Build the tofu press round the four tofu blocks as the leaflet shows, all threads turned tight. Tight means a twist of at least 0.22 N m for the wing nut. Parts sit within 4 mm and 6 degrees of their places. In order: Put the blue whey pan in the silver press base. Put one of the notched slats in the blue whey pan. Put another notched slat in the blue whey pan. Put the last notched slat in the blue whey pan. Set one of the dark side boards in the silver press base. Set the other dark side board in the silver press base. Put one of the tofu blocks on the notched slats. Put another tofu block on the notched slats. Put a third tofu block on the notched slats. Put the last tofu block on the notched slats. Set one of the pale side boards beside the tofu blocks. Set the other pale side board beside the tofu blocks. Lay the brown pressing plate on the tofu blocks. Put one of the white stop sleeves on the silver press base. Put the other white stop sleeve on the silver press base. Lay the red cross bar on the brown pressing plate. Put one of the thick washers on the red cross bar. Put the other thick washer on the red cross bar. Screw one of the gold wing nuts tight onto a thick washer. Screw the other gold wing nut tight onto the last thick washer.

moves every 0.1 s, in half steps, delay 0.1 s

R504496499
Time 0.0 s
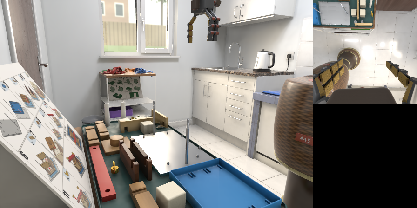C513 R545486474501600500452501588132e632370438

B503498500
B511494500
B521488500
B530482500
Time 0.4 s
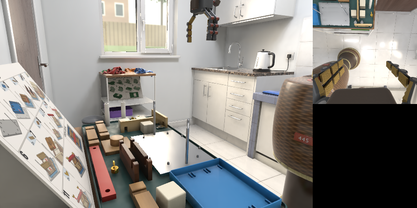C513 R543486474500600500452500588132e630370438

B535478500
R496500501 B537478499
B535479499
B530483500
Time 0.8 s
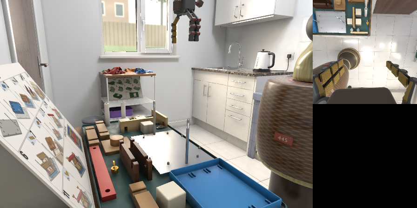C513 R522487476501600500452501588131e609371439

B521488500
B510494500
hold
hold
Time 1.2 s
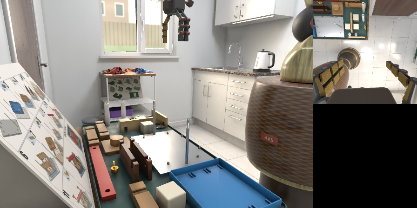C513 R517486476501600500452501588132e604370439

hold
hold
R490506478500506500500
R487510456500512500500
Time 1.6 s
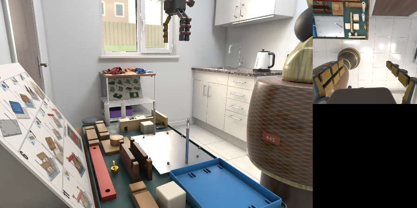C513 R517486475501600500452501588131e603370439

R483514432500520500500
R479518415500524500500
R474524403500526500500
R471528398500528502500
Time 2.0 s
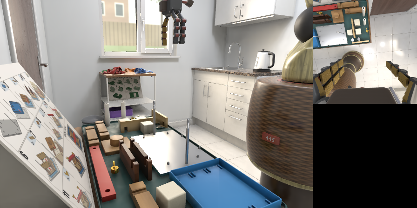C513 R511491458501600501468500595131e600371435

R468528395499530502500
R468528395498530500500
R468528395498530500500
R470528394498530500500
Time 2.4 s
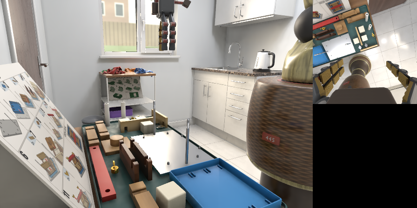C513 R504498436501600501490499599131e593374429

R470528394498530500500
R468526395499530502500
R468526395497530503500
R470526396497528503500
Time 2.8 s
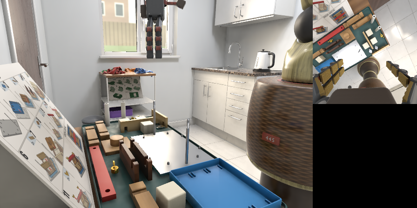C513 R497504414501600501512499599131e584378422

R473524408498526500500
R476520419498522500500
R482516436498518500500
R488510453498514500500
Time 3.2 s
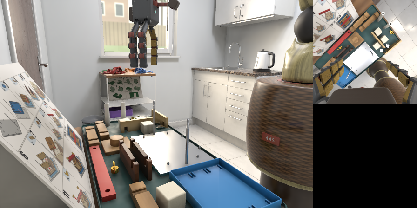C513 R491509397502600501529499596131e577383415

R493504471499510502500
R495504481499506502500
R497502488
R498500492498502500500
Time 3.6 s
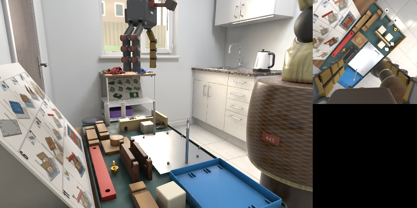C513 R490511392501600501534499594131e575384412

R499498496
hold
R502496500
hold
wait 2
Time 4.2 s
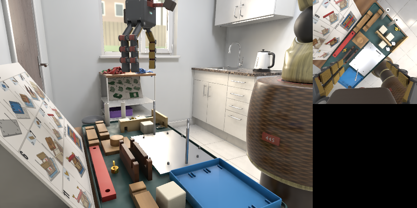C513 R489511391501600500534500594131e575384412

hold
hold
R504494501
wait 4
R518504489500506500460
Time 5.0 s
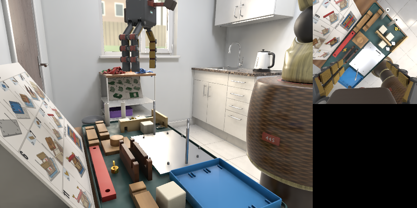C513 R490510391501600500534500594131e575384412

R537512476500514500460
R556520461500520500460
R568524450500524500500
R579530443500528500500
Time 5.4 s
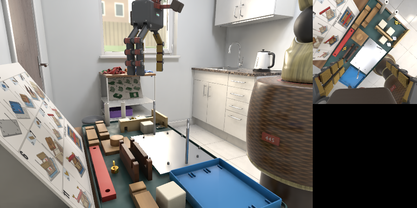C513 R497514385501600500544499590130e580383409

R584534440500530500460
R586534440498530499460
R586534440498530499460
R584536440498532499460
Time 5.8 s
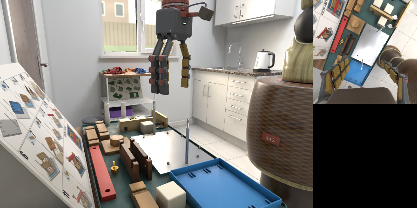C513 R515522372501600500563499578097e586381404

R585542442500530498460
R579550445500528498460
R574560449498528499460
R567568453498526500460
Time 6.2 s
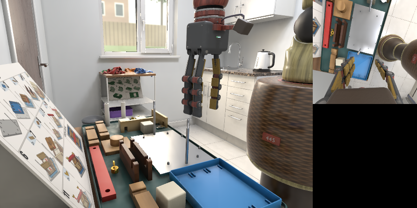C513 R530530361501600501576499564065e589383399

R562572458498524500460
R555566464498520499463
R546556470498516499500
R534542477498512499500
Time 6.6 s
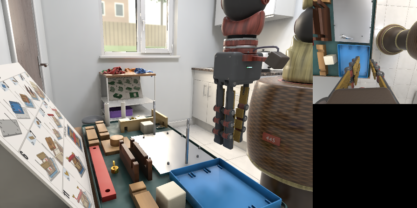C513 R544546351501600501587499549024e587390387

R525532484498510500500
R518520489498508500500
R513512495
R509506496
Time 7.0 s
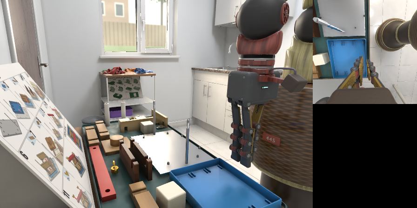C513 R548553347501600501590499543010e587393384

R505504497500502500500
hold
hold
R501496504
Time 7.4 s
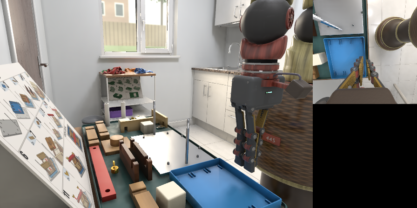C513 R550554346501600501591499542010e586394382

hold
hold
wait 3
R499496502
hold
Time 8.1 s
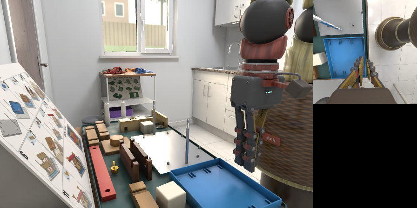C513 R550554346501600501591499542010e586394382

hold
hold
R501512506498500500500
R500526510
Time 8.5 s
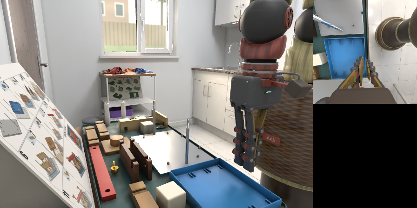C513 R549555347501600500591499542010e586394382

R500534510498500500500
R501530504
R503526503
R500518500
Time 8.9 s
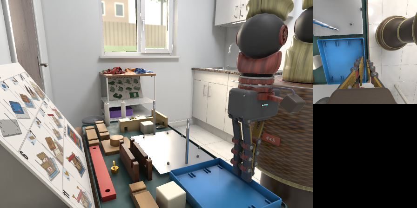C513 R550562348501600500591499542010e583398380

R500508502
hold
hold
R500496502500500500490
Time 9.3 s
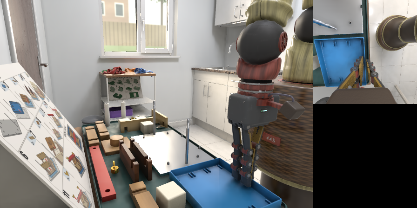C513 R549564347501600499591500542010e582399379

hold
hold
hold
hold
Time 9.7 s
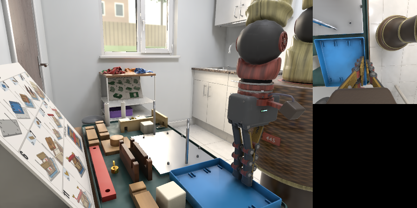C513 R549564347501600500591499542002e582400379

hold
hold
hold
hold
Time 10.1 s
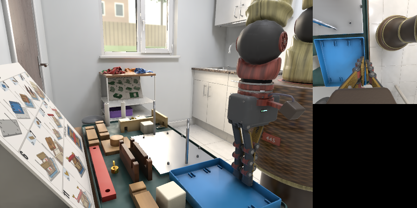C513 R549564347501600500591500542002e582400379

hold
R501474504
R501448504
R500418502
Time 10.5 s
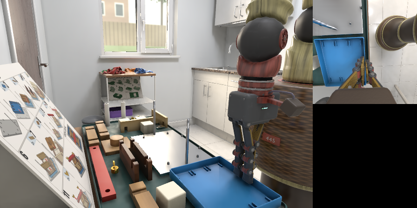C513 R549559348501600500591499542002e584396381

R499402504
R498390507
R496388509
R495400512
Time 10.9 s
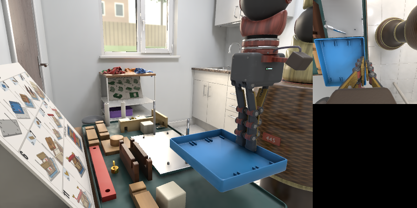C513 R549541348500600499591500542002e592387389

R493418512
R492444516
R489464521
R482482537
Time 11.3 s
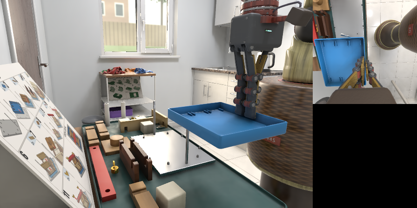C513 R547526351501600499591499542002e600378398

R472490554
R463496577
R455496592
R451496601
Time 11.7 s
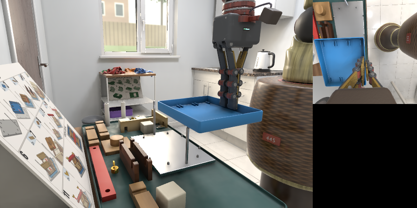C513 R541525363501600499591499542002e599378402

R447496604
R449498601
R453498594
R463500577
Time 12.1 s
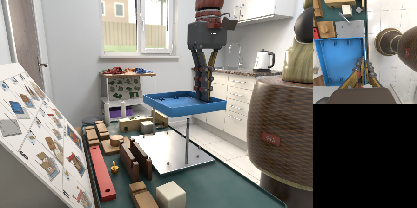C513 R531525384502600498591499542002e595377410

R471504559
R482518535
R490534519
R498556509
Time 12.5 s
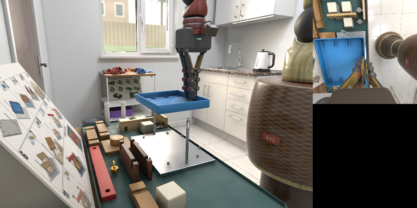C513 R525529395502600499591499542002e589380414

R499574504500498502500
R501584506
R500582506
R499568504
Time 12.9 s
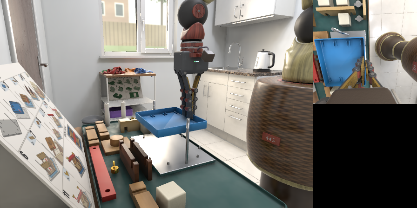C513 R525546396502600500590499543002e578388411

R500550502
R502532501
R504520501
R502512501
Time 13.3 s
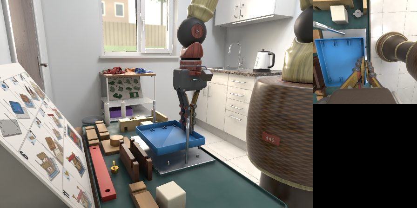C513 R525555396501600500590499543002e572394410

R500506502
R500502502
hold
hold
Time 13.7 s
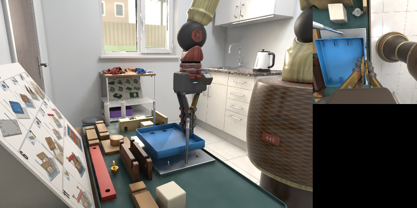C513 R525557396501600500590499543002e571394410

R502496500
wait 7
R502508500499500502500
R504518499499500504500
R504520499
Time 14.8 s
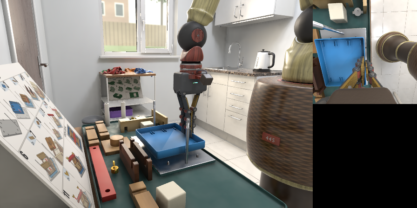C513 R525558396500600499590500543002e570396409

R502514500
hold
R502500501
hold
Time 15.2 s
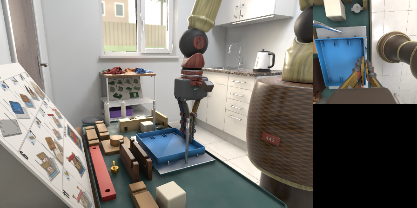C513 R525561395500600499590501543002e569397409

hold
R502498501500500500510
R502498501500500500507
hold
hold
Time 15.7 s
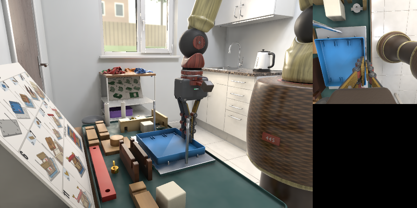C513 R525561395500600499590501543005e569397409

hold
R500496500
hold
hold
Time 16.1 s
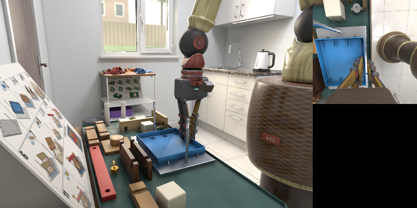C513 R525561395500600499590501543013e569397409

R502498501
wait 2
R502474501500500500531
R501452498
R497434486
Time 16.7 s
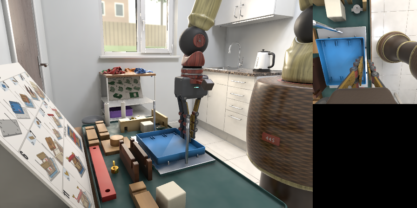C513 R525557395499600499591501543013e572394409

R493430471
R484422450
R482420436
R481420433
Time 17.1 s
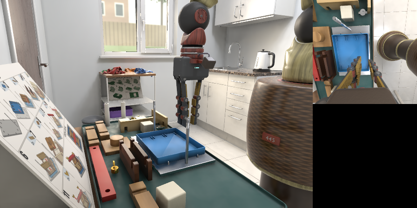C513 R522542386499600499590501543032e580387407

R483428438
R486442450
R487458458
R487476456
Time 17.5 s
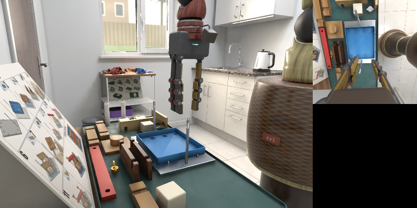C513 R519530374499600500590501543044e584383404

R485490448
R482498434
R478498427
R481500433
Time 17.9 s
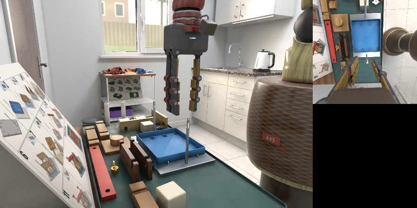C513 R514529361500600500590500543044e581386398

R486508442
R484520444
R483534438
R478546427
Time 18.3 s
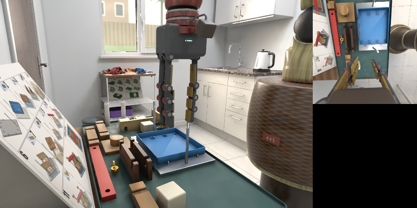C513 R511533348500600500591500543044e576392390

R475554417
R474556414
R477554415498500500500
R479548425
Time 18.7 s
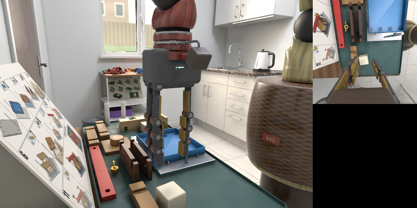C513 R506544332500600500591500543044e569402380

R482540436498500500500
R486530450
R489522464
R492514477
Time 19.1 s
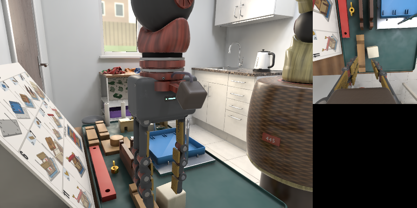C513 R502553318501600501590499543044e563415370

R496508484
R498504490
R497502495
hold
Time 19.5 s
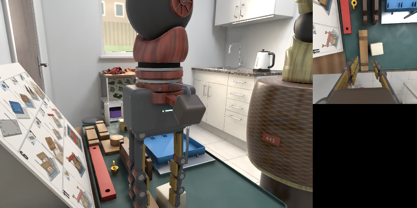C513 R501555315500600500590500543044e563418368

R500498502
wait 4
R501496504
hold
R501496504
hold
hold
R500508502
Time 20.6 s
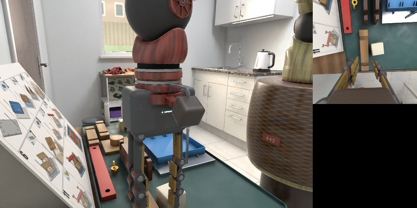C513 R501555315500600500590500543044e563418368

R500518502500502500500
R503524503
R500520502
R500514502
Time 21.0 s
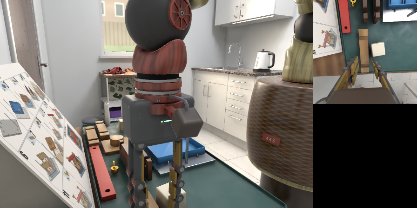C513 R501560315500600500591500542044e561421367

R500510502
hold
hold
R501496504500500500482
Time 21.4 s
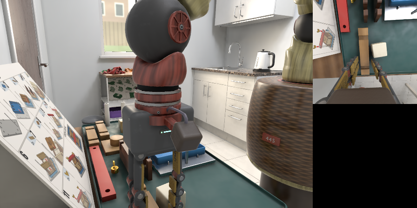C513 R501562315500600500591500542044e561422366

hold
hold
hold
hold
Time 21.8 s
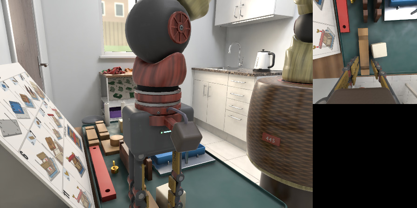C513 R501562315500600500591499542035e561422366

R502496501
hold
hold
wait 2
R500472502
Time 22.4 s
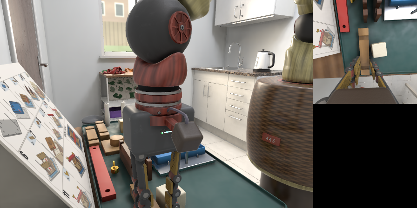C513 R501562315500600500591499542029e561422366

R500448502
R499430504
R502432510
R500446518
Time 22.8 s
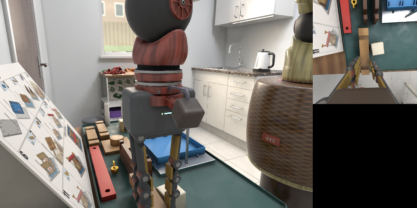C513 R501552315500600500591500542029e564415369

R500462533
R501480555
R502490574
R501494595
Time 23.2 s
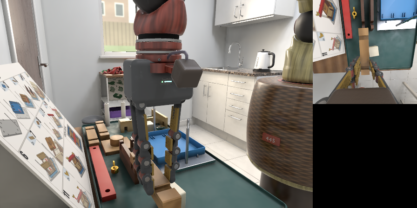C513 R501546323500600500591500542029e565409375

R502496609
R502494617
R503496619
R502496617
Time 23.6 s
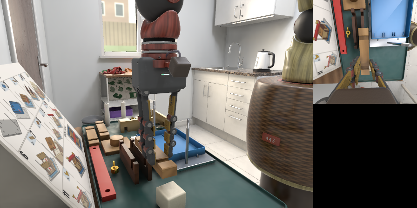C513 R501546343500600499591500542029e566403384

R502496615
R501498605
R502500590
R502508567
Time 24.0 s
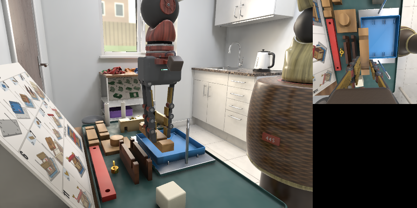C513 R502546368501600499591500542029e566398398

R500516543
R501520520
R501518506
R502512501
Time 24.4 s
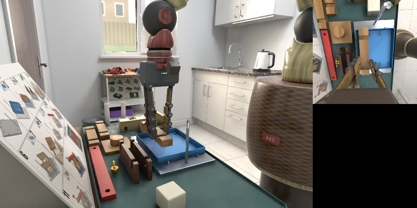C513 R501550376501600500591499542029e564400400

R502506501
R502500501
R502498501
hold
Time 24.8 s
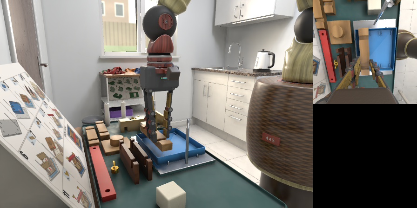C513 R502551376501600500591499542029e563400400

hold
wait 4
R502508500500498500500
R502518500
R502526501
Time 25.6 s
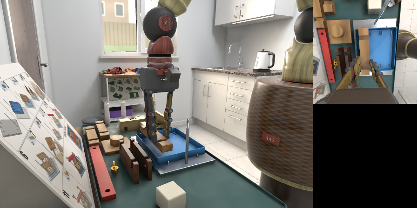C513 R502554376501600500590499543029e562402400

R500522502
R502518501
R500510500
R500504500
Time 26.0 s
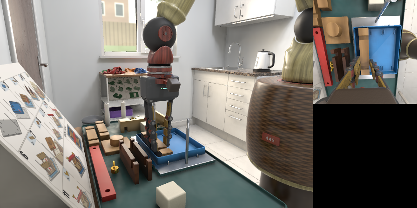C513 R502558376501600500590499543029e560405399

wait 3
R502496501500500500510
R502498501500500500503
hold
hold
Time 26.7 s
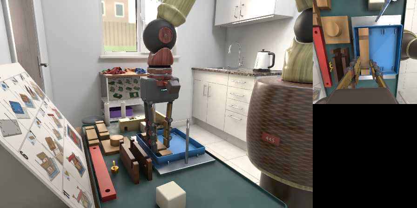C513 R502559376501600500590499543029e560405399

R500496502
hold
hold
hold
R500478502
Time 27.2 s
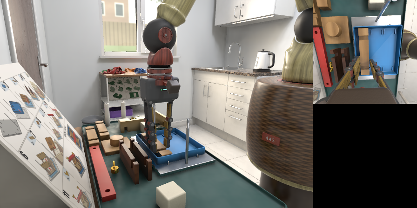C513 R502559376501600500590499543032e560405399

R497458503500500502511
R485450508
R474460513
R455478519500500498500
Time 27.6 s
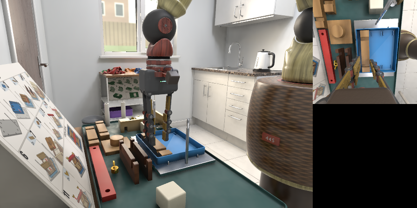C513 R500551377500600500590500543034e563401401

R440490525
R423496531
R412496536
R408498537
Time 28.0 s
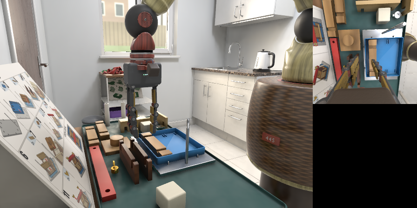C513 R485550382501600500590499543043e555406404

R410502537500502502500
R408506537
R408512537
R417514533
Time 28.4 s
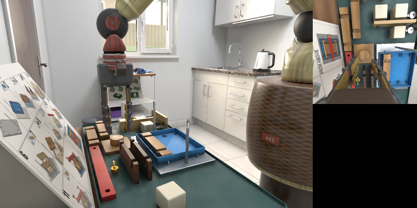C513 R466551390501600500591499542043e544417408

R431512528500502502500
R448508521
R463506515
R478504510
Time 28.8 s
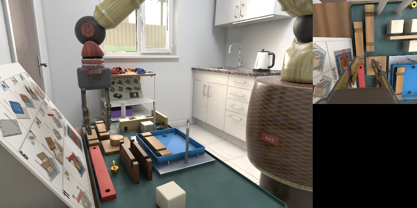C513 R452554395501600500591499541043e538425410

R485502506
R491500504
R494500501
R498498500
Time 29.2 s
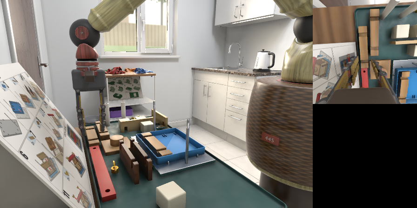C513 R448555397501600500591499541043e535429411

hold
hold
hold
hold
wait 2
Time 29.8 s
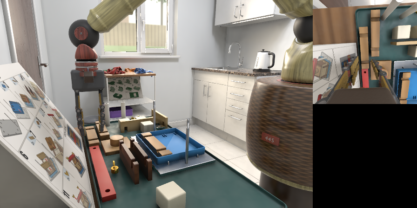C513 R448556397501600500591499541043e535429411

R503496497
hold
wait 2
R504506499
R504518501
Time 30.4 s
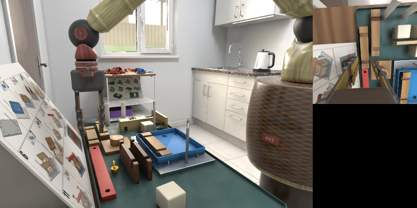C513 R448556396501600500591499541043e535429411

R504524501
R502520500
R504516499
R504512499
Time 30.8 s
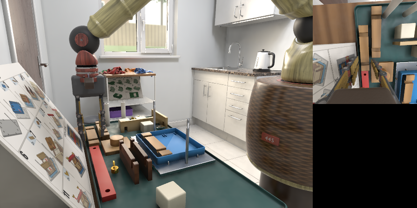C513 R448561396501600500591499541043e534432411

R504504499
hold
R504494499500500500483
hold
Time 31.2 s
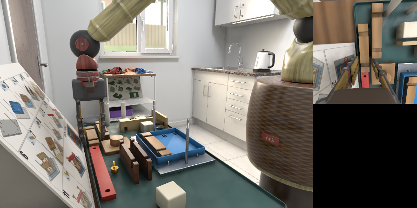C513 R448562396501600500591499541043e534433411

R502496500
hold
hold
hold
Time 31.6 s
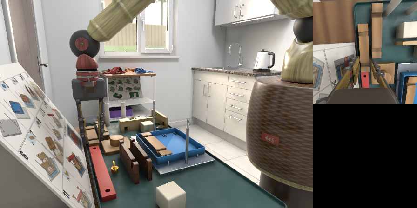C513 R448562396501600500591499541029e534433411

hold
hold
R504496499500500500496
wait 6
R502472500
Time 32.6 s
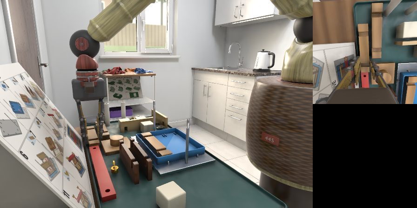C513 R448562396501600500591499541029e534433411

R504450499
R514434499
R532440496
R553440489
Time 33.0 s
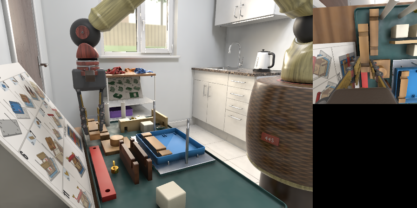C513 R451552396501600500591500541029e538424411

R577444485500498500500
R593444483
R600444481
R602444481
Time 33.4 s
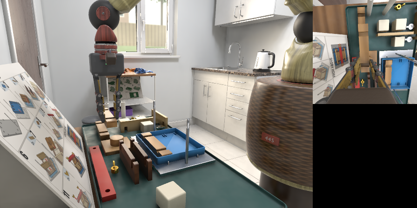C513 R465542393499600500591501542029e547411410

R602444481
R602446481
R600446481
R595452485
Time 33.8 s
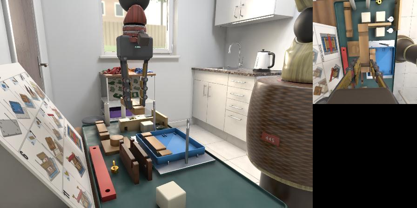C513 R489530389499600500591501542029e567392410

R587458485
R581474486
R577486485
R571494487
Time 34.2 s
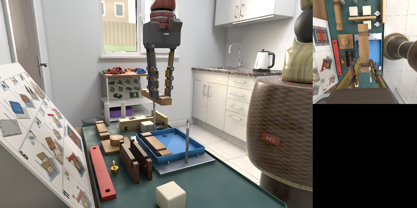C513 R506524386500600500591500542029e581384410

R565498488
R554508493
R538522497e498500492
R528544497e478512487
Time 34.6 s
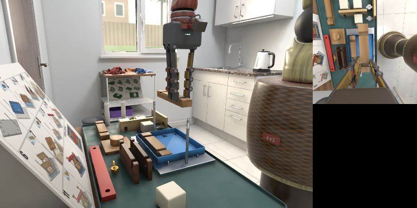C513 R518527384500600500591500542029e586382409

R524564496e467524481
R522576499e462534481
R520574499e462538481
R515562501e465534482
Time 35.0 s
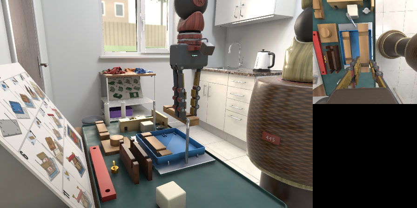C513 R522542383501600500591499542029e579388405

R511548501e468528485
R504530501
R502520501
R500510502
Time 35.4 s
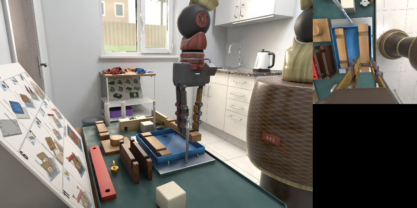C513 R523550383501600500591499542029e575392403

R500506502
hold
hold
hold
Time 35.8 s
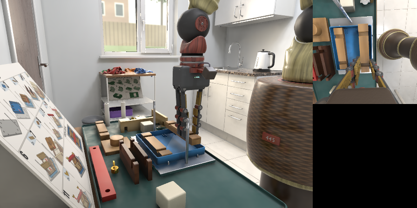C513 R523551383501600500591499542029e574393403

R502498501
hold
R500504502498498500500
R499512502
R500520502
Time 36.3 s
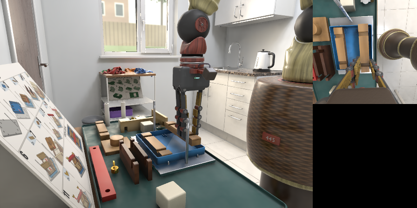C513 R523553383500600499590500543029e573394403

R500524502
R502522501
R500516502
R500508502
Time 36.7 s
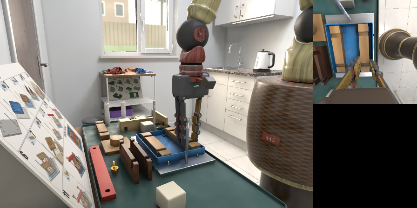C513 R523558383501600499590500543029e570397402

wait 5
R500498502
hold
R500498502
hold
hold
R500498502500500500510
R500498502500500500503
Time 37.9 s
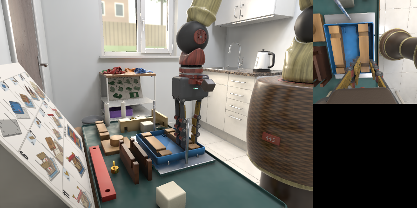C513 R522559383500600500590500543029e569397402

hold
hold
hold
hold
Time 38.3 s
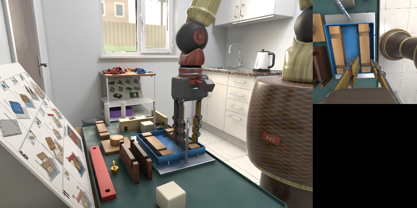C513 R522559383501600500590500543036e569397402

hold
hold
hold
R499478502
R493458506
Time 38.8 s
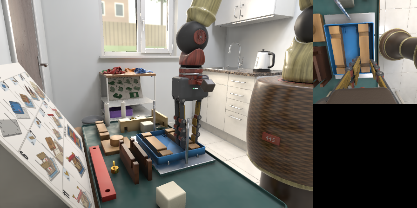C513 R522559383500600500590500543032e569397402

R477448514
R461450524500500500511
R437452536
R420452543
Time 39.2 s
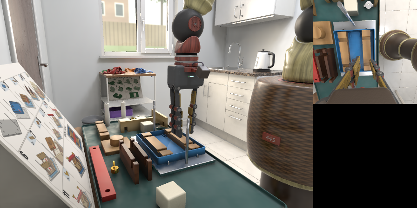C513 R516549386500600499590500543032e571392407

R413452546
R413452548
R419454547502502500500
R424458542
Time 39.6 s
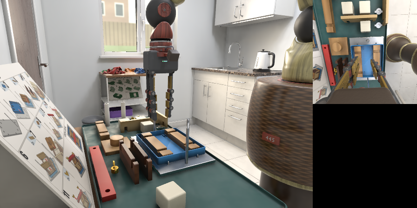C513 R498539396501600499591499543043e566393413

R436470534
R446486530500500502500
R448506529
R442522531
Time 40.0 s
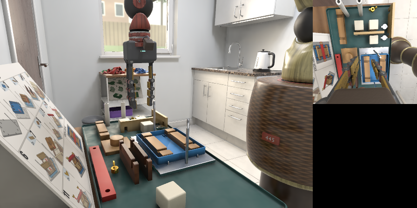C513 R486535402501600499591499542043e562395415

R431536536500502502500
R420542543
R415546546
R416544545
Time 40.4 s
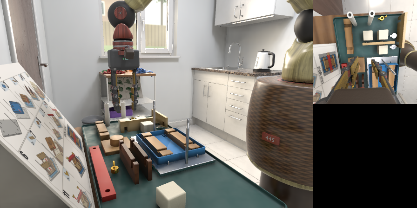C513 R471542410501600499591499541043e551405419

R425540539
R438534534
R452524524
R467518518
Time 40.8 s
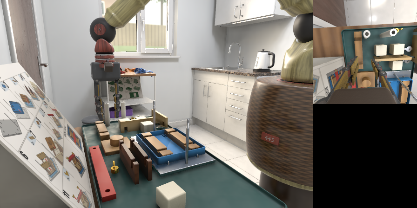C513 R453552419502600499591499541043e538422423

R478510512
R487506507500502502500
R491502504
R497504503
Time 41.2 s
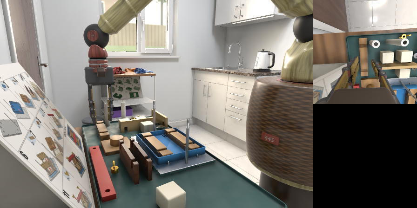C513 R448555421501600499591499541043e536426424

R499500502
hold
R502494500
hold
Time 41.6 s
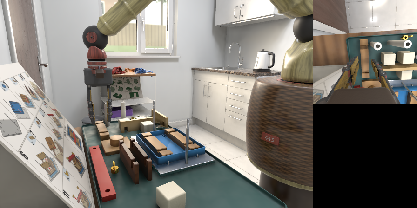C513 R448556422501600499592500540043e535427425

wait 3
R503494497
hold
hold
R504496499
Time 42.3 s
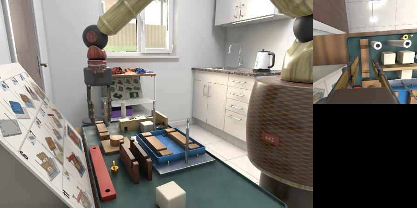C513 R448555422501600500592500540043e535427424

hold
R504502499
R504512499
R504522499
R502524500
R504520499
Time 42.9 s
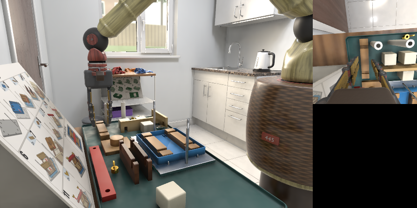C513 R448559422501600500592500540043e534429424

R504512501
R504504501
R502500500
hold
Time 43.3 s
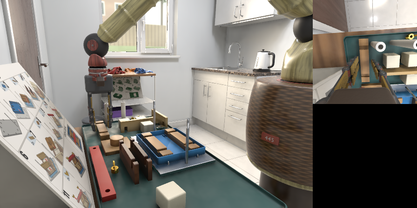C513 R448562422501600499592500540043e533431424

hold
R504496499500498500483
hold
hold
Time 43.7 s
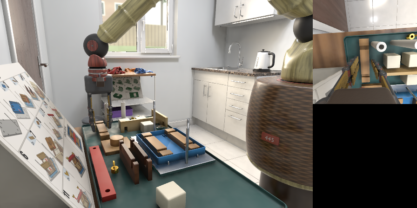C513 R448562422501600499591500541043e533431424

hold
hold
hold
hold
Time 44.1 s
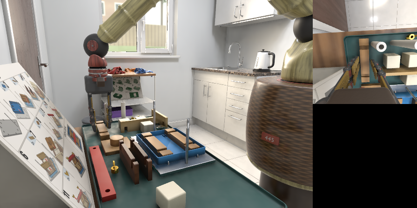C513 R448562422501600499591500541031e533431424

hold
hold
R502496500500500500496
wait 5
R504472499
R504448499
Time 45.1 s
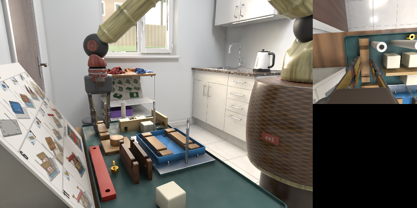C513 R448562422501600499591500541029e533431424

R502418500
R504408499
R502404500
R504414499
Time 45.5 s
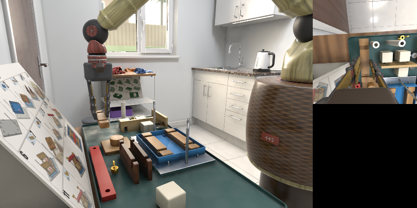C513 R448546422500600499591500541029e538420425

R511430493
R523446486
R547462474
R569470462
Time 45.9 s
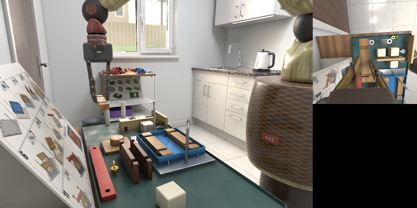C513 R451533420500600499591500541029e544411423

R587474454
R596476447
R600480444500498498500
R601480444
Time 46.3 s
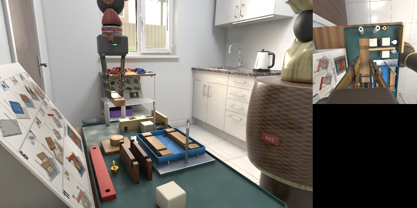C513 R469529410500600500591500541029e557398418

R601480444
R600480444
R598482447500498498500
R591484451
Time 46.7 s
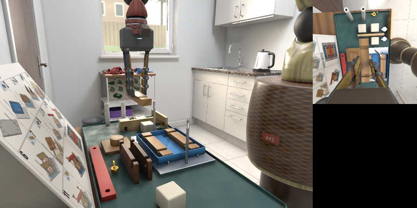C513 R487526400500600500591500542029e568390415

R578490458
R562498466
R540510478
R524522488
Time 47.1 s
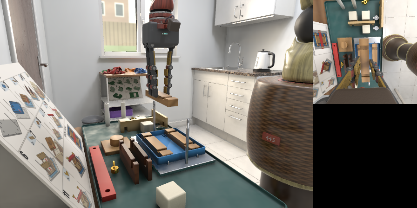C513 R503524391500600500590500543029e578384412

R515544492
R513562495
R512574497
R510574498
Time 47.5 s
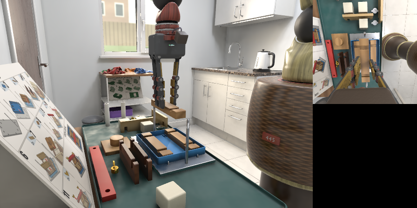C513 R507533388501600500590499543029e575388409

R508564498
R506548499499498502500
R502528501
R503518503
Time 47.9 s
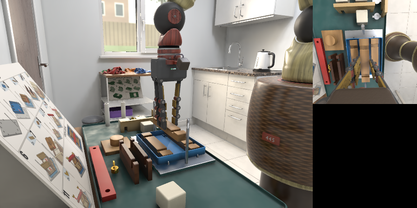C513 R508548388501600500590499543029e569394407

R502510501
R502506500
R500502500
hold
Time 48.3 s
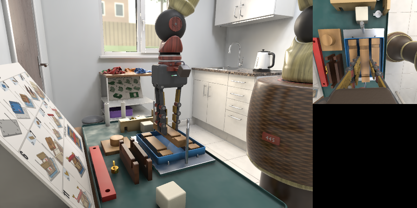C513 R508551388500600499590500543029e567397406

hold
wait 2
R502498501
R501498504
hold
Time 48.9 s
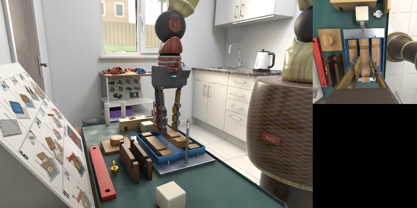C513 R508552388500600499590500543029e567397407

hold
hold
R502508500500502500500
R502518500
R502524500
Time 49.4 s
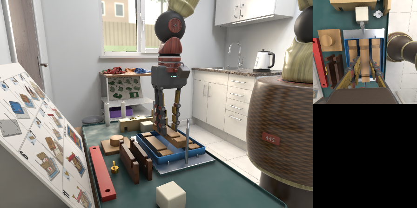C513 R508553388501600499590500543029e565398406

R502524501
R502518501
R502512501
R502504501
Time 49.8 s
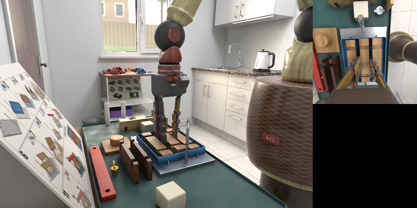C513 R508558388501600499590500543029e563400406

hold
hold
R500498502500500500510
R500498500500500500503
hold
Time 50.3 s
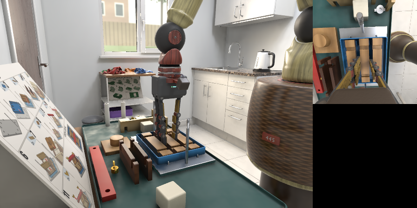C513 R508559388501600499590500543029e563401405

hold
R502496501
hold
R502496501
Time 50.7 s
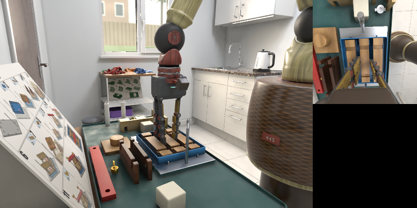C513 R508559388501600499590500543032e563401405

hold
hold
R500480500
R497462495
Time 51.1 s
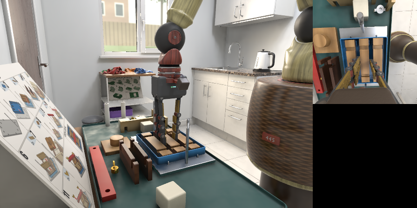C513 R508558388501600499590500543032e563400406

R485456481
R475464467500500500487
R456470449
R447476435
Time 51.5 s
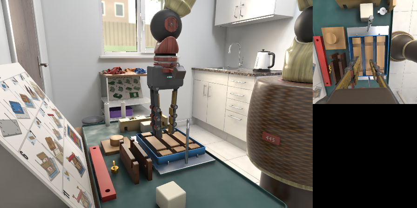C513 R503550381500600499590500543032e565399403

R447480435
R455482443
R465484457
R476486469
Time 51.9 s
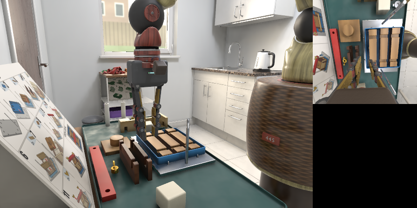C513 R493547370501600500590499543021e561402398

R483490480
R488492486
R494496491500500500500
R494494493
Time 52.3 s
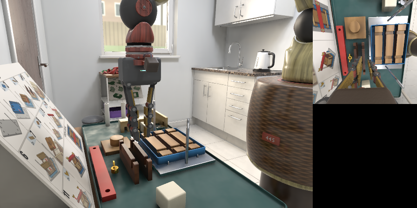C513 R489546365501600500590499543019e559404396

hold
hold
hold
R502512501500502500500
R502528501
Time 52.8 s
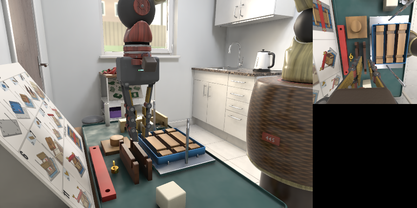C513 R489546365501600500590499543019e559404395

R503538503
R500534502
R502526501
R502518501
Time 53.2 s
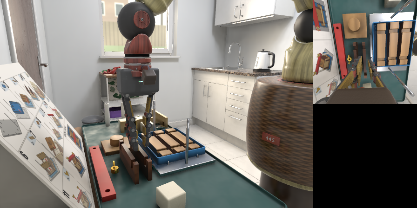C513 R489554365501600500591499542019e556409394

R502508501
hold
R500496502
R500498502500500502488
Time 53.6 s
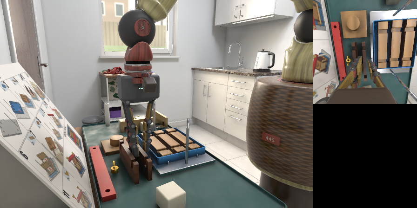C513 R489556365501600500591499542019e555410394

hold
R502496501500500500500
hold
hold
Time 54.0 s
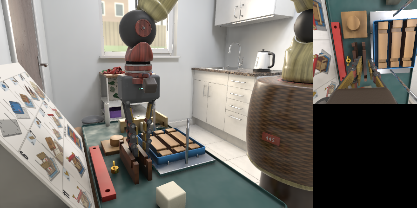C513 R489556365500600500591500542017e556410394

hold
hold
hold
hold
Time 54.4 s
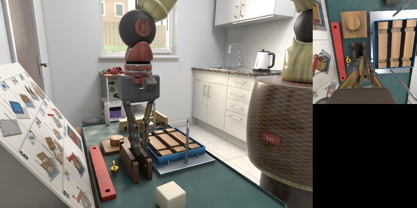C513 R489556365500600500591499542009e556410394

hold
R502474501
R504452501500496500500
R507434504498486500500
R515434509500476500500
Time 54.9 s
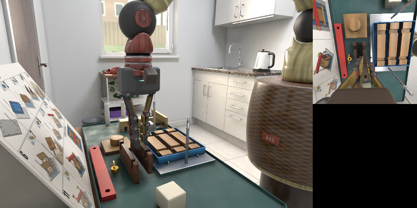C513 R490548365500600500589500546009e559405395

R519434510500468500500
R521436509500464500500
R521436511500462498500
R521436511501460498500
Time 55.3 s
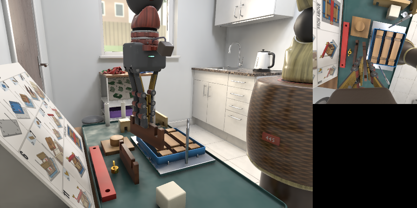C513 R494535367500600500575500566009e567396398

R521436511502460500500
R521436511500462500500
R521442511500464500500
R519452510500468500500
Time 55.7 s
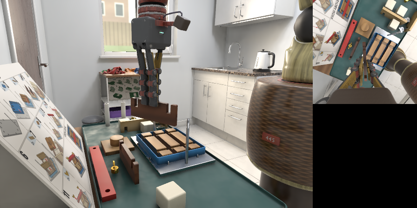C513 R498523369500600500554500584009e575388402

R516472508500470498500
R516486508500470498500
R519496510502466500500
R521496511502464500500
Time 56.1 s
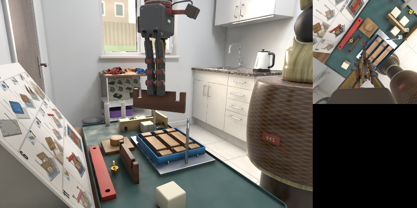C513 R501519370500600500533500595009e578386403

R521500511500466500500
R519506510500470500500
R519520512500468500500
R519530510500464500500
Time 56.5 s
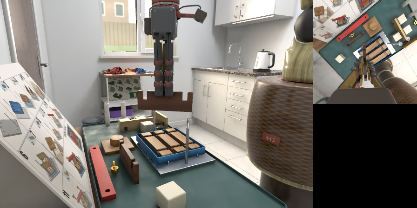C513 R505521372500600500509500600009e580385404

R521538511500462500500
R523540511500462500500
R522540513500462500500
R522540513500462500500
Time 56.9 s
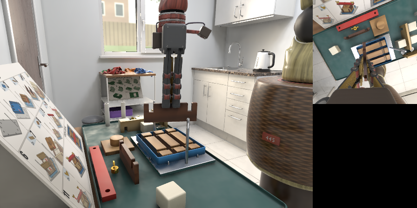C513 R509529374500600500485500599009e579386404

R521540511500466500500
R516536508498470500500
R514532507498478500500
R510532506500486500500
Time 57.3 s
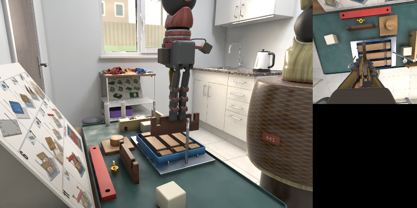C513 R513539376500600500460500592009e576390403

R505526505500492500500
R503520503
R500510502
R502506501
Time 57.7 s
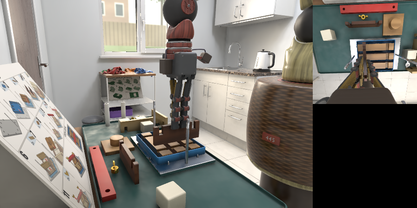C513 R513544376501600500457500590009e574392402

hold
hold
hold
R500508502
R500518502
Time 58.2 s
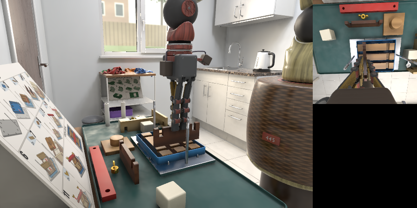C513 R514544376500600500457500590009e574392402

R500522502
R500514500
hold
hold
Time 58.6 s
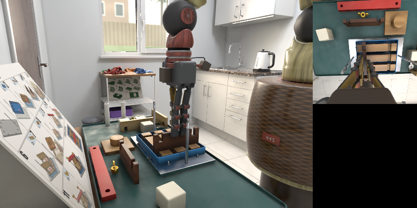C513 R513549376501600500457500590009e571395401

hold
hold
R500498502500500500510
hold
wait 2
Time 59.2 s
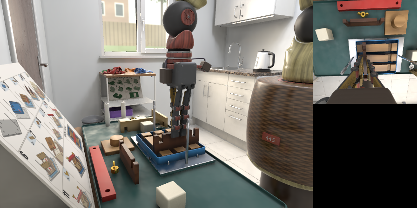C513 R514549376501600500457500590009e571395401

hold
hold
hold
hold
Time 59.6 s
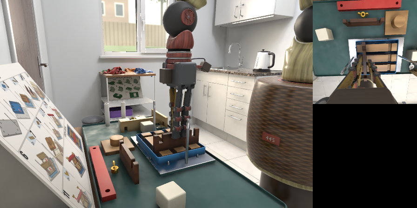C513 R513549376501600500457500590019e571395401

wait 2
R500476502500500500505
R498458500500498500500
R493458498500490502500
R491474496500482500500
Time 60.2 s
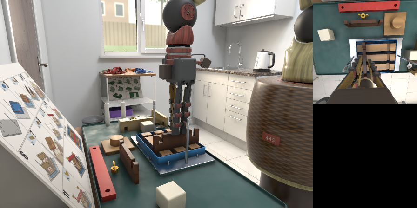C513 R513545376500600500457500590019e573393402

R484486494500476500500
R477492491500470500500
R477496489500464500500
R474496488500462500500
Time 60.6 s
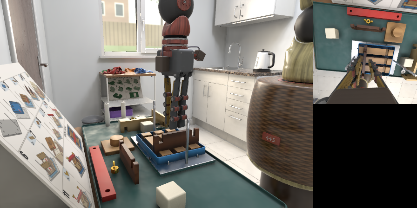C513 R509542374500600500439500580024e572393401

R472496488500460500500
R475500490500460500500
R474500488498460500500
R474500488498460500500
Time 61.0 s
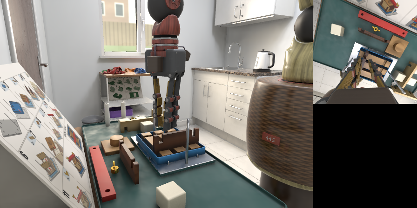C513 R503542371501600500419500559024e569396399

R472498488500460502500
R473498490500462502500
R474498488500462500500
R474498488500460500500
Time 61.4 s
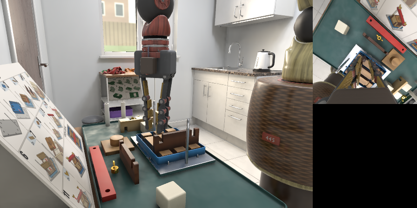C513 R497542368500600500406500534024e565398398

R474500488500460500500
R472500488499460502500
R475502490498462500500
R475504490500462500500
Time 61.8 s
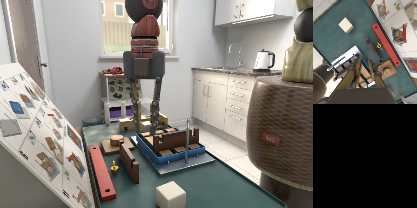C513 R491543366500600500400500505024e562402396

R475508490500460500500
R474512488500460502500
R477512489500466502500
R479512491498470500500
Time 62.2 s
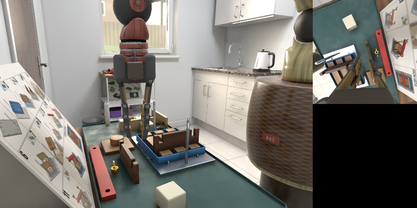C513 R486545363501600501403501477024e557406394

R484508494498476500500
R489506497500482500500
R493502498500488502500
R496502499500492502500
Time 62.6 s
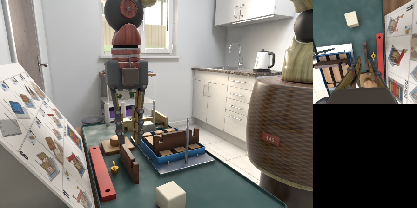C513 R483548362501600500407501462024e555409393

R500500500500494500500
R500500500
hold
R500498502
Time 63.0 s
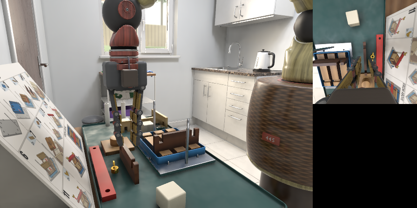C513 R482548361501600501409501458024e555410393

hold
hold
R500512502
R500528502498498500500
R502536501
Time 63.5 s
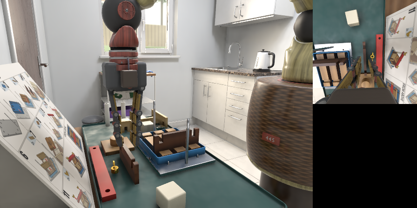C513 R482550361501600500409501458024e553412392

R500532500
R502526501500500502500
R502518501
R502508501
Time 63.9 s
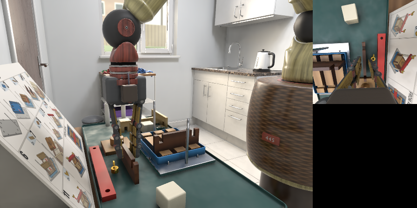C513 R482557361501600500410501457024e552415392

hold
hold
R502496501500500500484
hold
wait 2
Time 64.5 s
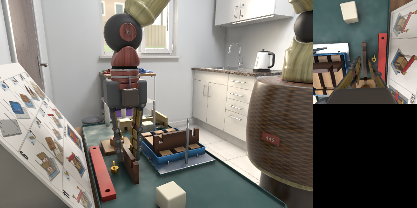C513 R482558361500600500410500457024e551416391

hold
hold
hold
hold
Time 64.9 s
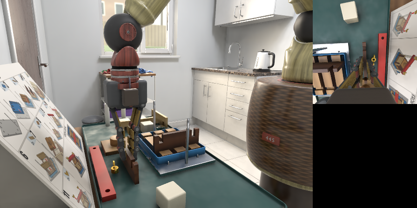C513 R482558361500600500410500457009e551416391

hold
R500496502500500500497
hold
hold
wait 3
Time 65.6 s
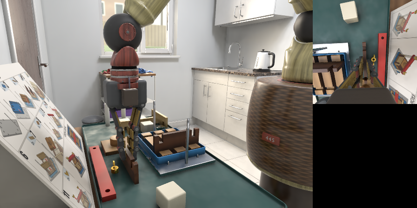C513 R482558361500600500410501457009e551416391

R503478505500504500500
R506460509500510500500
R510454516500518500500
R514462523500524500500
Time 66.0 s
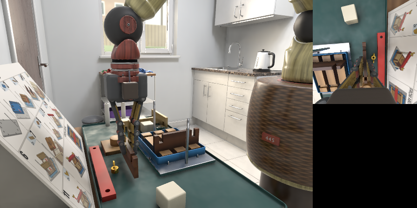C513 R483553363500600500407500464009e554411393

R515468529500530500500
R516472533500536500500
R519478534500540498500
R521482534500540498500
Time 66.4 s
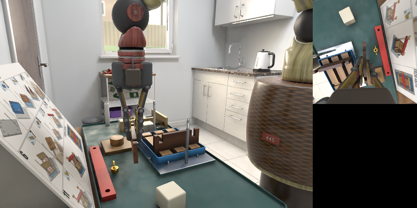C513 R485548368500600500401500484009e557407396

R521486534500538500500
R519486534500538500500
R519488534500538500500
R519490534500540500500
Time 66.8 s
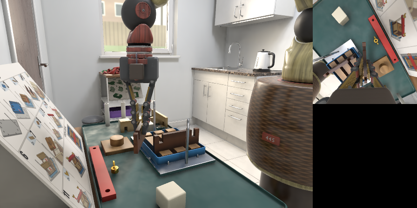C513 R490545376500600500401500516009e560402401

R521492534502540500500
R521490534502538500500
R521490534500538500500
R521490534500538500500
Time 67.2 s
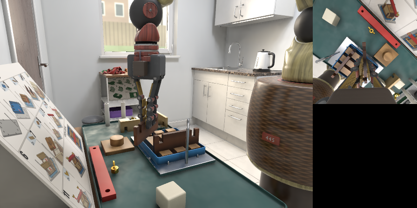C513 R494544383500600500410500543009e563398405

R521490534500540498500
R519490534500540498500
R519492534502538500500
R521492534502538500500
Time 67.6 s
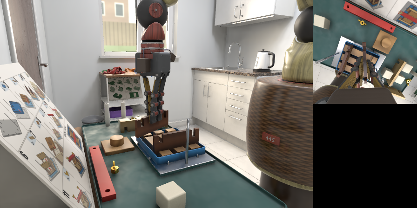C513 R497543390501600500426500567009e566396408

R521490534500538500500
R518490533500538500500
R517494529500534500500
R516500525500530500500
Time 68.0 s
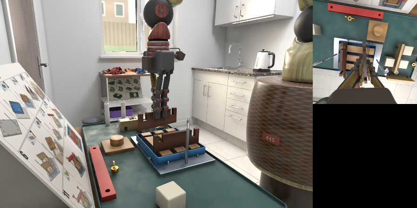C513 R501542396500600500446500584009e569393412

R513506519502522500500
R510512514502514500500
R506516507500508500500
R503516503
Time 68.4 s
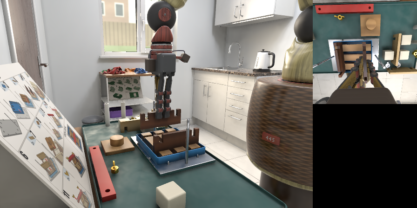C513 R503545399501600500457500590009e568394413

R502510500
R502506500
R502502500
hold
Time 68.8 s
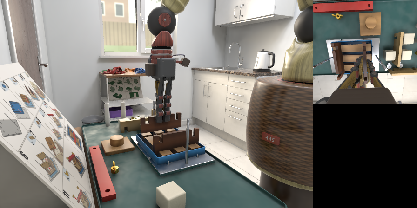C513 R503547399501600500457500590009e567395413

hold
R502508500
R500518500
R502520500500498500500
R500512500
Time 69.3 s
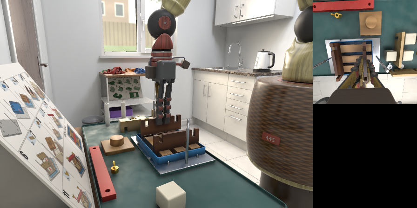C513 R503550399501600500457500590009e565397412

hold
R502500501
hold
hold
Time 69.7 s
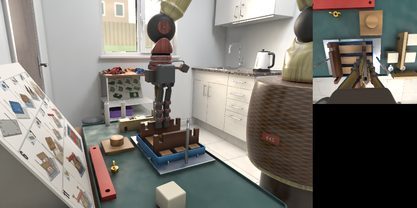C513 R503551399501600500457500590009e564398412

R502496500500500500511
hold
hold
hold
hold
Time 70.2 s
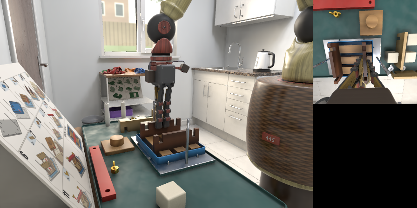C513 R503551399501600500457500590012e564398412

hold
hold
hold
R502474501
R502450501
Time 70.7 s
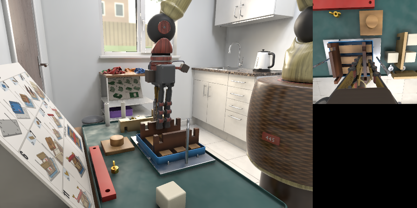C513 R503550399501600500457500590020e565397412

R502424500
R504414501
R500418502500502500500
R500434502500506500536
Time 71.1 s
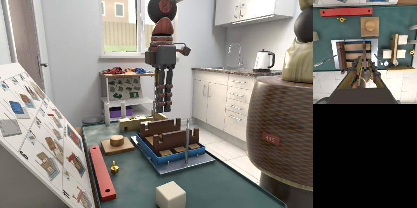C513 R503534399500600500457500590020e574388414

R497456505500512498500
R494474510500518498500
R494488516500526500500
R493494520500534500500
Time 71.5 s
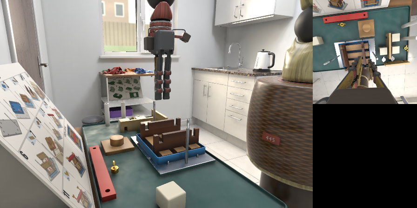C513 R502528400501600500466501594020e576386415

R493496522500538500500
R491496523500540500500
R491498523502540500500
R491498521502540500500
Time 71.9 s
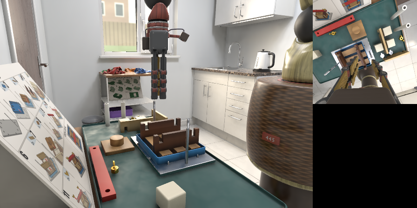C513 R500528405501600500493500600050e575386417

R491498521500540500500
R491498521500540502500
R493500522500540502500
R493500522500538500500
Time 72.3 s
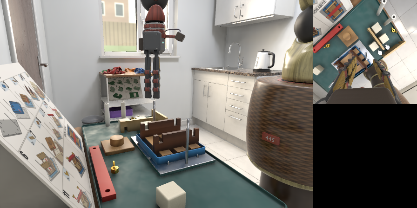C513 R497528410500600500526500597056e574387419

R493498520500540500500
R491498521500540500500
R491498521500540500500
R491498521500538500500
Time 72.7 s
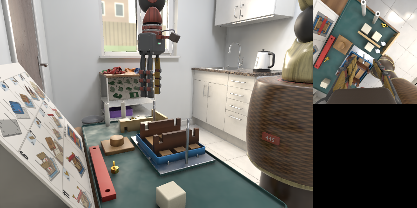C513 R495529414501600500553500585056e572388421

R493498520500538502500
R495498520500534502500
R496498516500528500500
R497502511500524500500
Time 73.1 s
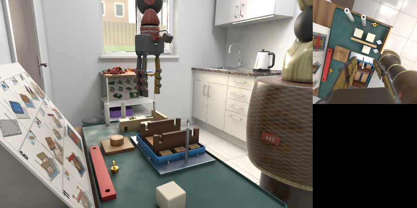C513 R493529419501600499572500569056e571389423

R497522511502522500500
R497544511502520500500
R497564511500522500500
R497570513500524502500
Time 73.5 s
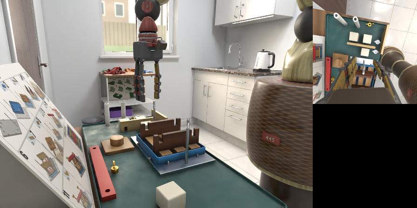C513 R492538421501600500582499557056e565394424

R499562511500522502500
R498546509500516502500
R499530504500510502500
R501520504500508502500
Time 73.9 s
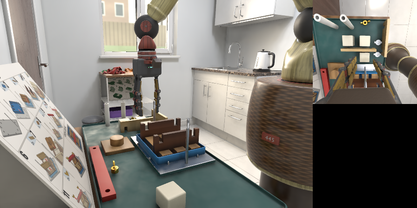C513 R491549423501600500589499546056e559400425

R502512501
R502506501500504500500
R502500500
R502498500
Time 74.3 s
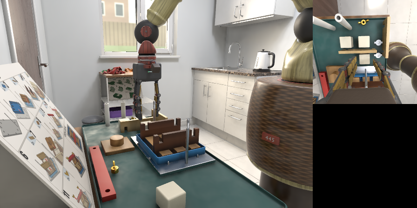C513 R491551423501600500590499543056e558402425

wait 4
R504496499
hold
hold
hold
R501510498
R501522498
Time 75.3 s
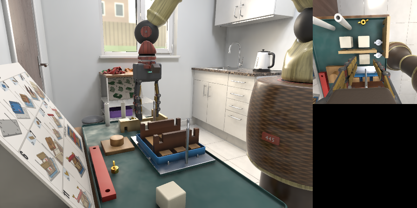C513 R491552423501600500590499543056e558401425

R504530499
R504526499
R504520499
R502514500
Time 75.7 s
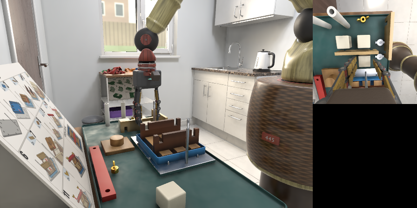C513 R491558423501600500590499543056e555406425

hold
hold
hold
R504496499500500500486
hold
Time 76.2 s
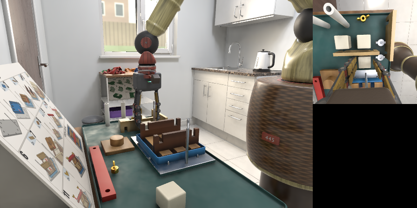C513 R491560423501600500590499543056e554406425

hold
hold
hold
hold
hold
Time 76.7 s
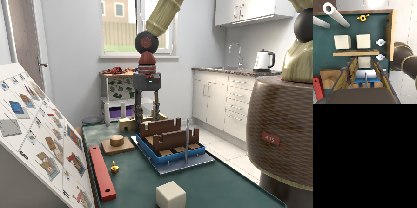C513 R491560423501600500590499543042e554406425

hold
hold
hold
R502496500500500502497
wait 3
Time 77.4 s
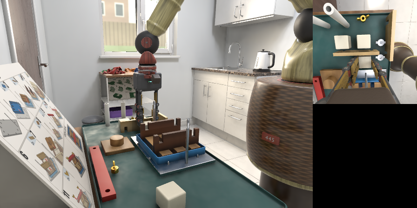C513 R491560423500600500590500543042e554406425

hold
hold
hold
R502476500
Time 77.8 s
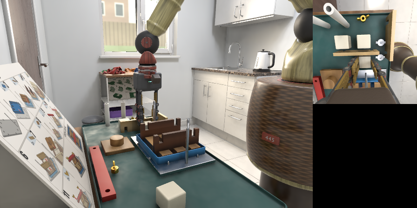C513 R491560423500600500590500543039e554406425

R502450500
R501422498
R505408497
R508398492
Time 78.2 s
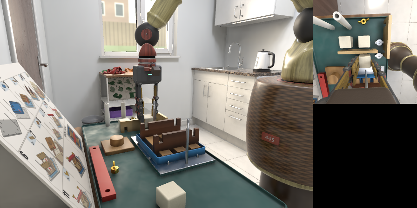C513 R491549423500600500590500543039e561398425

R511394485500500498500
R514400480
R517416477
R519440477
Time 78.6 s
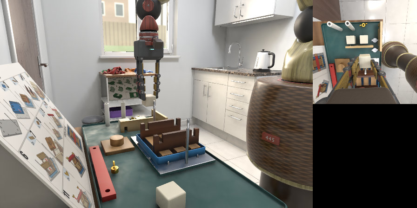C513 R493528420500600500590500543039e572388423

R522462474
R530480462
R537490450
R542496444
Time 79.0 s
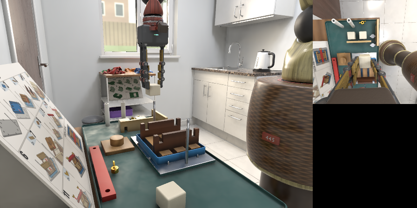C513 R498522413501600500590499543039e578384420

R542498444
R539508449
R535524456
R533538459
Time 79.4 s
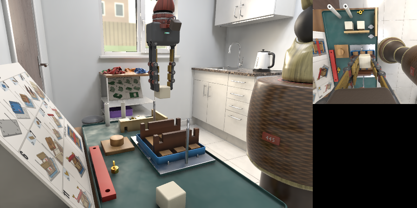C513 R506523402501600501590499543039e581383416

R531544459
R523542469
R515536484
R507526496
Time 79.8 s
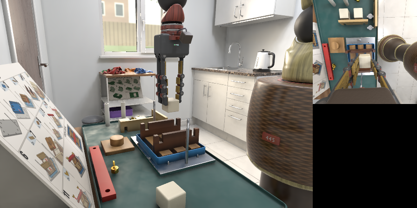C513 R510532395501600501590499543039e579386413

R504518501
R502510501
R502506501500502502500
hold
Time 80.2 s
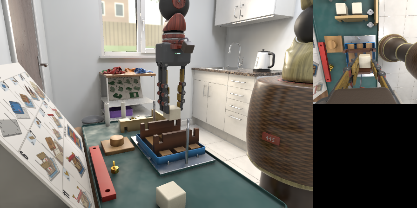C513 R511537394501600500590499543039e577388412

R502498500
hold
hold
hold
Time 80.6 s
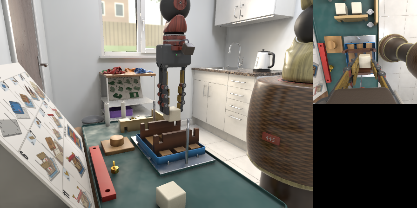C513 R511537394500600501590500543039e577388412

hold
hold
R501496504
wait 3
R502510501
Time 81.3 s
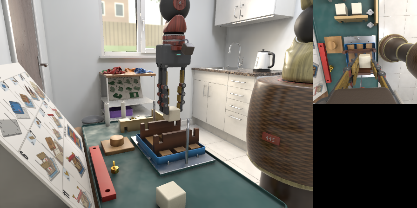C513 R511537395500600501590500543039e577388412

R502524501500498500500
R502534501
R500536500
R502538501
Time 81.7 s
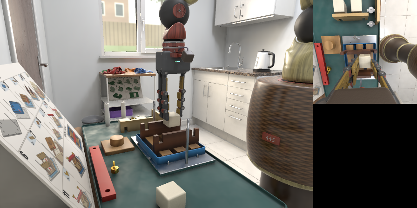C513 R511543395500600501590499543039e574390411

R502534501
R502526501
R502516500
R502508500
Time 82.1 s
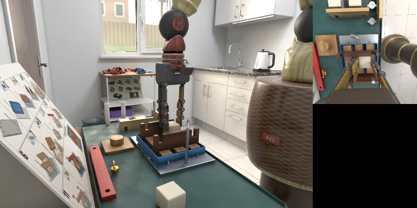C513 R511551395500600501590499543039e569395410

hold
hold
R502498501500500500512
hold
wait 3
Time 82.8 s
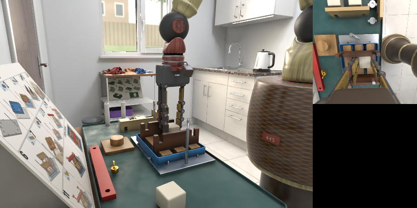C513 R511551394500600501590499543039e569395410

hold
hold
R502496501
hold
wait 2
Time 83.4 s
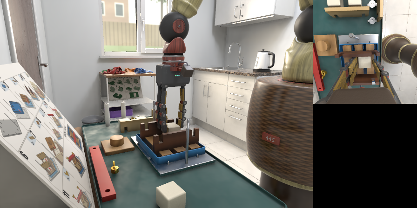C513 R511551395500600501590499543051e569395410

R502476500
R500452502
R494434510
R489432521
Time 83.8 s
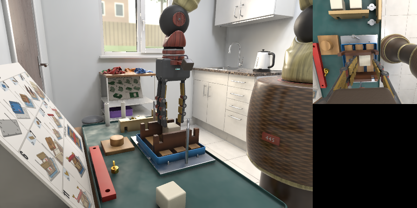C513 R511545395500600501590500543051e572393410

R478430536
R471434548
R467448551
R471466550
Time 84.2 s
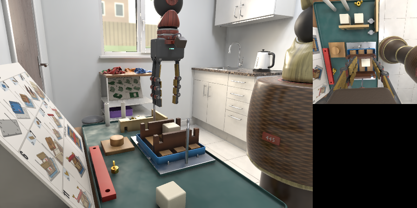C513 R505531404500600500590500543051e577386417

R470482553500502498500
R465492558
R466502556
R473508548
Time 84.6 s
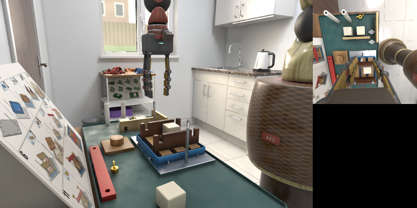C513 R498529415501600500590499543051e573388422

R476520543
R476534545
R470550553
R463558561
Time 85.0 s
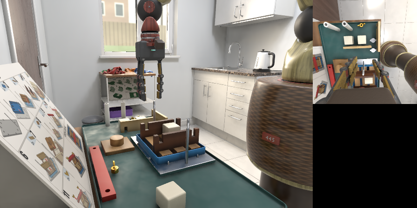C513 R492536425501600500590499543051e566393426

R465556560
R471548550
R479536538
R484526529
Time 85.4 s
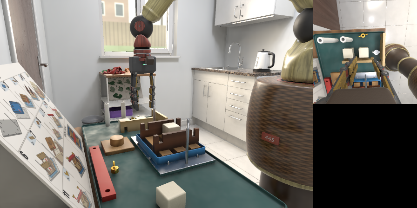C513 R485548436502600499590499543051e557402432

R490516519
R495510514
R498506509
R499502504
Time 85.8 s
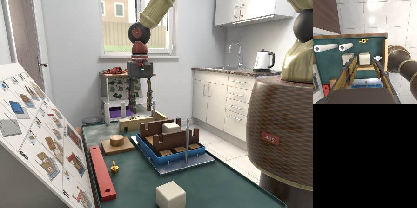C513 R483551440501600500590499543051e554405434

R500500502
hold
R502496500
hold
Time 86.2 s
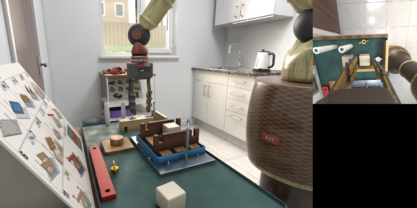C513 R483552440501600500590499543051e554405434

hold
hold
R503496497
hold
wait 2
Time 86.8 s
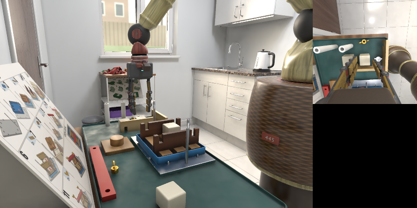C513 R483551440501600500590499543051e554405434

R504510499
R504522499500502502500
R504530499
R502526500
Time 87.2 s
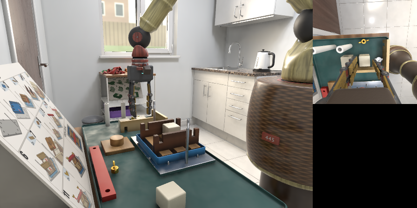C513 R483556440500600500591500542051e553408434

R502522500
R502514500
hold
hold
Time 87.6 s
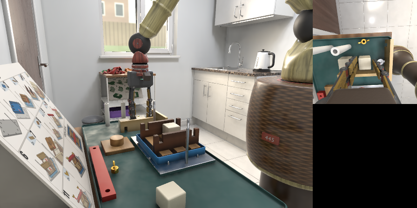C513 R483560440500600500591500542051e551410434

hold
R502496500500500500491
hold
hold
hold
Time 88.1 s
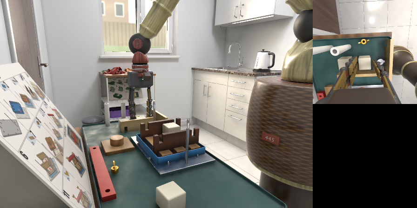C513 R483560440500600500591500542049e551410434

hold
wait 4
R504496499500500500497
hold
hold
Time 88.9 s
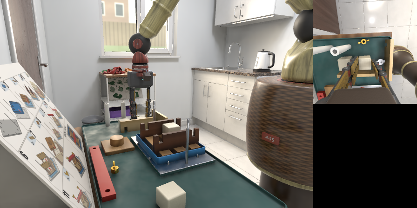C513 R483560440500600500591500542042e551410434

R502498500
hold
hold
hold
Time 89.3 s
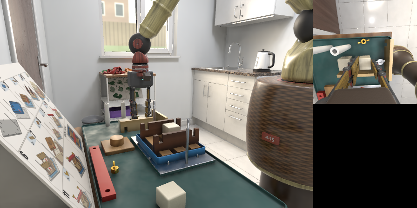C513 R483560440501600500591499542039e551410434

hold
R502496500
R502492500
R502474500
R502450500
R503430497
R507422494
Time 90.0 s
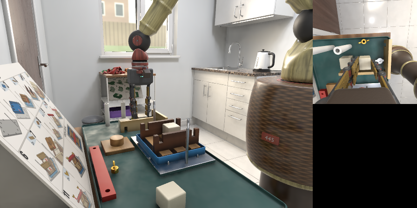C513 R483554440500600500591500542039e555405433

R514424480
R522428464
R534426444
R541424434
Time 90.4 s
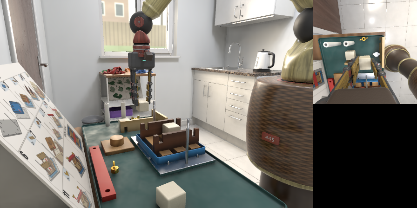C513 R485540436500600500591500542039e561398431

R543428434
R539438441
R531456451
R528472456
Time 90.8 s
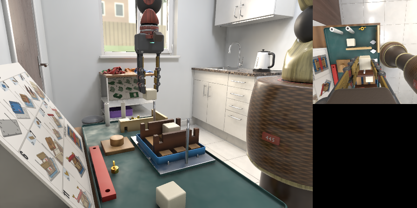C513 R494525421500600501591500542039e574386424

R535488448
R538494437
R543500434500498498500
R543504434
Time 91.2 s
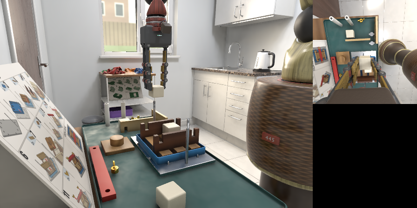C513 R500523410500600501591499542039e579384419

R545516431
R546524427498500500500
R546530427
R543532432
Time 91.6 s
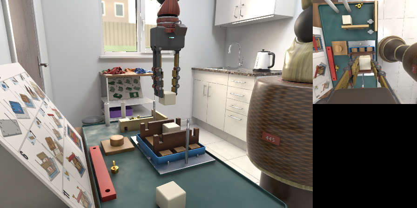C513 R508527397501600501590499543039e581384414

R533530451
R523530469
R511526487
R503518497
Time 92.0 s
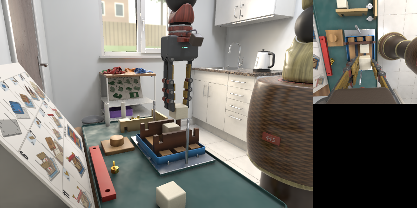C513 R516535385501600501590499543039e580387408

R499510502
R500506502
R502502501
hold
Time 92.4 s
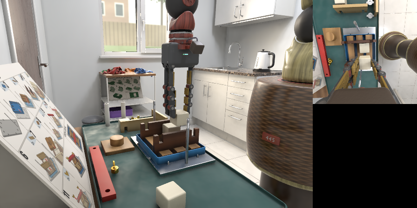C513 R515537385501600500590499543039e579388408

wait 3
R500498502
R501498504
R501498504
hold
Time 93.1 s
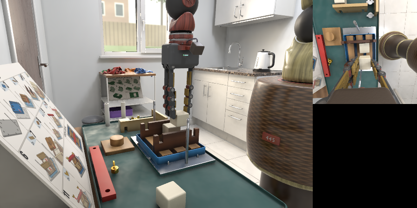C513 R515538385501600500590499543039e579388408

hold
R501508504500498500500
R501522504
R501534504
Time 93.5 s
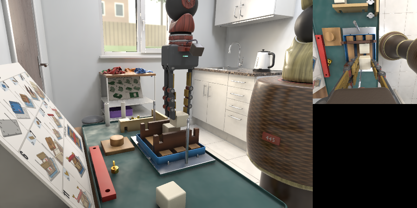C513 R515539386501600500590499543039e578388408

R500536502
R502536501
R502534501
R500526500
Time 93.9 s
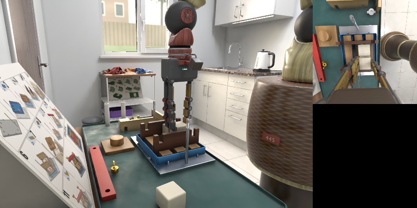C513 R515548386501600500590499543040e573393406

R502520501
R505516503
hold
hold
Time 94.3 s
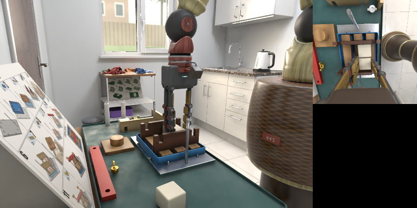C513 R515551386501600500590499543039e571395405

R502496501500500500512
hold
hold
hold
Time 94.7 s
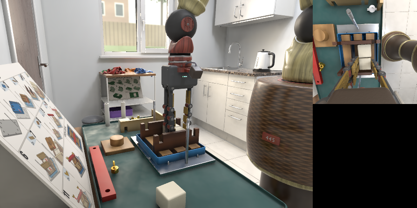C513 R515551386501600500590499543039e571395405

hold
hold
hold
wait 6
R500476502500500500504
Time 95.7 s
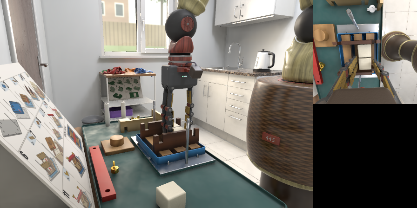C513 R515551386501600500590499543052e571395405

R500456500
R494450493
R488462484
R469476466500498500500
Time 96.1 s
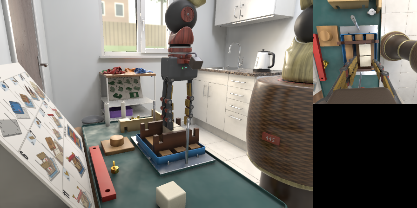C513 R515544385501600500590499543053e575391406

R458488448500496500500
R453500427500494500500
R453504411498494500500
R463508400498492500500
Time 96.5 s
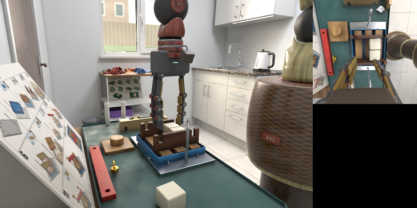C513 R505542372501600501589499546056e569396399

R476512395499492502500
R492518393499492502500
R506524398498494500500
R514522408498494500500
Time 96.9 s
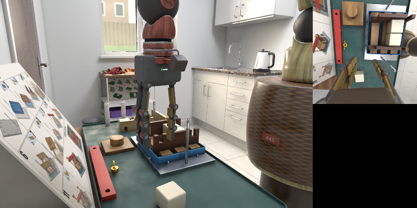C513 R501546350501600501586499551056e565404386

R520518421
R520512441498496500500
R519508460
R514504474
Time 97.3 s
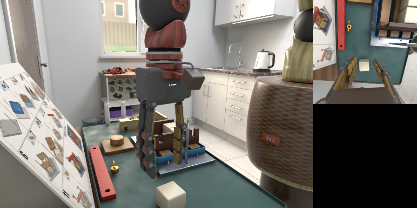C513 R504550336501600501585499553056e566407379

R510502483498498500500
R508500490
R505500495
Re492502492
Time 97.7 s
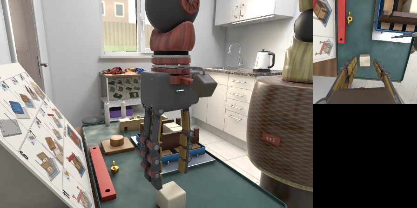C513 R506551331500600501584499555056e567409377

hold
R500496502
hold
R502498501
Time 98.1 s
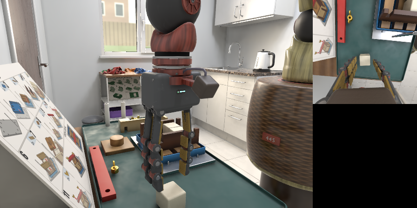C513 R506552330500600500584499555056e566408376

R502510501
R500522502
R501528504
R500526502
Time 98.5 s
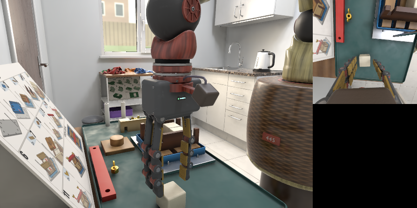C513 R506556330501600501584499555056e565411375

R501520504
R501514504
R501506504
R502500501
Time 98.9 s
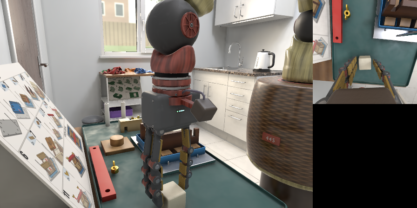C513 R506560331501600500584499555056e564413374

hold
R500496502498502500486
hold
R501496504500500500500
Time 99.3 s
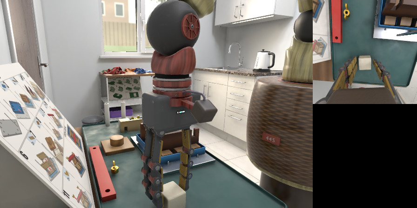C513 R506560330500600500584500554056e564413375

hold
hold
hold
hold
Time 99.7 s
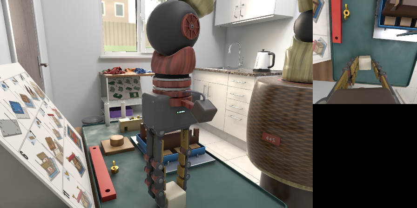C513 R506560330500600500584500554042e564413374

hold
hold
hold
hold
R500496502500500500497
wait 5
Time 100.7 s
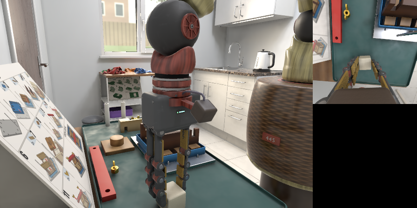C513 R506560330500600500584499554040e564413374

hold
hold
R500478510
R501458520500502498500
R498442542503504495500
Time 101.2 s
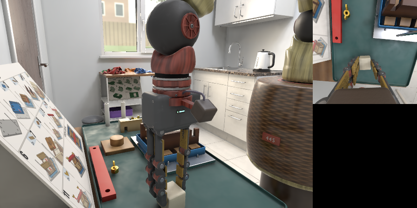C513 R506558331501600500584499554039e565411376

R495440565504504493500
R494438582506504490500
R494438592507506488500
R493440597509508487500
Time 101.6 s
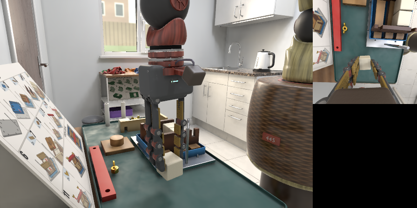C513 R505546345506600503586493551039e566403386

R493444598509508487500
R492450601507506488500
R494460600507506488500
R494472590507506488500
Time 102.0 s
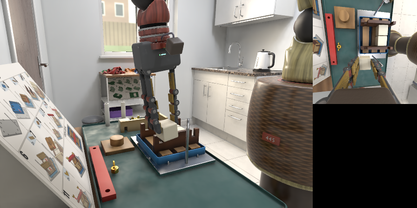C513 R504536362514599507587485547039e566398393

R496484575508506490500
R497498554504504493500
R498510535503502495500
R500514516
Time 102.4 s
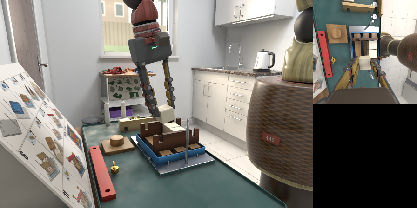C513 R503533379521597509588477542039e563398401

R501514506
R502510501
R504506501
R502502501
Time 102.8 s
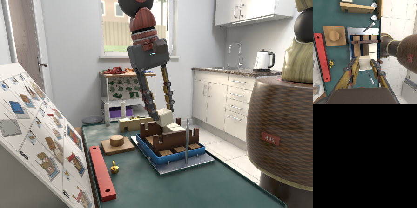C513 R503536380522597510587475542039e562399400

hold
hold
hold
R502510500
R502522500
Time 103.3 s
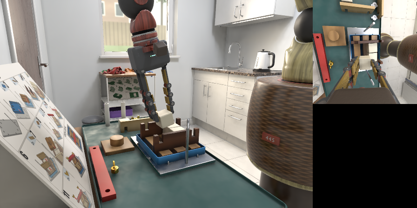C513 R503537380522597510587476542039e561400400

R502532501
R500532502
R502534501
R502532501
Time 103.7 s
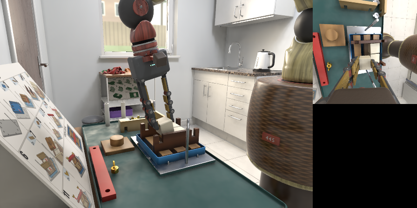C513 R503543380522597511587475542039e559403399

R502526501
R500516502
R502506501
hold
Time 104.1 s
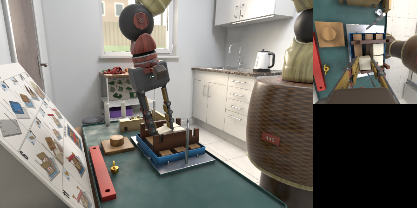C513 R503550380522597510587475542039e556406398

hold
hold
R500498500500502500518
hold
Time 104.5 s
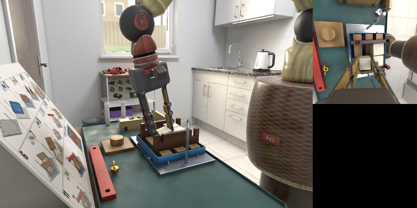C513 R503550380522597510588476542039e556406398

R500496502500500500500
R502496501
hold
hold
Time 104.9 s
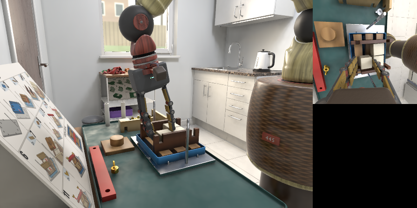C513 R503550380522597510588475542057e556406398

hold
hold
R502474501
R501454504
R496444509
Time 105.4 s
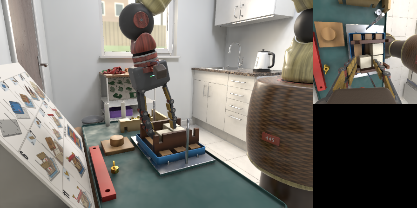C513 R503546380522597510588476542057e558404399

R492450518500500502500
R478456534499500504500
R464460552498500507500
R452462574496502507500
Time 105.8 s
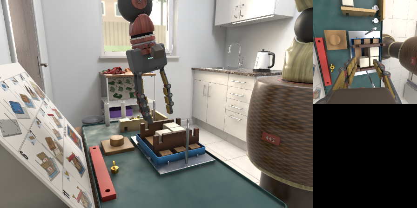C513 R498537386519598510588479542057e561399404

R446464583494502510500
R446468583494500510500
R452476574496500509500
R460488562498500509500
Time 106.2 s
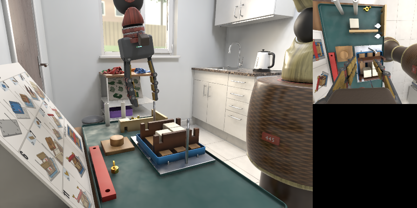C513 R487531403513599505590486542057e560397414

R465498552500500506500
R470514547500500506500
R470532547498502507500
R466548554498502509500
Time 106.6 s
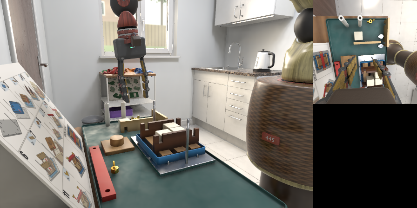C513 R480534414509600503590491542057e556400420

R462556561498500509500
R463556559498500509500
R467548551496500509500
R477536539
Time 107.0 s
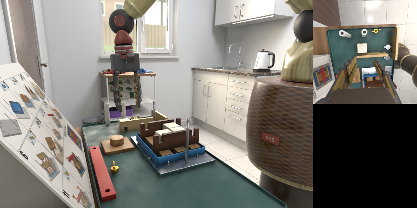C513 R471546426504600501591496541057e550408426

R484526529500500506500
R490516519
R493510514
R496504509
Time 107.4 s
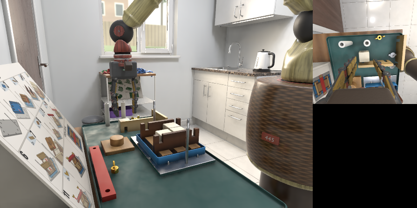C513 R468551431501600500591499541057e547411429

R497502505499500502500
R500500502
hold
hold
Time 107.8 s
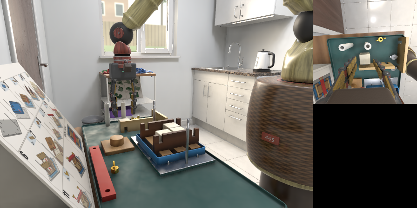C513 R468552431500600499591500541057e547412430

hold
hold
hold
R503496497
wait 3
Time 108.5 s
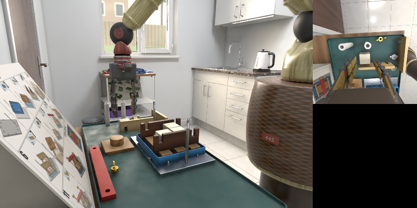C513 R468552431500600499591500541057e547412429

R504508499
R504522499
R504530499
R502526500
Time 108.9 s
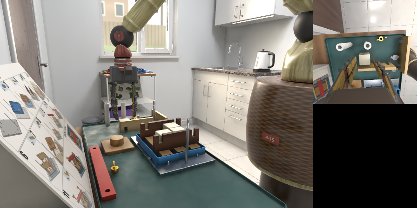C513 R468556431501600499591500541057e545415429

R502518500
R502512500
R502506500
hold
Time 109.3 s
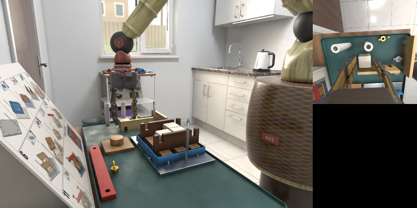C513 R468560431501600499591500541057e544417429

hold
R504496499500500500485
hold
hold
hold
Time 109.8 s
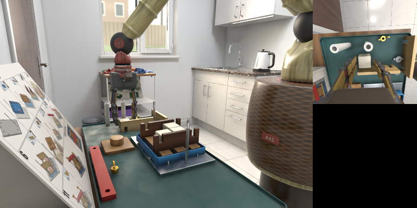C513 R468560431501600499591500541054e544417429

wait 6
R502496500500500500497
hold
hold
hold
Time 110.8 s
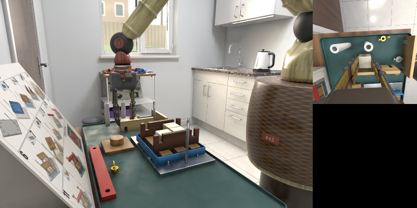C513 R468560431501600499591499541042e544417429

hold
hold
hold
R502474500
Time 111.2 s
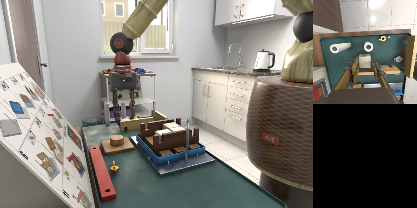C513 R468560431501600499591499541039e544417429

R504452499
R501432498
R507430496
R511434485501500498500
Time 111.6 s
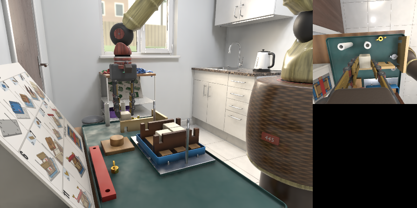C513 R468550431500600499591500541039e547412429

R522444472503500495500
R536448452504500493500
R548446437504500491500
R555444424505498488500
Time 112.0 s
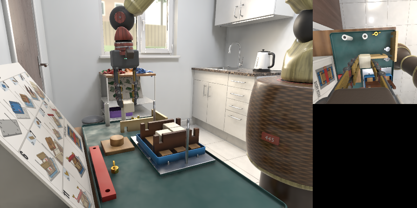C513 R474538422505600502591495541039e554402424

R559444423505498486500
R556446426505500486500
R551452432503500489500
R543462442504500491500
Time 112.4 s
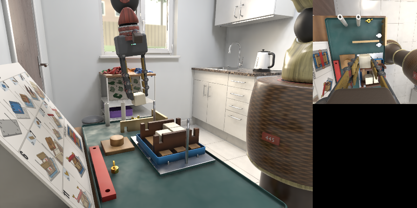C513 R486527407513599506590486542039e561396416

R539474451502500491500
R536494454502500491500
R536512452502500491500
R537526452502500491500
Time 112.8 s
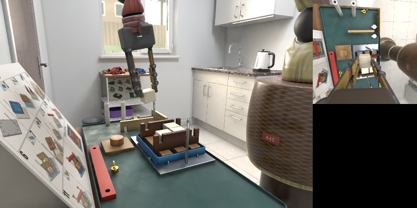C513 R493526396518598508589480541039e563395410

R537532452502498493500
R530532464503498495500
R519530479
R508524492500500498500
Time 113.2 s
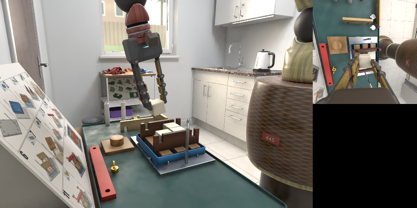C513 R499533388522597511587475542039e561398405

R502518500
R500510502
R502506501
hold
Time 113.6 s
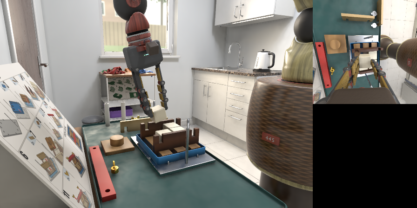C513 R499537388523597510587475542039e560400404

R502498501
hold
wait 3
R500498502
hold
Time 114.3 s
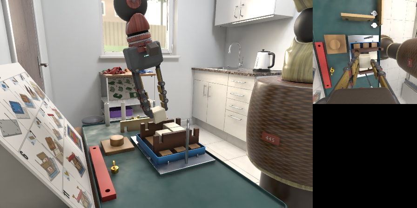C513 R499537388523597510587475542039e559400404

hold
R502496501
hold
R502498501
R502508501
R502520501500502500500
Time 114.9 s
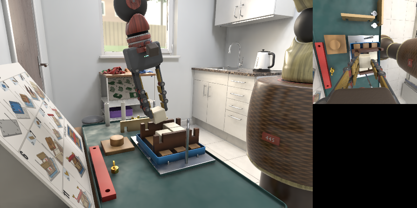C513 R499537389523597510587475542039e559400405

R502530501
R502534500
R502536501
R502532501
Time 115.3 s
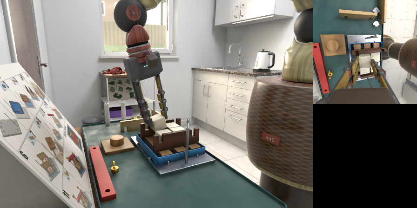C513 R499545389523597510588475541039e556405404

R502524501
R504516501
R502506500
hold
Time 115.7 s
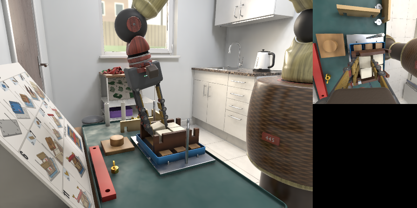C513 R499550389523597510588475541039e554407403

hold
R502496501
R502496501500500500517
hold
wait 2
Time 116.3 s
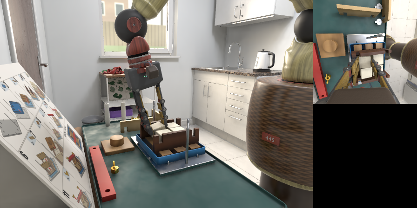C513 R499550389523597510588475541039e554407403

hold
hold
hold
hold
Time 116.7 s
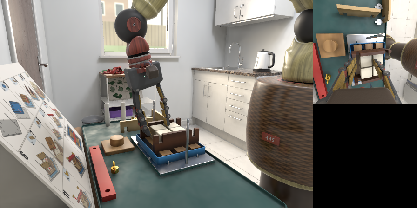C513 R499550389523597510588475541056e554407403

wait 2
R502474501
R502452501
R501436512499500502500
R506438525499500502467
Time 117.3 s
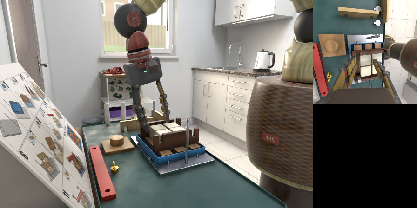C513 R499544389523597510588475541056e558403405

R504438549497500505500
R504442565498500507500
R503450571498500507500
R503460569498500507500
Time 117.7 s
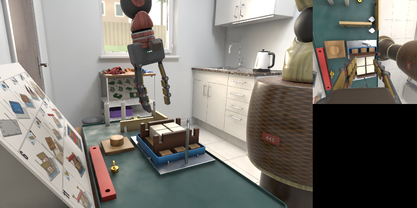C513 R499532399518598508589480542056e565393413

R503476571498500507500
R503488578498500507500
R505496579498500507500
R506500573498500507500
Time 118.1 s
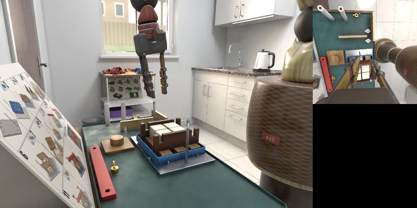C513 R500528415513599505590486542027e570389421

R507514562500498506500
R503528555500498506500
R505546563500500506500
R506556573498500509500
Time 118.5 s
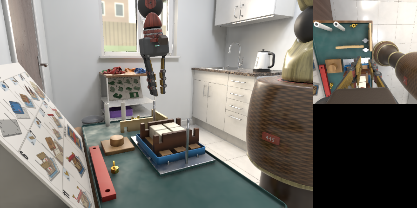C513 R500531427509600503590490543023e570390426

R507558577496500509500
R505552571498500509500
R504542557500500508500
R504530540500500506500
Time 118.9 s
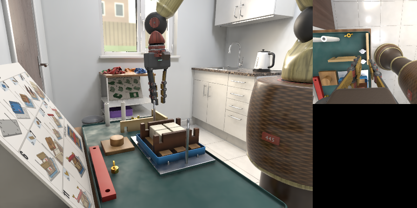C513 R501545443504600500590497543023e566395436

R504518526
R502510518
R502506510500500502500
R502504508
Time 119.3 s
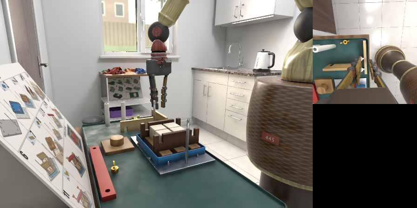C513 R501549449502600500590499543023e564397438

R503500503500500502500
R502498501
hold
hold
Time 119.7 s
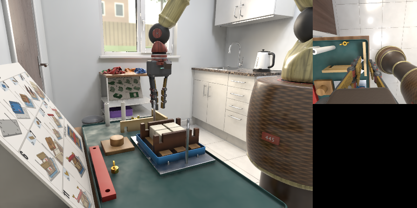C513 R501550450501600500590499543023e564398439

hold
hold
R503496497
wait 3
R502508500
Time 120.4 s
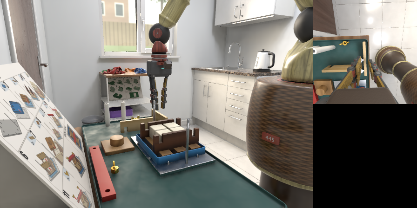C513 R501550449501600500590499543023e564397439

R504520499
R504526499
R502522500
R502516500
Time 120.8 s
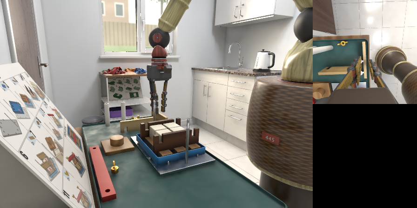C513 R501555449501600500590499543023e562401439

R504510499
hold
R502498500
R502496500500500500484
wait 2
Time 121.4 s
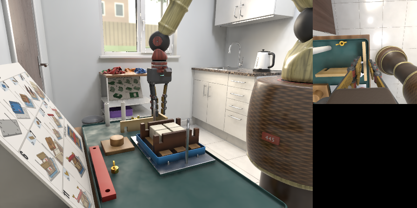C513 R501557449501600500590499543023e561402439

hold
hold
hold
hold
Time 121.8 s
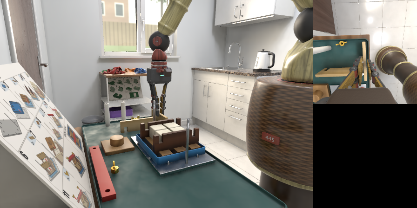C513 R501557449501600500590499543009e561402439

hold
hold
hold
R504476499
R505456495
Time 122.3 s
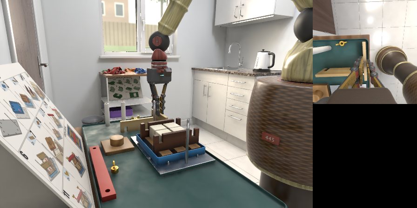C513 R501556449501600500590499543009e562401439

R509444479
R517444459
R521442437
R527442419
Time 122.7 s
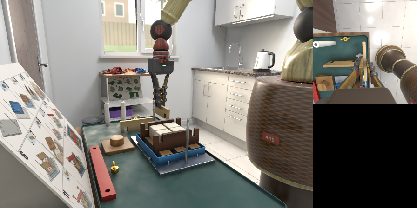C513 R504544442500600500590499543009e569393434

R533446407
R534448403
R535456401
R537464398
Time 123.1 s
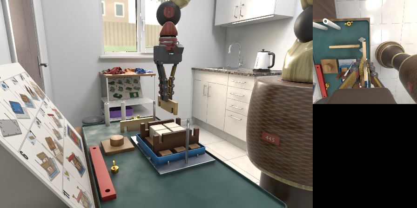C513 R509535425500600501590499543009e577387427

R536474396
R535480399
R533486409
R528490423
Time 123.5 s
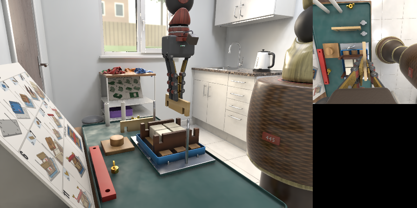C513 R517530401500600501590499543009e585382416

R520500446
R512512466498502499500
R506518484
R503516495498500500500
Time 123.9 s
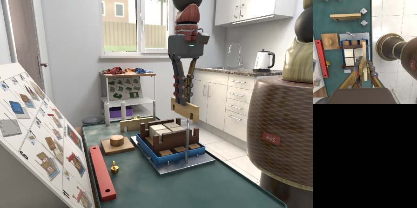C513 R520532393501600501591499542009e585383412

R500510502
R500506502
R502502501
R502502501
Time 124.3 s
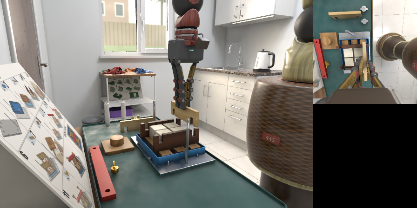C513 R520534393501600500591499542009e584384412

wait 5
R500496502
hold
hold
hold
R502510501
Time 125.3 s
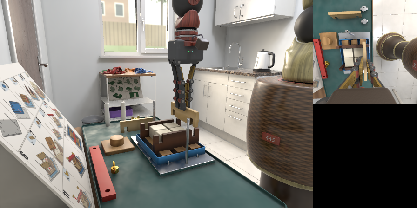C513 R520535393501600500591499543009e584384412

R503522503
R503534503
R500536502
R502538500
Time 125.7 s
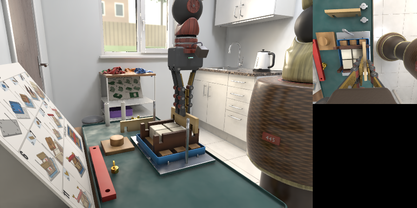C513 R520540393501600500591499543009e581387411

R502536500
R502528501
R502516501
R500506502
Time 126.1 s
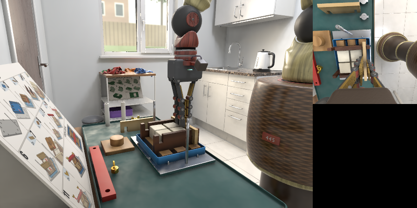C513 R520548393501600500591499543009e575391410

hold
R500498502
hold
R500498502500500500510
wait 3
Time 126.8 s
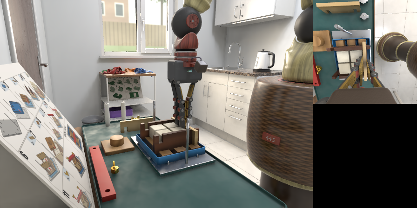C513 R520548393501600500591499543009e575391410

hold
hold
hold
hold
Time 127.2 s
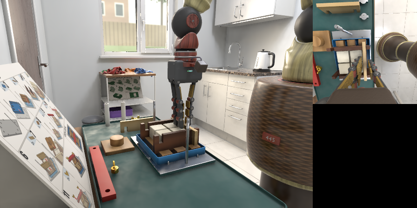C513 R520548393501600500591499543019e575391410

hold
hold
R500476502
R499454504498496500505
R492446510498488500500
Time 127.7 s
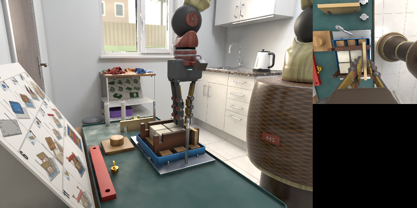C513 R519546393501600500590499543019e576391410

R488454517500480500500
R477462524502472500500
R468466529502466500500
R466470531500462500500
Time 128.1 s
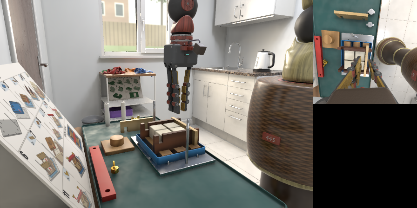C513 R515536398500600500580500560024e580386414

R467470533500460500500
R469470532500460500500
R469470532500460500500
R468474530500460500500
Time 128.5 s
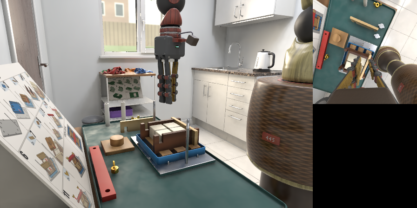C513 R508530404501600499560500580024e579385417

R468480530502462500500
R468488530502462501500
R469496532500460502500
R468496530500460500500
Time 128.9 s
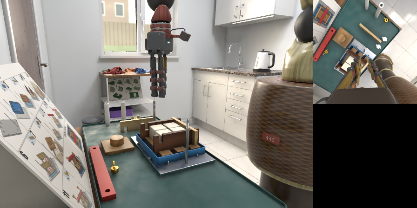C513 R501528410501600500538500592024e577386419

R468496530500460500500
R468496530500460502500
R468498530500462502500
R472504530500464502500
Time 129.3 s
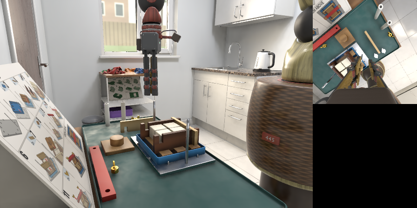C513 R494528416501600500510500600024e573388422

R474514527500466500500
R474536527500464500500
R470556528500464502500
R474566527500466502500
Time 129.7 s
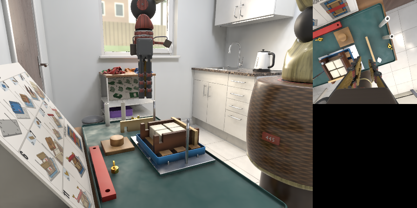C513 R487536423501600499480501598024e564395425

R477562524500470502500
R484548518500476502500
R489534513500482502500
R492520508500486502500
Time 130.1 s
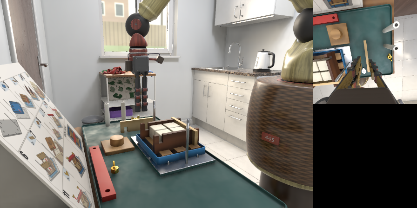C513 R482547427501600499463501593024e556403427

R495514505500490502500
R497508503
R499504502500498502500
R500500502
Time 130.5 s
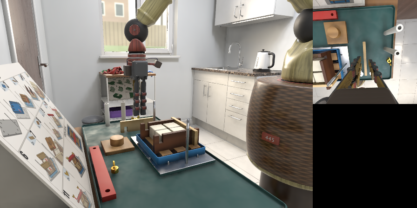C513 R481550428501600499459501591024e554404428

hold
hold
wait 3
R503496497
hold
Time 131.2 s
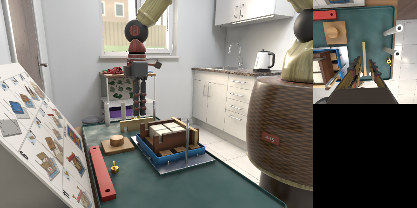C513 R481550428500600499458501591024e554405428

hold
hold
R504506499
R504518499500498500500
R503526497
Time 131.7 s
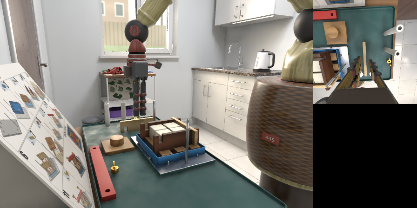C513 R481551428500600499458501591024e553406428

R501522498
R502516500
R502510501
Re483508498
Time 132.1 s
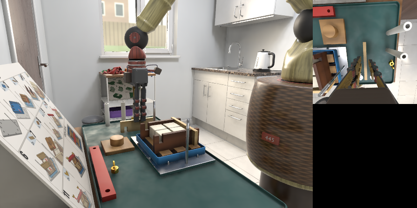C513 R481556428500600499457501590024e551408428

R504500499
hold
R502496500500500500484
hold
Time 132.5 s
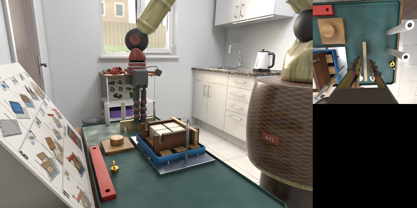C513 R481557428500600499457501590024e551408428

R502496500
hold
hold
hold
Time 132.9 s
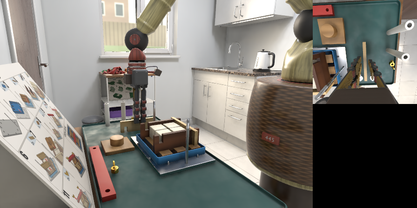C513 R481557428500600499457501590021e551408428

hold
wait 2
R502496500500500500497
hold
hold
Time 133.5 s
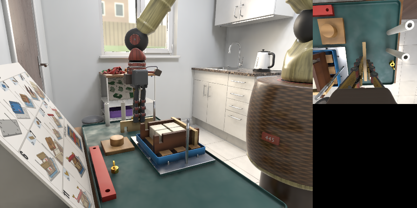C513 R481557428501600499457501590009e551409428

hold
hold
R504474499
R505448495502504500500
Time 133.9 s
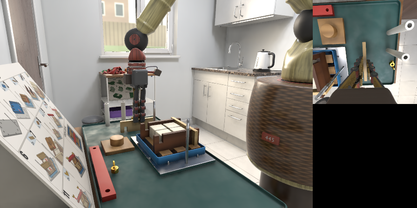C513 R481557428501600499457501590009e551409428

R507422486502514500500
R512412474500524500500
R514406466500532500500
R515406461500538500500
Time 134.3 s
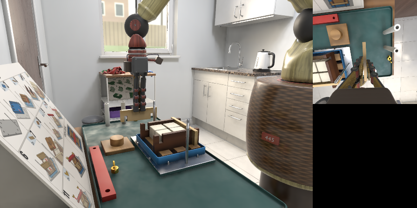C513 R483541425500600500469500595009e560397425

R513410462500538500500
R514420464500534498500
R513438470500528498500
R510456475500524500500
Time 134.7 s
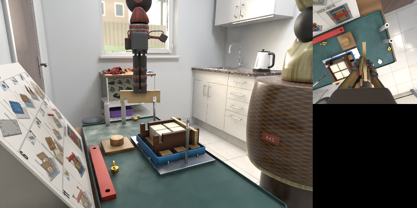C513 R485524417500600500494500600009e569389422

R510476475500524500500
R510490473500526500500
R513500468498532499500
R515500461498536500500
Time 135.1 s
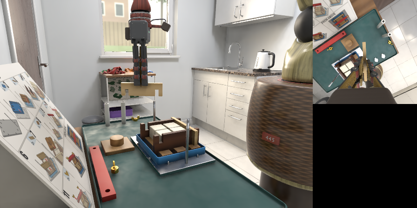C513 R487520412500600501512499599009e571388420

R517502461500538500500
R517506459500538500500
R517510459500540500500
R517510459500540500500
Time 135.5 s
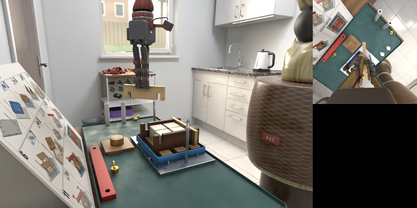C513 R489521404500600500536500593009e571388417

R517508461498538500500
R515508461498538500500
R515510461500540500500
R515510459500540500500
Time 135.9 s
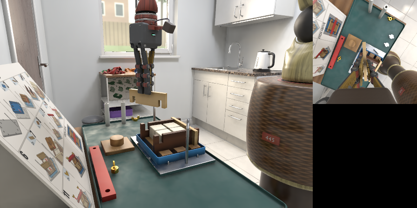C513 R492525395500600500564500577009e572389412

R517510459500538500500
R517510461498538500500
R516512465498536500500
R514514472500530500500
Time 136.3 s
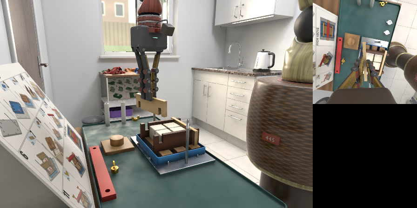C513 R495528386500600500583499556009e572390408

R509518479500522500500
R507520486500516500500
R504520493
R501516498498502500500
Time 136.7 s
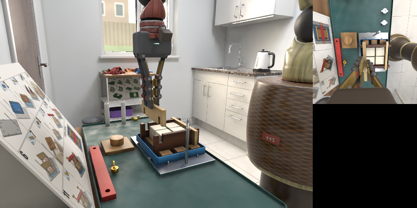C513 R497532382501600501590499543009e570392406

R500510502
R502504501
R502502501
hold
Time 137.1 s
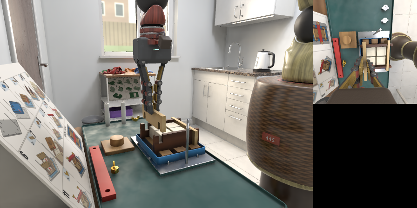C513 R497534382501600500590499543009e569393406

hold
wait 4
R503498503
hold
hold
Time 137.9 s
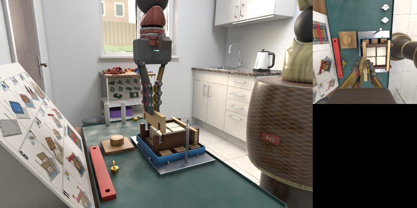C513 R497535382501600500590499543009e569393406

hold
R500508500
R500522502
R500534502
R500536502
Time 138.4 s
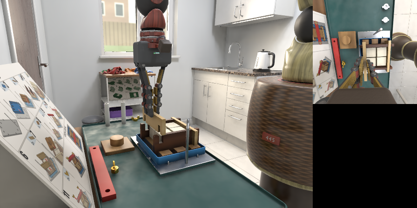C513 R497539382501600500590499543009e567395405

R502536501
R502534501500500502500
R502526501
R502516500
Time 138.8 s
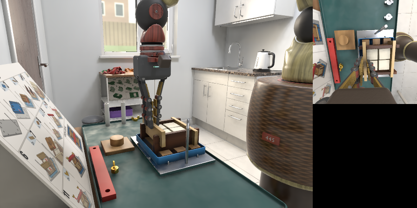C513 R497546382501600500590499543009e564398404

R504508501
hold
hold
hold
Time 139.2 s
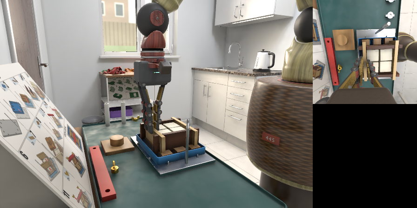C513 R497548382500600500590500543009e563400404

R500498500500500500511
hold
hold
hold
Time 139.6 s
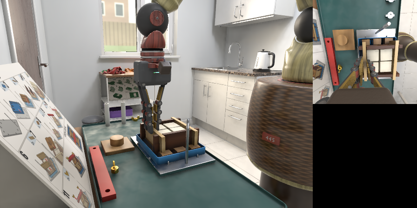C513 R496548382500600500590500543013e563400404

hold
hold
hold
hold
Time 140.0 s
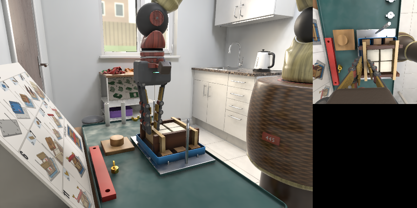C513 R496548382500600500590500543019e563400404

R502478501
R499460502500500500536
R481454507
R464466513
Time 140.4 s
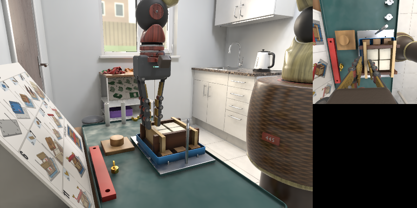C513 R495543383500600500590500543020e565397405

R441482521
R424496525500502500500
R422504526
R432506523
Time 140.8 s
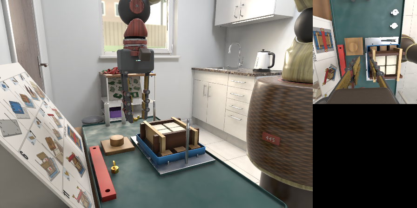C513 R481542387501600500591499542042e557402407

R451514518
R464522513
R476530510
R479532507
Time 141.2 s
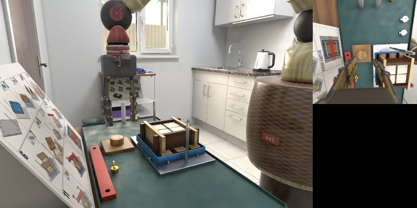C513 R472546390501600500591499542056e552408408

R484526504
R490518502
R495510503
R499504502
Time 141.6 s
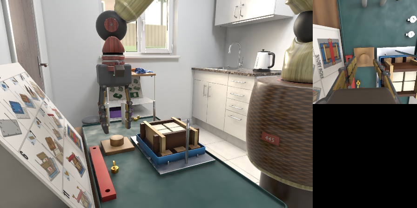C513 R469551391501600500591499542056e547413408

R500500500
R502498500
hold
hold
R502512500
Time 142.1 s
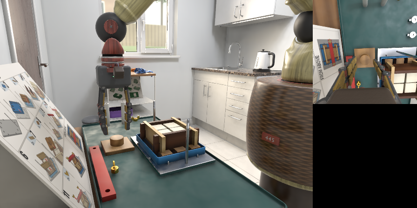C513 R468552391500600500591500542056e547414408

R502526500
R504536499
R502532500
R502524500
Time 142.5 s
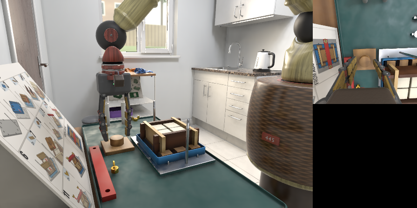C513 R468559391501600501591499542056e544418408

R502516501
R502508500
hold
R502496500
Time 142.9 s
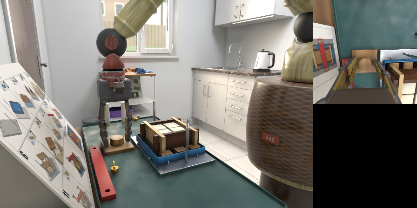C513 R468562391500600500591499542056e543420407

R504494501500500500482
hold
R502496500
hold
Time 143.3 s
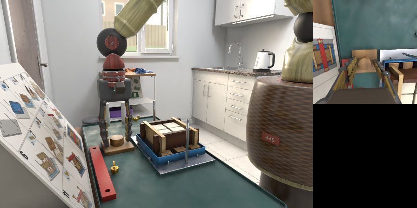C513 R469562391501600500591499542055e543420407

hold
hold
hold
hold
R502474500
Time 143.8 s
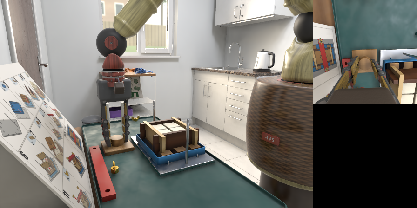C513 R468562391501600500591499542040e543420407

R504450499
R506424499
R512414499
R518414500
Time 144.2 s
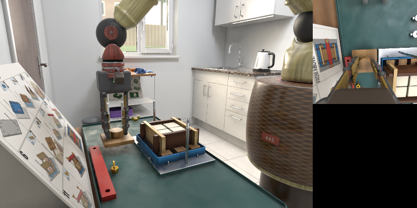C513 R469554391500600500591500542040e547414408

R526424498
R545440497
R563452495
R587466493
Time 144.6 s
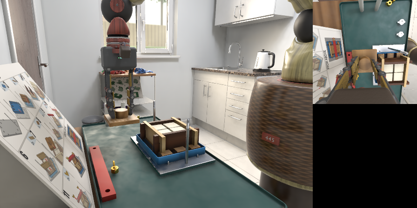C513 R476537391500600500591500542040e558400409

R603472491
R605478492
R599484492500498498500
R583496494
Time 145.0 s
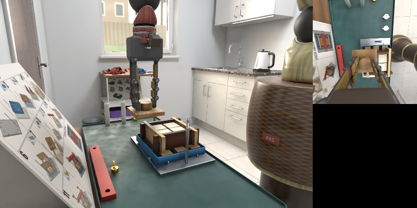C513 R493533389500600500591500542040e569392409

R565508496
R541520498
R522526499
R508524500
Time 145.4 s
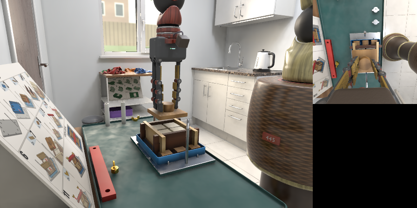C513 R507534388500600500590500543040e576388409

R502516501
R502510501
R502506501
R502502501
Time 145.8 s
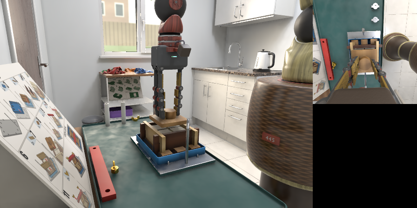C513 R508539388501600500590499543040e574390408

hold
hold
R500508502
R500518502
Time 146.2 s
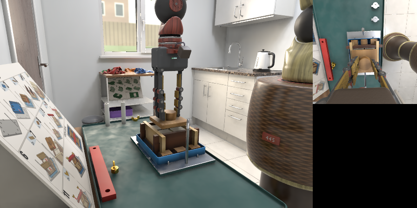C513 R508540388501600500590499543040e573391408

R502522501
R500514500
hold
R502498501
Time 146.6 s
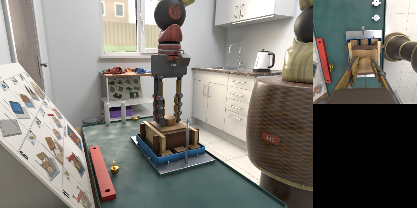C513 R508544388501600500590499543040e571393407

hold
hold
R500498502500500500511
hold
hold
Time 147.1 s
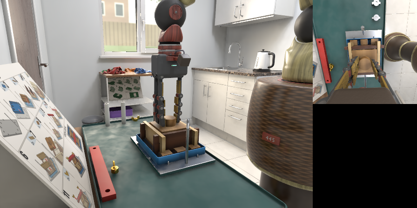C513 R508544388501600500590499543040e571393407

hold
hold
R502496500
hold
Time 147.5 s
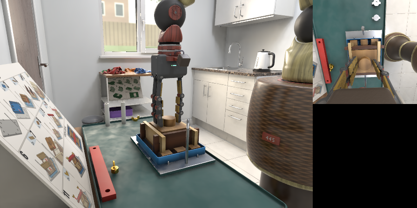C513 R508544388501600500590499543051e571393407

hold
hold
R502476501
R501458504
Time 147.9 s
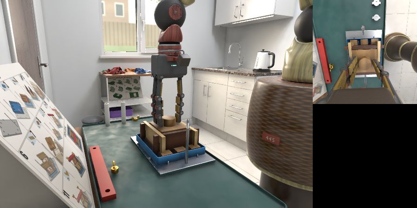C513 R508543388501600500590499543051e572392408

R496448509
R488454519500500500480
R474462537
R460466553
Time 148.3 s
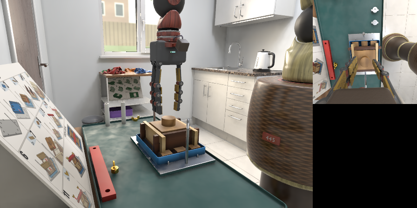C513 R505534392500600500590500543051e575388411

R452470565
R449474570
R449482570
R451490568
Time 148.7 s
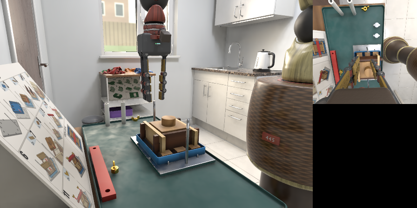C513 R496529404501600500590499543031e573388416

R451500568
R449506570
R445512576
R442516580
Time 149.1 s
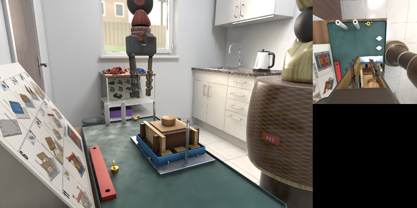C513 R485530418501600500590499543031e566392422

R440518583
R442516580
R449512570
R461510557
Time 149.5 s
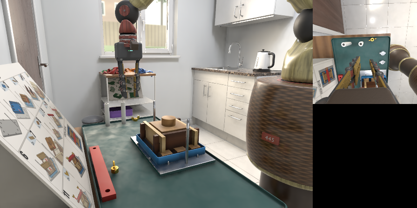C513 R471535437501600499590499543031e554402432

R469506541
R479504530
R486502520
R491502515
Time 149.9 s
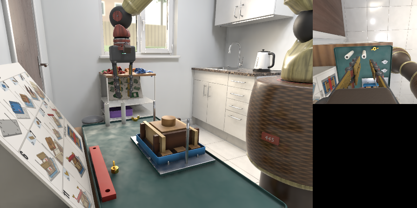C513 R466537444501600500590499543031e551405435

R494498510
R498498507
hold
R502496501
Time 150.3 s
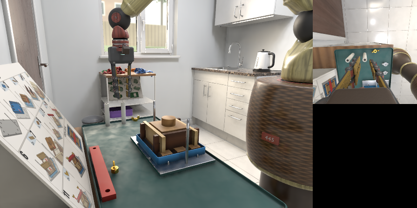C513 R464537446501600500590499543031e550407436

hold
R502496500
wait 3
R503496497
hold
hold
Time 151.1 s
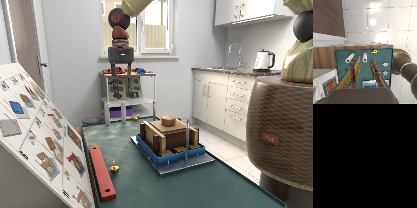C513 R464537446501600500590499543031e550407436

hold
R504510499
R504524499
R504532499500502500500
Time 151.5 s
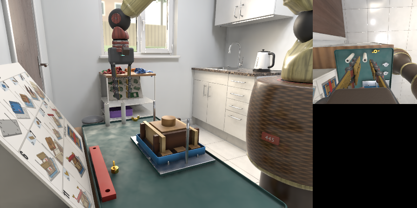C513 R464539446501600500590499543031e549407436

R502530500
R502532500
R504538499
R504540499
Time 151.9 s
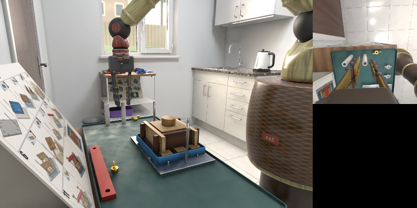C513 R464548446501600500591499542031e546413437

R502536500
R502526500
R504516499
R504506499
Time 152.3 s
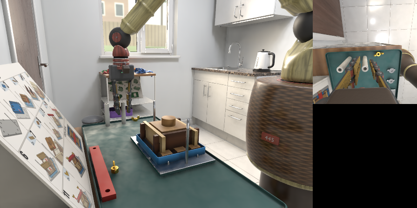C513 R464555446501600500591499542031e544417437

hold
hold
R502496500500500500481
hold
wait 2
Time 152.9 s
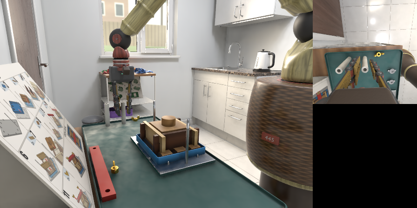C513 R464555446501600500591499542031e543417437

hold
hold
hold
hold
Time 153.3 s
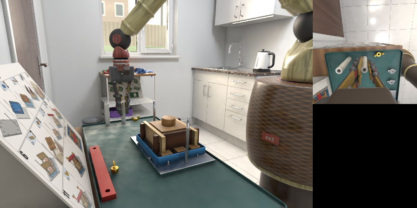C513 R464555446501600500591499542015e543417437

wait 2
R504472499
R504450499
R507436494
R517440485
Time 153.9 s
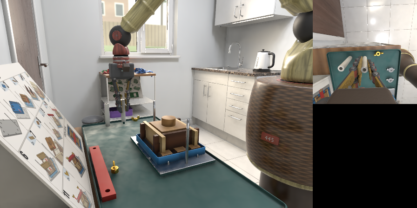C513 R464549446501600500591500542015e546412436

R530440470
R546440454
R559438438
R568436432500500500500
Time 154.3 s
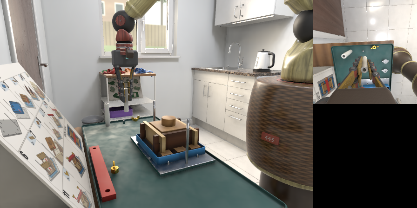C513 R469539440500600500591500542015e553404433

R569436429
R567436430
R566440432498500499500
R564444435
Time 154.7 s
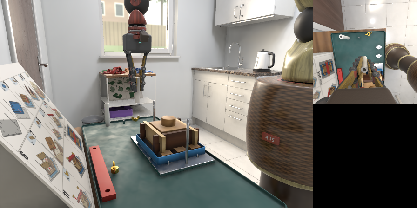C513 R483526426499600501591500542015e566391426

R558452442
R548462451
R535480465500500500500
R523498478
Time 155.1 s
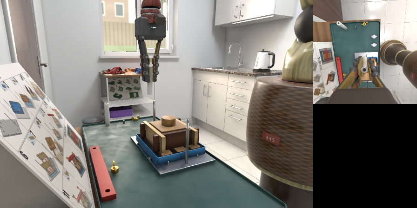C513 R495516413499600500591501542015e580383421

R512510489
R505514497
R502510500
R502506501
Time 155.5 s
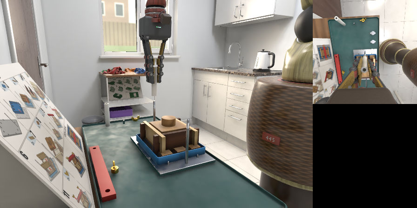C513 R497518411499600500591501542015e579383420

R502502501
hold
hold
hold
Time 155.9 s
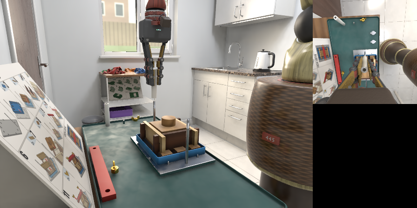C513 R497519411499600500591501542015e579383420

R502504500
R504510499
R504512499
R502510501
R502510501
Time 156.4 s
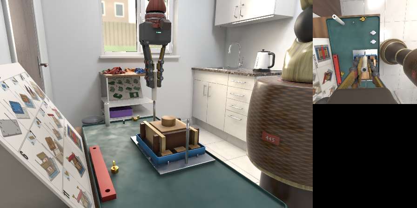C513 R497522411499600500591501542015e578385420

R502508501
R504502499
hold
hold
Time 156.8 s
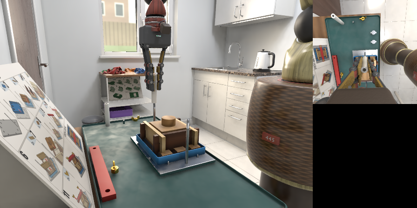C513 R497524411499600500591501542015e577385420

hold
R502512500
R500528500
R502540500
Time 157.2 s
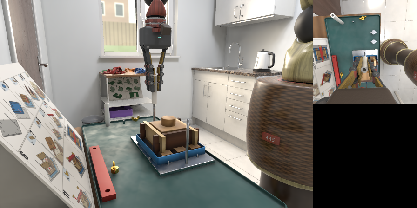C513 R498525411499600500591501542015e577385420

R502540500
R502540501
R504542501
R502542500
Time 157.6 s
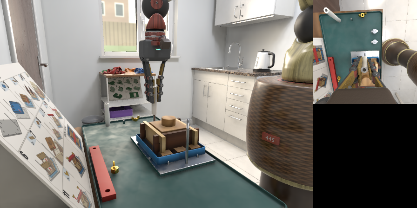C513 R497536411499600500591500542015e570391419

R502542500
R502542500
R504542501
R502538500
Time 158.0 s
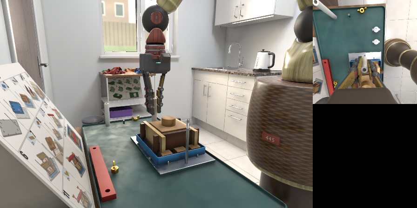C513 R497546411499600500591500542015e565396419

R502534500
R502526500
R504518501
hold
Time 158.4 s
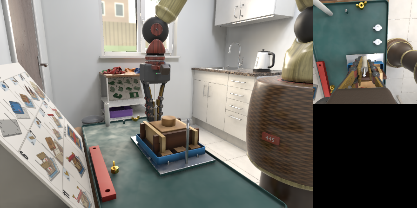C513 R497552411499600500591501542015e562399418

R502498500
hold
hold
R502496500500500500512
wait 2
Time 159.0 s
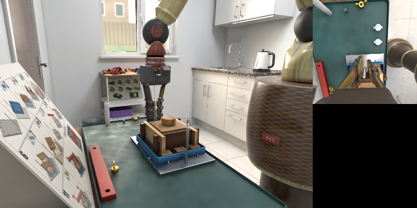C513 R497553411499600500591501542015e562400418

hold
hold
hold
hold
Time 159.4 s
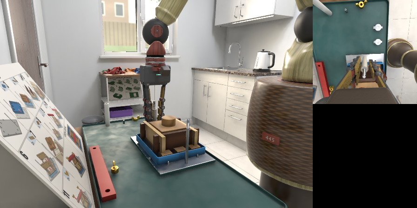C513 R497552411499600500591501542027e562400418

hold
R502476500500500500504
R502452500
R502426500
R506418500
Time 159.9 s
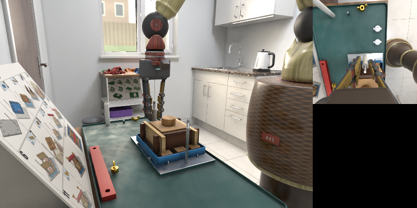C513 R497544411499600500591501542027e566395419

R502418500
R498430500500498500500
R491450504500494498500
R482468511500488498500
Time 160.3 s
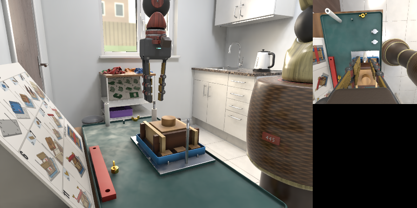C513 R497530411499600500590501544031e573388420

R470486520500480498500
R459496527500474500500
R450504531500468500500
R445508534500464500500
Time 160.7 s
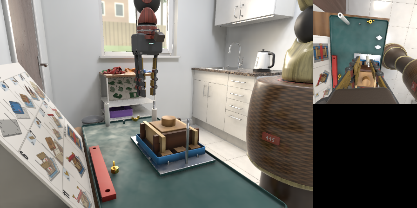C513 R488529416500600499581500559031e568391422

R441508535500462500500
R441508535500462502500
R441508535500462502500
R441508535500460502500
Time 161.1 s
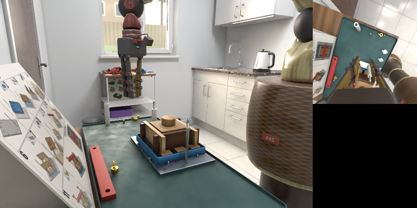C513 R477532423501600499564500577031e561396425

R441508535502462501500
R441508535502462501500
R442508533500462502500
R443508535500462502500
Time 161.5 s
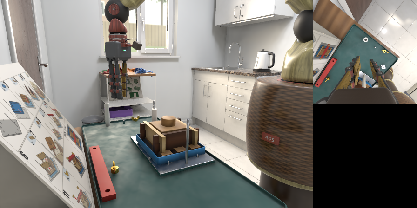C513 R462534431501600499537500593031e550406429

R450508531500466502500
R457504525500472500500
R467502518500478502500
R475502514500484502500
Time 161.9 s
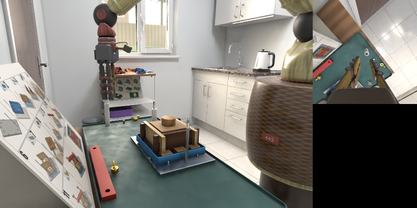C513 R453536436502600499518501598031e544413432

R486500510500488502500
R491498506500492502500
R495496503
R497496503500496500500
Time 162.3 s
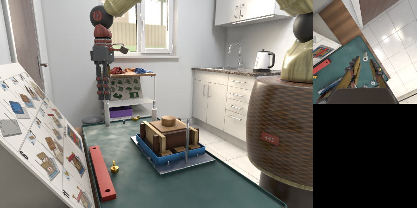C513 R449537438501600499510501600031e541416433

hold
hold
hold
hold
R504510499
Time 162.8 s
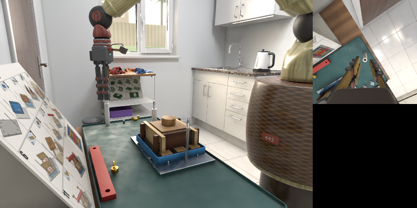C513 R449537439501600499508501600031e541417433

R502524500
R502532500
R502530500
R504534499
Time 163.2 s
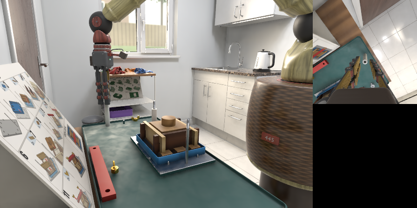C513 R448543439501600499508501600031e539420433

R504538499
R504538499
R504536499
R504528499
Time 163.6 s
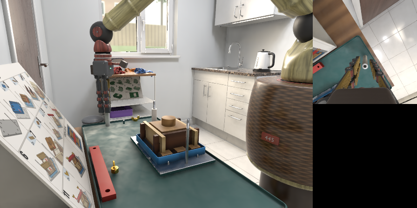C513 R449551439501600499508501600031e537424433

R504518499
R502504500
hold
hold
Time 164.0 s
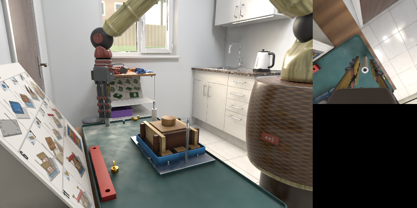C513 R449555439501600499508501600031e536427433

R502496500500502502481
hold
R504496499500500500500
hold
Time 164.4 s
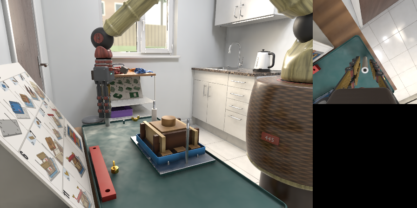C513 R449555439500600499509501600031e536427433

hold
hold
hold
hold
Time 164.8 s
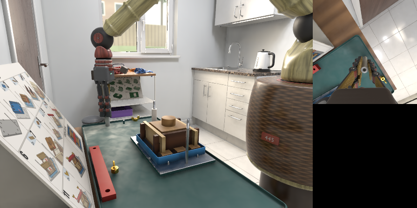C513 R449555439501600499509501600015e536427433

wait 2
R502474500
R504452499
R507438494500496500500
R515446486500492500500
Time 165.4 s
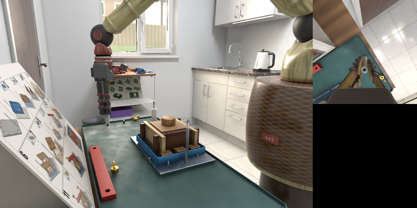C513 R448551439501600499509501600015e537424433

R528456472500484500500
R541464459500476500500
R553468446500468500500
R561466438500464500500
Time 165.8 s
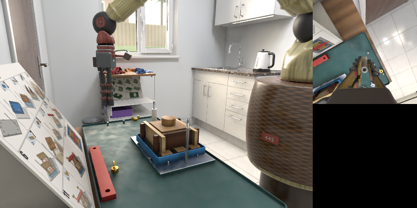C513 R455541432500600499495501600015e545413429

R564470433500462498500
R564470435500460498500
R564472435500460498500
R564470435498460499500
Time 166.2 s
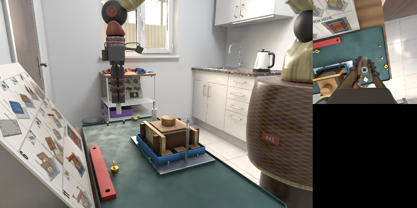C513 R466536420500600500471500596015e552405424

R564470435498460499500
R564470433500460498500
R564468433500462498500
R564470433500462498500
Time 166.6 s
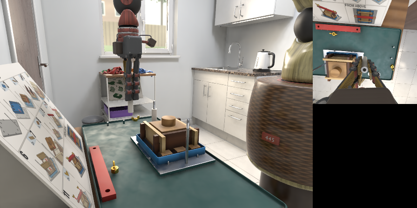C513 R480530405501600500441501581015e564394416

R564470435498460499500
R564470435498460499500
R562470435498460499500
R562470435500460498500
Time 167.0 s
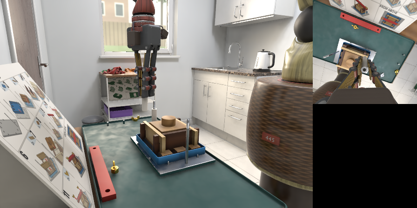C513 R493524391501600499421502561015e574388411

R564472435500462498500
R564470435500462498500
R562470435498460499500
R561472438498462499500
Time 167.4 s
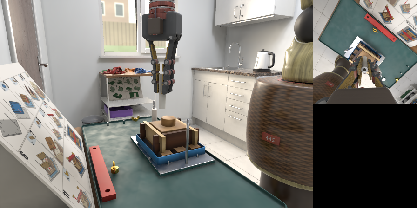C513 R506519377502600500407502536015e583383407

R554478445498466499500
R547484455500472498500
R533496467500478498500
R521506478498486499500
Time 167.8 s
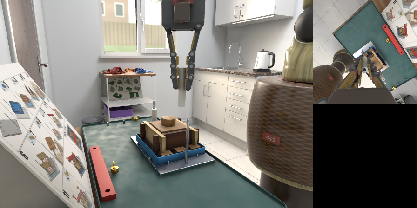C513 R516515367502600500401502516015e589381404

R512514491498492500500
R504514501
R501510504500500500500
R500506502
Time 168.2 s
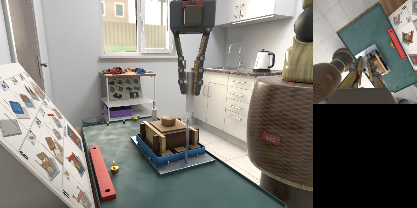C513 R519518363502600500400502508015e589381403

R500502502
hold
hold
hold
hold
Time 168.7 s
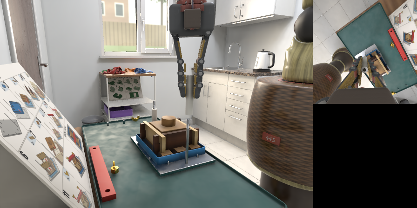C513 R519519363503600500400503509015e588382402

R499498504
R500498506
hold
hold
hold
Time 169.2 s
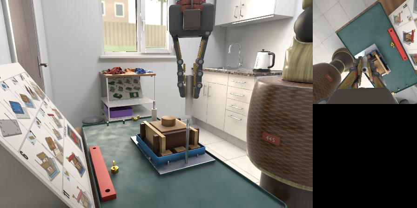C513 R519519364503600500400503509015e588382402

R500504502
R500510502
R500512502
R500510502
R501510504
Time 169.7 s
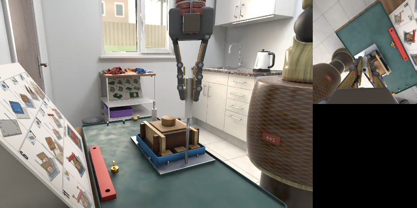C513 R519521364503600500400503509015e587383402

R501508504
hold
hold
hold
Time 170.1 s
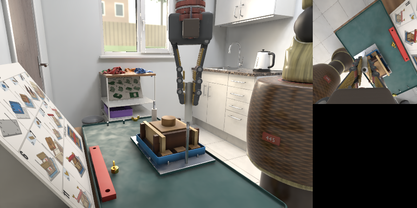C513 R519523364503600500400503509015e586384401

R502512501
R502528501
R500540502
R499540502
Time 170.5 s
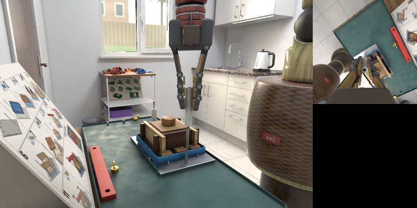C513 R519529364503600500400503509015e583386400

R501542504
R503542503
R503542503
R500542502
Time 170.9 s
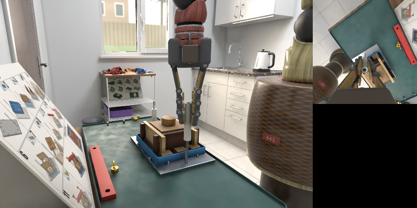C513 R519538364503600500400503509015e579391398

R500542502
R500542502
R500540502
R500534502
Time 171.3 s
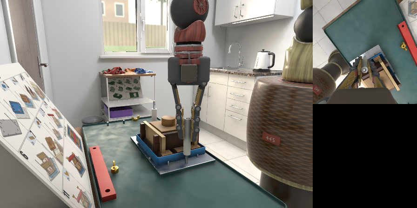C513 R519548364503600500400503509015e574396395

R501526504
R501516504
R501506504
R500500502
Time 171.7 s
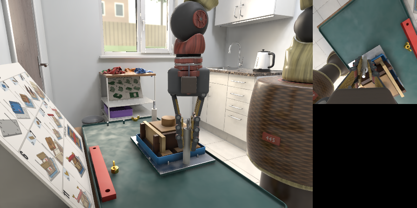C513 R519552364503600500400503509015e572398394

hold
hold
R500498502500500500512
Re488498495
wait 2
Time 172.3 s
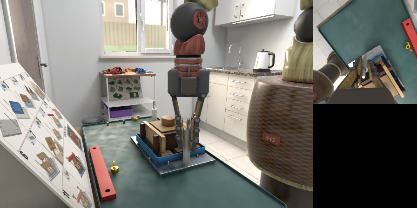C513 R519552364502600500400502509016e571398394

hold
hold
R503496503
hold
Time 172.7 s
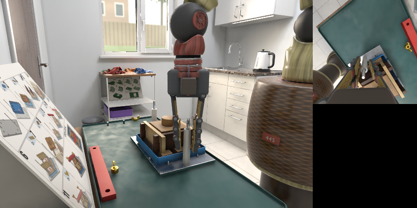C513 R519553364503600500400503509028e571398394

hold
hold
R500474502498500500504
R500450502
R500424502500500500500
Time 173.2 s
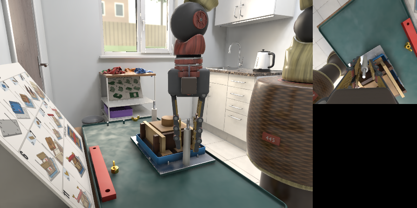C513 R519551364503600500400503509028e572397394

R503416503
R499416502
R497428503
R486450501500496500500
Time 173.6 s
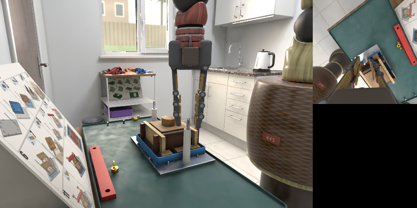C513 R519535364502600499400502509032e580388398

R471470501500492500500
R451494500500488500500
R434512500500482500500
R418532500500478500500
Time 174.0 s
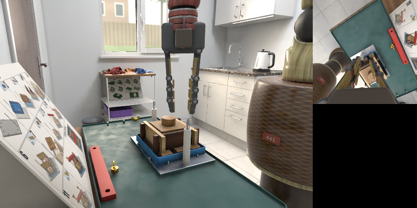C513 R511529364502600500400502502032e577389399

R409544500500474502500
R405552499500474502500
R405552499499474504500
R405554499499474504500
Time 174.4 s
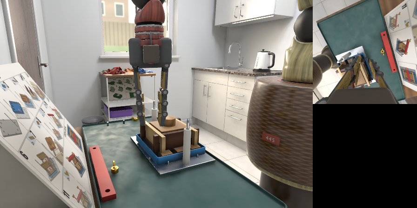C513 R492539363503600500401503484032e561402395

R407554500499474504500
R415548498499476504500
R428542499499480504500
R444530499499484504500
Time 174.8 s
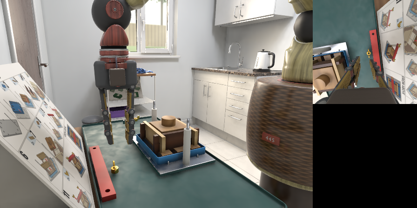C513 R475549363502600501405502468032e551414394

R461520499499488502500
R473512498499492502500
R482508500
R490504500500496502500
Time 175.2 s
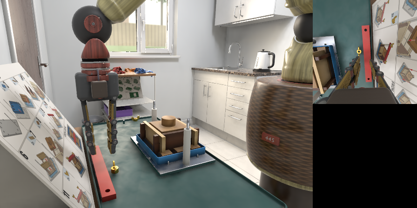C513 R464555362501600500409501459032e544424393

R494502500
hold
R500498502
hold
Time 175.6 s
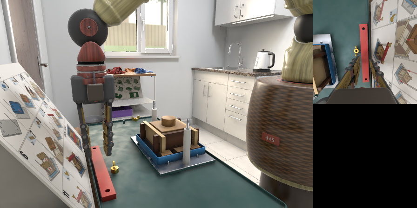C513 R463556362501600500409501458032e543425393

hold
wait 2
R504496499
hold
hold
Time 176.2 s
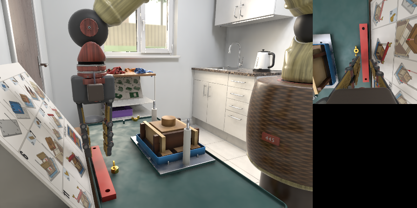C513 R463556362501600500409501458032e543425393

hold
R502510500
R500522498
R502530500
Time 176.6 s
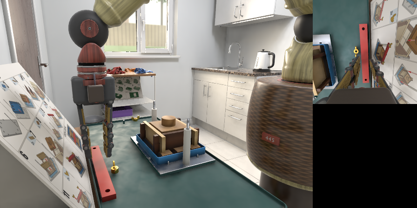C513 R463559362501600500409501458032e542427392

R502524500
R502518501
R502512501
hold
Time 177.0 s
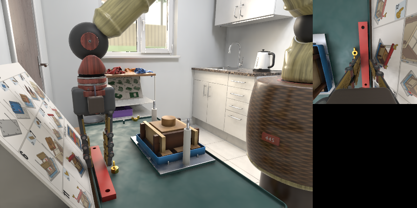C513 R463564362501600500409501458032e541430392

hold
R502500501500500500491
hold
hold
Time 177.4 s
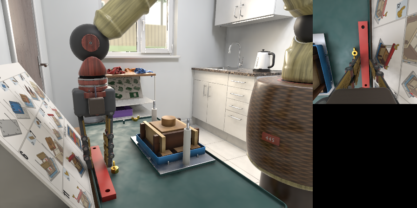C513 R463564362500600500409500458031e541430392

hold
hold
hold
hold
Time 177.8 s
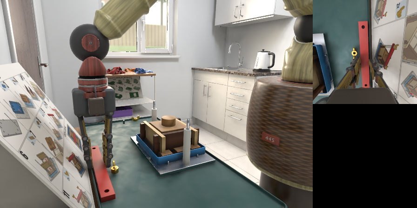C513 R463564361500600500409500458027e541430392

hold
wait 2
R502478501
R507456504
R515438511
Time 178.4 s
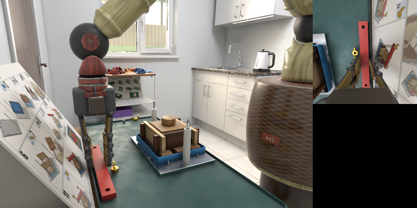C513 R463562362501600500409501458027e541429392

R534436520
R554436534
R567434545
R577436551
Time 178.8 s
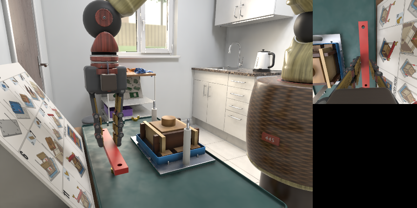C513 R471550367500600500409500458027e548417395

R581434552
R583434552
R581434552
R578436551
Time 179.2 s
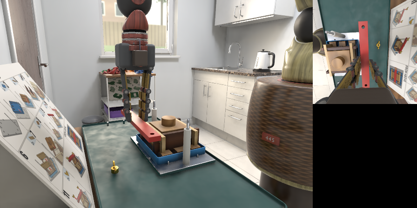C513 R490535379500600500409500458027e566396404

R576440549
R566450541
R554462534
R539480525
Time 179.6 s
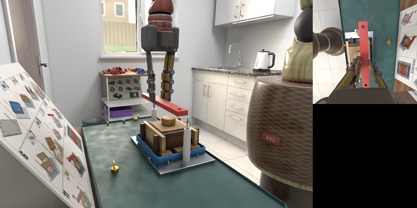C513 R504525387500600500409500458027e579386410

R527496518
R513508509
R505512503
R502510501
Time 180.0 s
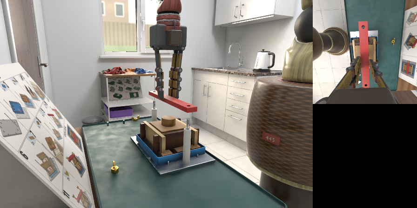C513 R507527390501600500409501458027e580385411

R502504501
R502500501
hold
hold
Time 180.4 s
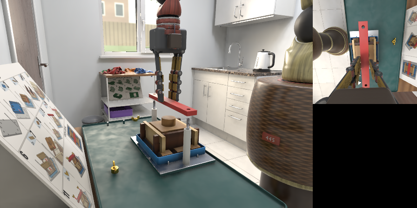C513 R507528390501600500409501458027e579385411

hold
R502504500
R502510500
R502512500
R500508500
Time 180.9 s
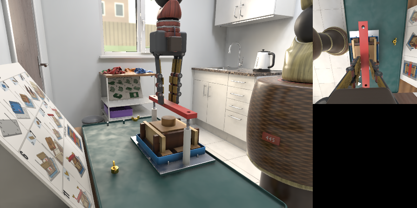C513 R507530389501600500409501458027e578387410

R502506501
R502506501
hold
hold
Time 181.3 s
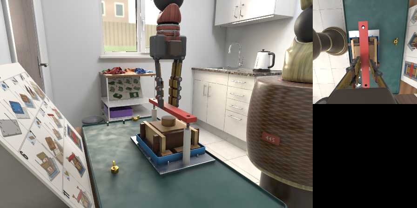C513 R507532389501600500409501458027e577387410

hold
hold
R502510501
R502522501
R502526501
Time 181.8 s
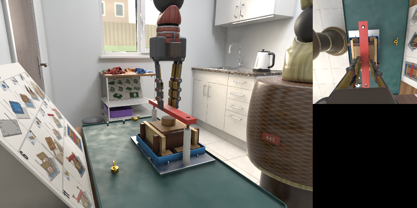C513 R507535389501600500409501458027e576389410

R500516500
R502506501
R502498501
hold
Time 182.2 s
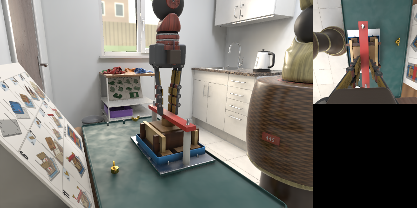C513 R507538389501600500409501458027e574390409

hold
R502498501500498500510
hold
R502498501
hold
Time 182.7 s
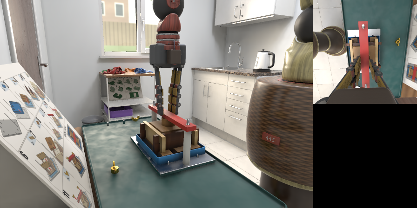C513 R507537389501600500410501457027e574390409

hold
hold
hold
hold
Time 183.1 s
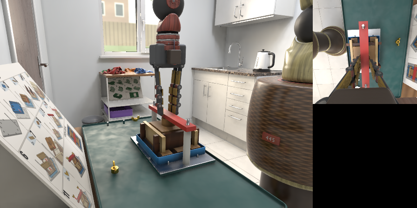C513 R507538389501600500410501457034e574390409

hold
hold
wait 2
R501478504500504500500
R502462508500506500500
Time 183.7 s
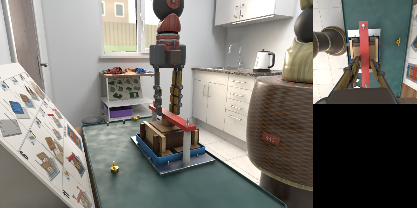C513 R507538390501600500410501457037e574390409

R500462516498514500500
R500474525500522500500
R496482534500530500500
R496486540500534500500
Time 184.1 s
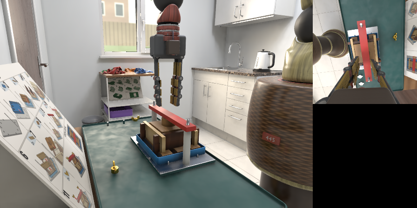C513 R507531393500600500405500469037e577387412

R497488544500538500500
R497490546500540500500
R497492546500540500500
R499494546502540500500
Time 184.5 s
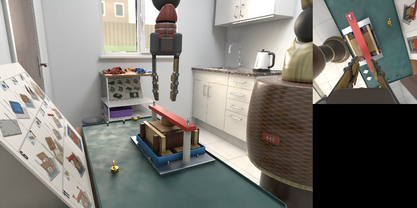C513 R505529403500600499400500500037e578385417

R499494546502540500500
R498496544500540500500
R498502544500538500500
R498510542502536500500
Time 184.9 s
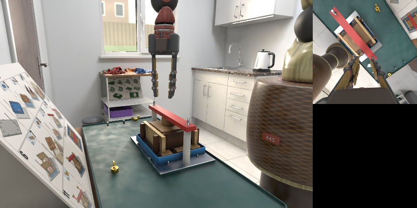C513 R505529411501600499403501525037e578385420

R498532542502536500500
R498554542500536500500
R498570544500538500500
R497572544500538502500
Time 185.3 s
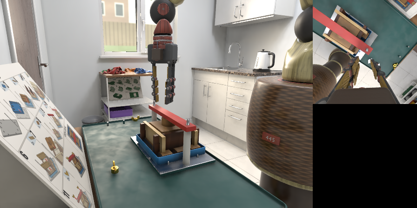C513 R504538420501600499413501550037e574389424

R497568540502536501500
R500560535502532501500
R500546527500524502500
R501532520500518502500
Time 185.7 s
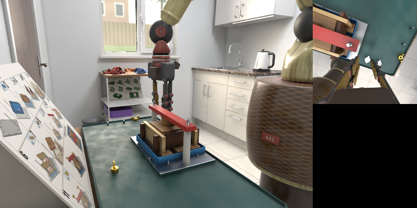C513 R503553429501600500429501571037e564398428

R503520514500514500500
R502514508500508502500
R501508506500504502500
R503504503500504500500
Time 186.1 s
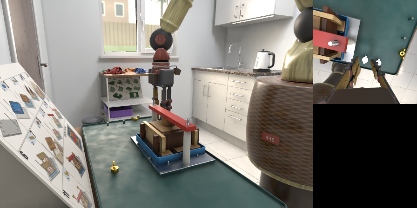C513 R503557431500600499435501576037e562401430

hold
hold
R502496500
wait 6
R501512498
R501526498
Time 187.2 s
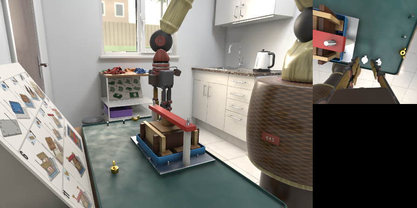C513 R503558432501600499436501577037e561402430

R504530499
R502522500
hold
R504500499
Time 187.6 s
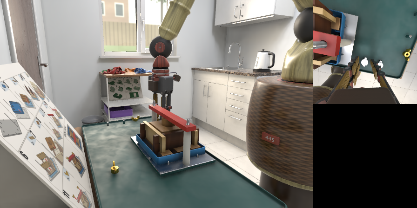C513 R503564431501600499436501577037e558405430

hold
R504498499500500500483
R502496500
hold
hold
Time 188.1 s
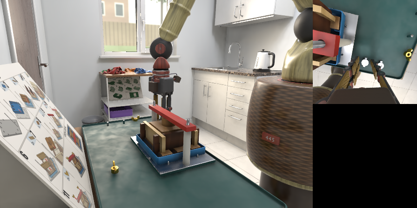C513 R503564431501600499436501577037e558405430

hold
hold
hold
hold
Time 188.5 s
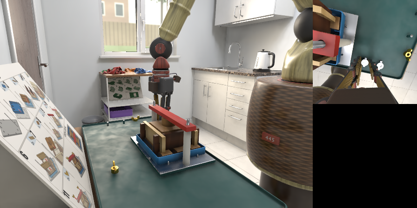C513 R503564431501600499436501577022e558405430

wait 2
R502476500
R501452496
R500426490
R498414484
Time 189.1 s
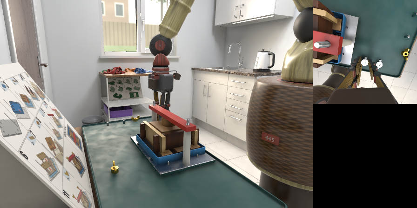C513 R503558431501600499436501577022e562400429

R494402477
R495400472
R493408473
R494422475
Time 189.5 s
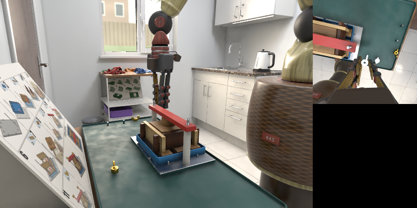C513 R501539426500600500436501577022e572390426

R491442465
R489456455
R489470447
R487478448
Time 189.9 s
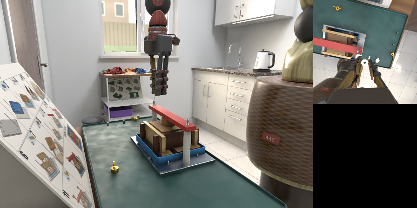C513 R499528418501600500436501577022e575386423

R492494459500500500500
R496508474
R499516488
R499514496
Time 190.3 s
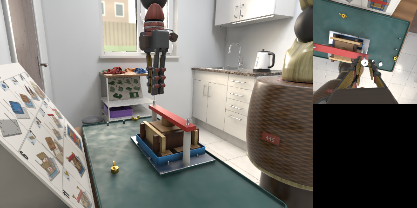C513 R497527411501600500436500577022e574387420

R502510500
R504506501
hold
hold
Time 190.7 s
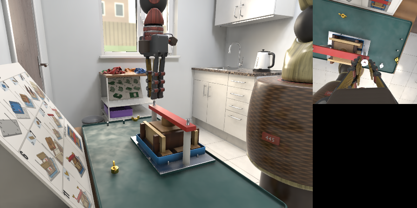C513 R497530411501600500436501577022e573389420

R502498500
hold
hold
hold
R502502501
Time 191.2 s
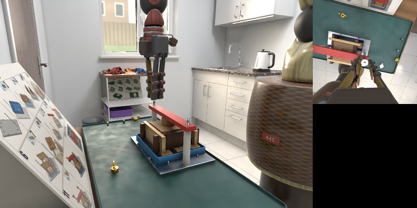C513 R497531411501600500436501577022e572389420

R502508501
hold
hold
R502496500
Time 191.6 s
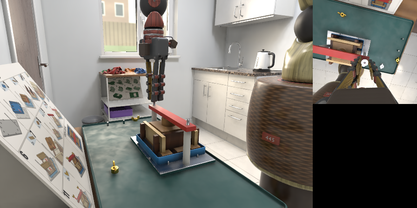C513 R497532411501600500436501577022e572389420

hold
R502498500
R502502500
R502508500
R502512500
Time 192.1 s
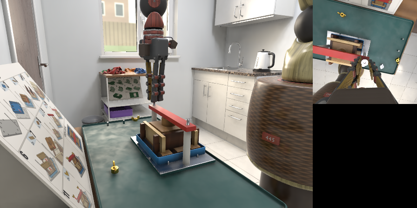C513 R497533411501600500436501577022e571390420

R502512501
R502510501
R502508500
R502504500
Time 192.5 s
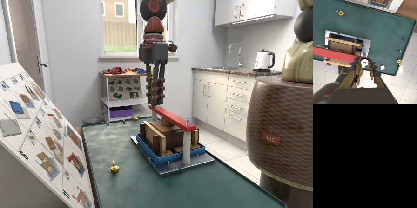C513 R497536411501600500436501577022e570391420

hold
hold
hold
R502496500500500500509
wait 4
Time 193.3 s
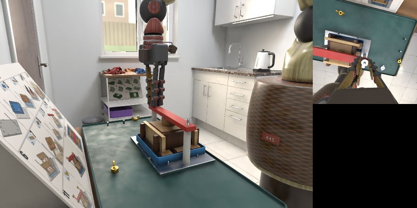C513 R497536411501600500436501577022e569392419

hold
hold
hold
hold
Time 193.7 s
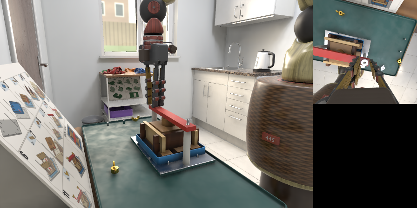C513 R497536411501600500436501577031e569392419

hold
R502478501
R503458503500500500507
R502452510
R503464522
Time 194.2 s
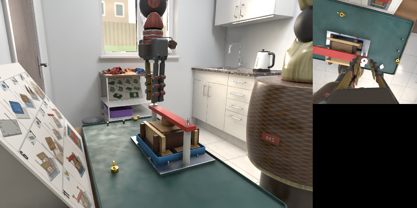C513 R496531411501600500436501576031e571390420

R502482541
R501496555
R502508559
R503518555
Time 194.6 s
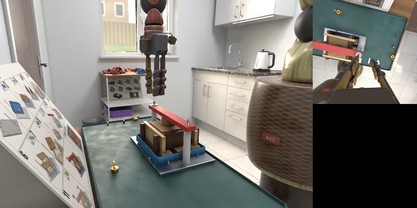C513 R497529422501600499436501577038e573388425

R504534549
R503550545502500501500
R503566547
R504574550
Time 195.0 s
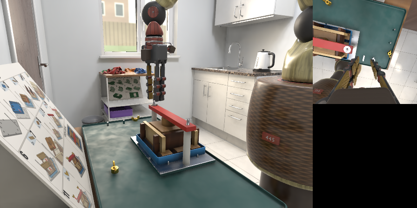C513 R497540432501600500436501576038e568393429

R504570549
R504560542
R502542533
R505532521
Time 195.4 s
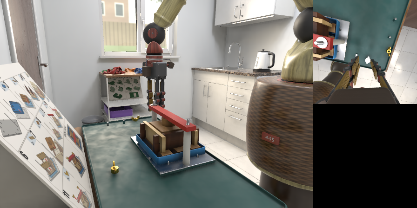C513 R497552440501600500436501577038e562399433

R503520514
R502514510
R500506508
R503504505
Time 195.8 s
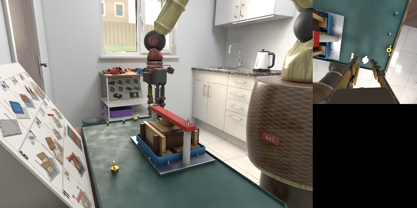C513 R497557443501600500436500576038e559403436

hold
hold
hold
R502512500
R502526500
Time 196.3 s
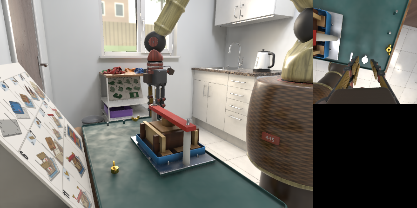C513 R497559444500600500436500576038e558404436

R502530500
R502520500
R504510499
hold
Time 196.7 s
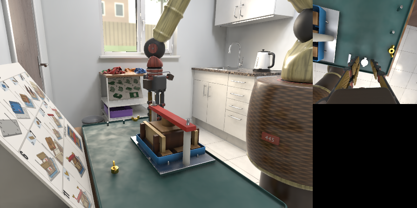C513 R497564444501600500436500576038e556407437

hold
R504496499500500500483
hold
hold
hold
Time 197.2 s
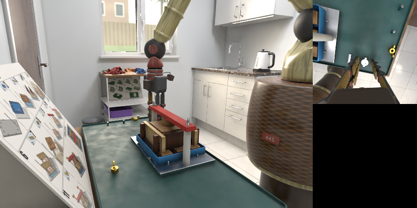C513 R497564444501600500436500576035e555408437

hold
hold
hold
hold
R503474497
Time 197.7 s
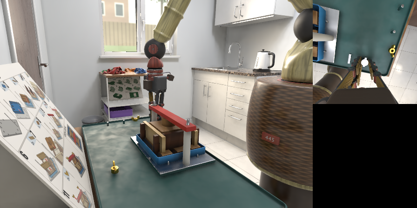C513 R497564444501600500436500576022e555408437

R504450491
R508428473
R515420453
R518412440
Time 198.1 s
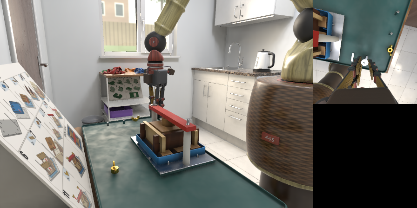C513 R498556442500600500436500577022e560402435

R519412434
R520420437
R517432444
R514450449
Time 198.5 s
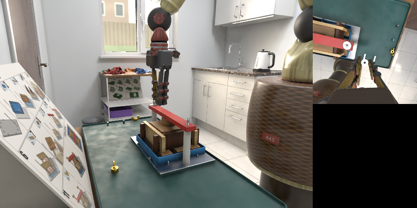C513 R502537427500600501436499576022e573389426

R517466444
R522476431
R524476414
R531480400
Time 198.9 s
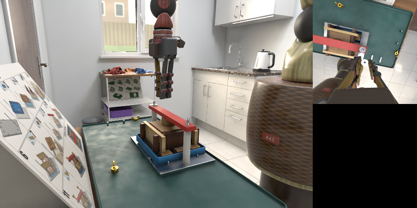C513 R504531417500600501436500577022e577386422

R533482393
R533484391
R533484391
R531486391
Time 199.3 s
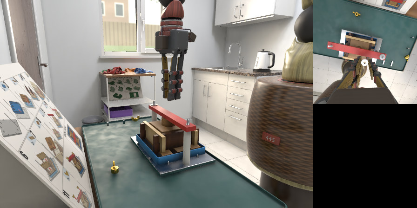C513 R510528395500600501436499577022e582384413

R531486393
R528490404
R523494420
R517504442
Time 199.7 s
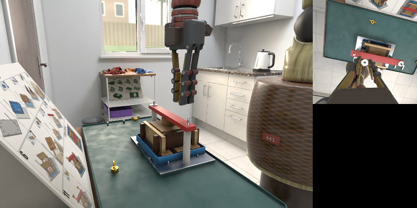C513 R516525373500600501436499576022e585384404

R512514464
R504518484
R501516498
R500510502
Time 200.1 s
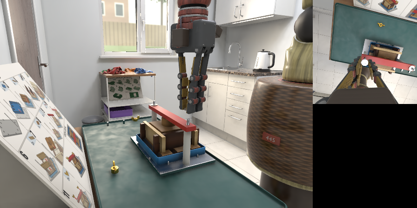C513 R519528364501600501436499577022e585385400

R501506504
R500502502
hold
R500498502
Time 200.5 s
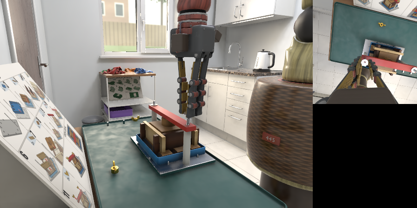C513 R519530364501600501436500576022e583386399

hold
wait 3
R500498506
hold
hold
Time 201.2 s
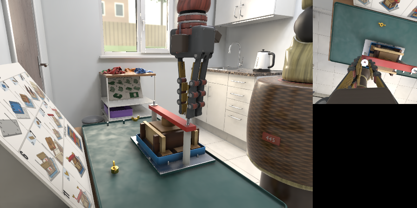C513 R519531364501600501436500576022e583386399

hold
R500502502
R500508502
hold
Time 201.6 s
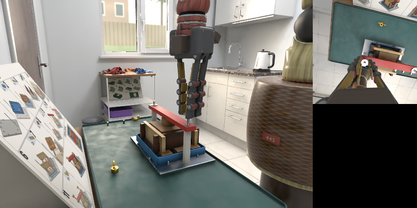C513 R519532364501600501436500576022e583387399

R501500504
hold
hold
R502502501
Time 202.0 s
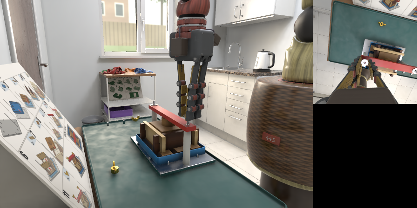C513 R519532364501600501436500576022e583387399

R502510500
R500514502
R500512502
R501510504
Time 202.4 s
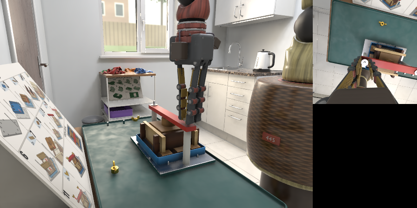C513 R519535364501600501436500576022e581388398

R503508503
R501504504
R500500502
hold
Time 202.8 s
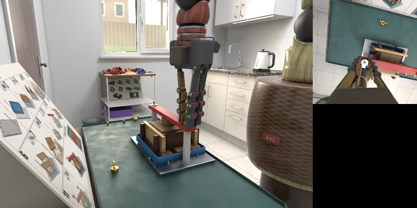C513 R519537364501600501436500576022e580389398

hold
R500498502500502500509
hold
hold
hold
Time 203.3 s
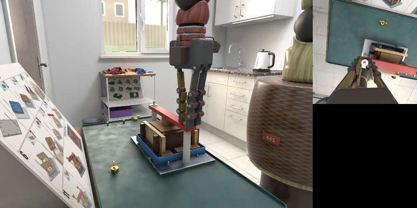C513 R519537364501600501436500577024e580389398

hold
hold
hold
Re491498496
hold
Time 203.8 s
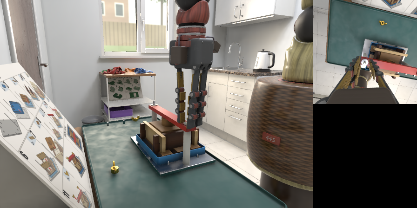C513 R519536364501600501436500577030e580389398

hold
R501478504
R500458502500498500500
R492452502498494500500
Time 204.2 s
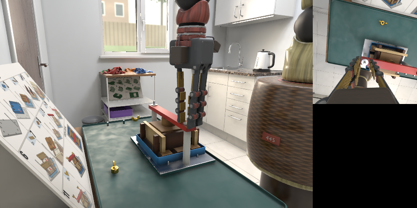C513 R519534364501600501436500577031e582387399

R488466501500488500500
R475480498500480500500
R466492496500472500500
R458502496500466500500
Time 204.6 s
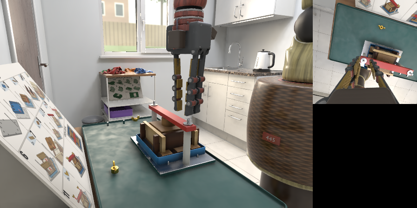C513 R515528363500600500428500569031e581387399

R454508497500464500500
R452516496500462500500
R452522496500460500500
R452530496500460500500
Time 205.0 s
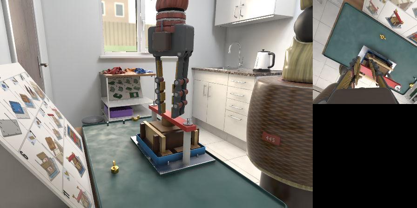C513 R505531362501600501412501548031e573392397

R451532494499460502500
R451536494499460502500
R452536496499460502500
R452538496500462502500
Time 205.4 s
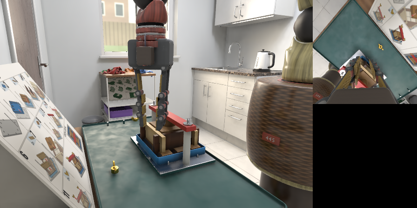C513 R494539360501600501402501520031e564401394

R452538496499462502500
R453538493498460500500
R453536495498460500500
R455532495500466502500
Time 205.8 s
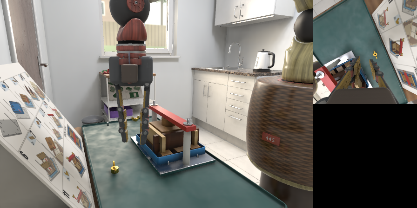C513 R484548359501600500400502491031e555410392

R462526497500470502500
R472520497499476502500
R481514499499482502500
R487508499499488502500
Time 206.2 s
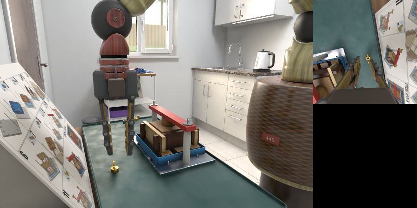C513 R477553358501600501404501473031e551416391

R492504500500492502500
R494502500500496500500
R496500501500496500500
hold
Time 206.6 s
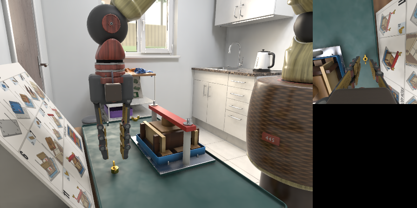C513 R474555357501600500406501466031e549419390

hold
hold
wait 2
R502498500
hold
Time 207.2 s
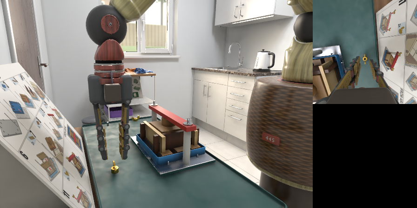C513 R474555357500600501406501465031e549419390

hold
hold
R502512501
R502526501
R502536501
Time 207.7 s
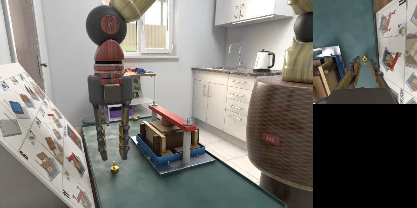C513 R474557357501600501406501465031e548421389

R500530500
R502524501
R502518501
R502508501
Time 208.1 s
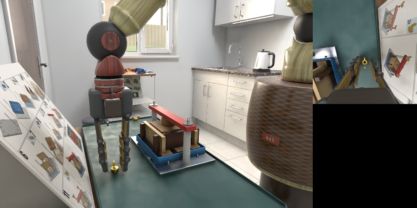C513 R474564357501600501406501465031e546425389

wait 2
R502496501500500500480
hold
R500498502
hold
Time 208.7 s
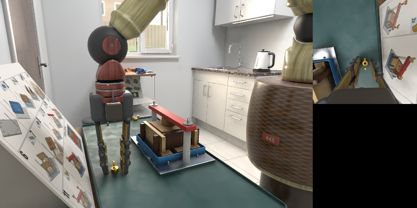C513 R474565357501600501406501465031e546425389

hold
hold
hold
R502496501
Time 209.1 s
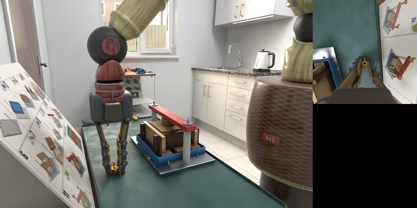C513 R474565357501600501406501465016e546425389

hold
R502496501500500500495
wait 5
R509474502
R519452503
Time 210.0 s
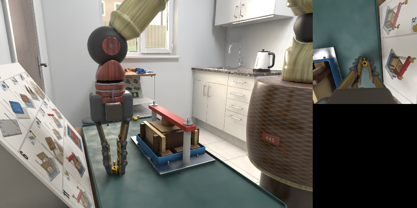C513 R474565357501600501406501465015e547424389

R539432507498498500500
R563426511500496500500
R576420514500496500500
R584420514501496498500
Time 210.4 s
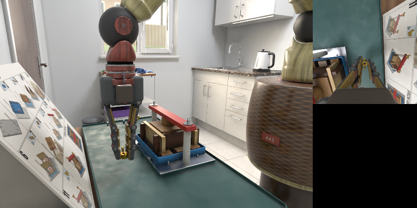C513 R484552358499600500407499464015e557408392

R588422515501496498500
R588422513501496498500
R588426513500494498500
R586432514
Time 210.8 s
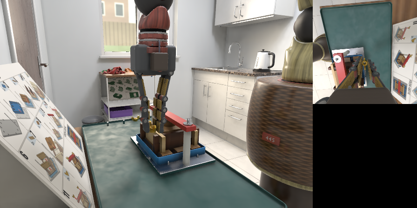C513 R499538361499600500408499461015e569396395

R575444512501496498500
R561458512
R543480508501498496500
R528498505500498498500
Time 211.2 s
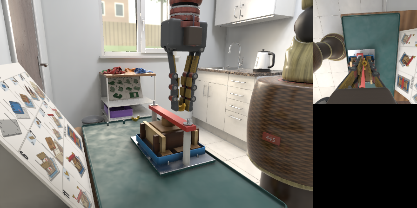C513 R516526363499600501409500459015e585385400

R516512504
R507516504
R503512503
R500506502
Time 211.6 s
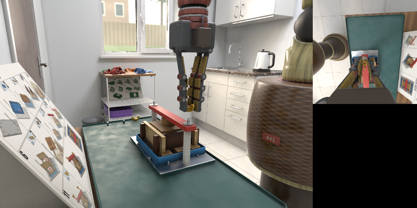C513 R519528364500600501409500458015e585385400

R500502502
hold
hold
hold
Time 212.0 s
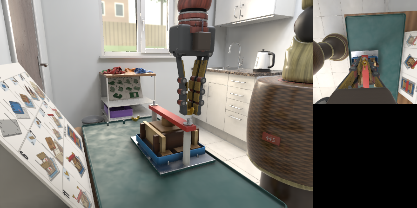C513 R519530363500600500409500458015e584386399

hold
hold
R499498504
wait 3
R502502501
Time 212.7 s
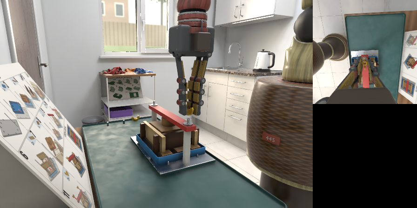C513 R519530364500600500409500458015e584386399

R502508501
R502512501
R500510502
R500508502
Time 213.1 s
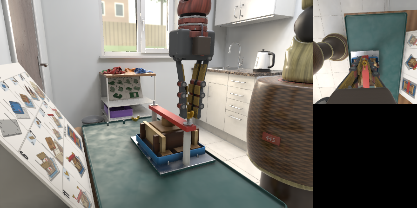C513 R519532364500600501409500458015e583387399

R501506504
R501504504
hold
hold
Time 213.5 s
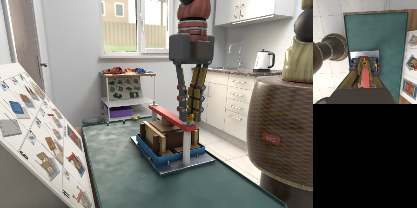C513 R519534364500600500409500458015e582388398

hold
R500498502
R500500502
R502502501
R502500501500506500500
R500500502500542500500
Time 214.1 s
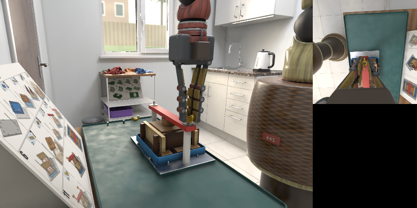C513 R519534364500600501409500458015e582388398

R500500502500584500500
R502500501500606500500
R502500501498610500500
R502500501498612500500
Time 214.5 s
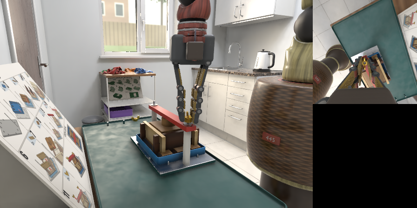C513 R519534364500600501401500515015e581388398

R502500501498612500500
R502500501500612500500
R502500501500612500500
R502500500500612500500
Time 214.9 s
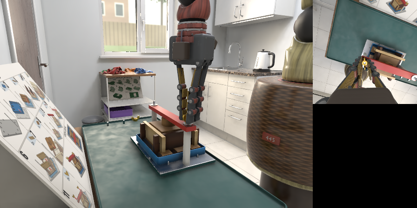C513 R519534364500600501442500581015e581388398

R502500500498610500500
R502500500498610500500
R502500500498612500500
R502500500500612500500
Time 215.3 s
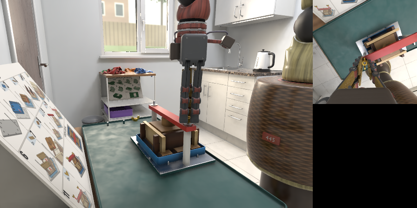C513 R519534364500600501507499600015e581388398

R502500500500612500500
R502500500500612500500
R500500500499612502500
R500500500499610502500
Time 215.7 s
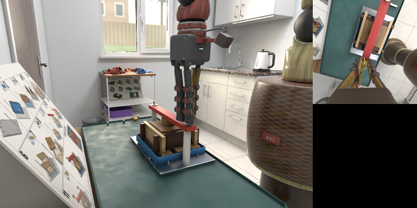C513 R519534364501600501576499565015e581388398

R500500498500610500500
R500500500500612500500
R500500500498612500500
R500500500499612502500
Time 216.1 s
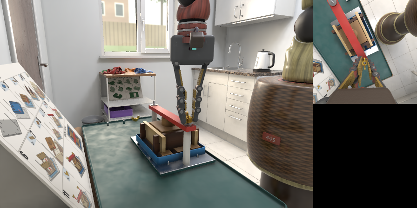C513 R519534364501600501598499481015e581388398

R500500500500604502532
R500500500500572500500
R500498500500538500500
R500498502
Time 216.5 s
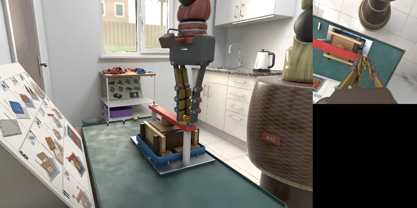C513 R519535364501600501570500428019e581388398

hold
hold
hold
hold
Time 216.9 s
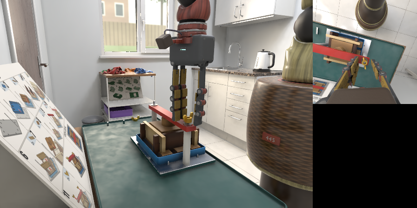C513 R519535364501600501567500426047e581388398

hold
R500498502498456500500
R500498502498410500500
R501496504500388500500
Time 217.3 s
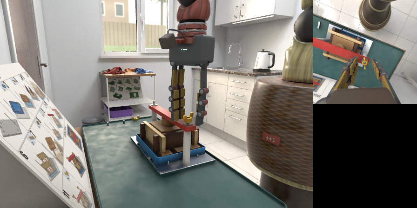C513 R519535363500600500581500442047e581388398

R501496504500386500500
R500496502500386500500
R500498502500386500500
R500498502500386500500
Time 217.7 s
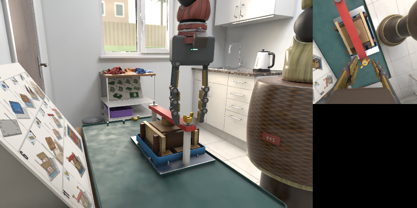C513 R519535364500600501598500520047e581388398

R500498502500386500500
R501496504500386500500
R501496504500386500500
R501496504500386498500
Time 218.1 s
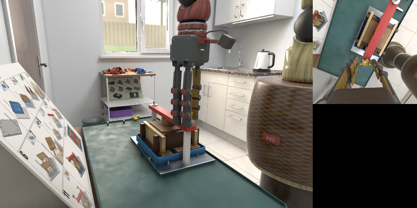C513 R519535364500600501543499590047e581388398

R502496501500386498500
R500498502500386500500
R500498502500386500500
R500498502500386500500
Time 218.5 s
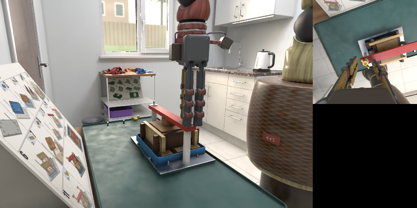C513 R519535364501600501473500596047e581388398

R500496502500386500500
R503496503500386500500
R503496503500386500500
R500498502500386500500
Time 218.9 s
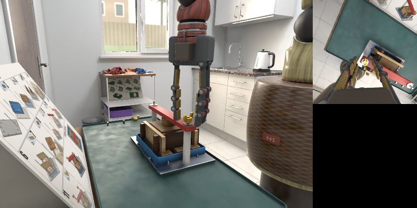C513 R519535364500600501407500536047e581388398

R500498502500386500500
R500496502500386500500
R501496504500386500500
R501496504500386500500
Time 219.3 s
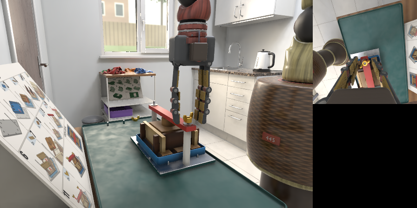C513 R519535364500600501410501455047e581388398

R500498502500386498500
R500498502500386498500
R500498502498386500500
R501496504498386500500
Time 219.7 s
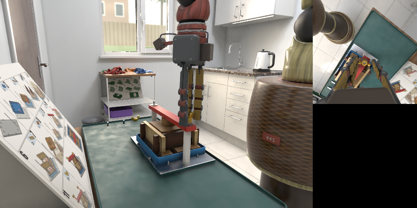C513 R519535364501600501472501404047e581388398

R503496503500392500463
R502500501500426500500
R502502501500464500500
R501502504500488500500
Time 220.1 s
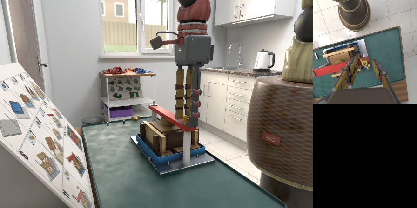C513 R519535364501600501525500403047e581388398

hold
hold
hold
hold
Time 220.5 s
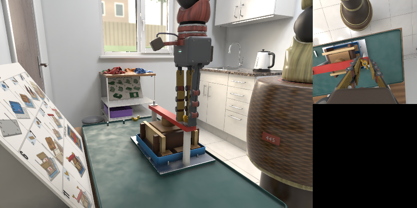C513 R519536364501600501528501404020e581389398

hold
hold
R500496502500546500500
R500496502500592500500
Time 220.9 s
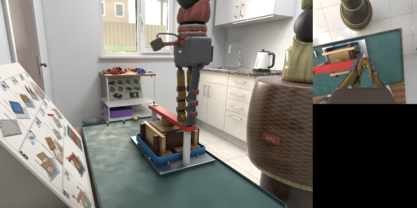C513 R519536364501600501525500403015e581389398

R500496502500612500500
R500496502500614500500
R500494502500614500500
R500494502500614500500
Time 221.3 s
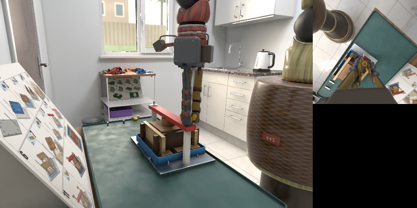C513 R519536364501600500440501420015e581389398

R500494502500614500500
R501494504500616500500
R501494504500616500500
R503494503500614500500
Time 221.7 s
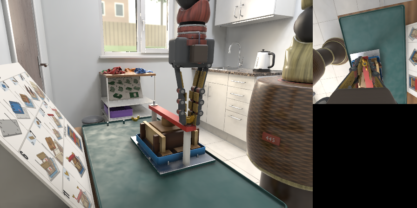C513 R519536364500600500402500481015e581389398

R503494503500614500500
R503494503500614500500
R503494503500614500500
R502494501500614498500
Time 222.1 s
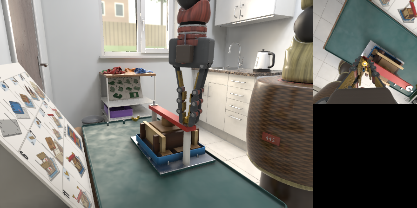C513 R519536364500600500419500559015e581388398

R502494501500616498500
R502494501500616500500
R502494501500614500500
R502494501500614500500
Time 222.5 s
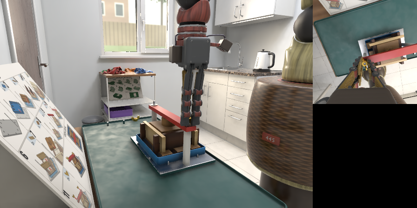C513 R519536364500600501489499599015e581389398

R502494501498614500500
R502494501498614500500
R502494501500616500500
R502494500500616500500
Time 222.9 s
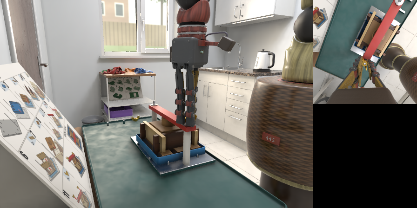C513 R519536364501600501573499569015e581389398

R502494500500614500500
R502494500500614500500
R502494500500616502500
R500494500500616502500
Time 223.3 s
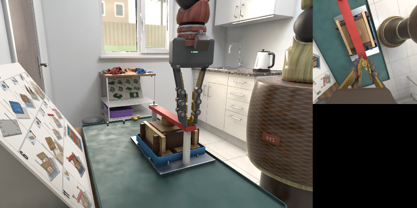C513 R519536364501600501600500493015e581389398

R500494500500616500500
R500494502500608500533
R500494502500574500500
R500494502500538500500
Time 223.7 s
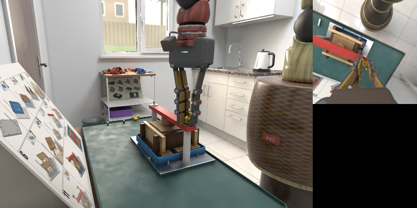C513 R519536364501600500571500430015e581389398

R500494502500514500500
hold
hold
hold
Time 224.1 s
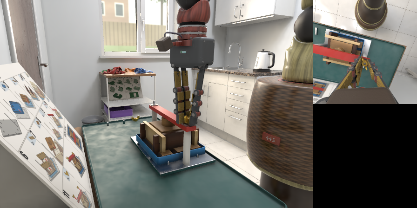C513 R519536364501600500567500426030e581389398

hold
hold
hold
hold
R502498501500454500500
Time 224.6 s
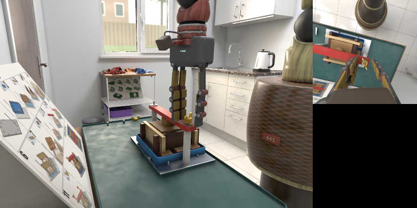C513 R519536364501600500567500426048e581389398

R502496501500408500500
R500496502500388500500
R501496504500386500500
R501498504500386500500
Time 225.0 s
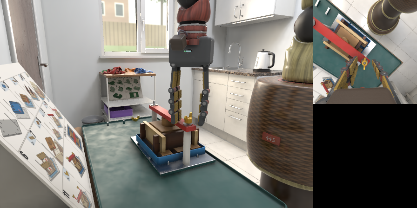C513 R519535364501600501595500468048e581389398

R501498504500386500500
R500496502500386500500
R500496502500386498500
R500496502500386498500
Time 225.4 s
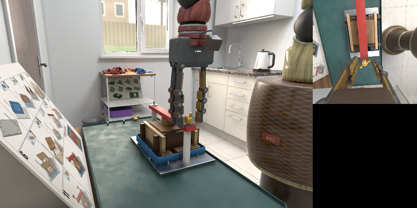C513 R519536364500600501582499557048e581389398

R501498504500386500500
R503498503498386500500
R502496501500386500500
R500496502500386500500
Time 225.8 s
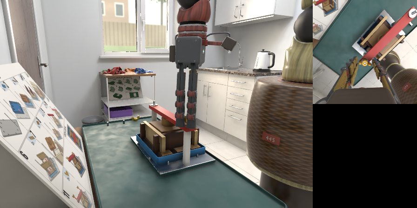C513 R519536364500600500514500599048e581389398

R500496502500386500500
R501498504500386500500
R500496502500386500500
R500496502500386500500
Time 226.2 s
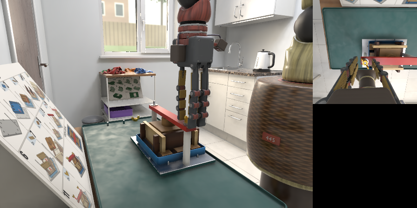C513 R519536364500600501436500577048e581388398

R500496502500386500500
R501498504500386500500
R501498504500386500500
R500498502500386500500
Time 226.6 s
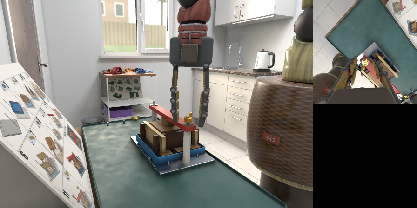C513 R519535364500600501401500516048e581388398

R500496502500386500500
R500496502500386500500
R500496502500386500500
R500498502500386500500
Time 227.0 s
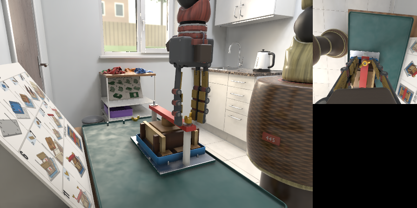C513 R519536364500600501428501430048e581389398

R500498502500386500500
R503498503500386500500
R503496503500394500463
R500496502500426500500
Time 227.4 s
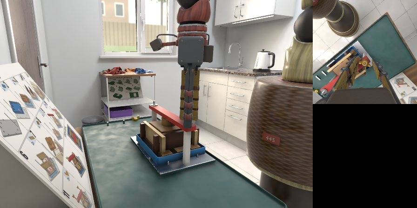C513 R519536364500600501492501400048e581389398

R500496502500464500500
R500496502500488500500
hold
hold
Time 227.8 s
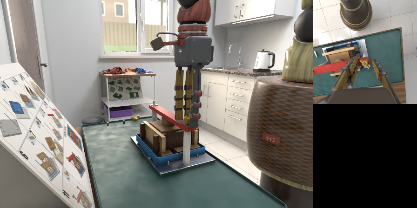C513 R519535364500600501527501404044e581388398

R501498504
hold
hold
hold
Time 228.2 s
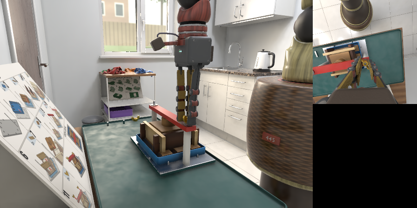C513 R519536364500600501527501404017e581389398

hold
R500496502500546500500
R500496502500592500495
R500496502500612500500
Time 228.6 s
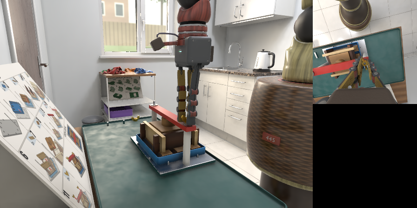C513 R519536364500600501506501400015e581389398

R500496502500614500500
R500496502500614500500
R500496502500614500500
R501496504500614500500
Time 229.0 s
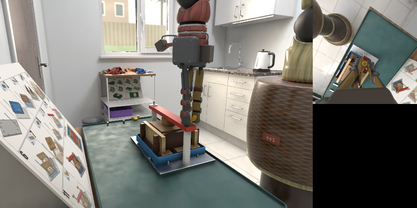C513 R519536364501600501431501427015e581389398

R501496504500614500500
R501496504500614500500
R503496503500616500500
R503496503500616500500
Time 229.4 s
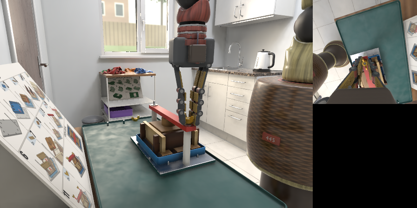C513 R519536364500600500400500501015e581389398

R503496503500614500500
R503496503500614500500
R502496501500614500500
R502496501500614500500
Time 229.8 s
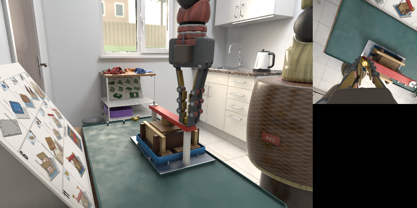C513 R519536364500600501433499574015e581389398

R502494501498614500500
R502494501498614500500
R502494501498614500500
R502494501498614500500
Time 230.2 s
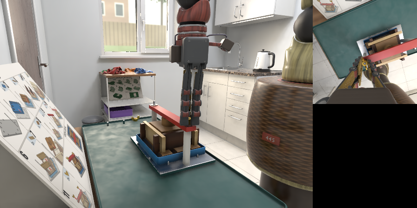C513 R519536364500600501499499600015e581389398

R502494501498614500500
R502494501498614500500
R502494500500616500500
R502494500500616500500
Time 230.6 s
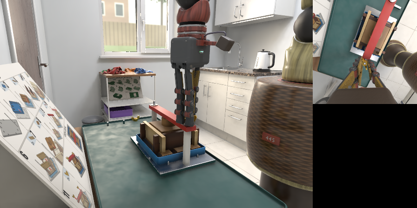C513 R519536364501600501572499569015e581389398

R502494500500614500500
R502494500499614502500
R500494502500614502500
R500494502500614502500
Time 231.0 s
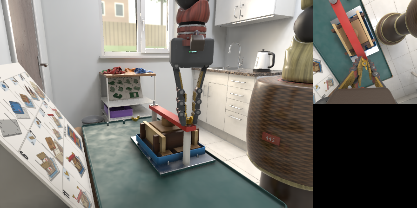C513 R519536364501600500599499483015e581389398

R500494502500608500532
R500494502500574500500
R500494502500538502500
hold
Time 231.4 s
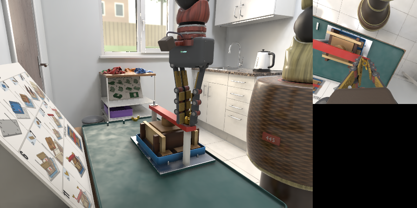C513 R519536364501600500571499430015e581389398

hold
hold
hold
hold
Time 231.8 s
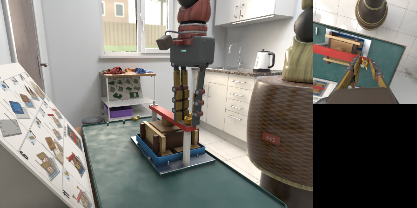C513 R519535364500600500567500426040e581389398

hold
hold
R502496501500454500500
R500496502500408500500
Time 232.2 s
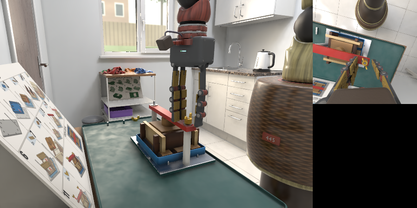C513 R519536364500600501569500428047e581389398

R500498502500388500500
R501498504500388500500
R501498504500386498500
R500496502500386498500
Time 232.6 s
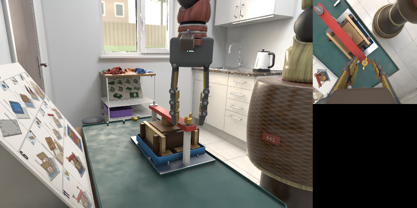C513 R519536364500600501600500499047e581389398

R500496502500386500500
R502496501500386500500
R503496503500386500500
R500498502500386500500
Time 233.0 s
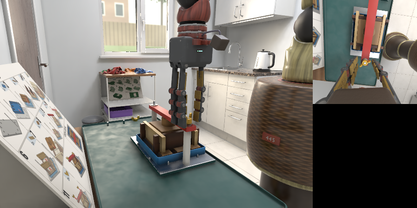C513 R519535364501600501568499573047e581389398

R501498504500386500500
R500498502500386500500
R500496502500386500500
R500496502500386500500
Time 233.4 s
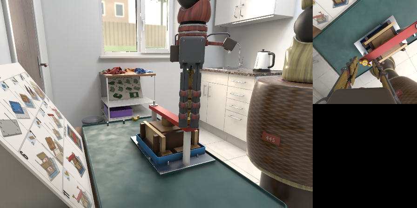C513 R519536364500600501503499600047e581389398

R501496504500386498500
R501496504500386498500
R500498502500386500500
R500498502500386500500
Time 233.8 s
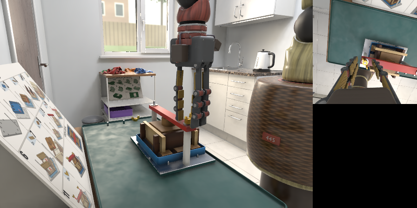C513 R519535364501600500422500562047e581389398

R500498502500386500500
R500496502498386500500
R503496503500386500500
R501496504500386500500
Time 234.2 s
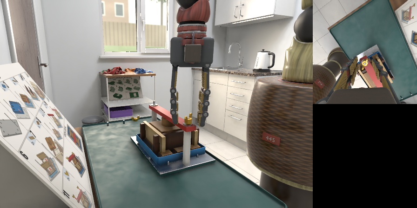C513 R519536364501600500401501485047e581389398

R500498502500386500500
R500498502500386500500
R502498501500386500500
R501496504500386500500
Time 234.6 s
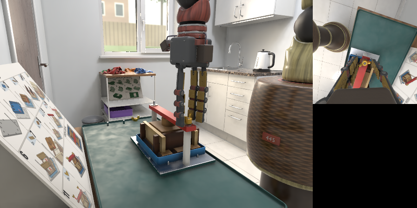C513 R519536364501600501436501423047e581389398

R501496504498386500500
R500496502498392500463
R500496502500426500500
R500496502500464500500
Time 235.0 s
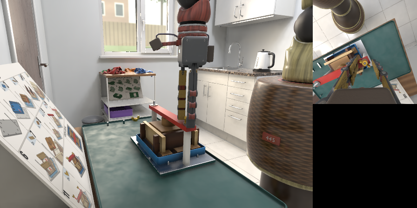C513 R519536364500600500519500402047e581389398

R500498502500488500500
hold
hold
hold
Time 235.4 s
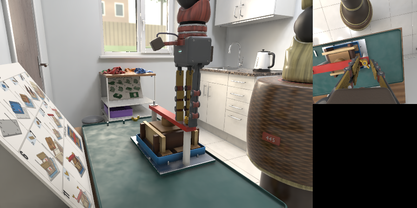C513 R519536364500600501528501404029e581389398

hold
hold
R500494502
Re488500493
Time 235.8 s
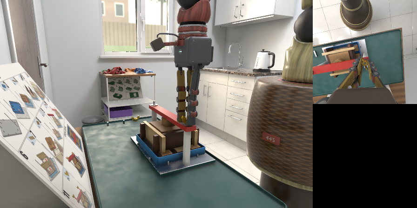C513 R519536364500600500528500404015e581389398

hold
hold
R500494502500546500500
R500494502500592500500
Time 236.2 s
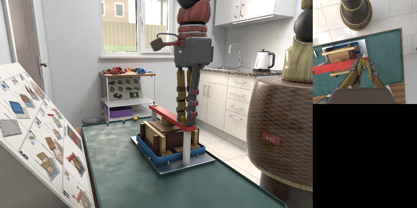C513 R519536364500600500525500403015e581388398

R500494502500614500500
R500494502500614500500
R500494502500614500500
R500494502500614500500
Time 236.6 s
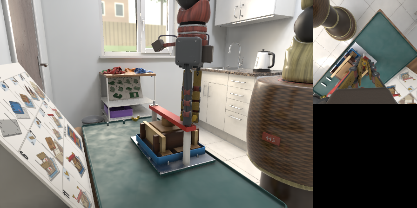C513 R519536364501600500457501410015e581388398

R501494504500614500500
R501494504500614500500
R501494504500616500500
R503494503500616500500
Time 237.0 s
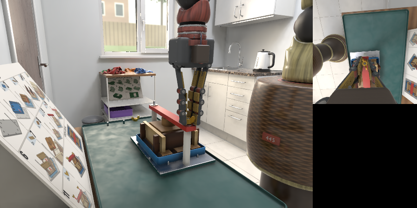C513 R519536364500600500402500480015e581388398

R503494503500614500500
R503494503500614500500
R502494501500614500500
R502494501500614498500
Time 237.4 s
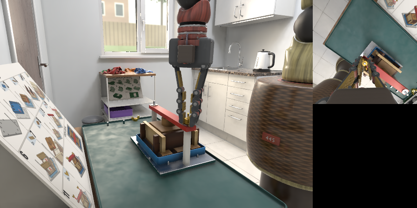C513 R519536364500600501419500559015e581388398

R502494501498614499500
R502494501498616500500
R502494501498616500500
R502494501500614500500
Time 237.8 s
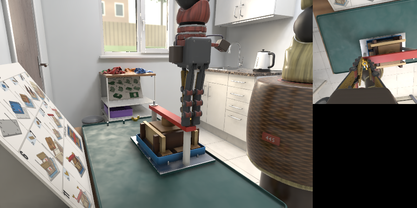C513 R519536364500600501478499598015e581388398

R502494501500614500500
R502494501498616500500
R502494501499616502500
R502494501500614502500
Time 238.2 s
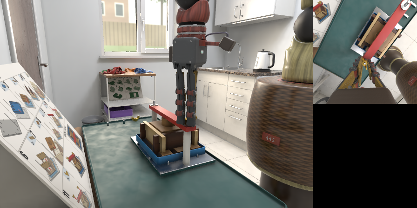C513 R519536364501600500566499576015e581388398

R502494500500614500500
R502494500500614500500
R500494502500616500500
R500494502500616502500
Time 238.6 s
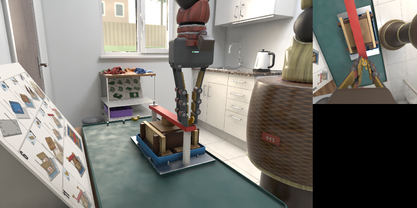C513 R519536364501600501599499514015e581389398

R500494502500614502500
R500494502500608502532
R500494502500574500500
R500494502500538500500
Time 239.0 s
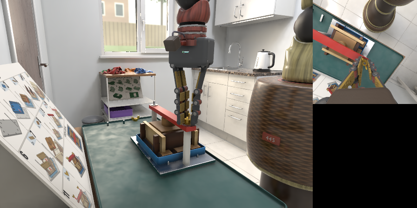C513 R519536364501600500573500432015e581388398

hold
hold
hold
hold
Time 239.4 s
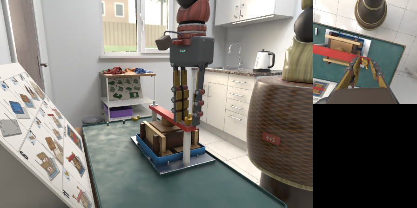C513 R519535364501600500566500425037e581388398

hold
hold
R502496501500454500500
R500496502500408500500
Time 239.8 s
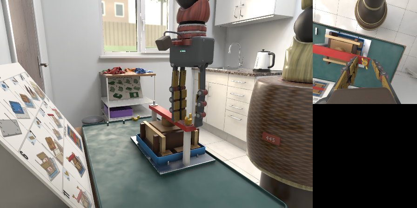C513 R519536364501600500569500427047e581388398

R500496502500388500500
R501498504500388500500
R501498504500386500500
R501496504500386500500
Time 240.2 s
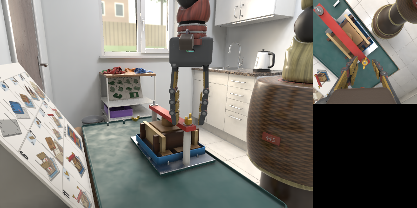C513 R519536364501600501600499498047e581388398

R500496502498386500500
R502496501500386500500
R503498503500386500500
R500498502500386498500
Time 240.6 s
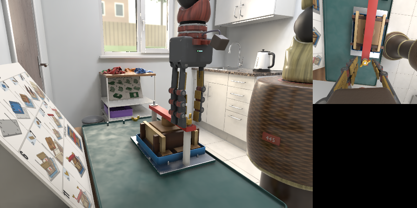C513 R519535364500600501569499572047e581388398

R501498504500386498500
R500496502500386500500
R500496502500386500500
R500496502500386500500
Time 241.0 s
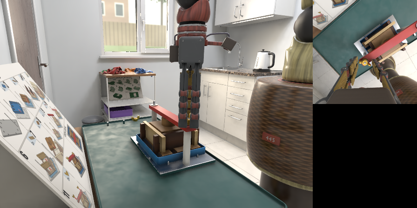C513 R519536364500600500493500600047e581388398

R501498504500386500500
R501498504500386500500
R500496502500386500500
R500496502500386500500
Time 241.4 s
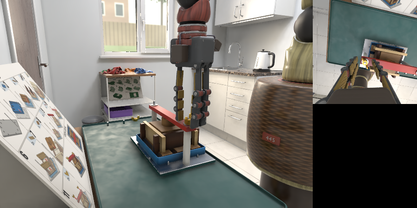C513 R519536364501600501422500563047e581388398

R500496502500386500500
R501498504500386500500
R500498502500386500500
R502498501500386500500
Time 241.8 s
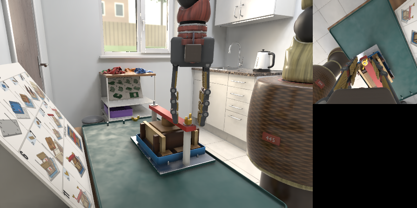C513 R519536364500600501401500485047e581388398

R502496501500386500500
R501496504500386498500
R501496504500386498500
R500498502498386500500
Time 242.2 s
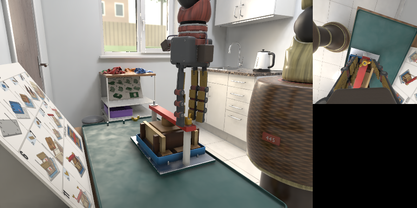C513 R519536364501600501444501417047e581389398

R500496502498386500500
R500496502500392500467
R500496502500426500500
R502498501500464500500
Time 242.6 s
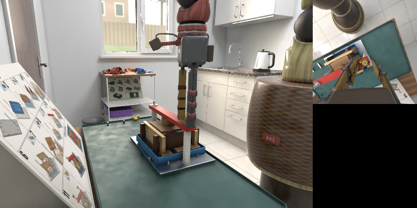C513 R519535364501600501518500402047e581388398

R501498504500488500500
hold
hold
hold
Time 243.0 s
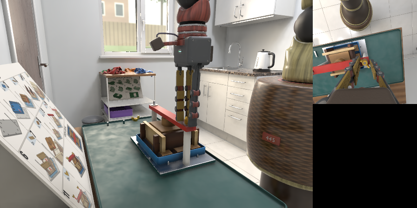C513 R519536364501600501527501404027e581389398

hold
hold
hold
R500496502498540500500
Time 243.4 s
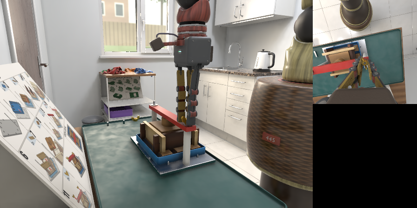C513 R519536364501600501527501404016e581389398

R500496502500578500500
R500496502500596500500
R500496502500598500500
R500496502500598500500
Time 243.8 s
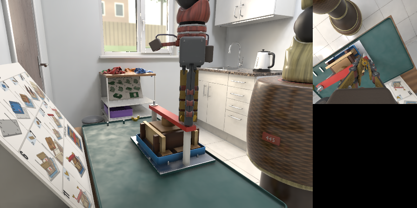C513 R519536364501600500483501401016e581389398

R502496501500598500500
R502496501500598500500
R502496501500598500500
R502496501500598500500
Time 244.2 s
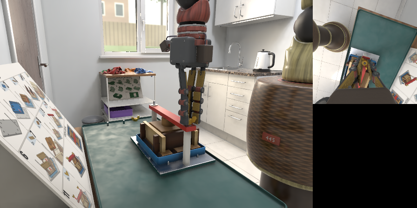C513 R519536364501600500418501443016e581389398

R502496501500598500500
R502494501500598500500
R502494501500592500500
R500496502500560500500
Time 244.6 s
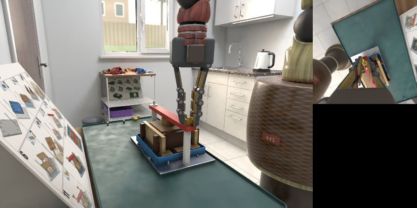C513 R519536364500600500400500509017e581388398

hold
hold
hold
R501496504500518498500
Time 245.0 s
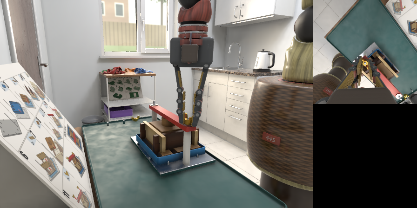C513 R519536364500600501403500526018e581388398

R501496504500532498500
R501496504500526500500
hold
hold
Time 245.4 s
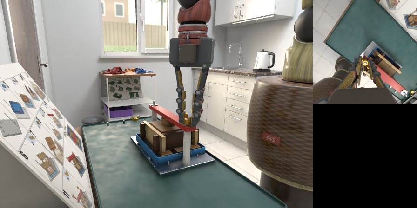C513 R519536364500600501408499539019e581388398

R499496502
R499496502500502498512
hold
hold
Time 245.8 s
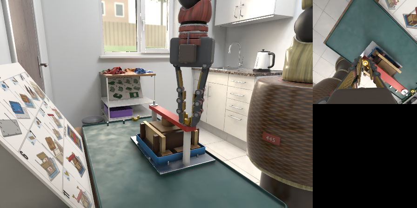C513 R519536364500600501408500539019e581388398

hold
hold
hold
hold
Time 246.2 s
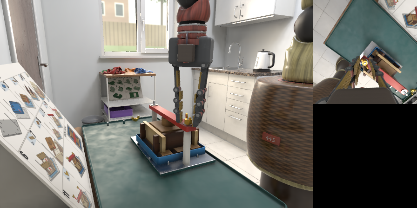C513 R519536364501600501408500540031e581388398

hold
R503476503
R501456504
R497446511500502500500
R491456523500504500494
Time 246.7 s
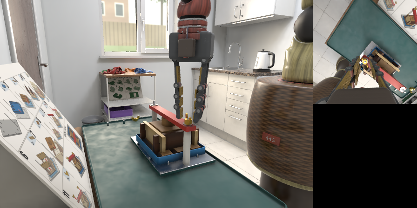C513 R519531364500600501408500540031e583386399

R482470544500506500500
R470484563500510500500
R461494584500512500500
R456502595500514500500
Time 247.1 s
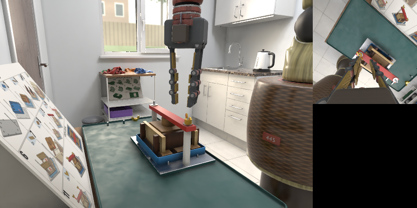C513 R514525374500600500411500545031e584384406

R453504602500516500500
R452504605502516500500
R452502605502516501500
R452504605502516501500
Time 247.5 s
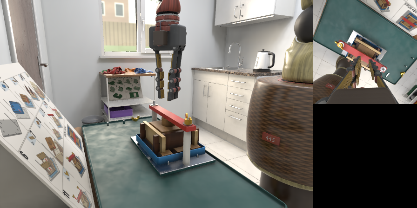C513 R504526395501600500416501555025e578386414

R452504605500516502500
R451508603502516501500
R453518600502516501500
R456530597502514501500
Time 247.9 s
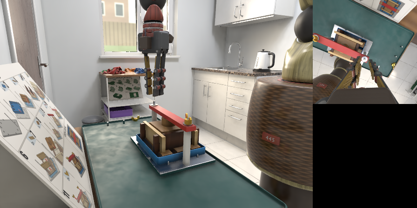C513 R494528416501600499423501564025e570390423

R457544593502514501500
R460554588502514501500
R461560584502514501500
R462560581500512502500
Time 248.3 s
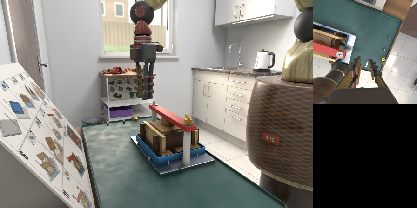C513 R485538435502600499430502572025e560399432

R466554572500512502500
R472546563502510501500
R479534548503508503500
R486524534503506503500
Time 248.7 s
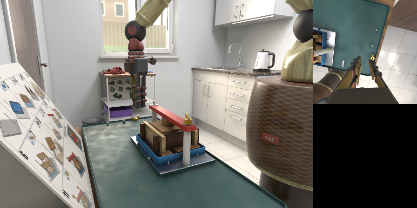C513 R478549449502600499436502577025e553407438

R491516523
R494510516500502502500
R497506511500502500500
R498502507
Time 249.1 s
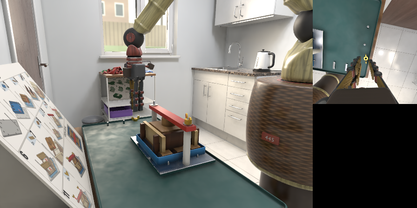C513 R475554455501600500438501579025e550411442

hold
hold
hold
hold
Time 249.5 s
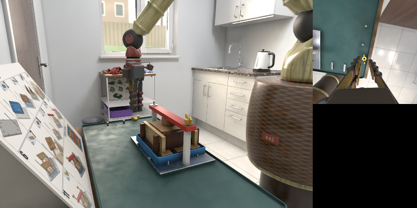C513 R475554456501600500439501579025e549412442

hold
R503496497
hold
hold
R504496499
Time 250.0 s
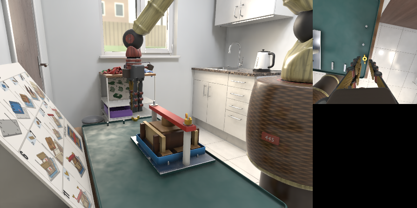C513 R475554455501600500439501579025e549412442

hold
R504498499
R502510500
R502524500
R502532500
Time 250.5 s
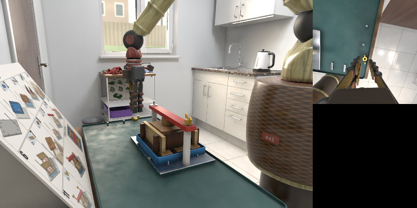C513 R475557455501600500439501579025e548413442

R502532500
R504526499
R504518499
R502508500
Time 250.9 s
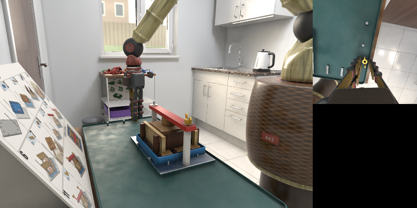C513 R475563455501600500439501579025e546417443

hold
hold
R503498497500500500485
hold
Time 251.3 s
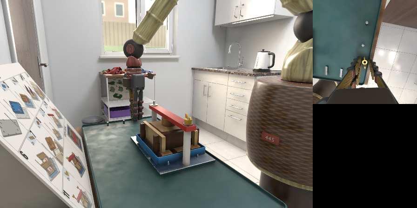C513 R475564456501600500439501579025e546417443

hold
hold
hold
hold
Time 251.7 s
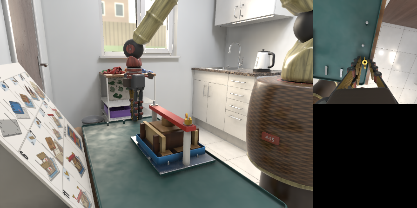C513 R475564455501600500439500579021e546417443

hold
hold
hold
hold
R504476499
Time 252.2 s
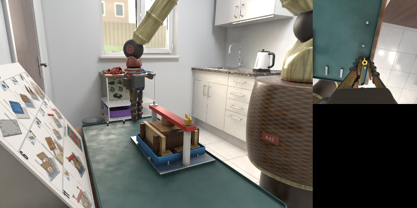C513 R475564455501600500439501579015e546417443

R505456495500496500500
R510442481500488502500
R519446467500478500500
R524448455500470500500
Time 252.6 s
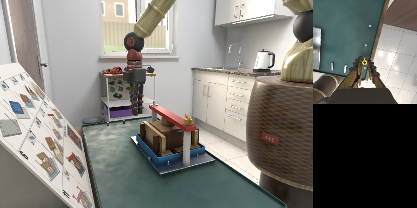C513 R477555452500600500432500574015e551410440

R526448448500464500500
R529450443500462500500
R529450443500460498500
R529452443500460498500
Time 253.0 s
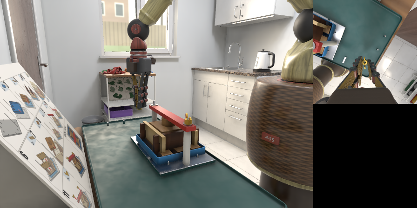C513 R482545441500600501415500553015e557401434

R529452443500462498500
R530452445500462500500
R529450443500460500500
R529450443500460498500
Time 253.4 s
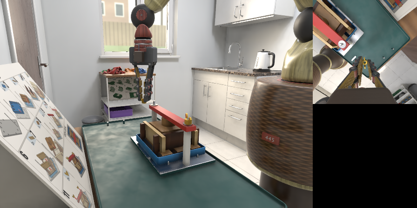C513 R488535429500600501404500526015e565394427

R529452443500462498500
R530456445498462499500
R528460448498464500500
R526466454500468498500
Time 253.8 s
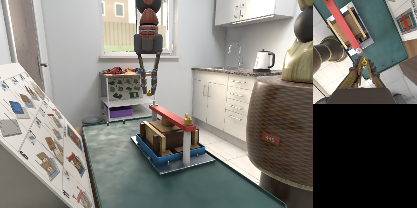C513 R494527417500600500400500499015e573388423

R521476460500472498500
R516494471500480498500
R512506481498488500500
R506514492498494500500
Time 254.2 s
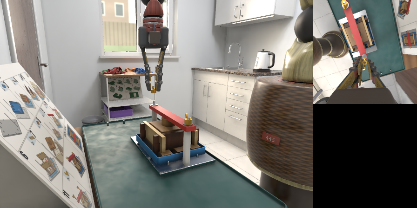C513 R497525411501600501401501484015e575386420

R504514499
R502510501
R502506500
hold
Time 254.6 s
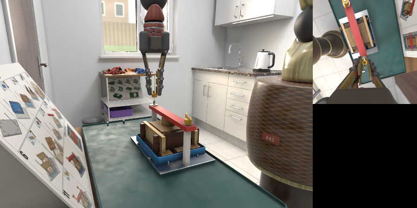C513 R497528411501600500402501483015e574387420

hold
hold
R502504501
R502510501
R502514500
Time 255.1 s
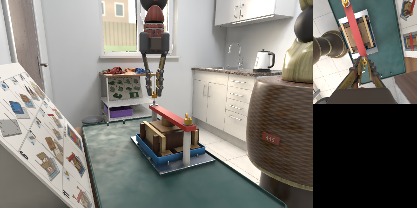C513 R497529411501600500401501483015e573388420

R502512500
R502510500
R502506501
R502502501
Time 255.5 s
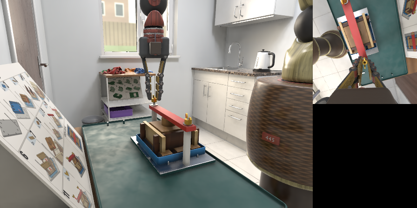C513 R497532411501600500401501483015e571390420

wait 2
R502496500
hold
R502498500
R502500500
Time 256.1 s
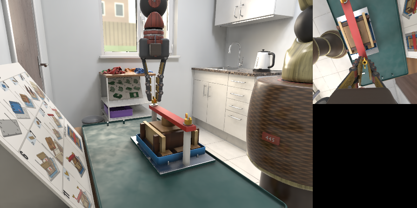C513 R497533411501600500401501483015e571390420

R502502500
hold
R502502500500524502500
R502502500500568502500
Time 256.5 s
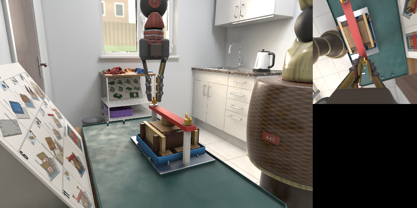C513 R497533411501600500401501489015e571390419

R502502500500600500500
R502502500500612500500
R502502500500614500500
R502502500500614500500
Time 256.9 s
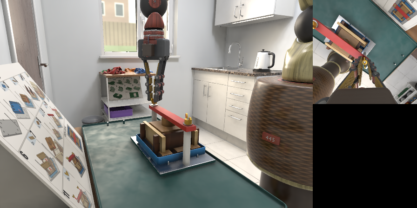C513 R497533411501600501414500551015e571390419

R502502500498616500500
R502502500499616502500
R501500498500614502500
R501500498500614500500
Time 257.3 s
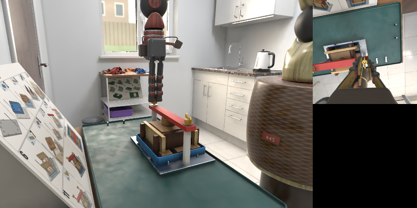C513 R497533411501600500479500598015e571390419

R501500498500614500500
R501500498499616502500
R501500498499616502500
R501500498500614502500
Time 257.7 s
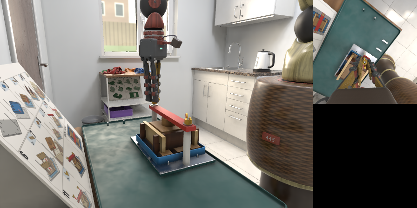C513 R497533411501600501557499582015e571390419

R500500498500614502500
R500500498500614502500
R500500498499616502500
R500500498499616502500
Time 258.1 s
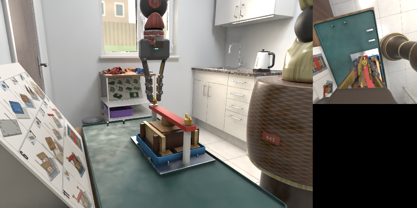C513 R497533411501600501600499505015e571390419

R500500498500614502500
R500500498500614502500
R500500498500614502500
R500500498499614502500
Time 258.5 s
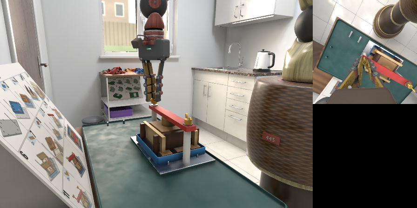C513 R497533411501600501572499430015e571390419

R500500500500594502532
R500500500500556502500
R500500500500524502500
hold
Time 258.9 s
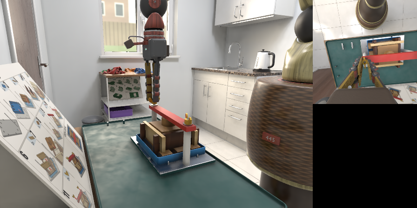C513 R497533411501600501534500406015e571390419

hold
hold
hold
hold
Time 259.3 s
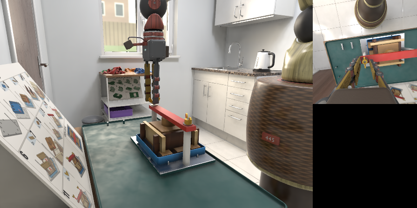C513 R497534411501600501533500406039e571390419

hold
R502496500
hold
hold
R502496500500456500500
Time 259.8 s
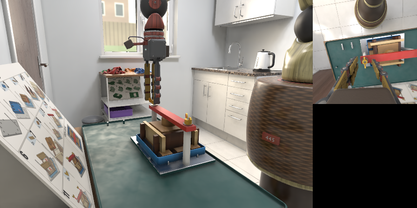C513 R497533411500600501533500406047e571390419

R502496500500410500500
R502496500500388500500
R504498501500386500500
R504498501500386500500
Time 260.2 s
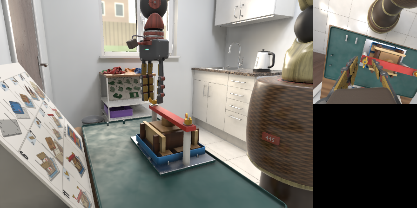C513 R497533411500600501582500442047e571390419

R502496501500386500500
R502496500500386500500
R502496500500386500500
R502498500500386498500
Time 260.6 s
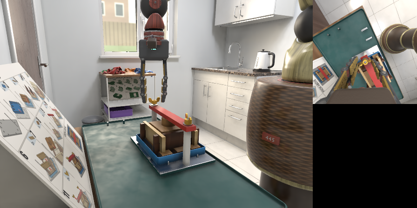C513 R497533411500600500598500521047e571390419

R502496500500386500500
R502496500500386500500
R504496501500386500500
R504498501500386500500
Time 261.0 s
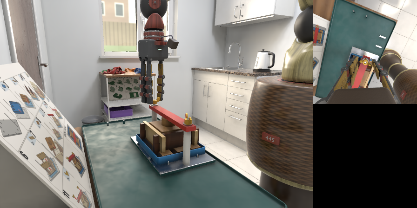C513 R497533411500600500560500580047e571390419

R502498500500386500500
R502496500500386500500
R502496500500386500500
R502496500500386500500
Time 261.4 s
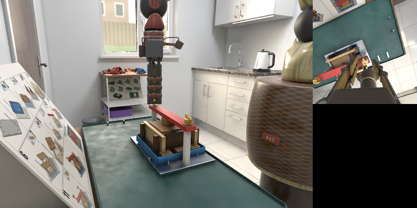C513 R497533411501600500471500596047e571390419

R502496500500386500500
R502496500500386500500
R502498501500386500500
R502498501500386502500
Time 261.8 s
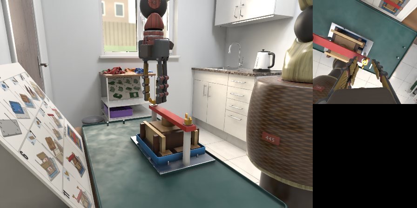C513 R497533411501600500415501553047e571390419

R502498500500386502500
R504496499500386500500
R504496499500386500500
R502496500500386500500
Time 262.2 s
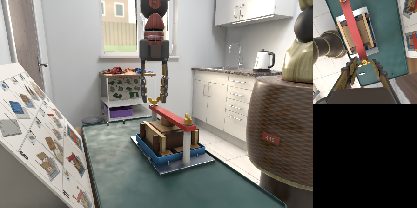C513 R497533411500600500404501473047e571390419

R502496500500386500500
R502496500500386500500
R502498501500392500463
R502506501500426500500
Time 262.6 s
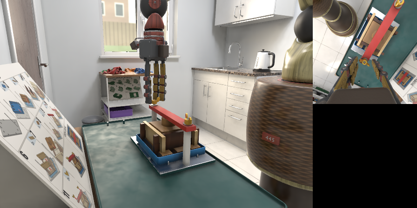C513 R497533411501600500463500407047e571390419

R504512501500464500500
R504510501500488500500
hold
hold
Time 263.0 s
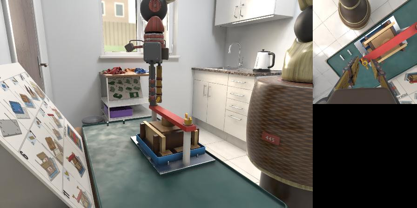C513 R497536411501600500488500401032e570391419

R502496500
hold
hold
hold
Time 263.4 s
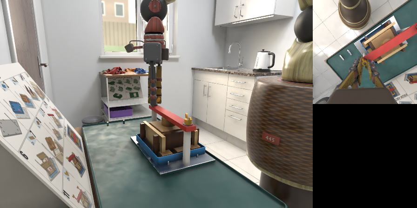C513 R497536411501600500488500401015e570391419

hold
hold
R500494502
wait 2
R500494502500546500500
R500494502500592500500
R500494502500614502500
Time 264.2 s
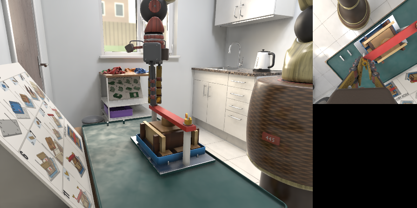C513 R497536411501600500468500405015e570391419

R500494502500614502500
R500494502500616500500
R500494502500616500500
R500494502500616500500
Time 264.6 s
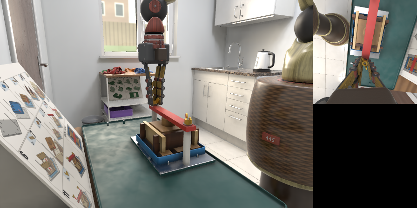C513 R497536411501600500409501459015e570391419

R500494502500614500500
R500494502500614500500
R500494502500616500500
R500494502500616500500
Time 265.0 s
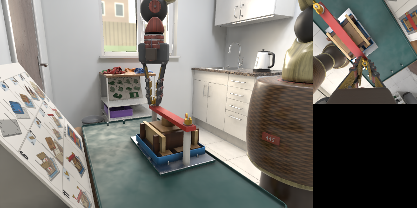C513 R497536411501600500408501539015e570391420

R500494502500616500500
R500494502500616500500
R500494500500614500500
R500494500500614500500
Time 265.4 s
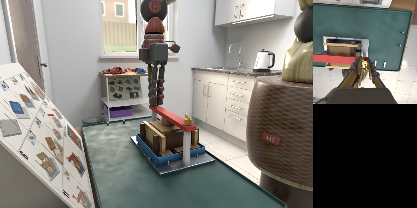C513 R497536411501600500467500594015e570391420

R500494502500616500500
R500494502500616500500
R499494502500614502500
R499494502502614501500
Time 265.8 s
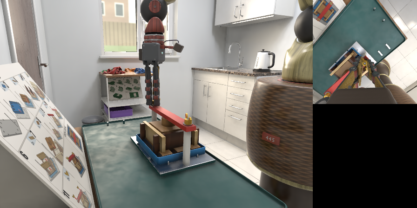C513 R497536411501600500537500593015e570391420

R499494502500616500500
R499492502500616502500
R499492502500614502500
R500492502500614502500
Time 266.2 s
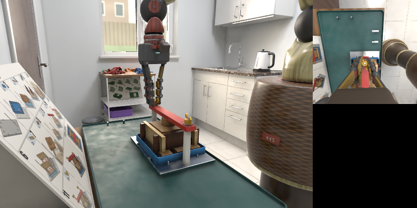C513 R497536411501600500597499526015e570391419

R500492502500616502500
R500492502500616500500
R500492502502616500500
R500492502502616500500
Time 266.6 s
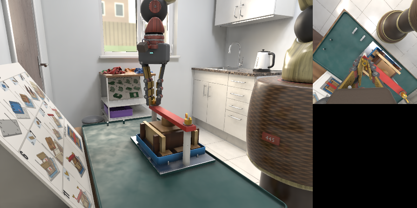C513 R497536411501600500590499456015e570391420

R500492502500608500532
R500492502500576500500
R500492502502538500500
R500492502502514500500
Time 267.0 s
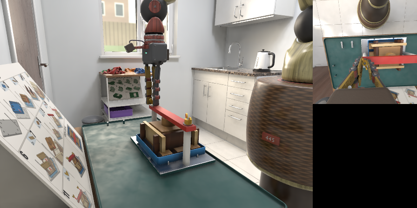C513 R497536411501600500536500407015e570391419

hold
hold
Re491496498
hold
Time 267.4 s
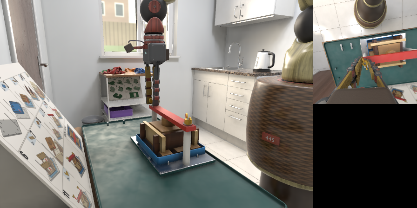C513 R497536411501600500532500405031e570391419

hold
hold
hold
hold
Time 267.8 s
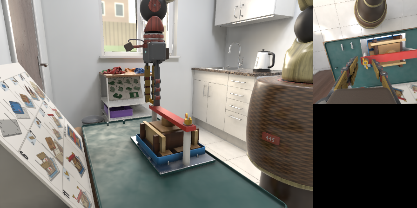C513 R497535411501600500533500405047e570391419

hold
hold
R504498501
hold
R504498499
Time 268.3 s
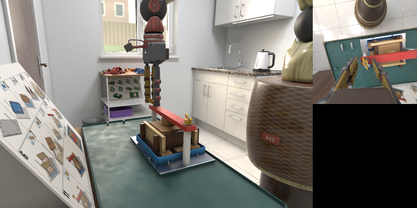C513 R497536411501600501533500405047e570391419

hold
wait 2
R502496500498454500500
R502496500498408500500
R502496501500388500500
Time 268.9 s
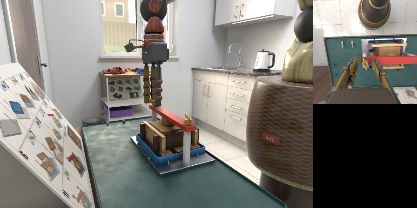C513 R497536411501600500560499420047e570391419

R502498501500386502500
R502498500500386500500
R504496499500386500500
R502496500500386500500
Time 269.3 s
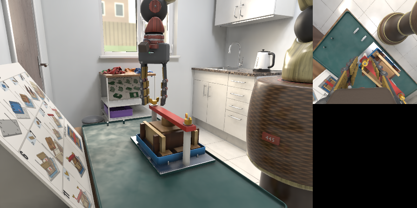C513 R497536411501600500600499490047e570391419

R502496500500386500500
R502496500500386500500
R502496500500386500500
R502498501500386500500
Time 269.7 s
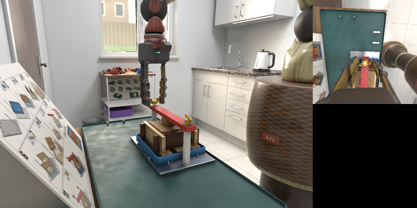C513 R497536411500600500581499558047e570391419

R502498501500386500500
R502496500500386500500
R502496500500386500500
R502496500500386500500
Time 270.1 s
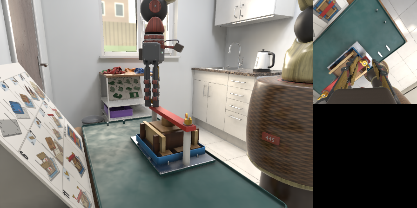C513 R497536411500600500512500599047e570391419

R502496501500386500500
R502496500500386500500
R502496500500386500500
R504498499500386500500
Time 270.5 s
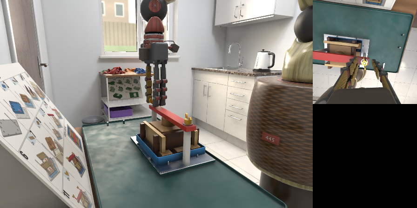C513 R497536411501600500435500576047e570391419

R504498499500386500500
R502498500500386500500
R502496500500386500500
R502496501500386500500
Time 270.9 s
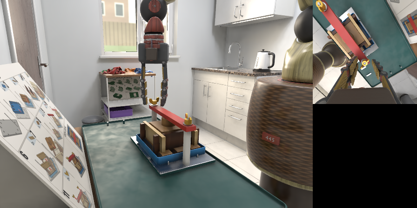C513 R497536411501600500400501494047e570391419

R502496501500386500500
R502496500500386500500
R504496499500386500500
R504496499500386500500
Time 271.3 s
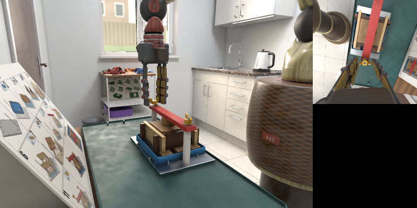C513 R497536411501600500429501429047e570391419

R504498499500392500463
R502498500498426500500
R502498500498464500500
R502496501500488500500
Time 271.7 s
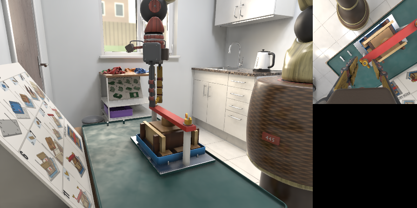C513 R497536411501600500487500401047e570391419

hold
hold
hold
hold
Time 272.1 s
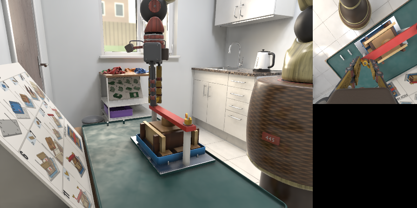C513 R497536411501600500488501401023e570391419

hold
hold
hold
hold
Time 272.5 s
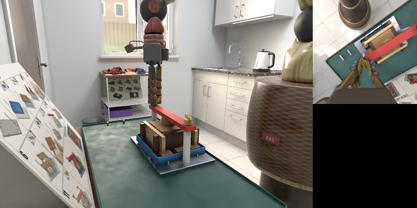C513 R497536411501600500488500401015e570391419

R502494501500546502500
R502494501500592502500
R502494501500614500500
R502494501500616500500
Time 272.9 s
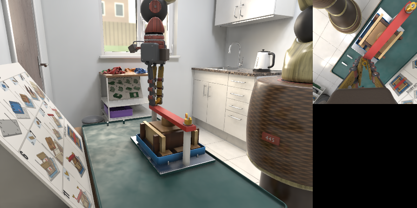C513 R497536411500600500450500414015e570391419

R502494501500616500500
R502494501500616500500
R502494501500616500500
R502494501500616500500
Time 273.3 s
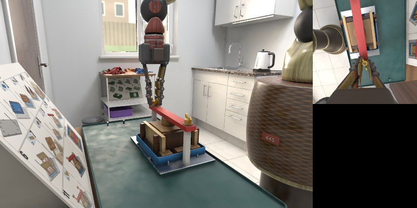C513 R497536411500600500402500478015e570391419

R502494501500616500500
R502494500500616500500
R502494500500616500500
R502494500500616500500
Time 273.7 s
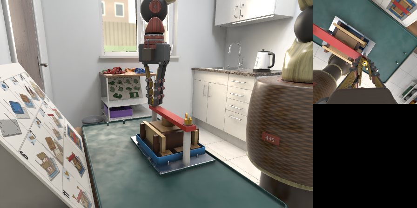C513 R497536411501600500424500565015e570391419

R502494500500616500500
R502494500500616500500
R502494500500614500500
R502494501500614502500
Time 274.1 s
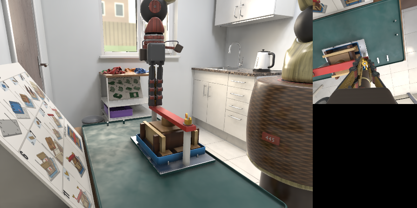C513 R497536411501600500497500600015e570391419

R500494502500614502500
R500494502500614500500
R500494502500616500500
R500494502500616502500
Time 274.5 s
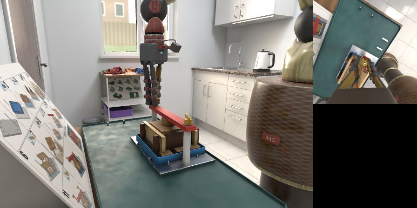C513 R497536411501600500564499577015e570391419

R500494502500614502500
R500494502500614500500
R500494502500614500500
R500494502502614500500
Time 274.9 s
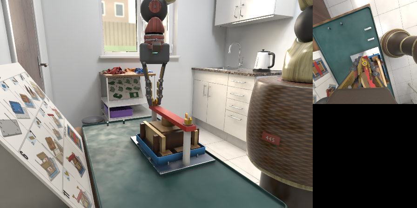C513 R497536411501600500600499505015e570391420

R502494501502614501500
R502494501502616501500
R502494501500616502500
R502494501500608500532
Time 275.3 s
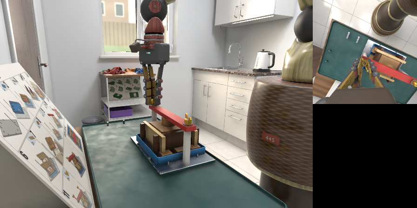C513 R497536411500600500564500423015e570391419

R502494501500574500500
R502494501500536500500
R502494501502512500500
hold
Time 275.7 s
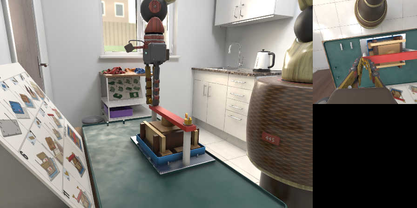C513 R497536411501600500533500406018e570391419

hold
R504498499500500500500
hold
hold
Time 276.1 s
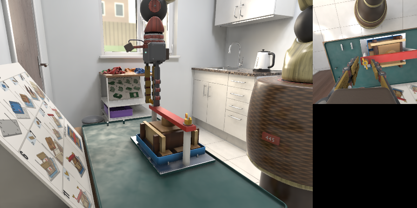C513 R497536411501600500533500405048e570391419

hold
R502498501500454500500
R502498501500408500500
R502496500500388500500
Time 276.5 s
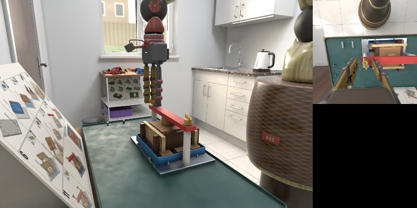C513 R497536411501600501561500420047e570391419

R502496500500386500500
R502496500500386500500
R502496500500386500500
R502496500500386500500
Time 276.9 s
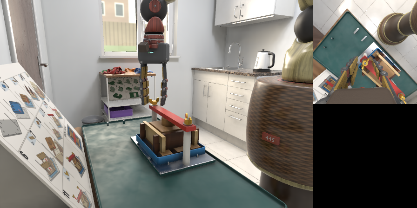C513 R497536411500600501600500490047e570391419

R502496500500386500500
R504498501500386500500
R504496501500386498500
R502496500500386498500
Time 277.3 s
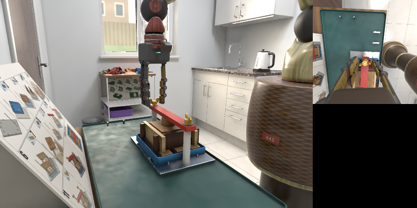C513 R497536411501600501575499566047e570391419

R500496500500386500500
R502498500500386500500
R504498501500386500500
R502496500500386500500
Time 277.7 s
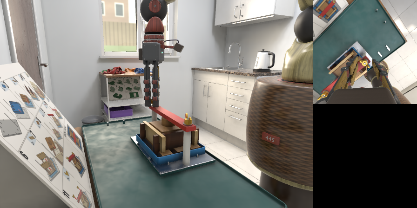C513 R497536411501600500512499599047e570391419

R502496500500386500500
R502496500500386500500
R502498500500386500500
R502496500500386500500
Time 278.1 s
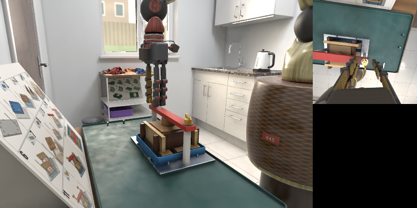C513 R497536411501600500428500569047e570391419

R502496500500386500500
R502496501500386500500
R504498501500386500500
R502498500500386500500
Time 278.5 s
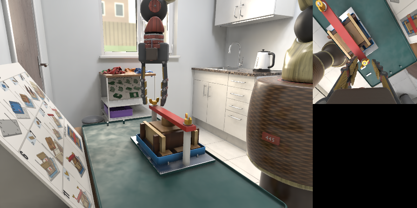C513 R497536411501600500400501494047e570391419

R502496500500386500500
R502496500500386500500
R504496499500386500500
R504496499500386500500
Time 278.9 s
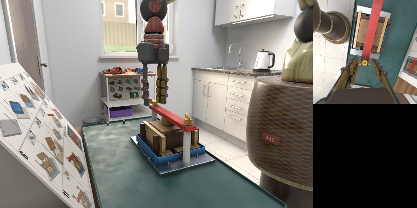C513 R497536411501600500429501429047e570391419

R502496500500394500463
R502496500500426500500
R502498500500464500500
R502498501500488500500
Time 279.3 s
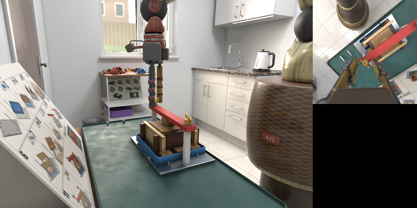C513 R497536411501600501487501401045e570391419

hold
hold
hold
hold
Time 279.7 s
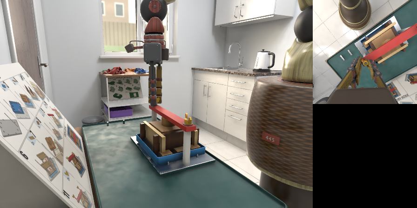C513 R497536411501600500488500401019e570391419

R502496500
hold
hold
R502496501500546500500
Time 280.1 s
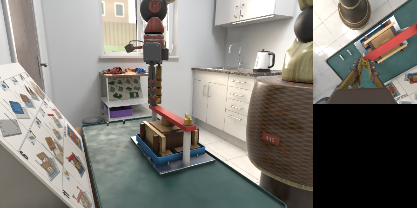C513 R497536411501600500488500401015e570391419

R502496501500592500500
R502496501500614500500
R502496501500614500500
R502496501500614502500
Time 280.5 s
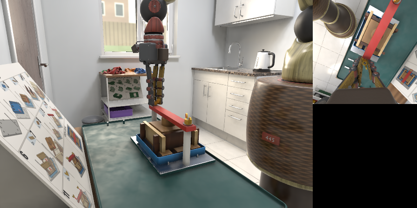C513 R497536411501600500425501434015e570391419

R502494501500614502500
R502494500500614500500
R502494500500614500500
R502494500500614500500
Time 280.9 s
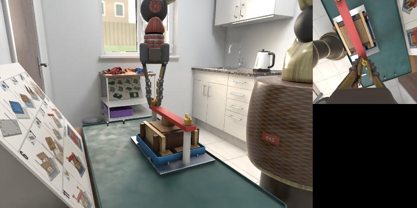C513 R497536411500600500400500510015e570391419

R502494500500614500500
R502494500500614500500
R502494500500614500500
R502494500500614500500
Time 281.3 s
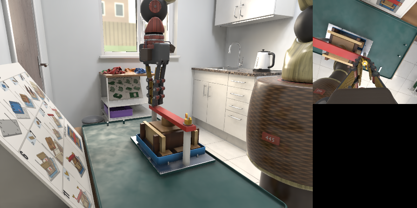C513 R497536411501600500439500580015e570391419

R502494500500614502500
R500494500500616502500
R500494500500616502500
R500494500500614502500
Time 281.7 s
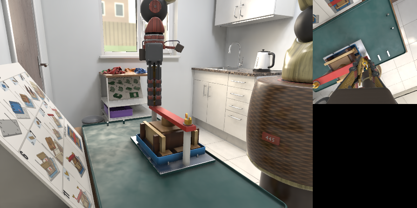C513 R497536411501600501518499598015e570391419

R500494502500614502500
R500494502500614502500
R500494502500614502500
R500494502500614502500
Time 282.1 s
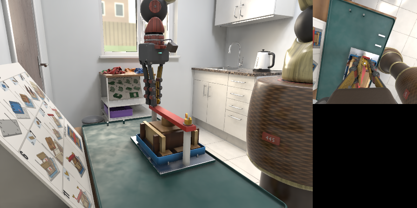C513 R497536411501600500584499554015e570391419

R500494502500614502500
R500494502500616502500
R500494502500616500500
R500494502500614500500
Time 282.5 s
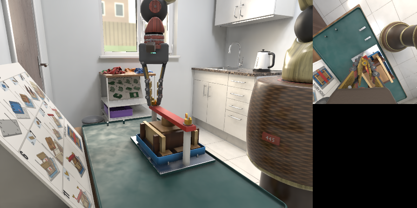C513 R497536411501600500597499474015e570391419

R502494501500614500500
R502494501500614502500
R502494501502608501532
R502494501502574500500
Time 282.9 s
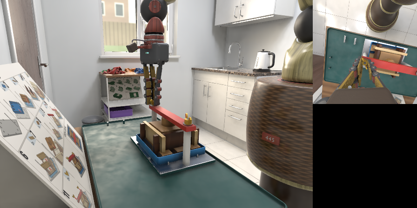C513 R497536411500600500549500413015e570391419

R502494501500538500500
hold
hold
hold
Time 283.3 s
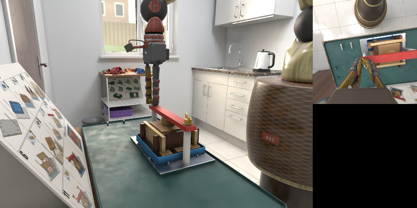C513 R497535411500600500533500406024e570391420

hold
hold
hold
hold
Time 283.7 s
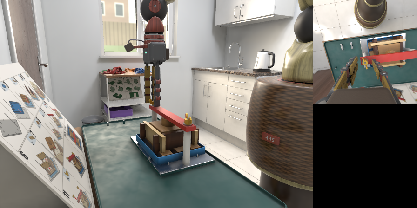C513 R497536411500600500533500406048e570391419

hold
R504496501500456500500
R502496501500410500500
R502496500500388500500
R502498500500386500500
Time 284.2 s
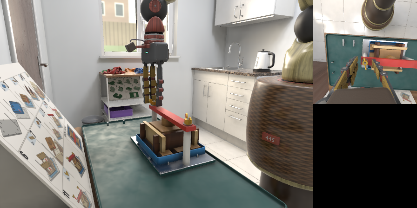C513 R497536411501600500568500427048e570391419

R502498500500386500500
R502496500500386500500
R502496500500386500500
R504496501500386500500
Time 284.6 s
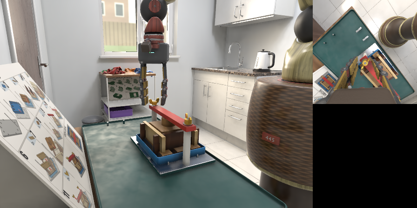C513 R497536411501600500600499501048e570391419

R504498501500386500500
R502496500500386500500
R502496500500386500500
R502496500500386500500
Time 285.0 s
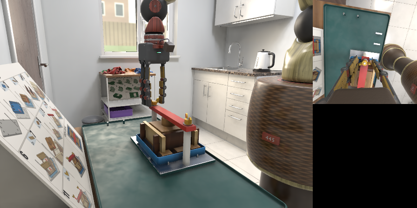C513 R497536411501600500567499574048e570391419

R502498501500386500500
R502496500500386500500
R502496500500386500500
R502496500500386500500
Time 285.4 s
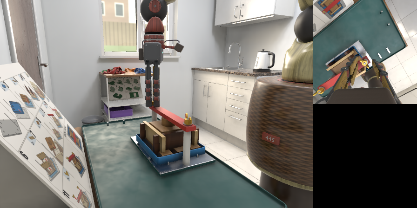C513 R497536411501600500491500600048e570391419

R502498501500386500500
R502498501500386500500
R504496499500386500500
R504496499500386500500
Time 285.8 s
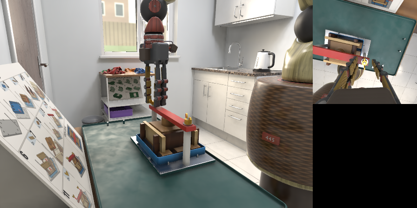C513 R497536411501600500421501561048e570391419

R502496500500386500500
R502498500500386500500
R502496500500386500500
R502496500500386500500
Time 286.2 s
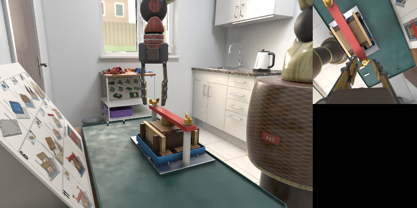C513 R497536411501600500401501483048e570391419

R502496500500386500500
R504498499500386500500
R504496499500386500500
R502496501500392500466
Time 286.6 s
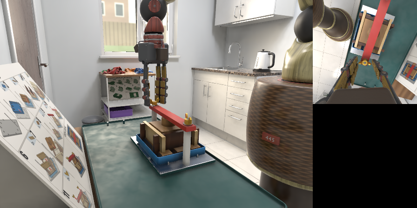C513 R497536411501600501445501416048e570391419

R502496501498426500500
R502498500498464500500
R502496500500488500500
R502496500
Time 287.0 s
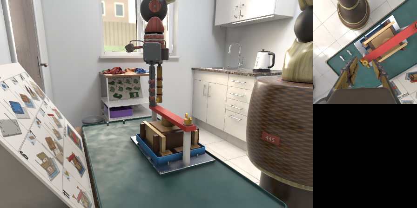C513 R497536411501600500488500401045e570391419

hold
hold
hold
Re491496498
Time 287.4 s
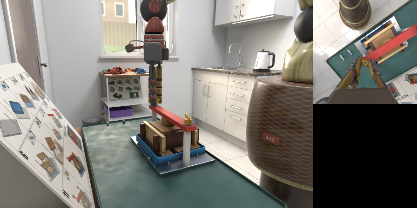C513 R497536411501600500489500401018e570391419

R502496501
hold
hold
R502496501500544502500
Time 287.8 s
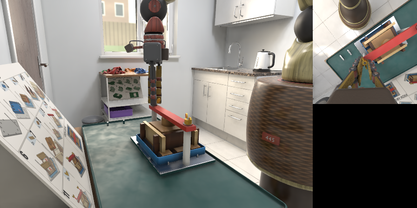C513 R497536411501600500488500401016e570391419

R502496501500588502500
R502496501500610500500
R502496501500612500500
R502496501500610500500
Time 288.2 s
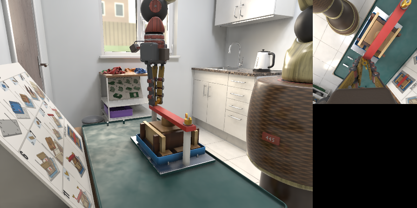C513 R497536411501600500434500425016e570391419

R502496501500610500500
R502496501500610500500
R502496501500610500500
R502496501500612500500
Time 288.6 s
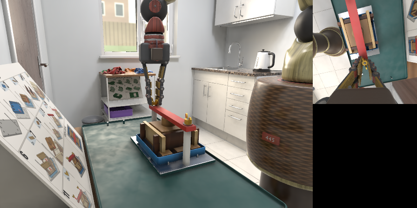C513 R497536411500600500400500494016e570391419

R502496500500604500500
R502496500500566500500
R500496500500526500500
hold
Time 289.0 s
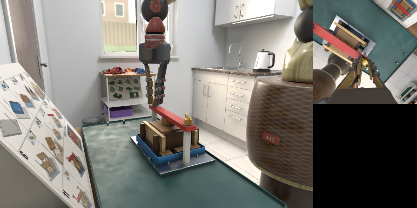C513 R497536411500600500413500550018e570391419

hold
R500496500500504500514
hold
hold
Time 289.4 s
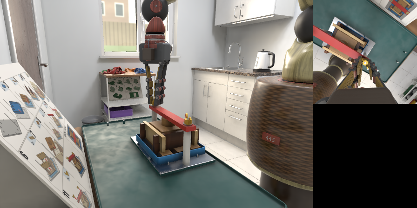C513 R497536411500600500414500551018e570391419

hold
hold
R500496500500500498500
hold
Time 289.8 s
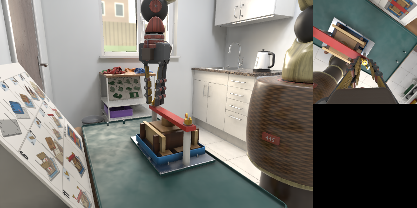C513 R497536411500600500414500551032e570391419

hold
R504498501
hold
hold
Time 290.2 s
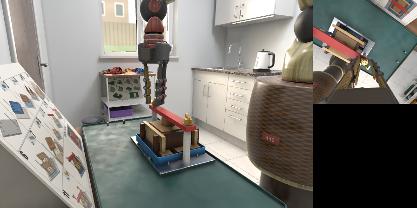C513 R497536411501600500414501551032e570391419

hold
R502476500500500500538
R504454499
R506434492
R509428485
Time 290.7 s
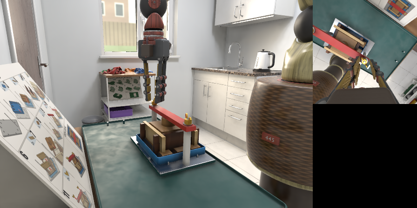C513 R497530411501600500414501551032e574387420

R511428479
R515436476
R513450478
R508462484
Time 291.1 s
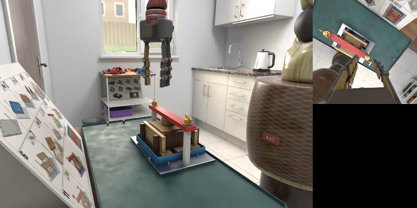C513 R499518407501600500414500551056e580383419

R507474488
R504480493
R505486495
R503490497
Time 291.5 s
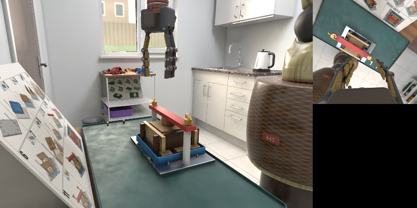C513 R500512404501600500414501551070e584380418

hold
hold
hold
hold
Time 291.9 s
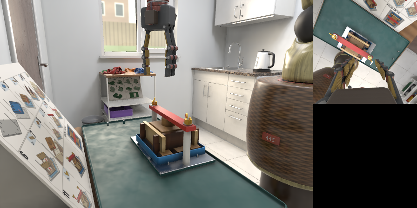C513 R500511404501600500414501551070e584380418

hold
hold
hold
hold
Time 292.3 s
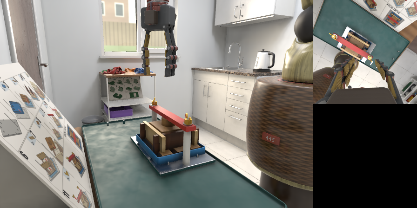C513 R500511404501600500414501551070e584380418

hold
hold
hold
hold
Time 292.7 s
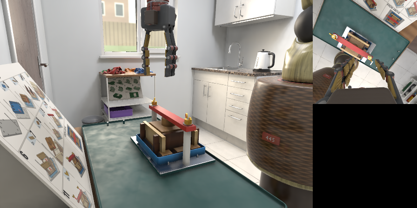C513 R500511404501600500414501551070e584380418

done
